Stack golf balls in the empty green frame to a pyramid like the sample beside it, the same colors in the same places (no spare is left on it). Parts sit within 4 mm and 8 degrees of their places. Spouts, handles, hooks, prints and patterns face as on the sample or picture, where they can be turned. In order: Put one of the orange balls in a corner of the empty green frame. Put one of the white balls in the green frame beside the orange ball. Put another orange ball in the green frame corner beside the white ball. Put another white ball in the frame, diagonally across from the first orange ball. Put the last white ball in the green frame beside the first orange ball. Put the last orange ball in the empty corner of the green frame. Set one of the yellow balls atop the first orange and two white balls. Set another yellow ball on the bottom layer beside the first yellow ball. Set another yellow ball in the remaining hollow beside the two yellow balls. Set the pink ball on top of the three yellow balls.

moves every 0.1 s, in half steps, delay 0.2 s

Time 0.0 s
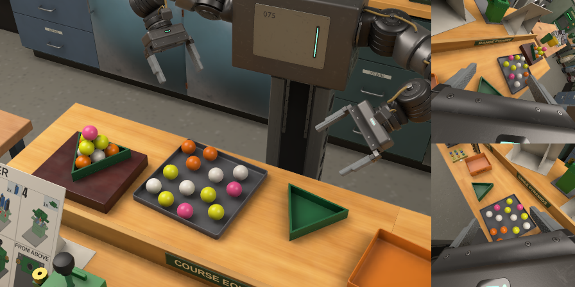C541 R474706548541567438423488437110e405661639 L559713483418557489464465587110e668703505

hold
R500496500 L500496500
R500488500e500488500 L500488500e500488500
R500476500e500474500 L500476500e500476500
R500464500e500462500 L500464500e500462500
R501454502e500456500 L501454502e499456498
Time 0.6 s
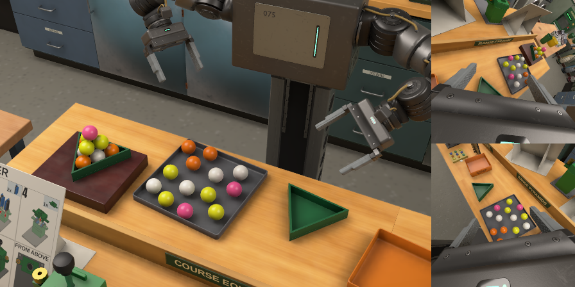C541 R474704548541567438423488437110e405661639 L559712483418556489464465587110e668702504

R501444502e501452502 L501444502e496450497
R500448500e500454500 L500448500e499452498
R500452500e500454500 L500452500e499454498
R500456500e500454500 L500456500e500454500
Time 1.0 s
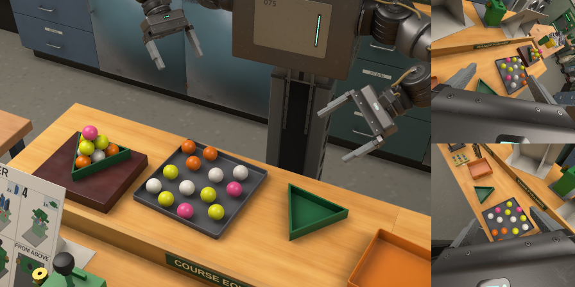C541 R474694548541567438423488437110e406652639 L559701483418557489464465587110e668693504

R500454500e500454500 L500454500e500454500
R500454500e500456500 L500454500e500454500
R500454500e500456500 L500454500e500456500
R500456500e500456500 L500456500e500456500
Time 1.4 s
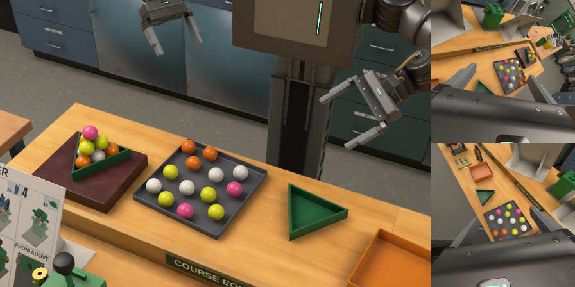C541 R474686548541567438423488437110e406642639 L559693483418557489464465587110e668684504

R500460500e500458500 L500460500e501458502
R500460500e500458500 L500460500e500458500
R500460500e500458500 L501460502e500460500
R500458500e500458500 L501458502e500458500
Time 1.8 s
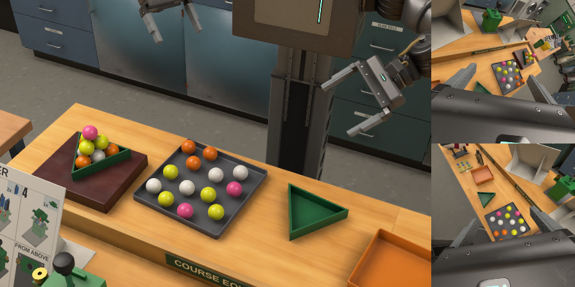C541 R474676548541567438423488437110e406633639 L559683483418557489464465586110e668675504

R500458500e500458500 L500458500e500458500
R501456502e500458500 L500456500e500456500
R500458500e500458500 L500458500e500458500
R500464500e499460498 L500464500e501462502
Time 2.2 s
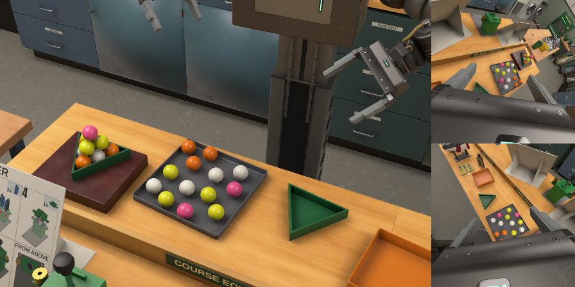C541 R474667548541567438423488437110e406625639 L559675483418557489464465587110e668666504

R500476500e499468498 L500476500e504470503
Re497484499
hold
hold
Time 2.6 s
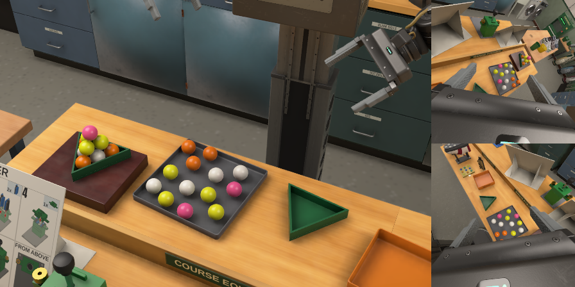C541 R474661548541567438423488437110e405617639 L559668483418557489464465587110e668658504

R500498500
hold
hold
R498512485502498503460
R494528469502496508460
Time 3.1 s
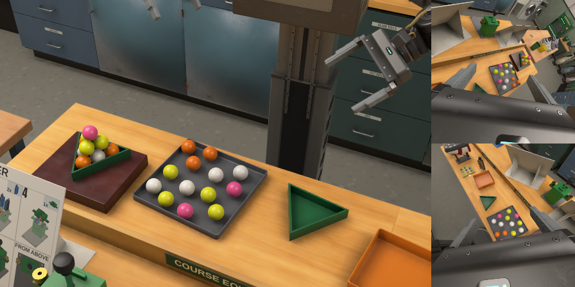C541 R474661548541567438423488437110e405616639 L559669483418557489464465587110e668658505

R490546450504494511460
R490562441504492516500
R491578439506492519460
R494590444506492522473e513498405
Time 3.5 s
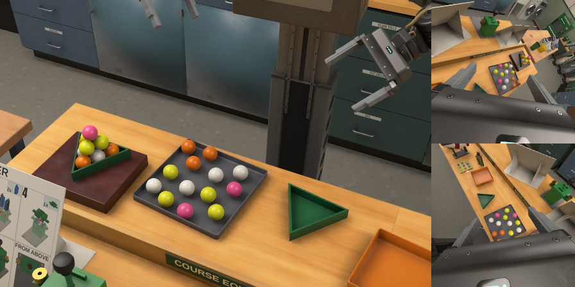C541 R473666543539570440426485435096e406615632 L559668483418557489464465587110e668658505

R497600458506492522500e514506410
R501606477506490522500e513516417
R504608500507490521500e510526428
R508606518507490521500e509532435
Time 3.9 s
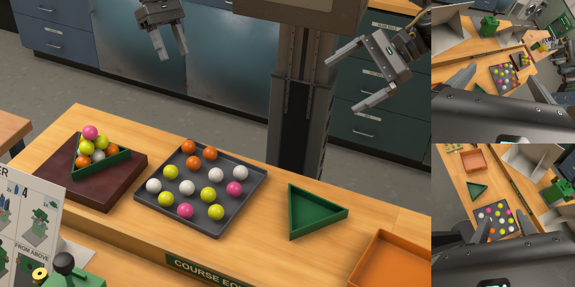C541 R472684531532577445432478430055e408615613 L559669483418557489464465586110e668658505

R513604536507492521500e510534440
R516596549505492520500e513534442
R519592558506490522500e515532441
R520592560507490521500e523544430
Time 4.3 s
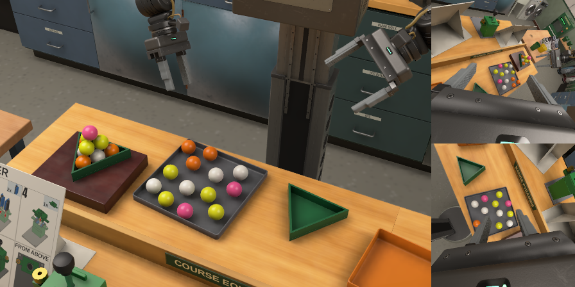C541 R473706533523584451441472424055e410621599 L559668483418557489464465587110e668658505

R518592556507490521500e523570427
R516596553507490521500e529580424
R515602547507490521500e542580419
R512602537507490521500e547588423
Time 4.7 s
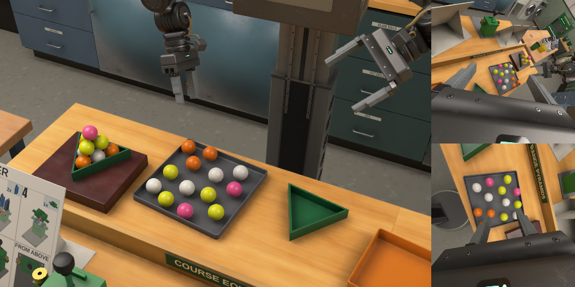C541 R477725545514589456451468419055e414631586 L559668483418557489464465587110e668658505

R509604525507492521500e543608437
R508604514506492519500e541614459
R504594503505492518500e532602475
R499576494504492516500e526576485
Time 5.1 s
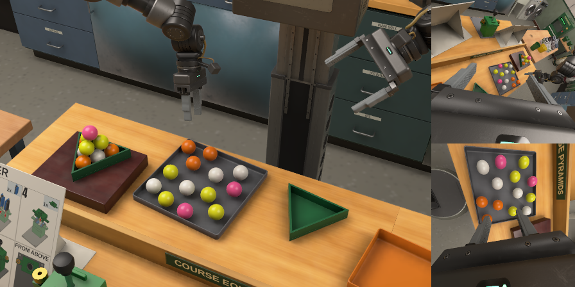C541 R479743552504592461461466415055e422650571 L559668483418557489464465586110e668658505

R497552490501496511500
R498530492501498506500
R500514496
hold
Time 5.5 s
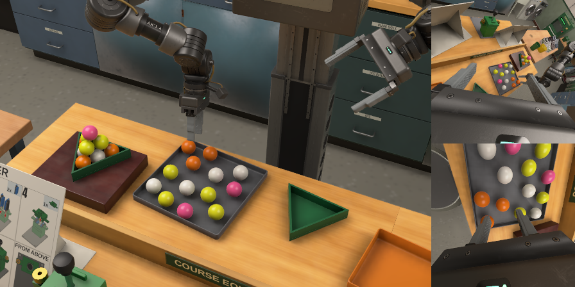C541 R480762552495593464470464411055e428667568 L559668483418557489464465587110e668658505

hold
hold
hold
R497528490
R494556481
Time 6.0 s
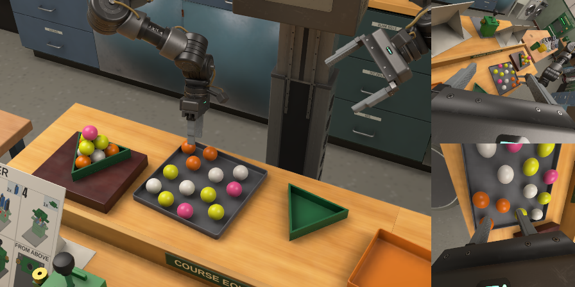C541 R480764551494593465471464411055e428668567 L559668483418557489464465587110e668658505

R493570479
R493562479
R495550482
R498534488
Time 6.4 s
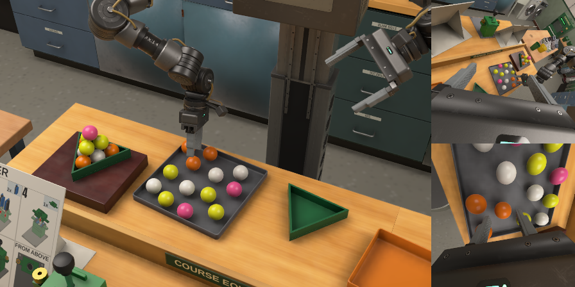C541 R479775548494593465471465411055e427676572 L559668483418557489464465587110e668658505

R500522491
R500514496
R501506497
R500502500
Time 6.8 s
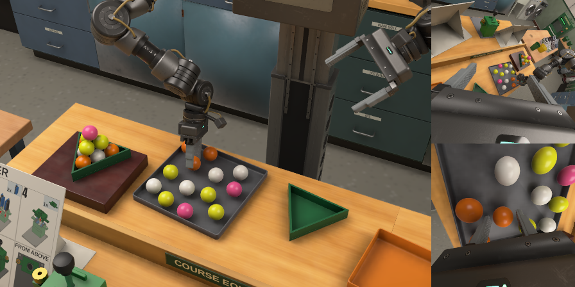C541 R478781545494593465471464411055e427681574 L559668483418557489464465587110e668658505

hold
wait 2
R501500502500500500485
Re503496494
hold
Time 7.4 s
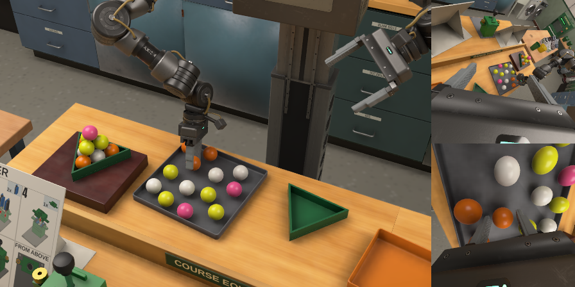C541 R478782545494593465471464411055e427682575 L559668483418557489464465587110e668658505

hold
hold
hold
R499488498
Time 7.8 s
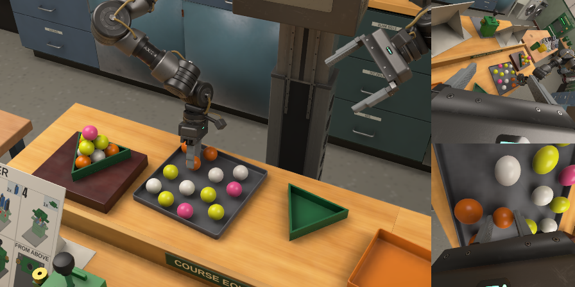C541 R478782545494593465471465411043e427681574 L559668483418557489464465587110e668658505

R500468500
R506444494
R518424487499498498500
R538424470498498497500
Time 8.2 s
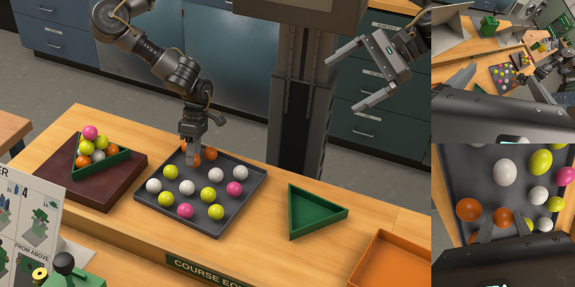C541 R478778545494593465471464411043e427680573 L559668483418557489464465587110e668658505

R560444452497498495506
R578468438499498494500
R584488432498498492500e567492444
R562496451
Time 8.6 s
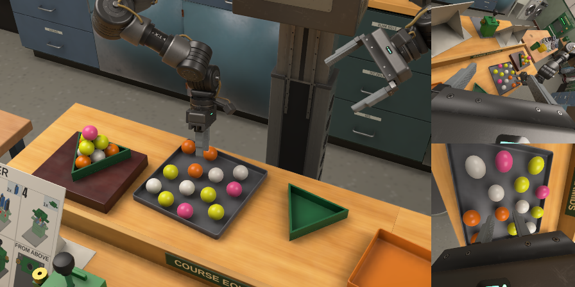C541 R487765538497593463471464411040e432670565 L559668483418557489464465587110e668658505

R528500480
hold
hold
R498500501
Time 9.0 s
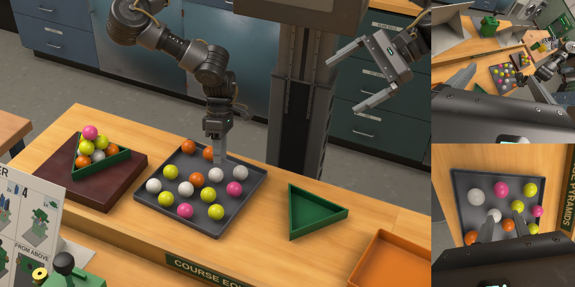C541 R498764530500593463471464411040e442669557 L560669482418556489464465586110e668658505

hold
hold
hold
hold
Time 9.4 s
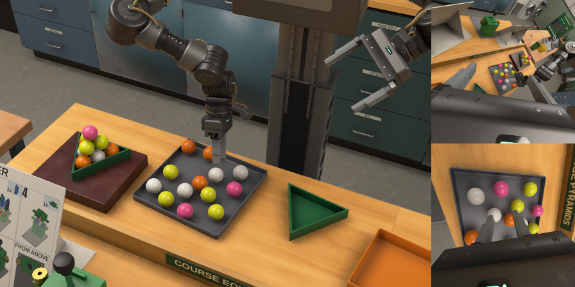C541 R497764530500593462471464411040e442669557 L559668483418557489464465587110e668658505

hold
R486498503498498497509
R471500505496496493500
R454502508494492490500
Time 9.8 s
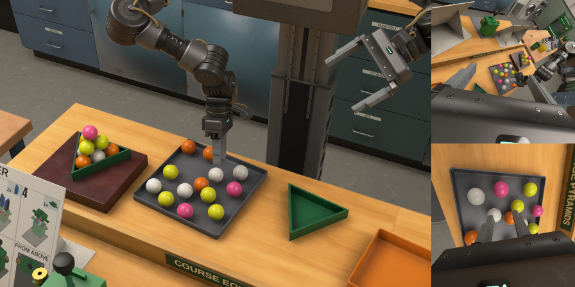C541 R497764530501593462471464411040e442669557 L559668483418557489464465587110e668658505

R443504509493490488500
R440504508490490487500
R450502505491492489500
R464502506495494491500
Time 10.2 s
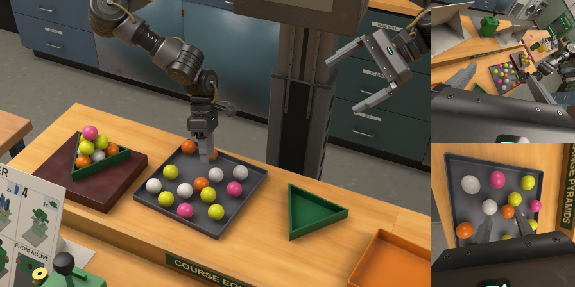C541 R488764531509591459473463411049e428671569 L559668483418557489464465587110e668658505

R479502500497496495500
R491502500496498497500
hold
hold
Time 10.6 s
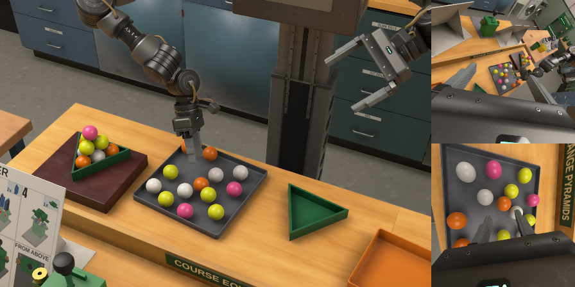C541 R481765532515589456474461412049e417672582 L559668483418557489464465587110e668658505

hold
R500500500
hold
hold
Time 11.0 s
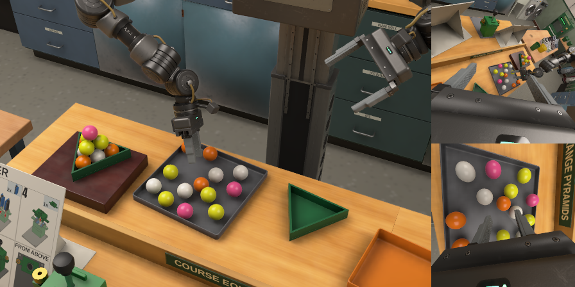C541 R481765532516588455474460412049e417673583 L559668483418557489464465587110e668658505

R503500505501506497506
R504500511502514495500
R505500518505522493500
R507498521504528491500
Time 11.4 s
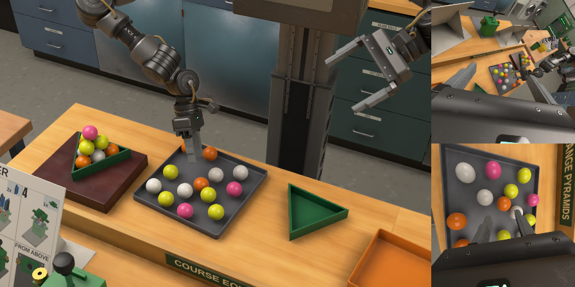C541 R481765533515588455472461413054e417673583 L559668483418557489464465587110e668658505

R508500523503532489500
R508500527505534488500e503506498
R508500527505536488500
R508500527505536488500
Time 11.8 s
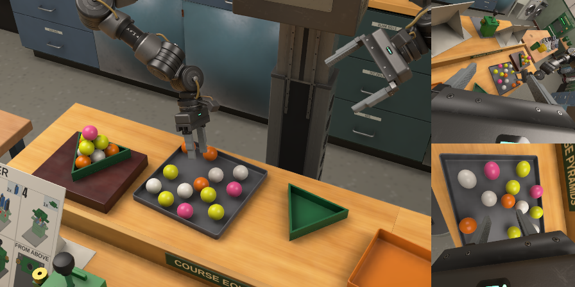C541 R483765536513588455455465418055e417675584 L559668483418557489464465587110e668658505

R508500527505536488500
R508500527505536488500
R510500526505536488500
R511500528505536488500
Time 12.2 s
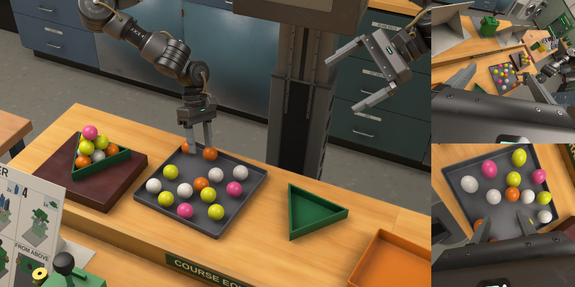C541 R484765543509589455430473434055e418676583 L559668483418557489464465587110e668658505

R508500527505534488500
R508500527505536488500
R508500527505536488500
R508500527505536488500e526496465
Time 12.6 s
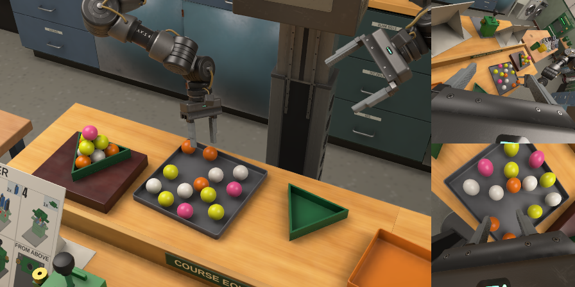C541 R486765548505590456414482453055e420678581 L559668483418557489464465587110e668658505

R508502527505536488500e529494461
R509500529507538487500
R510500526507538487500
R510502526505536488500
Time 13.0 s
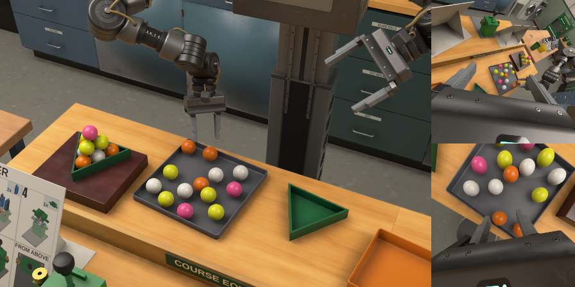C541 R488765554502591458403491476055e425678575 L559668483418557489464465587110e668658505

R507506526505536488500
R506510522505538488500
R505518513505538488500
R505524504505536488500
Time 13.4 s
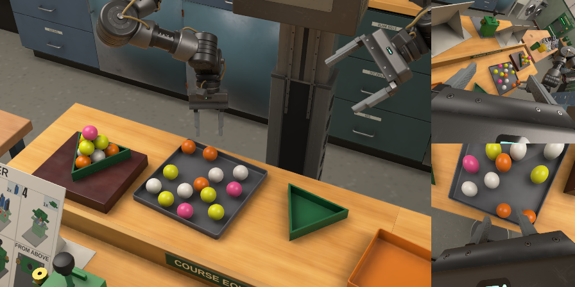C541 R490766559500592461400501501055e433677566 L559668483418557489464465586110e668658505

R501522497503530489500
R499522494502524492500
R499538487503514496500e482528526
R501554481e478540538
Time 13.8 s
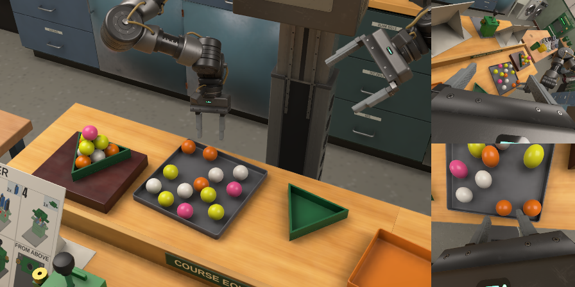C541 R491770560499593464403508525055e435680565 L559668483418557489464465587110e668658505

R498552480e478536538
R497538486e485522527
R500522491e491514517
R500512496e496508509
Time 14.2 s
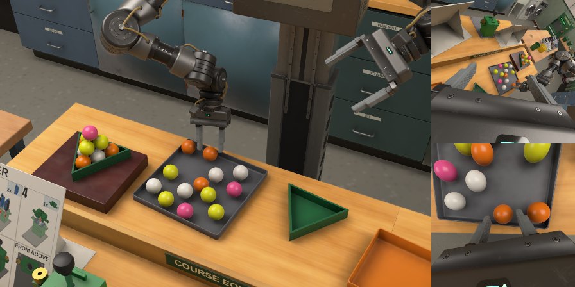C541 R491779556498594465405509529055e433687571 L559668483418557489464465587110e668658505

Re496504505
hold
R500500500
hold
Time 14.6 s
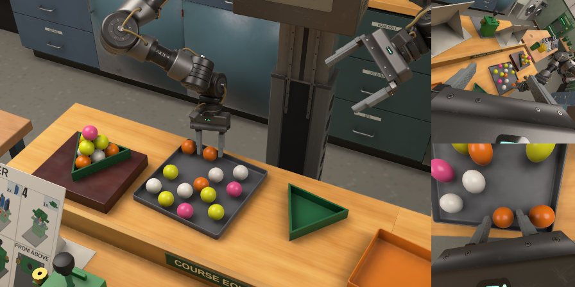C541 R491782555498594465405509529055e432689573 L559668483418557489464465587110e668658505

hold
R502500499500500500485
hold
hold
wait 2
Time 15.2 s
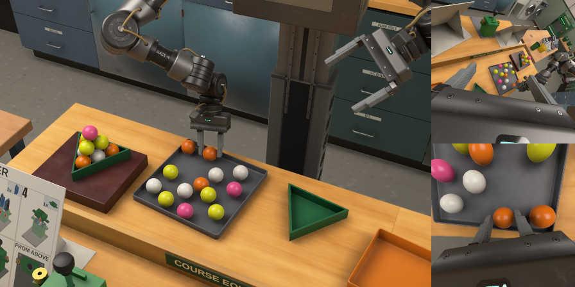C541 R491782555498594465405509529043e432689573 L559668483418557489464465587110e668658505

hold
R499488503
R501466502
R505442493498504497500e512456464
R515426482499512494500
R531428465499522489500
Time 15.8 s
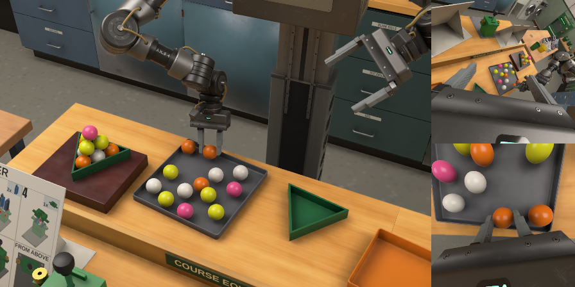C541 R491779556498594465405509529042e432687572 L559668483418557489464465587110e668658505

R550442442498530485500
R565466427499534482500
R571486421497534483500
R572498420497536483500
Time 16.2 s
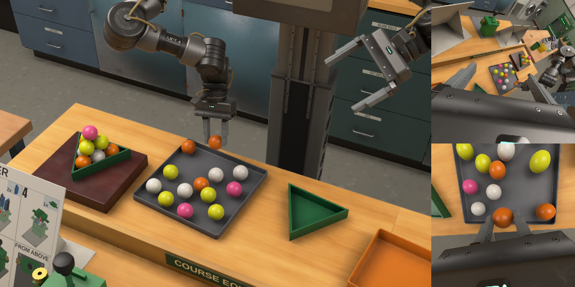C541 R497765549501593463410517541042e440676560 L559668483418557489464465587110e668658505

R572504420497534483500e562506468
R572504420497534483500
R572504420497534483500
R572506420496534481500
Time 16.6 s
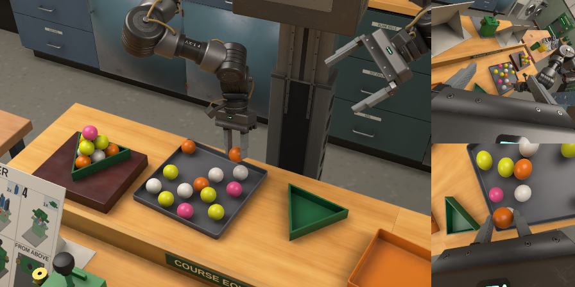C541 R511764532502592462426527561042e452676552 L559668483418557489464465587110e668658505

R571506419496534481500
R571506421496534481500
R571506421496534481500
R569508422497534483500e576516487
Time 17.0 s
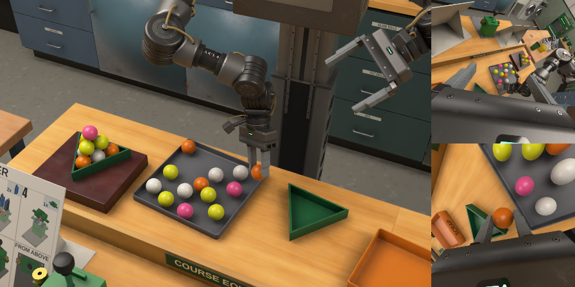C541 R526766516504591460447536576042e465680548 L559668483418557489464465586110e668658505

R571508419496536484500e583514488
R566508426496532484500e581516493
R556508436497528486500e570514498
R540504452497520490500
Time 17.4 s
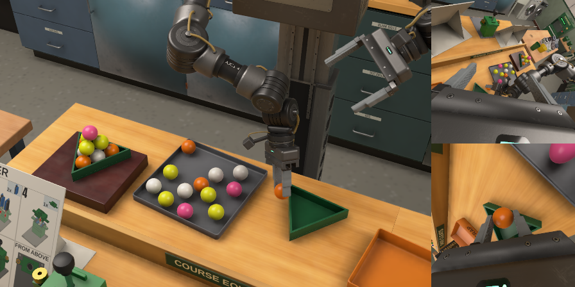C541 R540767499505590457472542586042e480683545 L559668483418557489464465587110e668658505

R526502469496512493500
R514500483498506497500
hold
R502500499
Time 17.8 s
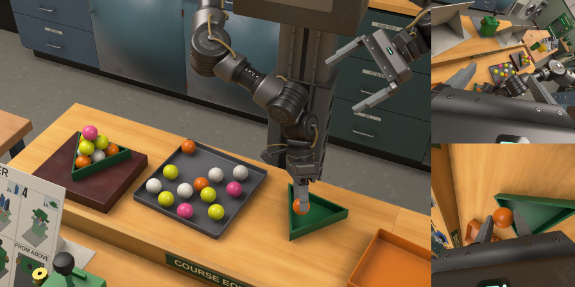C541 R550768489505589455489545588042e492685545 L560668483418557489464465586110e668658505

hold
hold
hold
R497524502
R495548503
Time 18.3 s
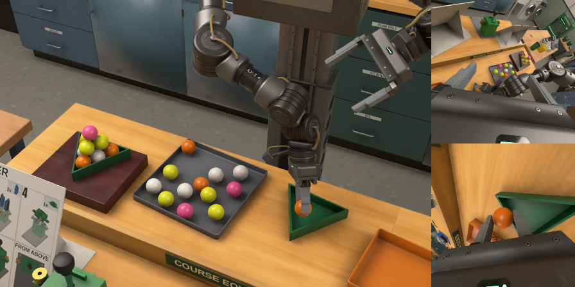C541 R551768488505589455490545589042e494685545 L559668483418557489464465587110e668658505

R495556503
R498542501
R498530501
R500522500
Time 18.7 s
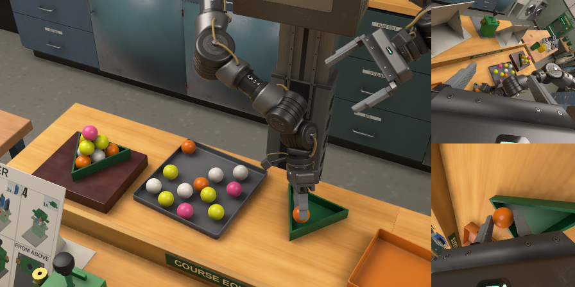C541 R550776488505589455490545589042e495690547 L559668483418557489464465586110e668658505

R500516500
R500508500
R500502500
hold
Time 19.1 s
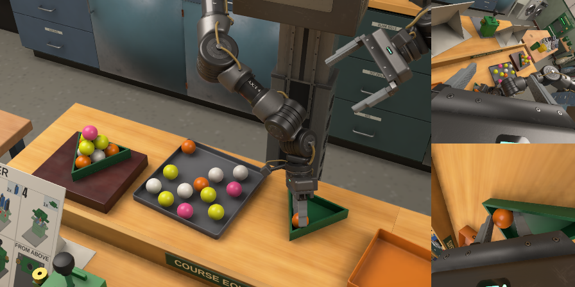C541 R550781488505589455490545589042e496692548 L559668483418557489464465587110e668658505

hold
R500502500500500500507
hold
hold
hold
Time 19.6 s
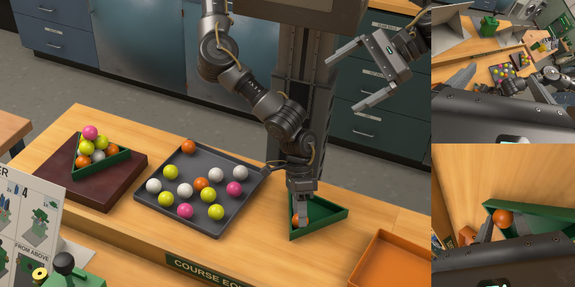C541 R550782488505589455490546588049e496693549 L559668483418557489464465587110e668658505

R499488507
R498468517
R486448528500498500500
R471436542500494504500e442464487
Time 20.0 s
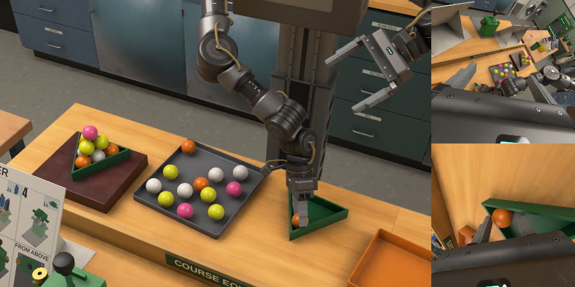C541 R550780489505589455490546588049e496693548 L559668483418557489464465586110e668658505

R449440547502488508500
R425454547502484512500
R407474543503480514500
R399488541504480516500
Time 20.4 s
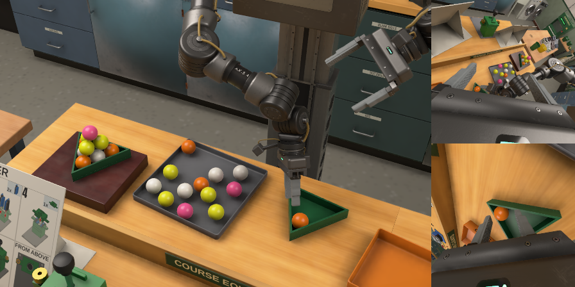C541 R543768497505589455483545588049e485686546 L560668483418556489464465587110e668658505

R396496540504480516500
R397500537503480514500e415478520
R397504537503478514500e415476525
R397504537503478514500e418478530
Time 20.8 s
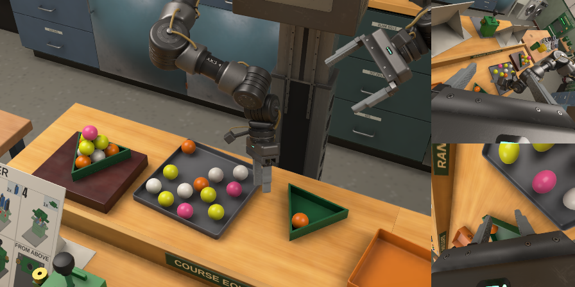C541 R523766506501590457467541585049e467682548 L559668483418557489464465587110e668658505

R397506537503480514500e423480534
R397506537502480515500
R397508537502480515500
R399510536503480514500
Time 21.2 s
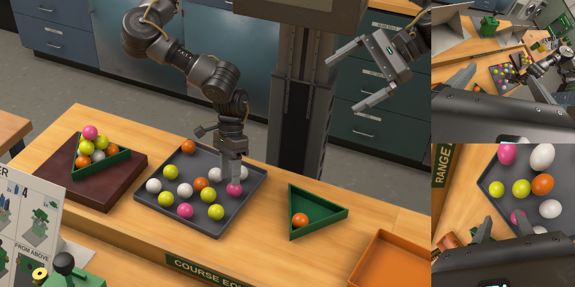C541 R502767513498591459450535580049e449677554 L559668483418556489464465587110e668658505

R408510533503482514500
R422508528502484512500
R439506523502488508500e457484533
R459504514501492506500
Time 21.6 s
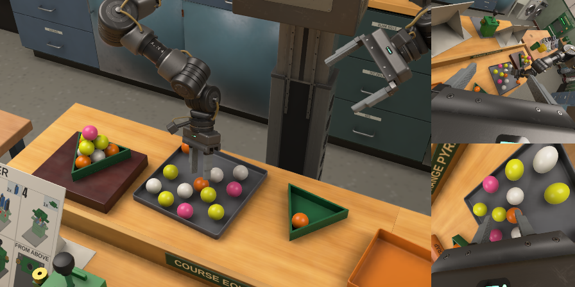C541 R482768520494591460437528572049e434674564 L559668483418557489464465587110e668658505

R477502508
hold
hold
hold
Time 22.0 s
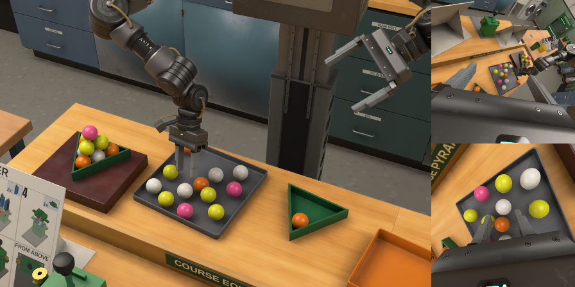C541 R474769523493591460432525569049e428672569 L559668483418557489464465587110e668658505

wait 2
R498528488500500500505
R496552477
R495558475
R495544480
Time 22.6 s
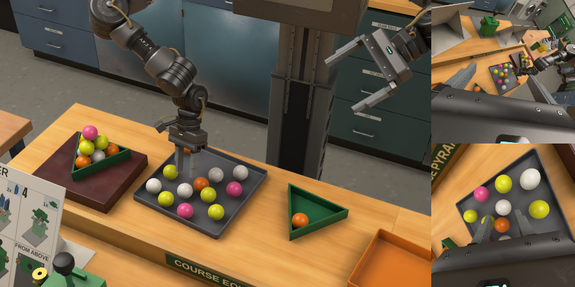C541 R474771522493591460432525569049e428674569 L559668483418557489464465587110e668658505

R498532488
R499518494
R499508498
hold
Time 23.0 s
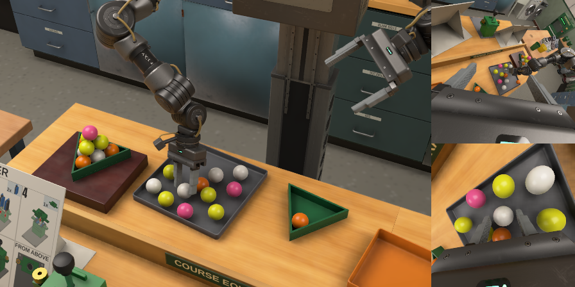C541 R473781518493592460432525569054e431680569 L559668483418557489464465586110e668658505

hold
R500500500500500500485
hold
hold
R500498500
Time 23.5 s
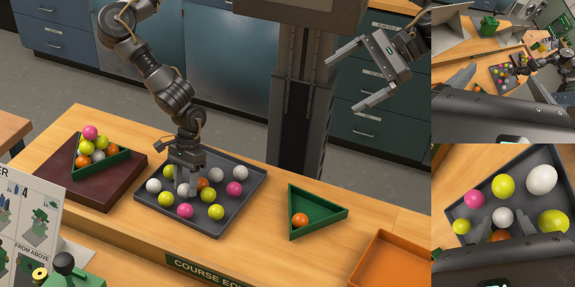C541 R473782517493591460432525569054e432681569 L559668483418557489464465587110e668658505

R500494500
R500476500
R503452498500498500500
R518428495499496498500e496450484
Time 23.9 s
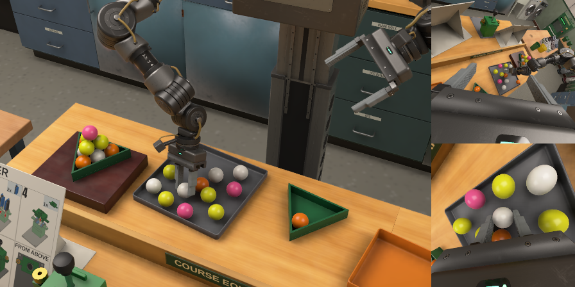C541 R473781517493592460432525569042e432681569 L559668483418557489464465587110e668658505

R540418489500494496500
R574434481500492496500
R600462474500492496500
R613484469499492494500
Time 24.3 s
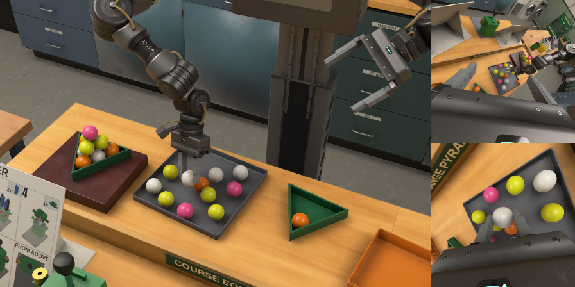C541 R478767516496591459431527567042e431672566 L559668483418557489464465587110e668658505

R617496467499490494500e578510447
R618502468499490494500e583514451
R619504470499490494500e586516457
R616506469498490492500e585518464
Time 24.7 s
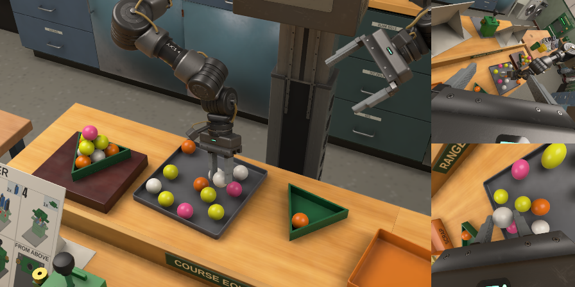C541 R501764509502591459427530562042e444672556 L559669483418557489464465586110e668658505

R618506468498490492500
R618508468498490492500
R618508468499490494500
R614508470499490494500
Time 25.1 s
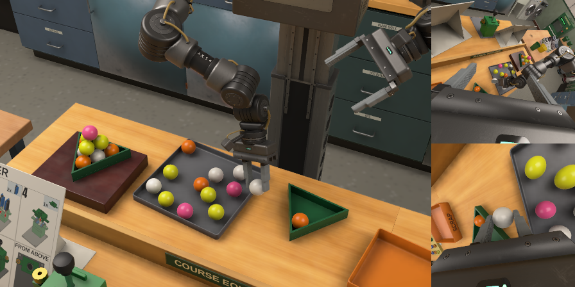C541 R526765503510590458425534557042e462676548 L559668483418557489464465587110e668658505

R614508470496490493500
R600508474496492493500e585510492
R582506479497494495500
R556504485498496497500
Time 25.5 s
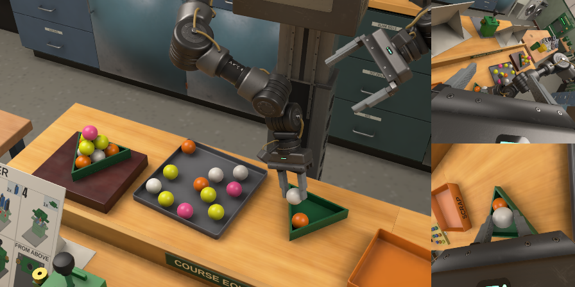C541 R549767497516589458423538551042e481680544 L559668483418557489464465586110e668658505

R535504492499496498500
R513500495
hold
hold
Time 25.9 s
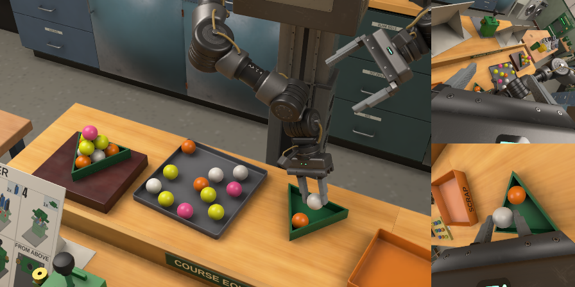C541 R560768494519589458422540548042e492681544 L560668483418557489464465587110e668658505

hold
R500500500
hold
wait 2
R500524500
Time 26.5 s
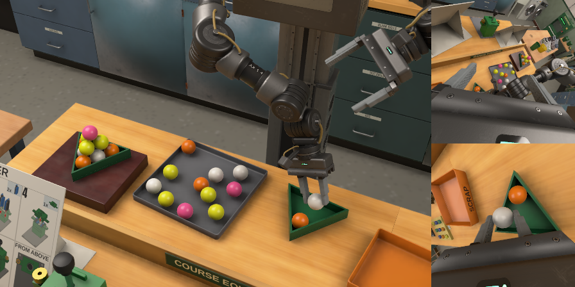C541 R560768494520589458422540548042e493681544 L559668483418557489464465587110e668658505

R500548500
R500554500
R500542500
R500532500
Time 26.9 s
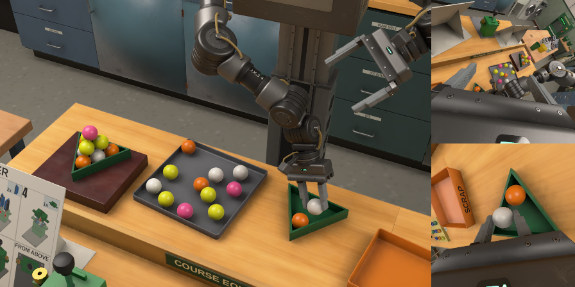C541 R560774493519589458422540548042e494684545 L559668483418557489464465587110e668658505

R499524503
R498514501
R500508500
hold
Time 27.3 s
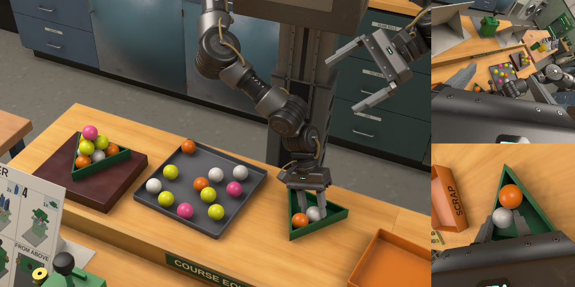C541 R560780493519589458422540548042e496689547 L559668483418557489464465587110e668658505

hold
hold
R500500500500500500507
hold
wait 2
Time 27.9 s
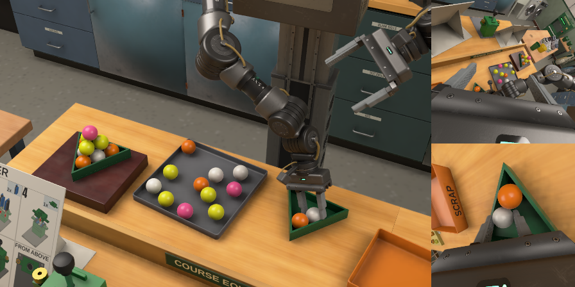C541 R560782493520589458422540548042e497689547 L559668483418557489464465587110e668658505

R499496503
R495476512
R485454522
R465436536500496504500
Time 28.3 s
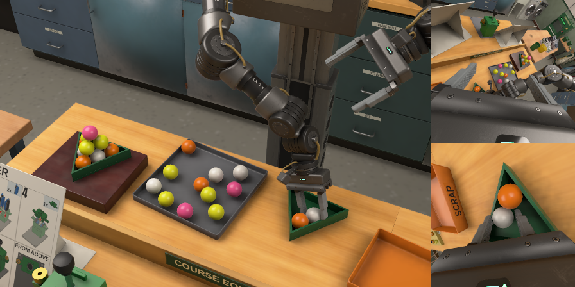C541 R560781493520589458422540548049e497689547 L559668483418557489464465587110e668658505

R443436546500490509500e431448484
R418448550501484513500
R399468550501482518500
R389484548500482521500
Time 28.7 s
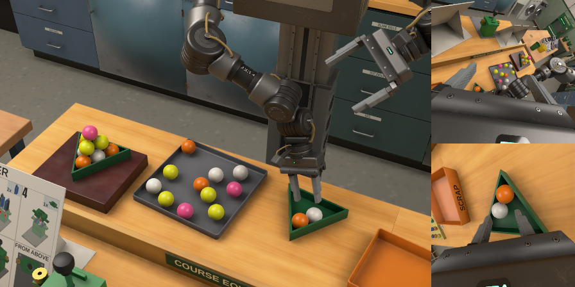C541 R554770500518589459419538546049e486682544 L559668483418556489464465587110e668658505

R386494546500482521500
R384502547502482520500e419470515
R386504546502482520500e421470519
R389506544499482519500e424476524
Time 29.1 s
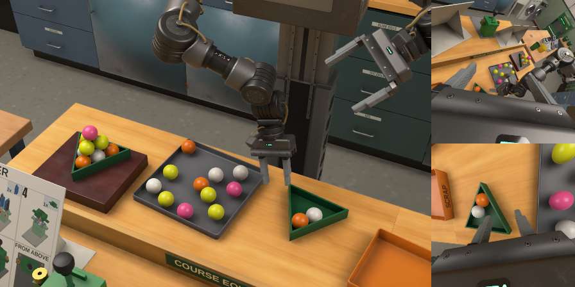C541 R533765510512591460410527535049e468674545 L559668483418556489464465587110e668658505

R387508543499482519500
R386510546502482520500
R389510544502482520500
R402510539500484516500
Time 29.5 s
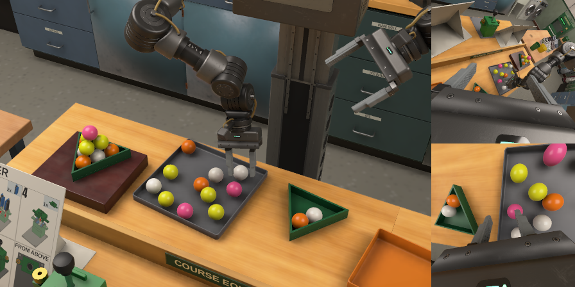C541 R510767519505592461404515523049e452669550 L559668483418556489464465587110e668658505

R422508532501486513500
R445506521500490509500e455504534
R467504511499494507500e471512526
R485502506e484512516
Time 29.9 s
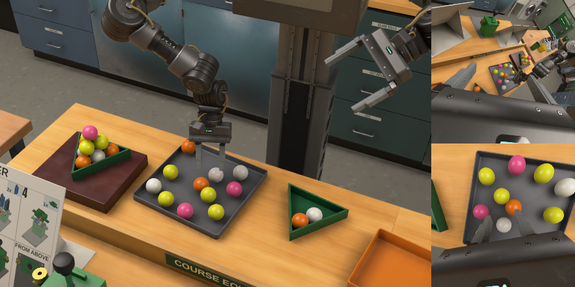C541 R489768527498592461401503511049e438667558 L559668483418557489464465587110e668658505

hold
hold
hold
hold
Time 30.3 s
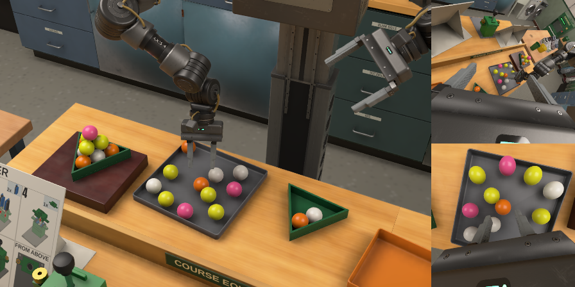C541 R485769529497592461400500508049e434669562 L559668483418557489464465587110e668658505

R500528488500500500505
R499554478
R498560476
R497546479
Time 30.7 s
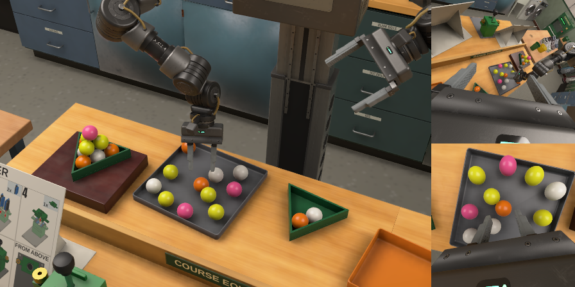C541 R485773527497592461400500509054e435670562 L559668483418557489464465587110e668658505

R499530487
R499520494
hold
R500502500
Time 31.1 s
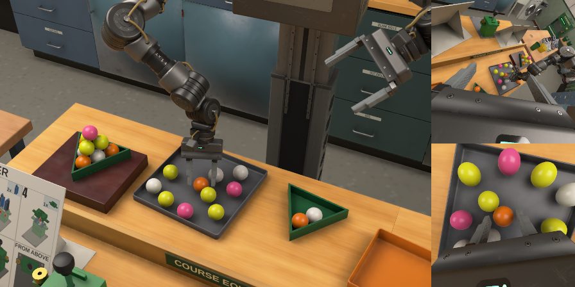C541 R485781523497592461400500508054e437678563 L559668483418557489464465586110e668658505

hold
hold
R500500500500500500485
hold
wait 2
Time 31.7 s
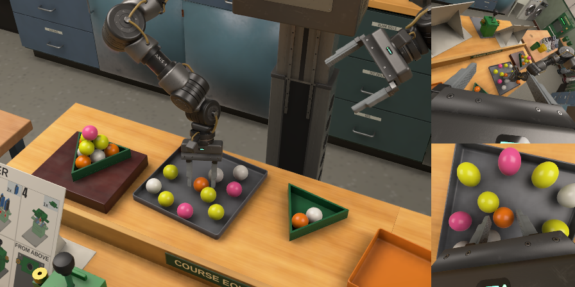C541 R485782523497592461400500509054e437678563 L559668483418557489464465587110e668658505

R498488501
R498464501
R510438497501504497500e495456487
R527420492501508493500e505444476
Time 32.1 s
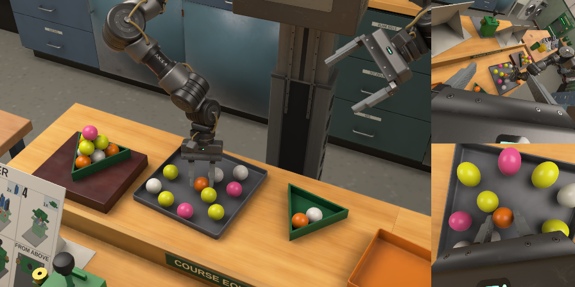C541 R485781523497592461400500508042e437678563 L559668483418557489464465587110e668658505

R556426485500512488500e525456467
R585446475503514485500e550476458
R607472470502516483500e569498452
R616488465502518483500
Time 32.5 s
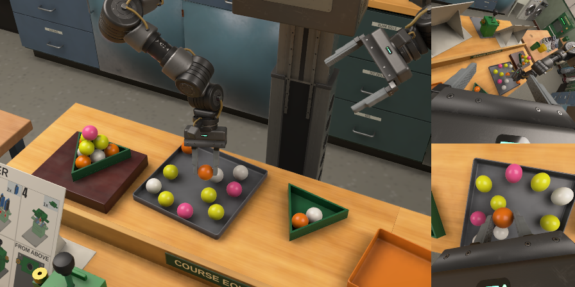C541 R490767522499592461401505513042e438669559 L559668483418557489464465587110e668658505

R617500467501518481500
R614504466501518481500
R615506468501518481500
R617506467501518481500
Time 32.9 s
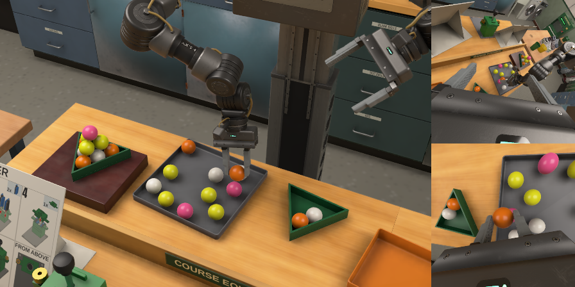C541 R512764515506593462405516525042e453671550 L560668483418557489464465586110e668658505

R615506468501518481500e586526482
R615508468501518481500e588524485
R617508467499518482500
R615510468499518482500
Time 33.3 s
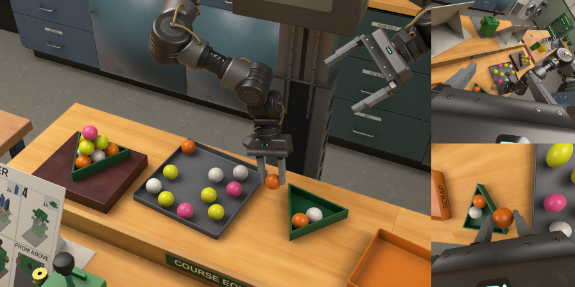C541 R533765509512592462411527536042e470677546 L559668483418557489464465587110e668658505

R605506471500516484500
R589506475501514486500
R565506482500510488500
R543504487500506491500
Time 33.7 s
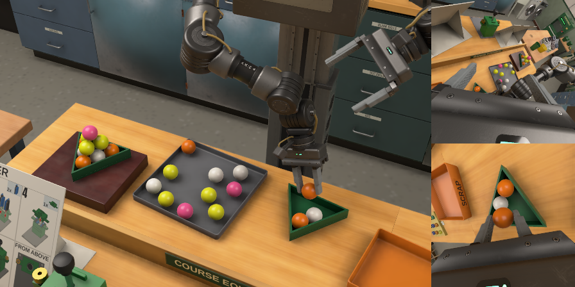C541 R559767501519590461421538548042e489683544 L559668483418557489464465586110e668658505

R523502492500504496500
R508500498499502498500
hold
hold
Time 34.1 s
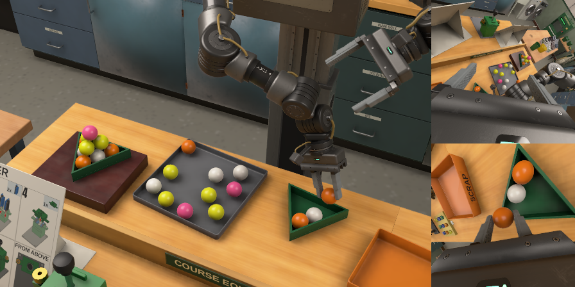C541 R570768498523589460426542553042e498685545 L560668483418557489464465587110e668658505

hold
hold
R500524500
R499546498
R500554500
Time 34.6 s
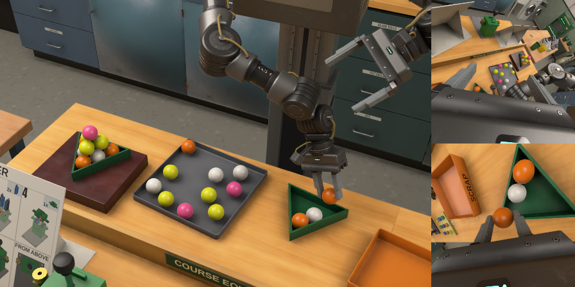C541 R570768498523589460427543553042e498686545 L559668483418557489464465587110e668658505

R500542500
R501532502
R500522500
R498514501
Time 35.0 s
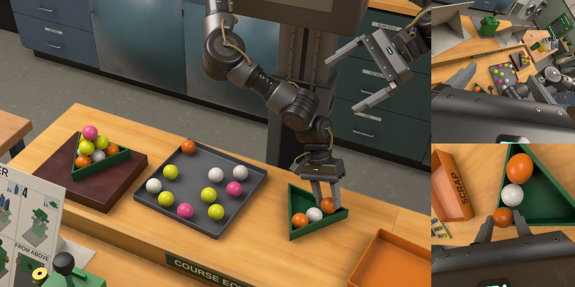C541 R570777498523589460427542553042e500691548 L559668483418557489464465586110e668658505

R498510501
hold
hold
hold
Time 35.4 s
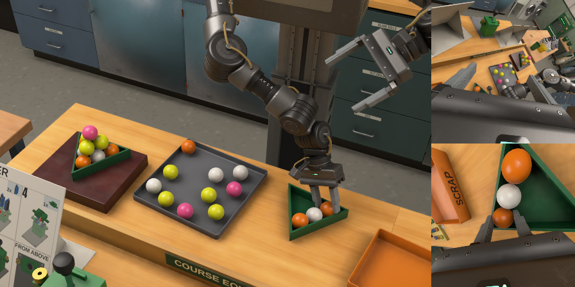C541 R570781498523589460427543553042e501693549 L559668483418557489464465587110e668658505

R500500500500500500510
R500500500500500500507
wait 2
R497488506
R491464517e473478488
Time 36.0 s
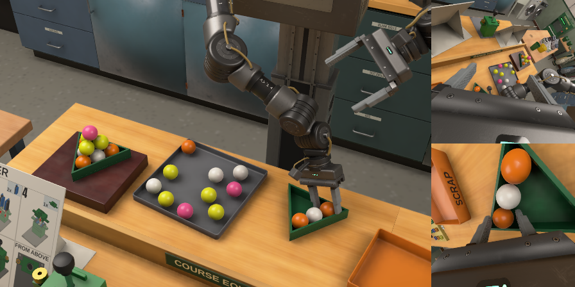C541 R570781498523589460427543553049e502693549 L559668483418557489464465587110e668658505

R475444530501498502500e455466482
R456432545499492507500
R434438558500486512500
R415456566499482514500
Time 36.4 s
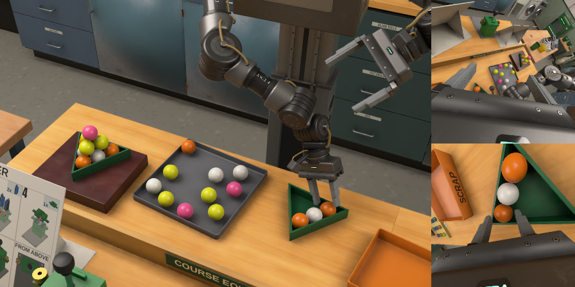C541 R568775501523589460426542553049e496689547 L560668483418556489464465587110e668658505

R403476568500480516500
R398492568499480519500
R398500567499480519500e424478508
R396506568499480519500e424480513
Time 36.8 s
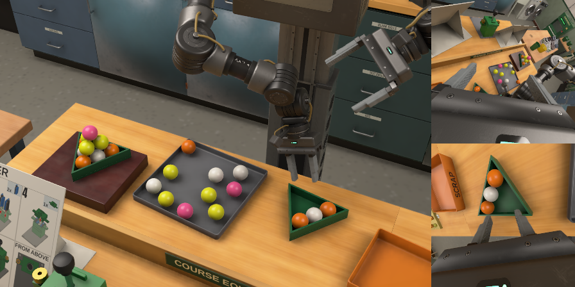C541 R552766514519590461417536543049e480683545 L559668483418556489464465587110e668658505

R395508566500480516500e421482519
R396512568501480518500
R402512562500482516500
R417512553499484514500
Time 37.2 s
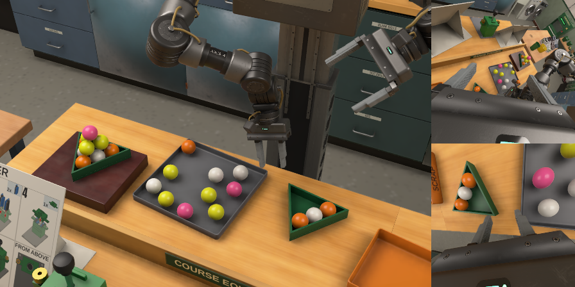C541 R534766526514592462409527532049e464679548 L559668483418556489464465587110e668658505

R438510541500488512500
R463506528499492507500
R480502513500496504500
R491502505
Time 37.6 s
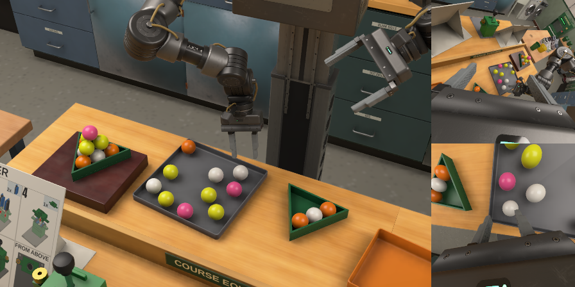C541 R516768538509592463404517520049e451679553 L559668483418557489464465587110e668658505

hold
hold
hold
hold
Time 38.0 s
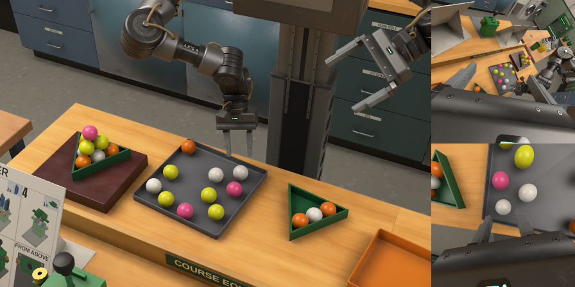C541 R512769540507593463403514518049e449679555 L559668483418557489464465587110e668658505

R501526490500500500505
R504552479
R503560477
R502546483e503526510
R503530489
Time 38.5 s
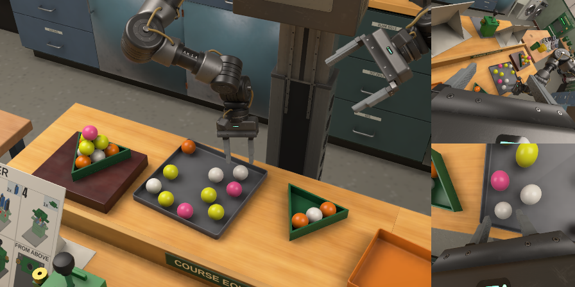C541 R512775537507593463403514518054e449683556 L559668483418557489464465587110e668658505

R503516494
R501506497
hold
hold
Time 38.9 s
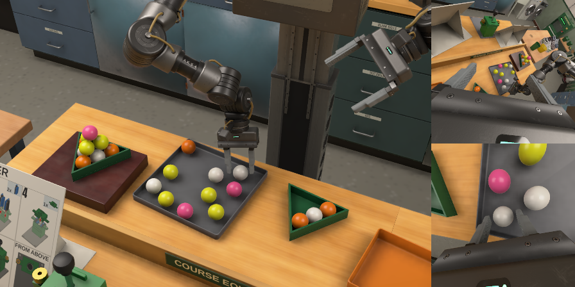C541 R513781535507593463403514518054e450687558 L559668483418557489464465587110e668658505

R500500500
hold
R502500499500500500485
hold
R500500500
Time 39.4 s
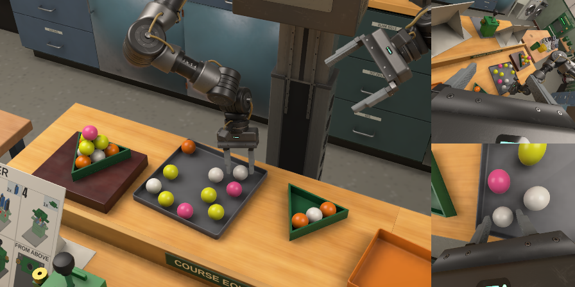C541 R512781535507593463403514518054e450687558 L559668483418557489464465587110e668658505

hold
hold
hold
R500488500
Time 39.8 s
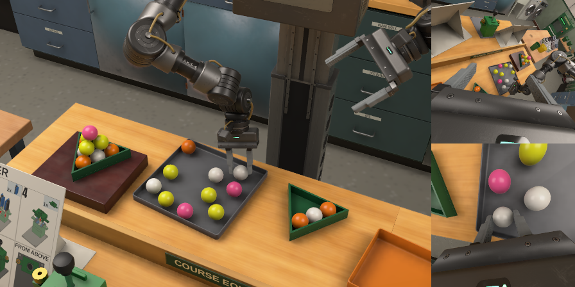C541 R513781535507593463403515518042e450687558 L559668483418557489464465587110e668658505

R500468500
R505444497501498497500
R516424491503494494500
R536424478503488489500
R563442460506484485500
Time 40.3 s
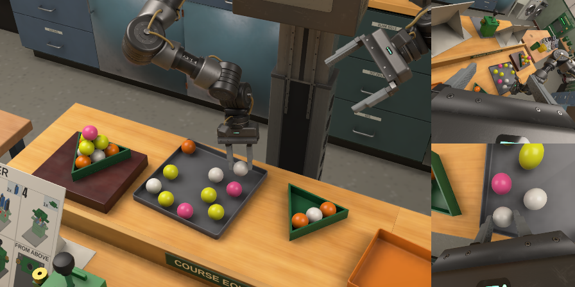C541 R513775535508593463403515518042e450683556 L559668483418557489464465587110e668658505

R584468449506482483500e530478476
R591488442506482483500
R593504441506482483500
R593510441505482481500
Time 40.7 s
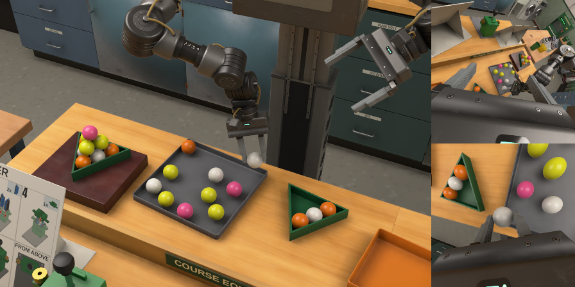C541 R524763528520593468403524509042e452675552 L559668483418557489464465587110e668658505

R591512442505480481500
R591512442505480481500
R585512448506484483500
R573512454505486484500
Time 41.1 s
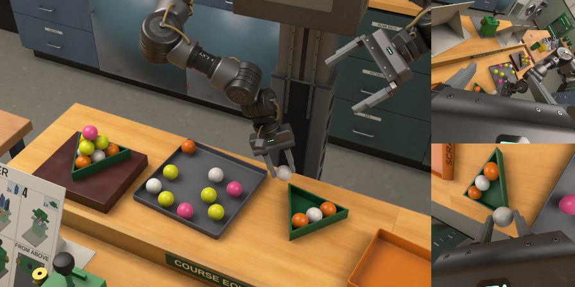C541 R543765516535590476407536497042e463678548 L559668483418557489464465586110e668658505

R554510465503490489500
R534506479501494493500
R519502489500496496500
hold
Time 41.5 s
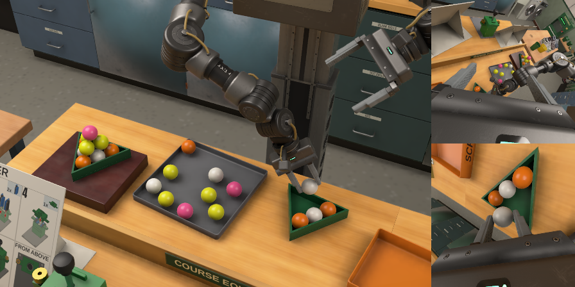C541 R557767507546587483411545490042e476682546 L560668483418557489464465586110e668658505

hold
hold
hold
hold
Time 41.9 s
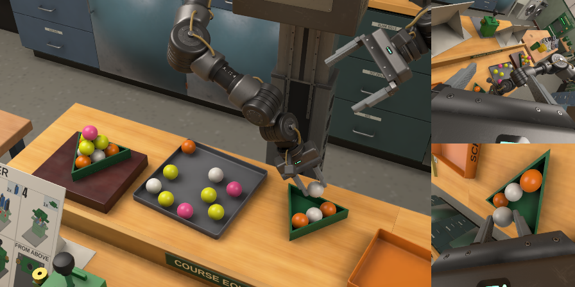C541 R561768505549586485413547488042e479682545 L559668483418557489464465587110e668658505

R499526498
R497548499
R498554501
R500542500
R500532500
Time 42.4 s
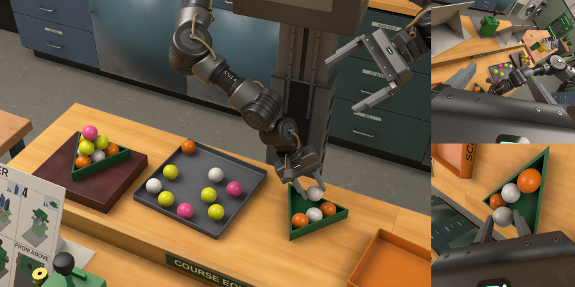C541 R561772505549586485413547488042e480685546 L559668483418557489464465587110e668658505

R500524500
R500514500
R500508500
hold
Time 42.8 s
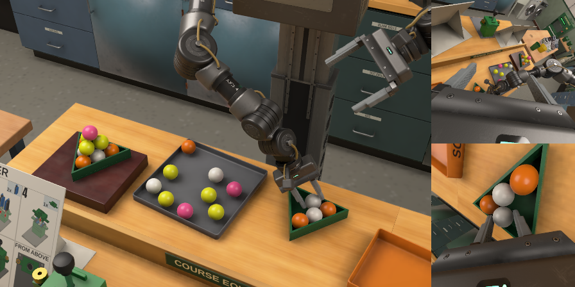C541 R560780505549586485413547488042e483690548 L559668483418557489464465587110e668658505

R498502501
hold
hold
R500502500500500500507
hold
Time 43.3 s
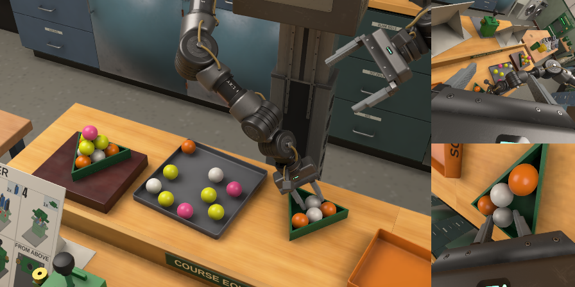C541 R561781505549586485413547488042e483691548 L559668483418557489464465587110e668658505

hold
hold
R493488504e490484494
R483468507e470472492
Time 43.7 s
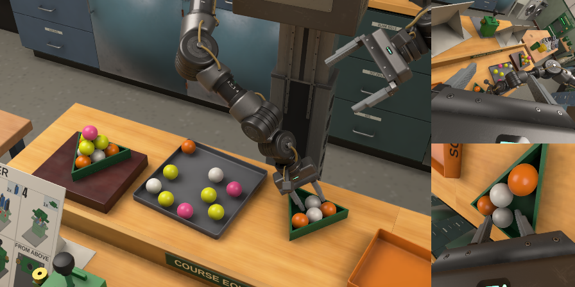C541 R561781504549586485413547488049e483691548 L559668483418557489464465587110e668658505

R463448512497498504500
R447438520494494510500
R430442530491488517500
R419458539488482523500
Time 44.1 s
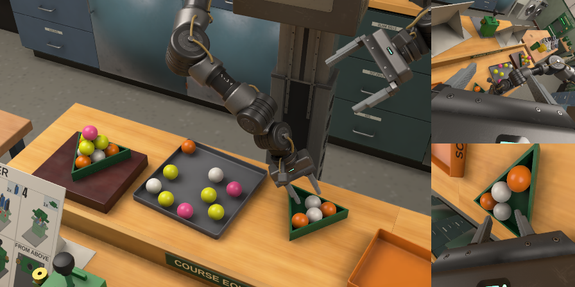C541 R556774506547587484412545486049e478686547 L560668483418556489464465587110e668658505

R409472546486480528500
R408486549486480528500
R407494550486480528500
R407502550486480528500
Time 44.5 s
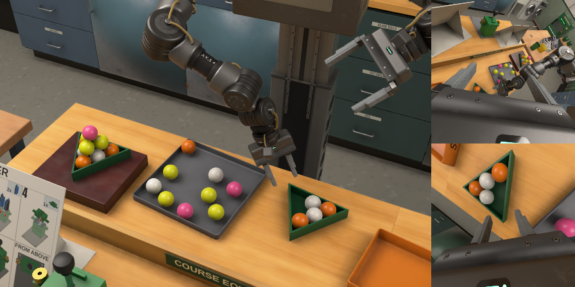C541 R539766514534592480408529472049e464675547 L559668483418556489464465587110e668658505

R407504550486480528500e460470511
R408506552486480528500e461476513
R407508550483480528500e460480515
R408510549485482527500e464490518
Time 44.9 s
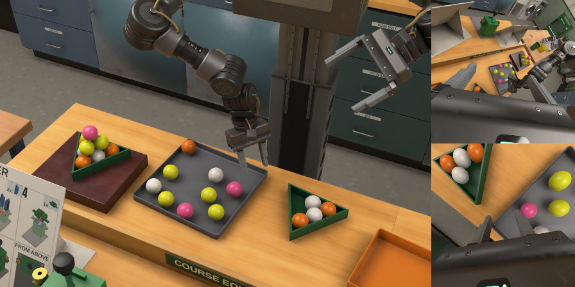C541 R520766525519595474410507458049e454668549 L559668483418557489464465587110e668658505

R415510545487482526500e461506524
R428508540489484522500e459524532
R444508531492488518500e466526528
R462506519493494513500e479520519
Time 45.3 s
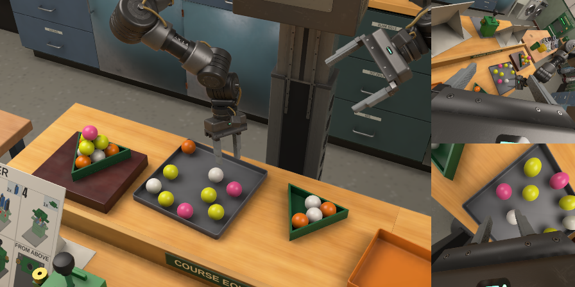C541 R502768534506594466417486446049e446666553 L559668483418556489464465587110e668658505

R481504511497496506500e487514514
hold
hold
R500500500
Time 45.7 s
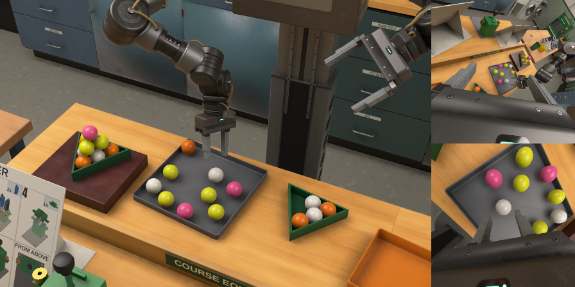C541 R495769538500593463421477443049e440671558 L559668483418557489464465587110e668658505

hold
hold
hold
R500526488498500501505
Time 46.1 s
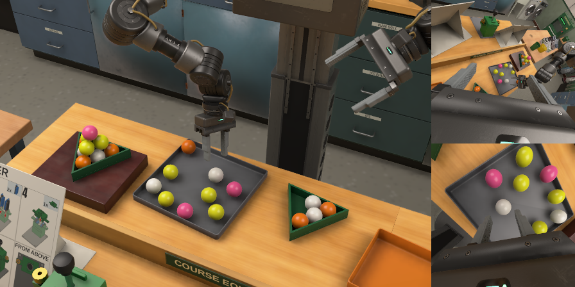C541 R495769538500593463421477443049e440671558 L559668483418557489464465587110e668658505

R499552478
R499558478
R499546482
R500530488
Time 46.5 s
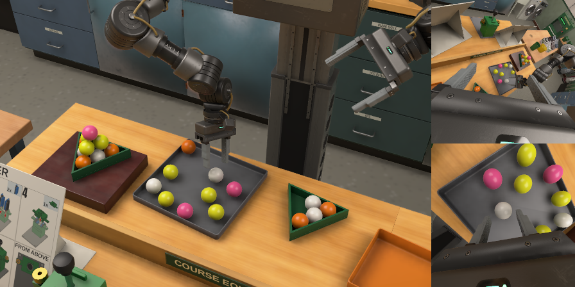C541 R495775535500593462421477443054e440675559 L560668483418557489464465587110e668658505

R501518493
hold
R500502500
hold
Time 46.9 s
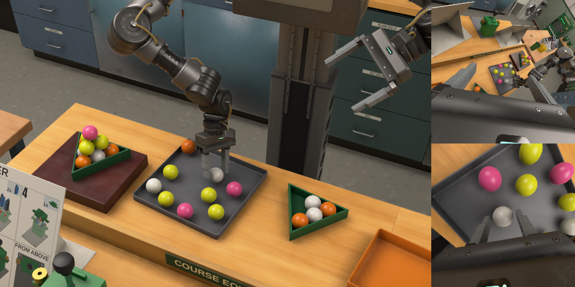C541 R495781533500593462421477443054e441680561 L559668483418557489464465587110e668658505

hold
R500500500500500500485
hold
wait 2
R500486500
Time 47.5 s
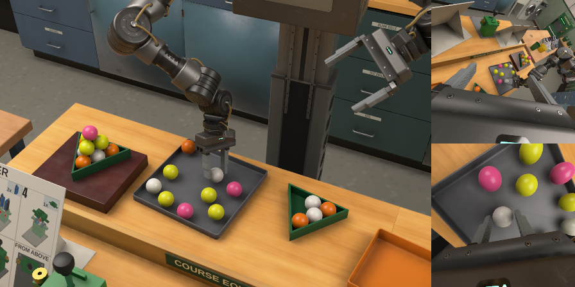C541 R495781533500593462421477443043e441680561 L559668483418557489464465587110e668658505

R498464501
R505442497499496503500
R519426489497486506500e522440465
R542426477494476510500
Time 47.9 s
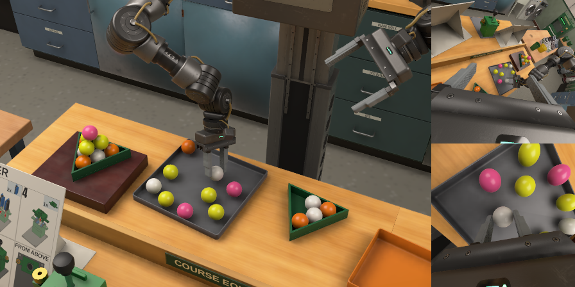C541 R495779533500593462421477443042e440678560 L559668483418557489464465587110e668658505

R562444463492470514500
R579468453490466515500
R587488447490464515500
R589500446491466517500
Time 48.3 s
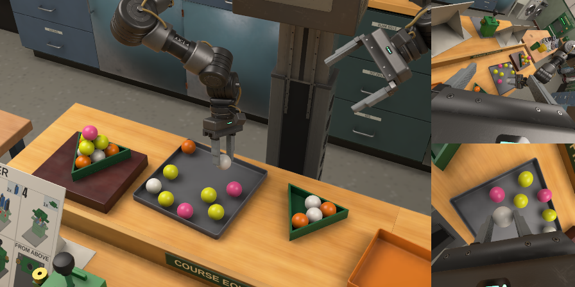C541 R500766530500591459429471435042e448667552 L559668483418557489464465587110e668658505

R588506448491466517500
R589508450488466516500e593504473
R588508448488464516500e578516484
R588510448490464515500e560538496
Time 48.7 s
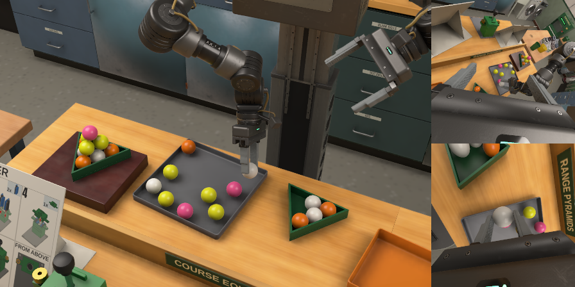C541 R520764518501588453454459422042e467667544 L559668483418557489464465586110e668658505

R588510448490464515500e552548503
R581510452489466513500e547546506
R569510459491472512500e539544508
R551508469493480508500e527534508
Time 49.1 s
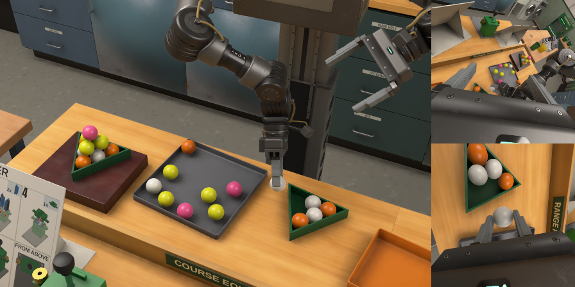C541 R538766507504585447480449416042e481673542 L560668483418557489464465587110e668658505

R534504479496486505500e518516504
R516500488497492502500
R505500497
hold
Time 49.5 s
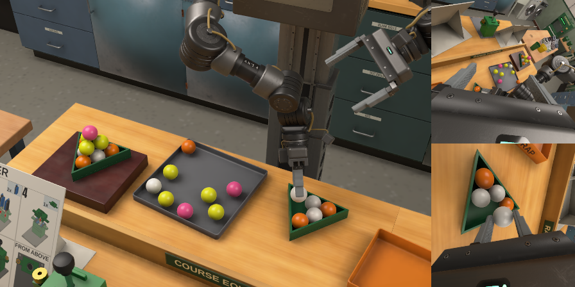C541 R550767500507583444497444417042e488680543 L560668483418557489464465587110e668658505

hold
hold
hold
R501524502e498524508
R501546502e498546517
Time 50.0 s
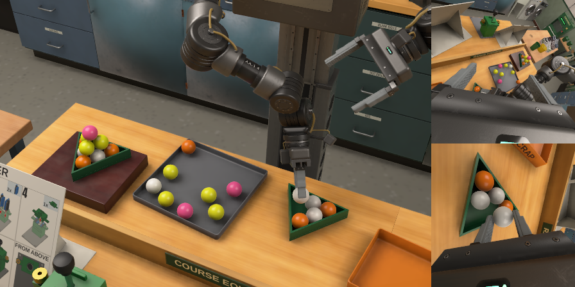C541 R550768500507582444498444417042e489680543 L559668483418557489464465587110e668658505

R499554503e499548519
R498542501e498538517
R498532501e494530515
R498522501e495524512
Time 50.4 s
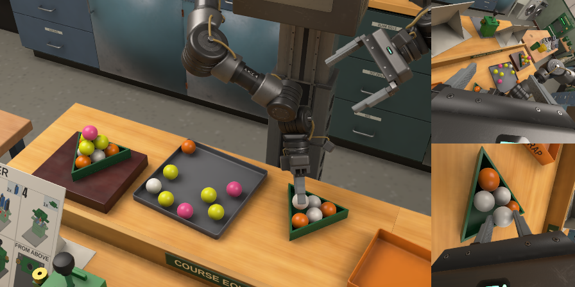C541 R551775500507582444498444417042e489686546 L559668483418557489464465586110e668658505

R500514500e499514507
R500508500e500508504
R501504502
hold
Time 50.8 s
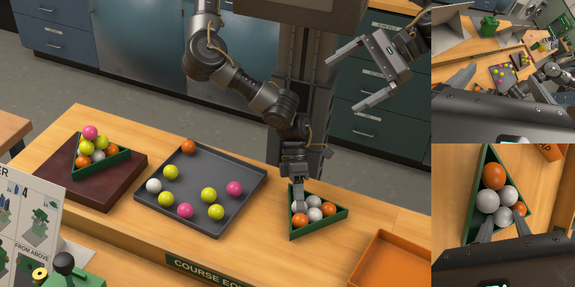C541 R551780500507582444498444417042e488692548 L559668483418557489464465587110e668658505

hold
hold
R500498500500500500507
hold
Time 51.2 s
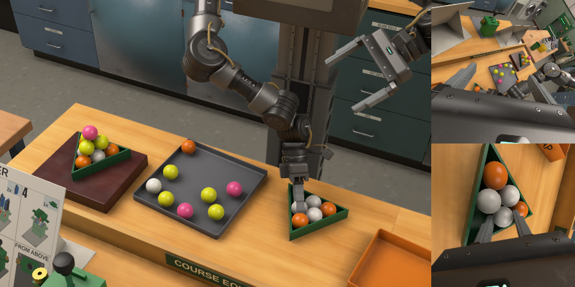C541 R551781500507582444498444417042e488692549 L559668483418557489464465587110e668658505

hold
R498500501
R498490508
R496470521
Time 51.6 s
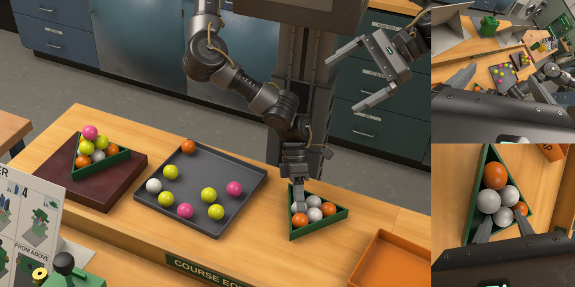C541 R551780500507582444498444417049e488692549 L559668483418557489464465587110e668658505

R491452537502504499500
R482446549503514496500
R467450555505524493500
R456462557507532492500
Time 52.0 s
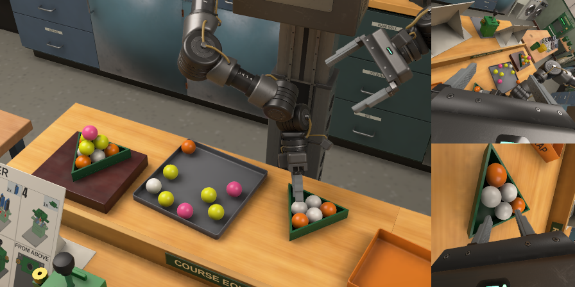C541 R549774505507583444496444417049e485691548 L559668483418556489464465587110e668658505

R445474554507536492500e480522513
R440484552506538490500e488500502
R437490551506538490500e490476490
R436496550509538491500e493450476
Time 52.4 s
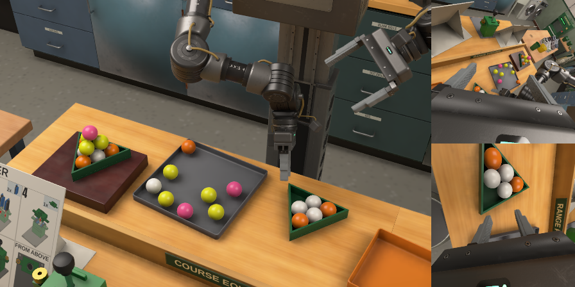C541 R540766516500584446474448418049e479694551 L559668483418557489464465587110e668658505

R433500552509540491500e498436471
R430500551509540492500e496436472
R432500550509538491500e492444482
R433502552509538491500e487450485
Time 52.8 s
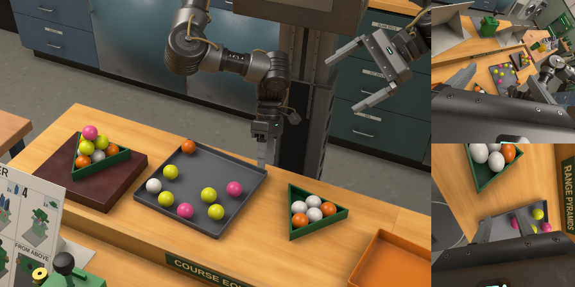C541 R529765525494587450453454425049e477686547 L559668483418557489464465587110e668658505

R431502553509538491500e486448487
R433504552509538491500e485452490
R433504552509538491500e482454492
R434504551509538491500e481456495
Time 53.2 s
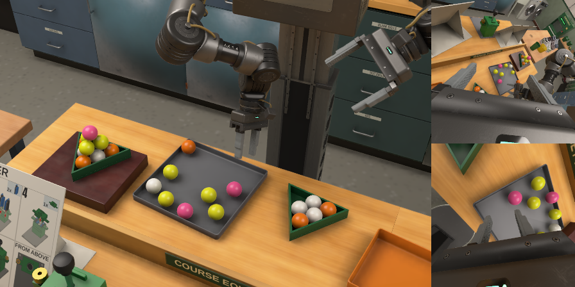C541 R514765537488590458429463440049e474675544 L559668483418557489464465587110e668658505

R433502552509538491500e470464501
R434504551509538491500e450482510
R434506551509538491500
R434504551508536489500
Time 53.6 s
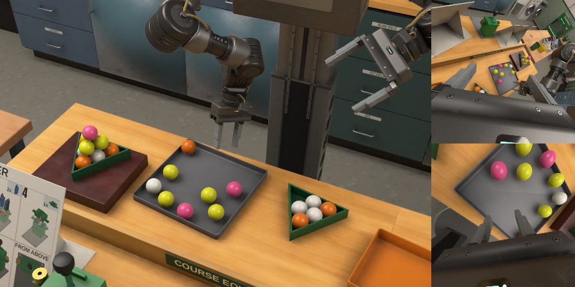C541 R500766547484593467413471460049e469667543 L560668483418556489464465587110e668658505

R434506553508538489500
R433506552508538489500e407510550
R440506548507534492500e412512552
R449504540505528493500e424506549
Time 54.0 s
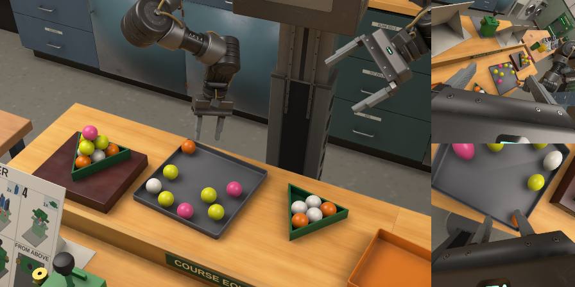C541 R487767558484596476404480483049e454667549 L559668483418557489464465587110e668658505

R461502529504522495500
R476502518503514496500
R487502510501508497500
R496500505
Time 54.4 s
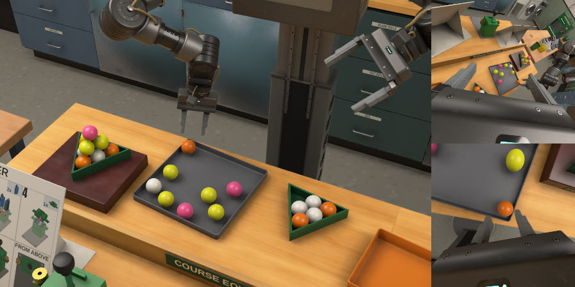C541 R477768565485597482401485501049e439668558 L559668483418557489464465587110e668658505

hold
hold
hold
hold
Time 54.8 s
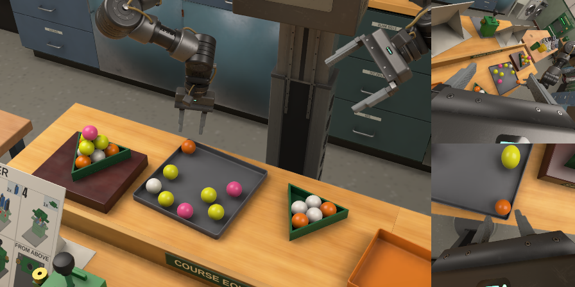C541 R476768566485597483401486503049e436668561 L559668483418557489464465587110e668658505

R497528495502500499503e483536528
R492556491e473560545
R489562492e470568553
R490546494e480554546
R494530497e488536532
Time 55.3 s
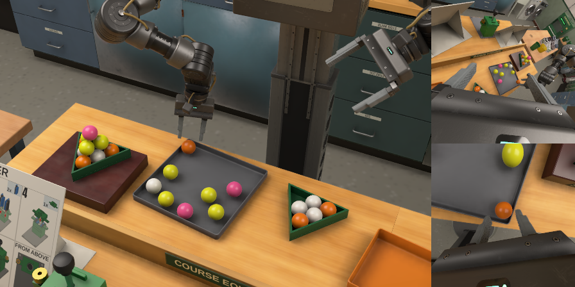C541 R475775565485598484401486503052e433674565 L560668483418556489464465587110e668658505

R498518497e495518516
R501508497e499508507
Re501504502
hold
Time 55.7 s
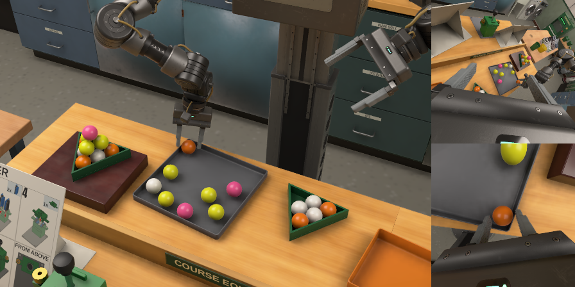C541 R474781564485598484401486503052e430682571 L559668483418557489464465587110e668658505

hold
hold
R501500502500500500487
hold
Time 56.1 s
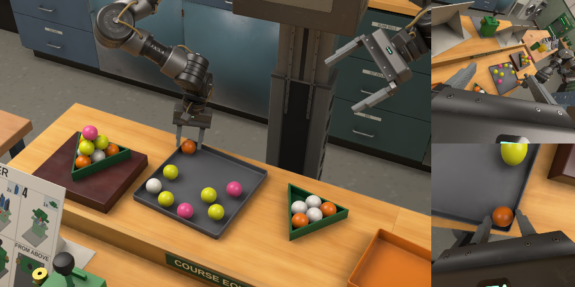C541 R474781564485598483401486503052e430682572 L559668483418557489464465587110e668658505

hold
hold
R500488500
R500466500
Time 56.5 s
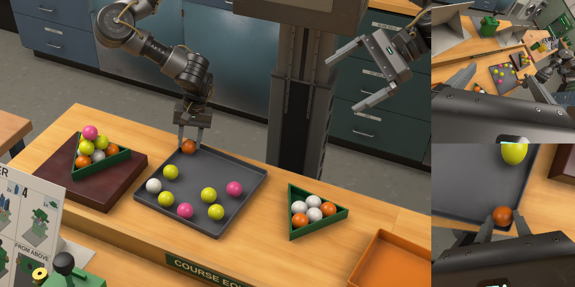C541 R474781564485598484401486503042e430682572 L559668483418557489464465587110e668658505

R508442493500498500500
R520424487500494500500
R541426470501490497500
R564446455501488497500e565436427
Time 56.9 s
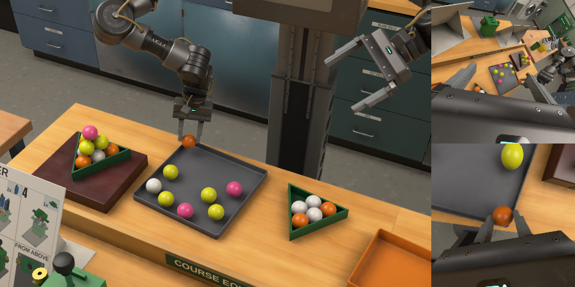C541 R475773563486598483401486502042e430678569 L559668483418557489464465587110e668658505

R583468444503486496500e581448425
R589488438503484496500e579474440
R593498437502484495500e568498457
R593504437499484494500e569504464
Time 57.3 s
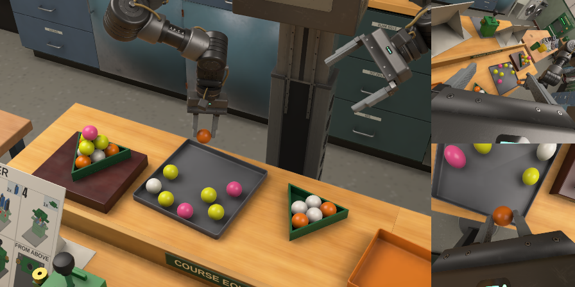C541 R486763555489598483401488495042e441666556 L559668483418557489464465587110e668658505

R594504438499484494500
R594506438500484496500
R594506438502484495500
R593506436502484495500
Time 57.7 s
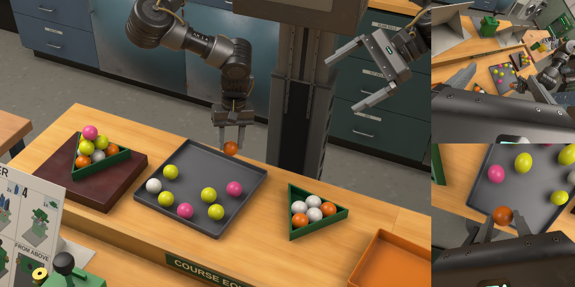C541 R508764541495598482402492482042e456666548 L559668483418557489464465587110e668658505

R591506437500484496500
R591508437499486494500e570518486
R589508438499486494500e568518490
R589508438499484494500
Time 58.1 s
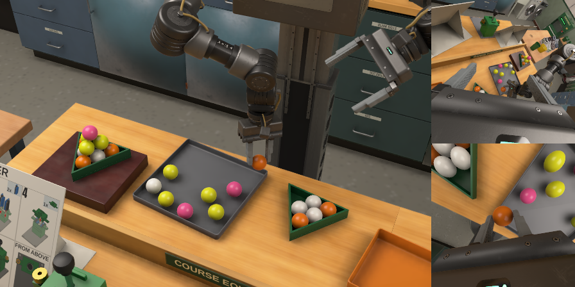C541 R527765528500599483405495471042e471668543 L559668483418557489464465586110e668658505

R585508443500486496500
R575508449500488496500
R555506462500490496500
R535502476
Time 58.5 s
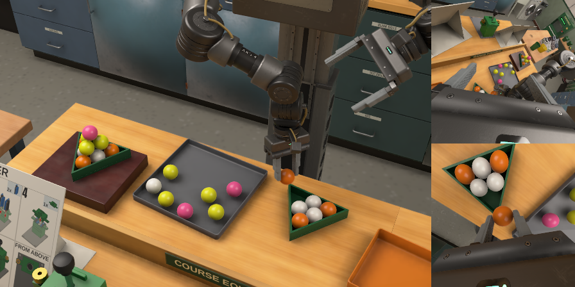C541 R543767517505599484407498462042e486671541 L559668483418557489464465587110e668658505

R518500487499496498500
hold
hold
hold
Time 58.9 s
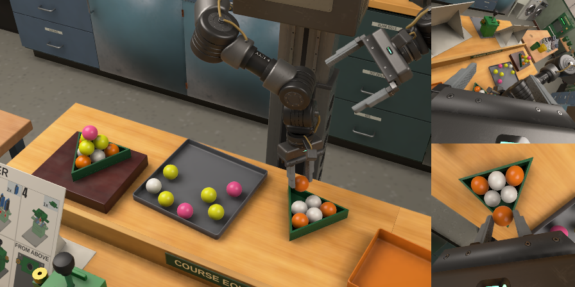C541 R552768511508598484410500457042e495672541 L559668483418557489464465587110e668658505

hold
R500500500
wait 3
R499526503
R499550503
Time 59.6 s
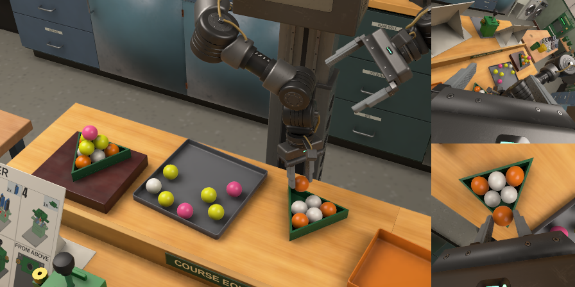C541 R551768511508598484410500457042e495672541 L559668483418557489464465587110e668658505

R499554503
R500538500e502540512
R498524501e499532510
R498514501
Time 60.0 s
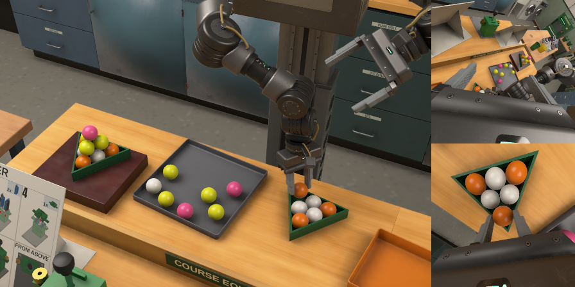C541 R551775511508598484410500457042e496677542 L559668483418557489464465586110e668658505

hold
hold
hold
R500502500500500500510
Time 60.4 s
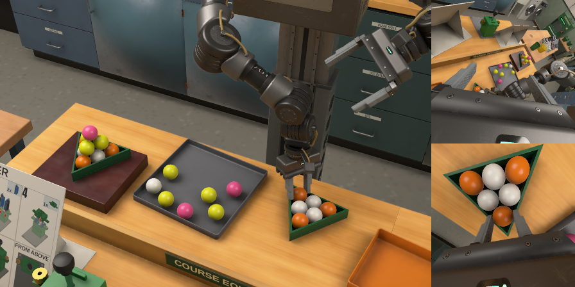C541 R551779511508598484410500457042e496681544 L559668483418557489464465587110e668658505

R500502500500500500507
hold
hold
R498498501
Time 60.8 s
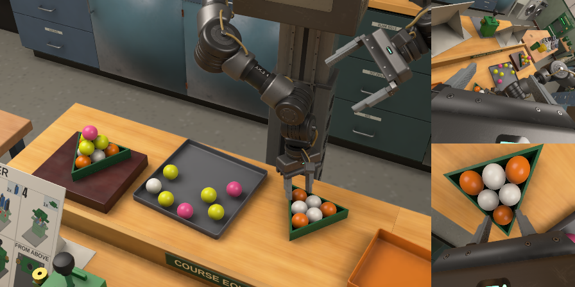C541 R551779511508598484410500457050e497681544 L559668483418557489464465587110e668658505

R497478504
R492454507
R469440510497504499500
R442442514494506501500
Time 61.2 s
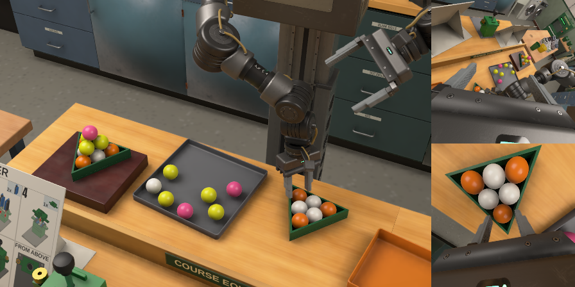C541 R551776512508598484410500457049e496681543 L559669483418557489464465586110e668658505

R414460514489508501500
R399478513489510501500
R392494512489512501500
R393500510488512502500
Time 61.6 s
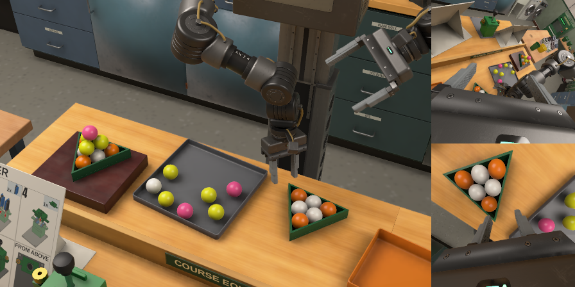C541 R538766514506597478408497461049e482674542 L560668483418556489464465587110e668658505

R393506510488512502500
R391508511488512502500
R394510511487512501500
R394512511487510501500
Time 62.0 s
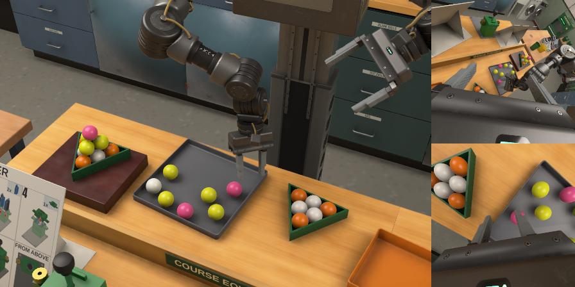C541 R516766516503595470405493470049e462673547 L559668483418556489464465587110e668658505

R406510509489508501500
R423510506492508502500e443498537
R447506504494506501500
R470504503496504500500
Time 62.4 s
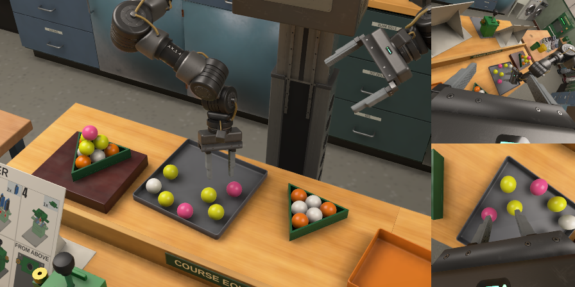C541 R496768518500592462403490477049e444674557 L559668483418557489464465587110e668658505

R487502501
hold
hold
hold
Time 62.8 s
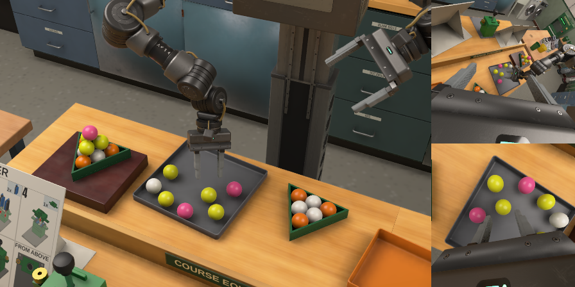C541 R490769519499591459403490480049e437674561 L559668483418557489464465587110e668658505

hold
R499530487500500500505
R499558473
R498566471
R498552476
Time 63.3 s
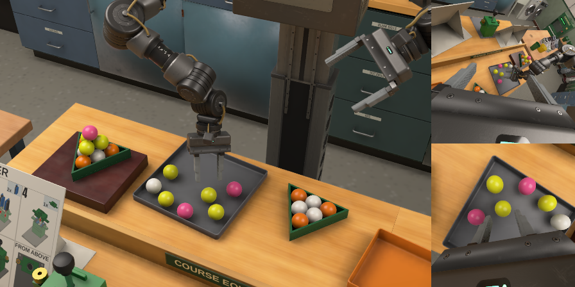C541 R490773517498591459403489480054e438675561 L559668483418557489464465587110e668658505

R498536485
R501522493
hold
R502502499500500500500
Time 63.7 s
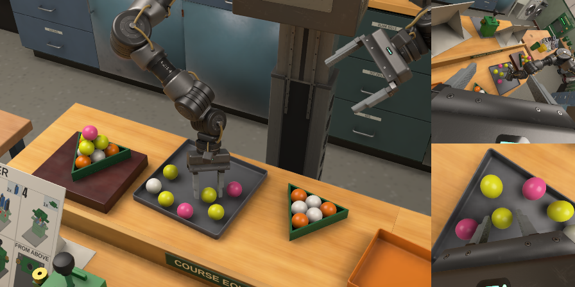C541 R489783513498591459403489480054e441683561 L559668483418557489464465586110e668658505

hold
hold
hold
R500498500500500500485
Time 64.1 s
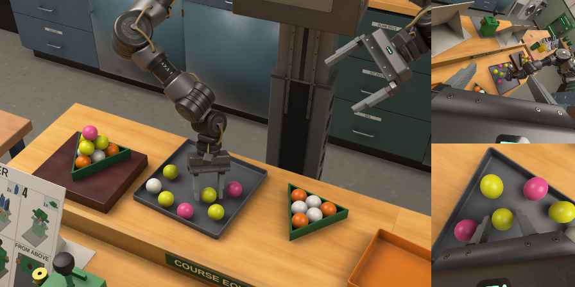C541 R490783512498591459403489480054e442683561 L559668483418557489464465587110e668658505

hold
hold
hold
hold
hold
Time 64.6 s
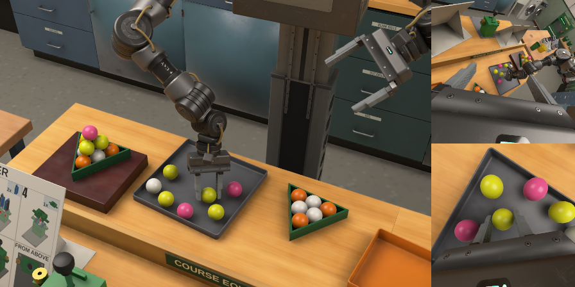C541 R490783512498591459403489480043e442683561 L559668483418557489464465587110e668658505

R500490500
R500470500
R506444499
R518424495499498498500e497450483
R542426488500498496500e513454474
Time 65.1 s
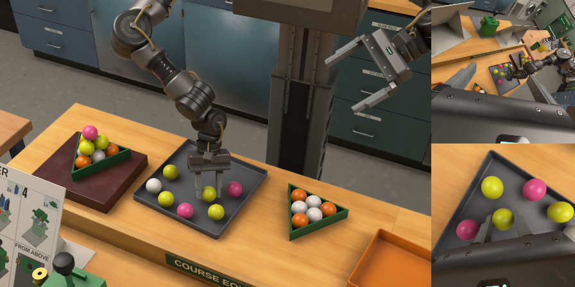C541 R490781512498591459403489480042e441682561 L559668483418557489464465587110e668658505

R569440480501496493500e535464464
R589462475501496493500
R598480470499496494500
R602494470499496494500
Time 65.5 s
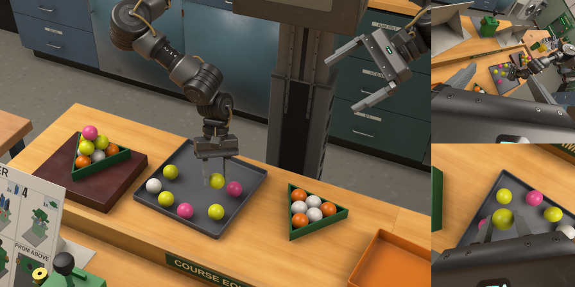C541 R498767510502591459403492479042e444673556 L559668483418557489464465587110e668658505

R604500469500496491500
R602502470500498491500
R602504470498498492500
R603506472498496492500
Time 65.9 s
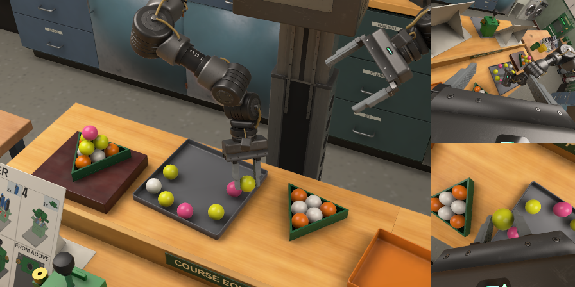C541 R518764504508591459403497476042e459674549 L559668483418557489464465586110e668658505

R605506471498496492500
R595506474499496494500
R579504477499496494500
R559502483
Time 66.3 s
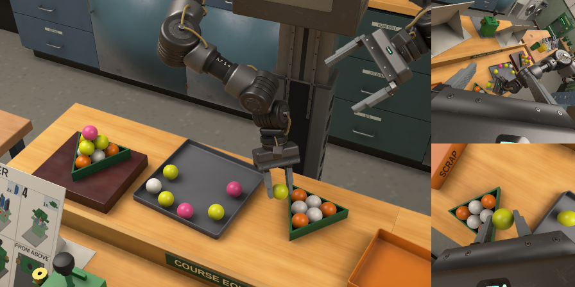C541 R537765498513590459403502474042e475678545 L559668483418557489464465587110e668658505

R538502490
R520502495499500498500
R507500496
hold
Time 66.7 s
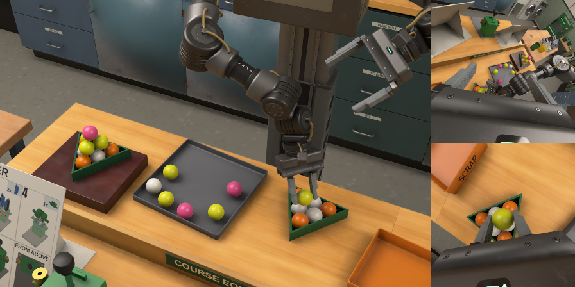C541 R553766494517589459404505472042e487680544 L560668483418557489464465587110e668658505

hold
hold
hold
R500516500
R500534500
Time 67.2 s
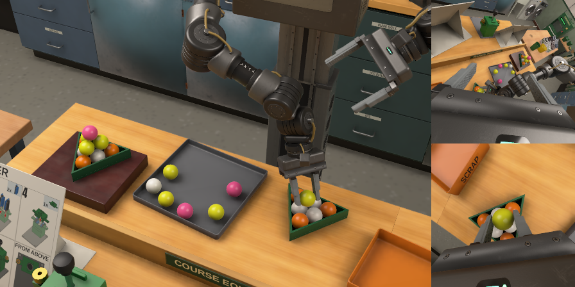C541 R554767493517589458404505472042e488680544 L559668483418557489464465587110e668658505

R500538500
R501526502
R498516501
R501508502
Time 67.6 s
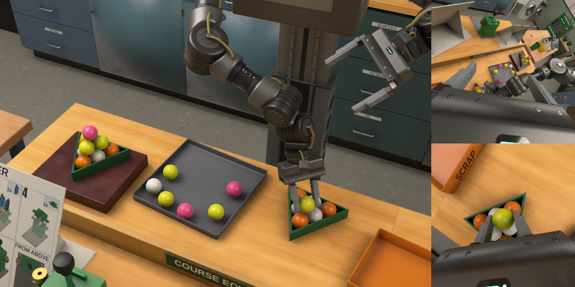C541 R554772493517589458404505472042e489684545 L559668483418557489464465586110e668658505

R500504500
hold
hold
R500502500500500500512
hold
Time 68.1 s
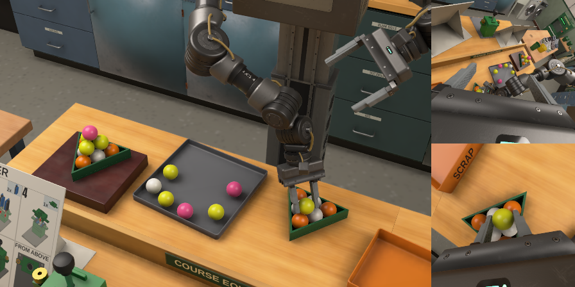C541 R554774493517589458404505472042e490685545 L559668483418557489464465587110e668658505

hold
hold
R499496503
R495478512
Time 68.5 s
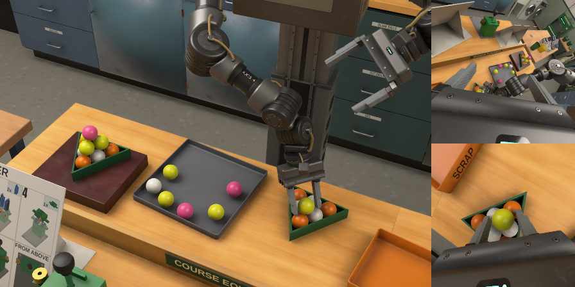C541 R554774493517589458404505472054e490685545 L559668483418557489464465586110e668658505

R488458520e472470491
R473438529499496503500
R454434533500492509500
R427448529498488513500
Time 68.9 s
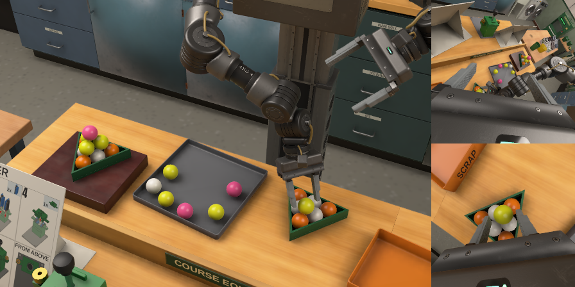C541 R553768496517589458404505472054e487682544 L560668483418556489464465587110e668658505

R407470522497486515500
R393496514498484517500
R391512506499484519500
R388520505499484519500
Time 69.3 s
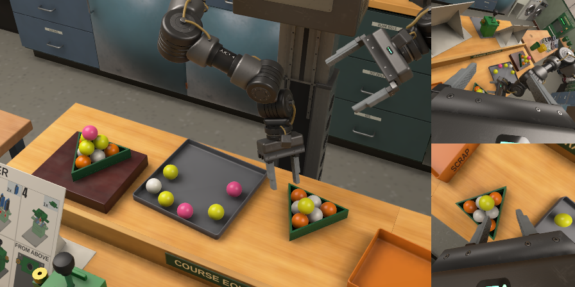C541 R537759501513590458407496464054e474673544 L560668483418556489464465587110e668658505

R391524506498484517500
R393526505498484517500
R397528505498484517500
R409526505499486514500e453492522
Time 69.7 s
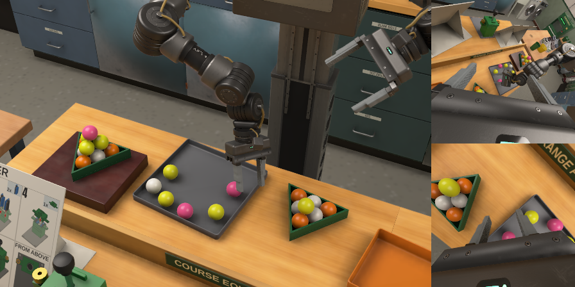C541 R515764502506590458413484453054e459671547 L559668483418556489464465587110e668658505

R427522504498490513500
R448514502499492510500
R469510501
R487504501
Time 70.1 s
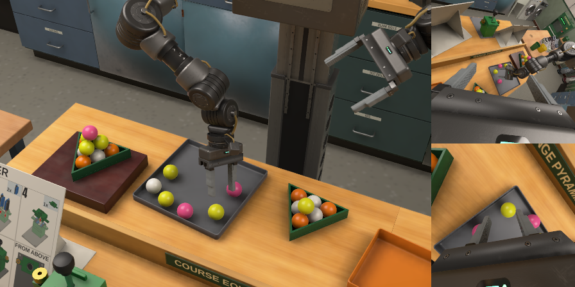C541 R499768503502590457419476446054e449669552 L559668483418557489464465587110e668658505

hold
hold
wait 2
R500524488
R501548477
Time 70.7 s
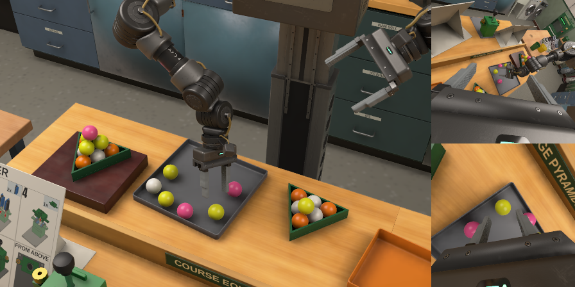C541 R495769503500590457421474445054e447670553 L559668483418557489464465587110e668658505

R501556474
R502542478498500501500
R499528487
R499516494
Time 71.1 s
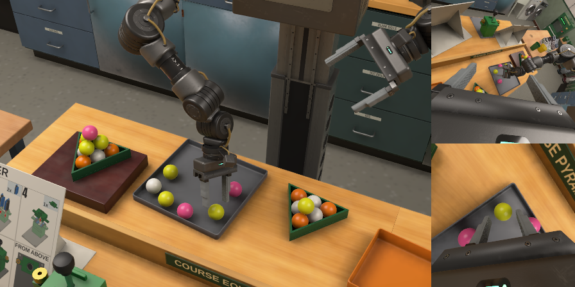C541 R495777500500590457421474445054e450675553 L559668483418557489464465587110e668658505

R499508498
hold
R500500500
hold
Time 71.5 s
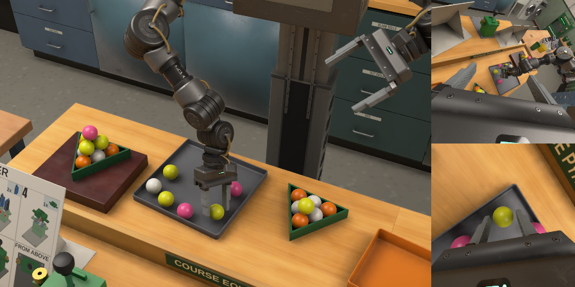C541 R495781498500590457421474445054e452678553 L559668483418557489464465587110e668658505

hold
R500498500500500500485
hold
hold
hold
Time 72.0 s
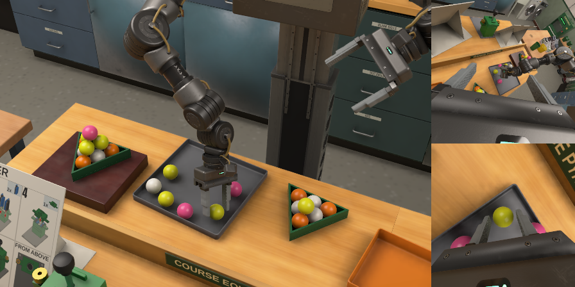C541 R495781498500590457421474445048e452678553 L559668483418557489464465587110e668658505

R500488500
R500468500
R504440500500496500500
R513418502499488503500
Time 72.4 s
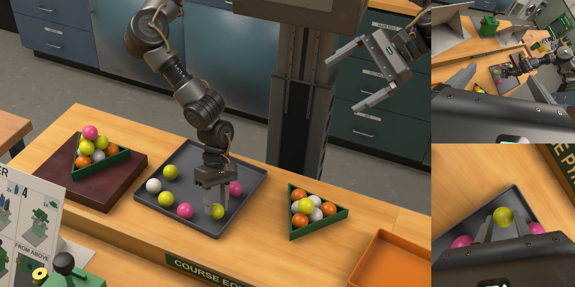C541 R495780498500590457421474445042e452678553 L559668483418557489464465587110e668658505

R535410501499480503500
R563420502497474504500
R588442501498470505500e549454468
R606466500498470505500
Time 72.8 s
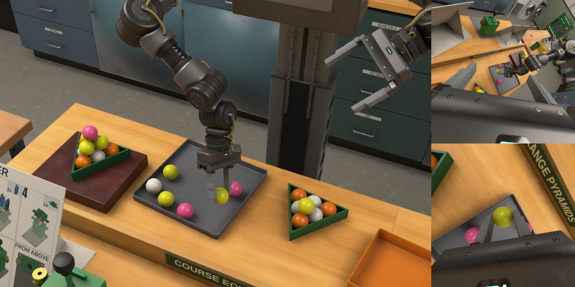C541 R499764498503590456427472438042e450667551 L559668483418557489464465587110e668658505

R614486503498470505500
R617498503497470504500
R614502503497470504500
R614504503497470504500
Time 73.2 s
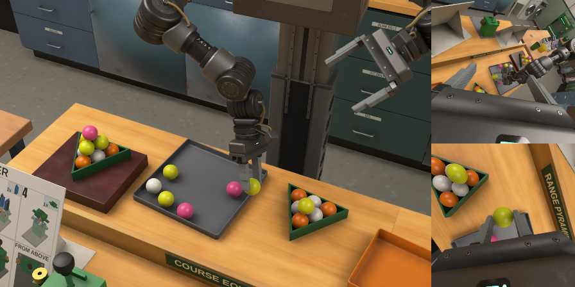C541 R521757498509589456443468424042e462661545 L560668483418557489464465586110e668658505

R615504504498468505500
R614504503498468505500e585514489
R605504503497472504500e571528497
R591504502497476502500e557538503
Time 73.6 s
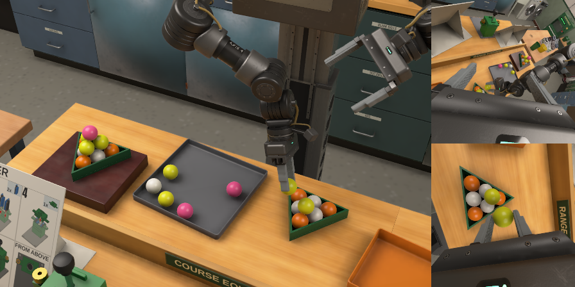C541 R544758499516589458462466414042e479663540 L559668483418557489464465587110e668658505

R567504501498482501500e541532504
R542502502498488501500e531518503
R522500502
hold
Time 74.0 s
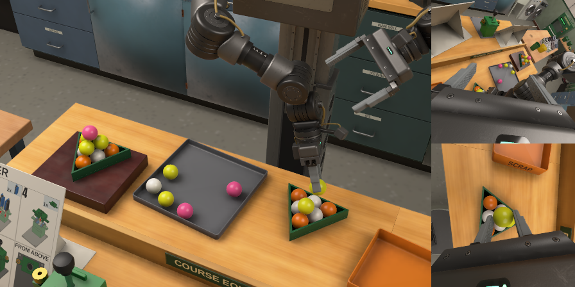C541 R562759499521589460477464410042e492669540 L560668483418557489464465587110e668658505

R503500501500500500500
hold
hold
hold
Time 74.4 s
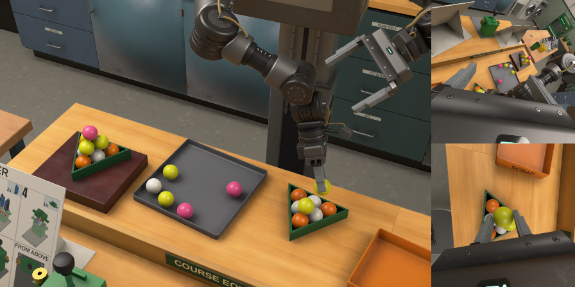C541 R564759499521589459478464409042e495670540 L559668483418557489464465587110e668658505

hold
R497522499e497528506
R497544499e496554514
R497552502
R498540501
R500530500
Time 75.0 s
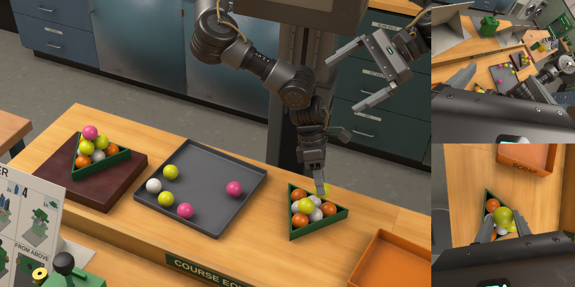C541 R563764499521589460478464409042e494675542 L560668483418557489464465587110e668658505

R501522502e500524509
R501514502e496524509
R500508500e495520507
Re497512504
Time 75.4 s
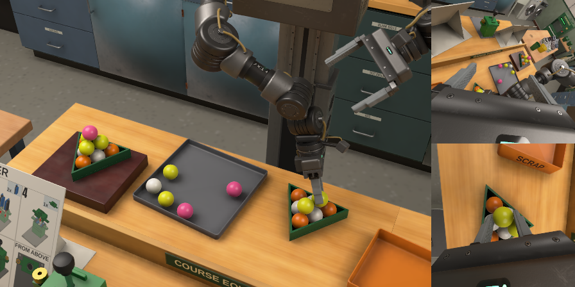C541 R563771499521589460478464409042e495681544 L559668483418557489464465587110e668658505

hold
hold
hold
R498500501500500500507
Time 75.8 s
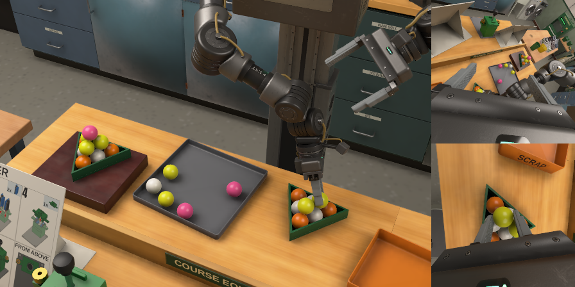C541 R563772499521589459478464409042e494684545 L559668483418557489464465587110e668658505

hold
hold
hold
R496488505
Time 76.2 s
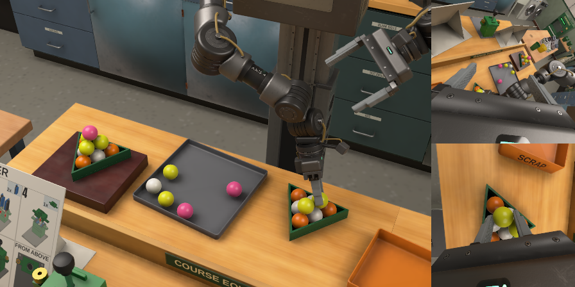C541 R563772499521589459478464409046e494684545 L559668483418557489464465587110e668658505

R493466516
R474446528500504500500
R452438541503512501500
R424448545506520499500
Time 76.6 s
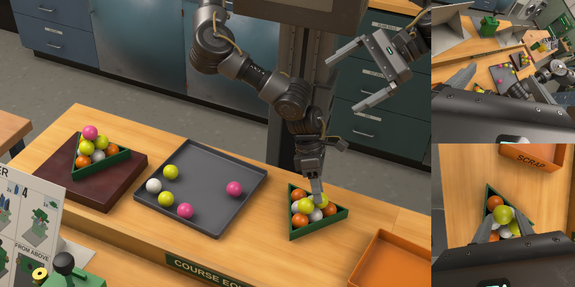C541 R563770500521589459478464409049e492682544 L559668483418557489464465587110e668658505

R403468548508526498500
R389490544509530500500
R384502542509530500500
R383508540509530500500
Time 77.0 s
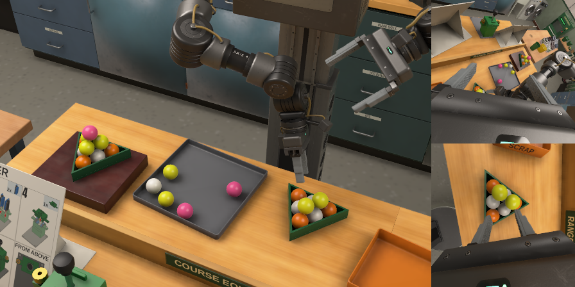C541 R549759509517590460467467412049e478677544 L560668483418556489464465587110e668658505

R384512542509530500500
R386512541509530500500
R384514542509532500500
R383514540509532500500
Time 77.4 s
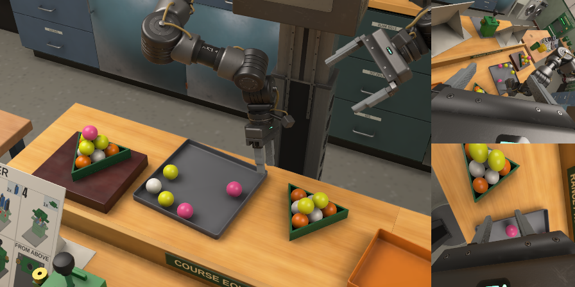C541 R526760517509592462449472419049e460677549 L559668483418556489464465587110e668658505

R387516540509530500500
R387514540507530501500
R387516540507530501500
R386516539509530500500e425490563
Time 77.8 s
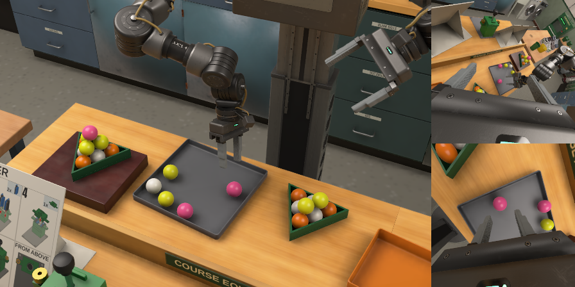C541 R502762525502594466432477430049e443678558 L559668483418556489464465587110e668658505

R385518540509530500500e425488567
R396514535506526499500
R413514533506522499500
R433510524504518500500
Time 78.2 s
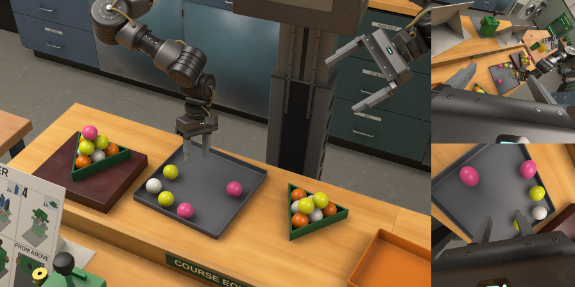C541 R479766533496596472419480445049e427676571 L559668483418556489464465587110e668658505

R456508516503512501500
R477504508503506501500
hold
hold
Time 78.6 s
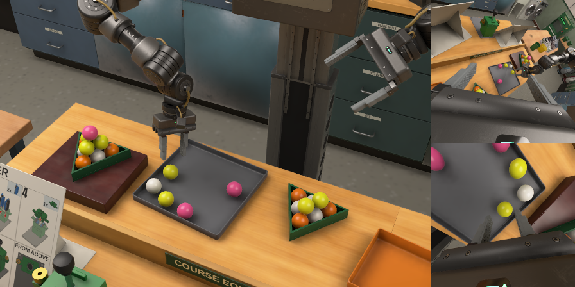C541 R464768539493597476412482456049e419676582 L559668483418557489464465587110e668658505

hold
hold
hold
R499532494500502500505
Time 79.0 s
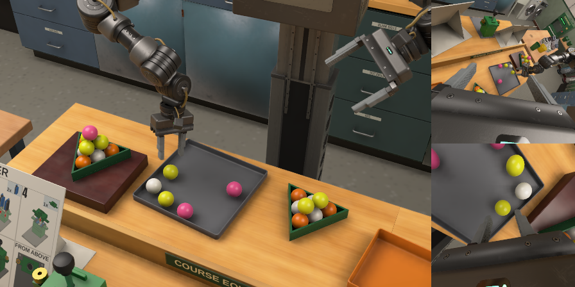C541 R463768539492597477412483457049e418676582 L559668483418557489464465587110e668658505

R497564486
R495572487
R495556487
R498538492
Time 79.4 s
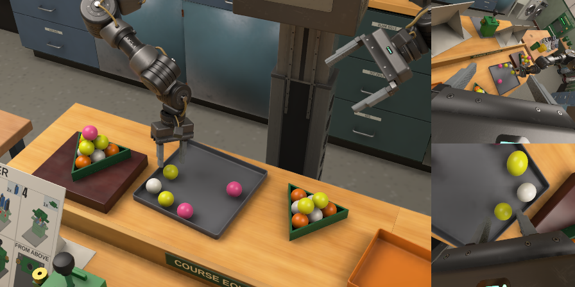C541 R463776537492597477411483457054e420680582 L559668483418557489464465587110e668658505

R500522496
hold
R499502498
hold
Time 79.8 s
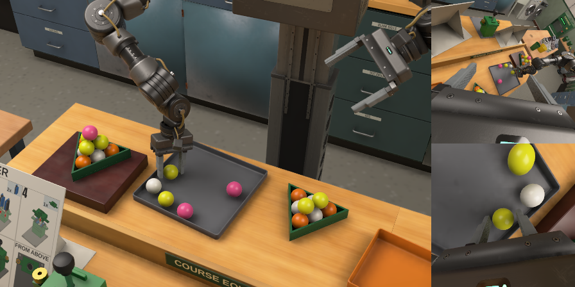C541 R462783536492597477411483457054e422685583 L559668483418557489464465587110e668658505

hold
hold
R501500502500500500486
hold
hold
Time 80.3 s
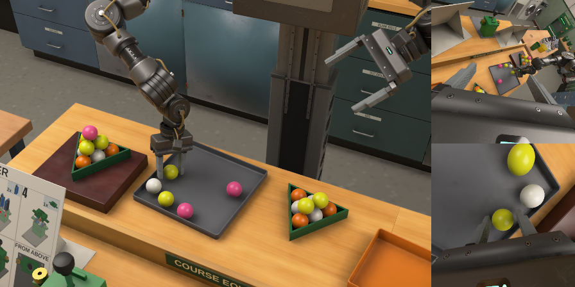C541 R462783536492597477411483457054e422685583 L559668483418557489464465587110e668658505

hold
R500486500
R500464500
R505436497497500499500
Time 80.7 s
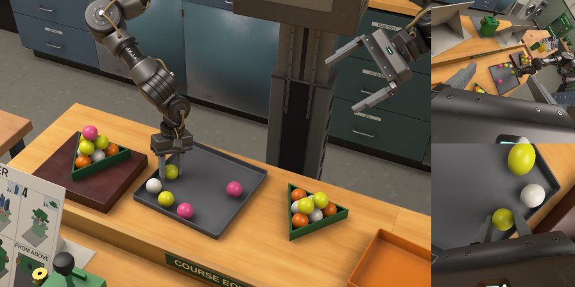C541 R462783536492597477411483457043e422685583 L559668483418557489464465587110e668658505

R516416496498500497500
R538410486496500493500e500446472
R565422477496500493500
R593446469495500491500
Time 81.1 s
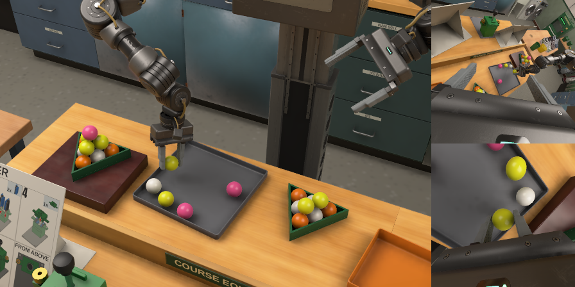C541 R463774536493597476411483457043e420679582 L559668483418557489464465587110e668658505

R607470463495500491500
R613488460495500491500
R614496459495498491500
R614500461494498490500
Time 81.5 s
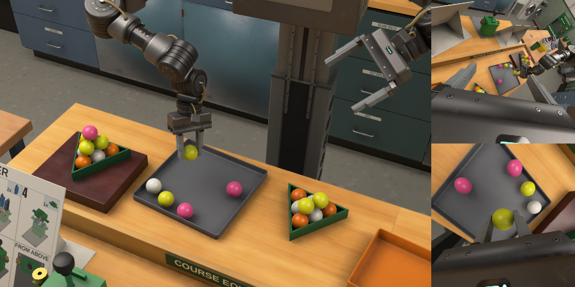C541 R480760530499596472410487458043e427674571 L559668483418557489464465587110e668658505

R614500461492500491500
R615500463492500491500
R615500460493500492500e585512452
R614502461495500491500
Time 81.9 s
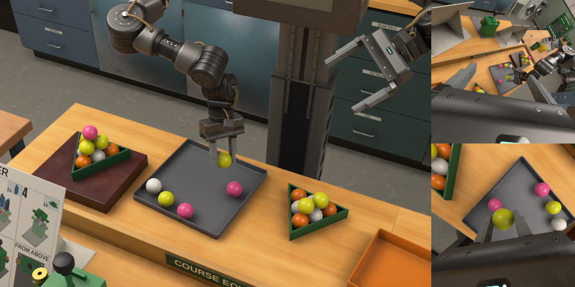C541 R503760521505595469410491458043e443678559 L559668483418557489464465587110e668658505

R614502461494500490500
R614502461494500490500
R612502462492498491500
R604502465493498492500
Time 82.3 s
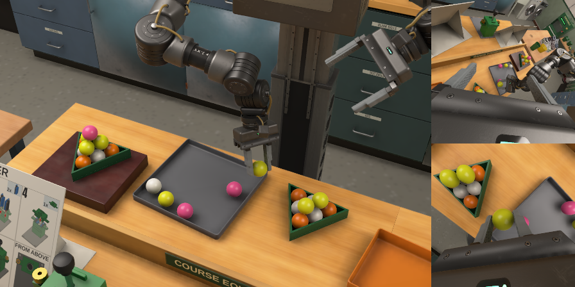C541 R527760513511593465409495458043e461681550 L560668483418557489464465586110e668658505

R589504471493500492500
R567502476
R542502485497500495500
R523500492
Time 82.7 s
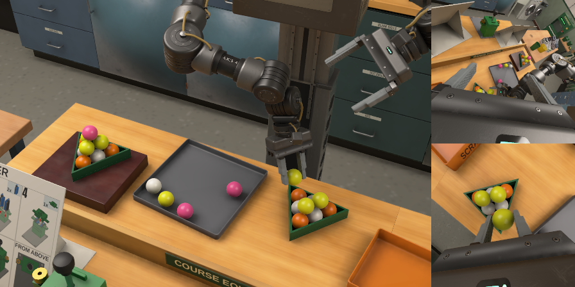C541 R548761506517591461409499458043e478684546 L559668483418557489464465587110e668658505

hold
hold
hold
hold
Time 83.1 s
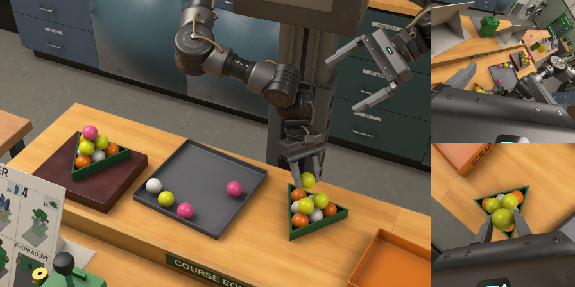C541 R555761504519590460409500458043e483684546 L559668483418557489464465587110e668658505

hold
R499524503
R499546503
R499552503
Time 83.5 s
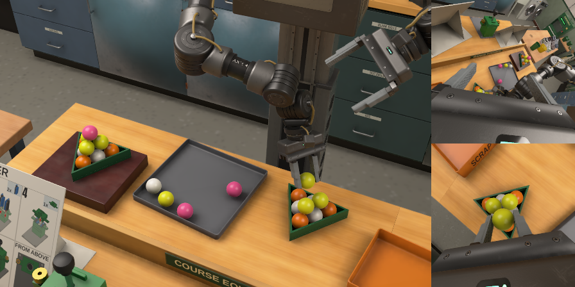C541 R555761504519590460409500458043e482685546 L559668483418557489464465587110e668658505

R500542500
R500530500
R501522502
R500514500
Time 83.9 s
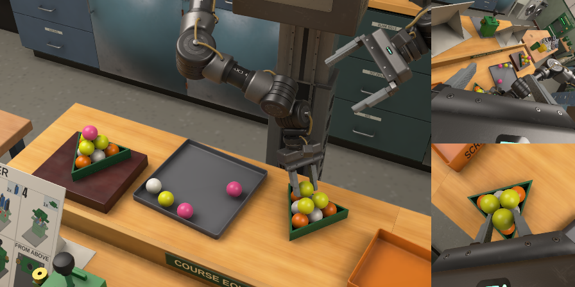C541 R554769504519590460409500458043e483690548 L559668483418557489464465586110e668658505

R500508500
hold
hold
hold
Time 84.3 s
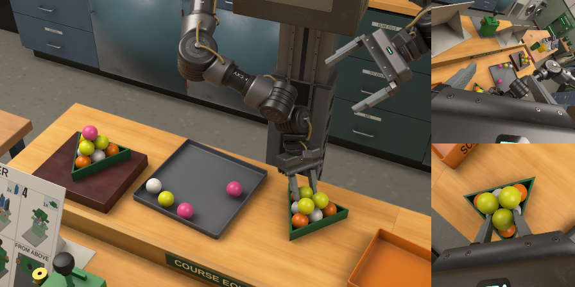C541 R555774504519590460409500458043e484691549 L559668483418557489464465587110e668658505

R500500500498500501506
hold
R498500501500500500500
hold
hold
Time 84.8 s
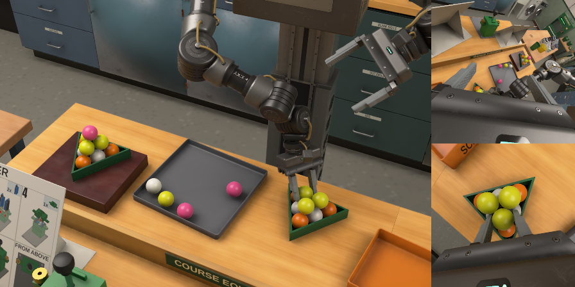C541 R555774504518590459409500458043e484692549 L559668483418557489464465587110e668658505

R500500500
hold
hold
R498488505
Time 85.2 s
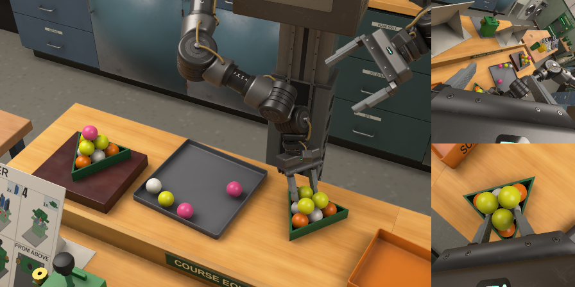C541 R554774504519590460409500458049e484691549 L559668483418557489464465587110e668658505

R493468516
R481444527
R466430537499502503500
R441438542501504506500
R417462540502504508500
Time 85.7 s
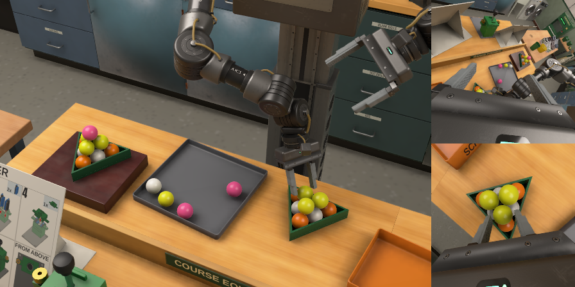C541 R553768507519590460409500458049e480689548 L560668483418556489464465587110e668658505

R399492536502506508500
R392514533502506508500
R390526532502506508500
R393530530502506508500e418504537
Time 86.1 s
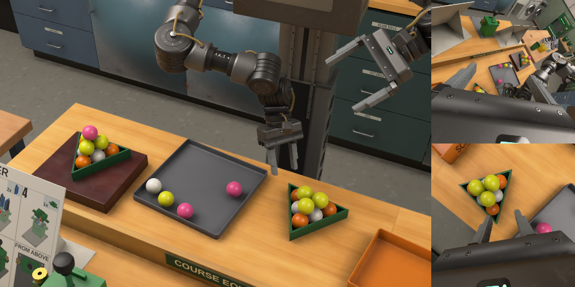C541 R538760515513590460408496460049e468684549 L560668483418556489464465587110e668658505

R402532530501504506500e426502539
R418528525501504506500e438504537
R439522518
R460514511499502503500
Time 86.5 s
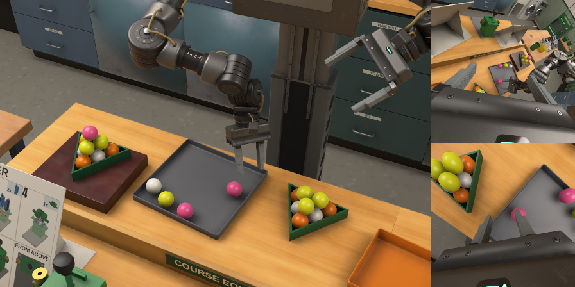C541 R516765521507591460407492464049e451685556 L559668483418557489464465587110e668658505

R478508506499502503500
R492504502
hold
hold
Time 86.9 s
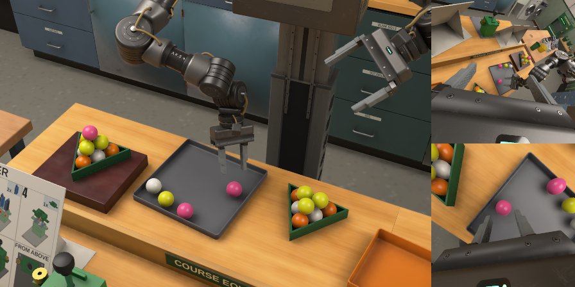C541 R507768524505591460407490465049e444686561 L559668483418557489464465587110e668658505

hold
hold
R502530487500500500506
R504560475
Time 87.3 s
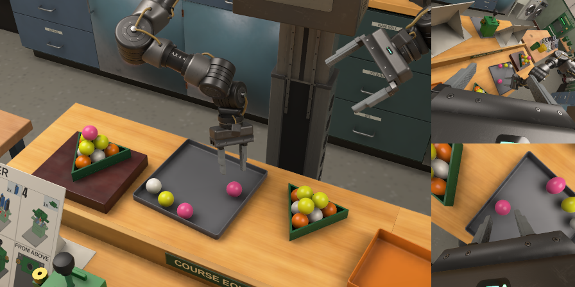C541 R507769524504592460407489466049e444687562 L559668483418557489464465587110e668658505

R503568473
R503552477
R503534485
R502522492
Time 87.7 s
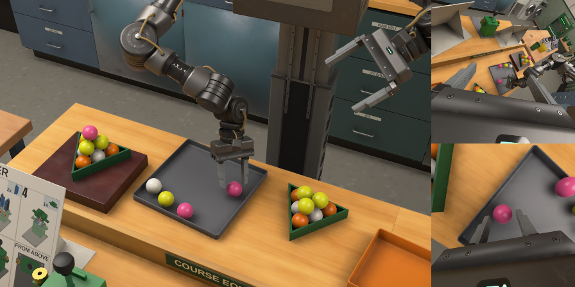C541 R507778520504592460407489466055e446692563 L559668483418557489464465587110e668658505

hold
hold
hold
R500500500500498500485
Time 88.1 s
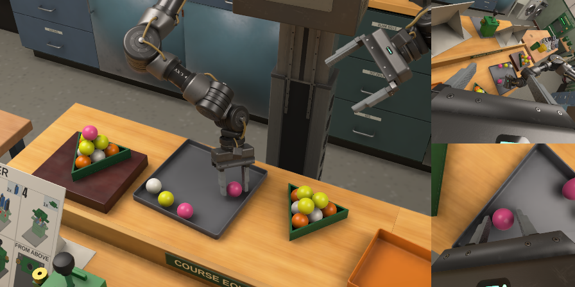C541 R508783518504592460407489466055e448694563 L559668483418557489464465587110e668658505

hold
R498500501500500500500
hold
R500496500
R500476500
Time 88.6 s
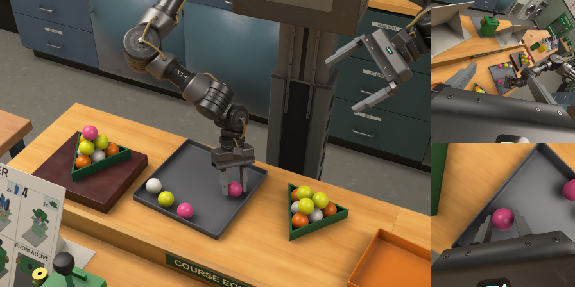C541 R508783518504592460407489465043e448694564 L559668483418557489464465587110e668658505

R502452499
R503426498501498497500
R513408495500498496500
R530402488500498496500
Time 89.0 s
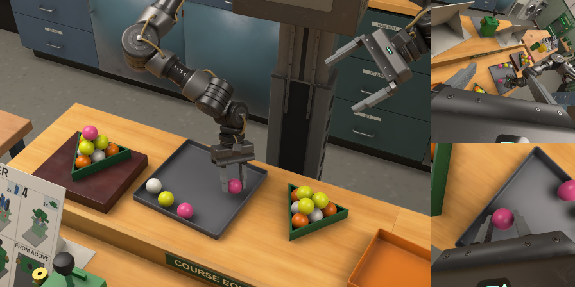C541 R507779518504592460407489465042e447692563 L559668483418557489464465587110e668658505

R552410482500496496500
R577434470500496496500e558460449
R599464463499494494500e578478452
R607488458499496494500
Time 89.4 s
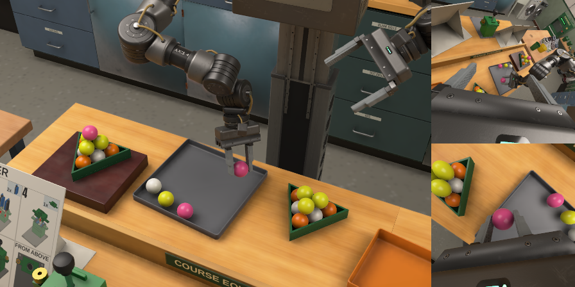C541 R513760516508591460407492464042e448682557 L559668483418557489464465587110e668658505

R610498459499496494500
R608504460499496494500
R607506461499494494500
R592506464499496494500
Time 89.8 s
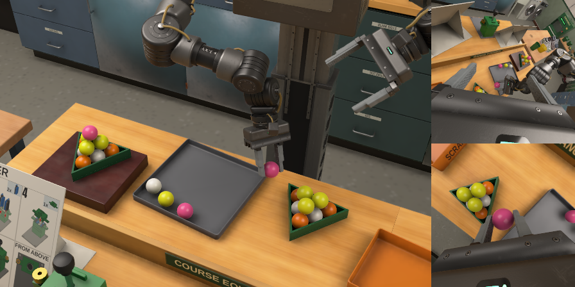C541 R534756507513591460408496461042e465680548 L560668483418557489464465586110e668658505

R576504471497498495500
R551504481498498497500
R533502489
R513500495
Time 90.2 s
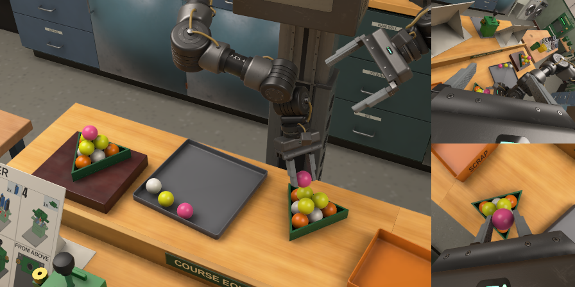C541 R553757500518590460409499458042e482681545 L560668483418557489464465587110e668658505

R503498498499500498500
hold
hold
hold
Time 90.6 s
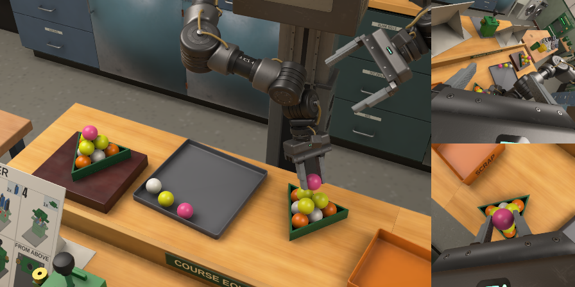C541 R557757498519589459409500458042e486681544 L559668483418557489464465587110e668658505

R500518500
R500534500
R500538500
R500526500
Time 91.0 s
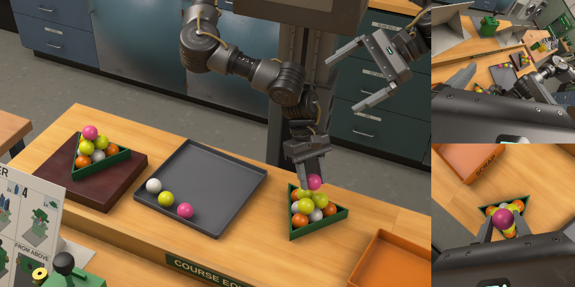C541 R557758498519589459409500458042e486682544 L559668483418557489464465587110e668658505

R500516500
R498510501
hold
hold
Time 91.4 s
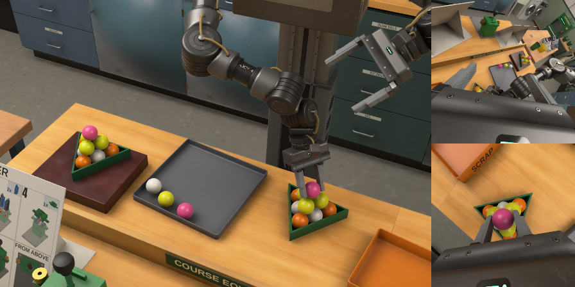C541 R558764498519589459409500458042e487685546 L559668483418557489464465586110e668658505

R500500500
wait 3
R500500500500500500527
hold
hold
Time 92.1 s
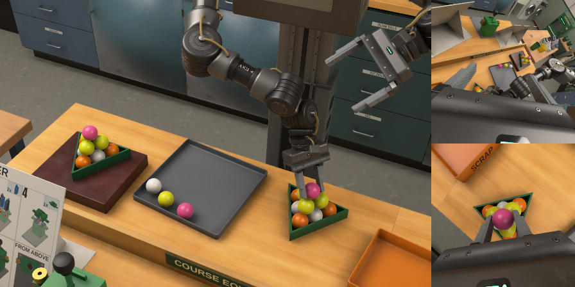C541 R558765498519589459409500458042e487686546 L559668483418557489464465587110e668658505

hold
hold
hold
R498490505
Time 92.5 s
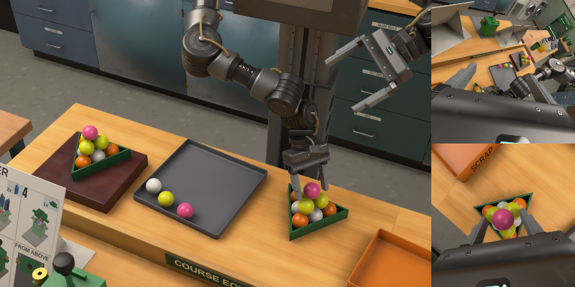C541 R558765498519589459409500458069e487686546 L559668483418557489464465587110e668658505

R493474513
R488454520
R485438527
R484430532
R485428534
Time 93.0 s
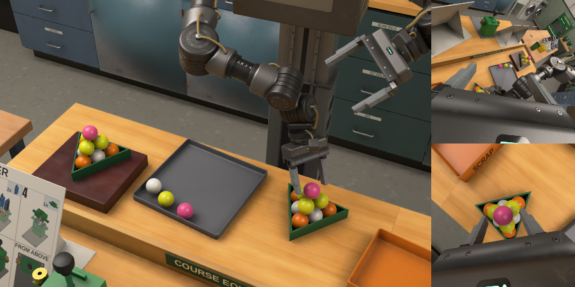C541 R557762500519589459409500458069e484684545 L559668483418556489464465587110e668658505

R486440528
R491454521e492462491
R493472513e497464490
R497488506
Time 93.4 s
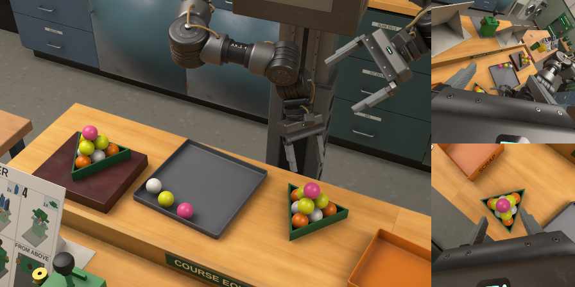C541 R553746507519589459409500458069e480677543 L559668483418557489464465587110e668658505

hold
hold
R500500500
hold
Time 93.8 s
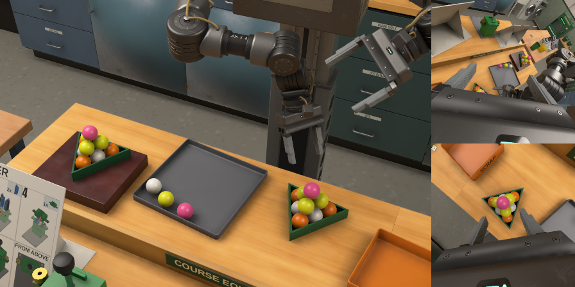C541 R553743509519589459409500458069e479672542 L559668483418557489464465587110e668658505

hold
hold
hold
hold
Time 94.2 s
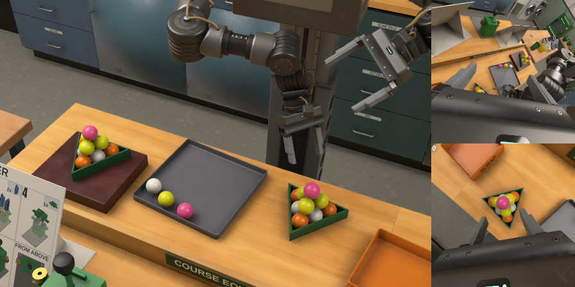C541 R553743509519589459409500458069e479672542 L559668483418557489464465587110e668658505

hold
hold
hold
hold
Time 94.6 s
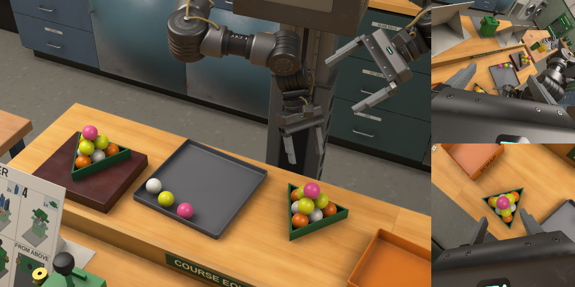C541 R553743509519589459409500458069e479672542 L559668483418557489464465587110e668658505

done
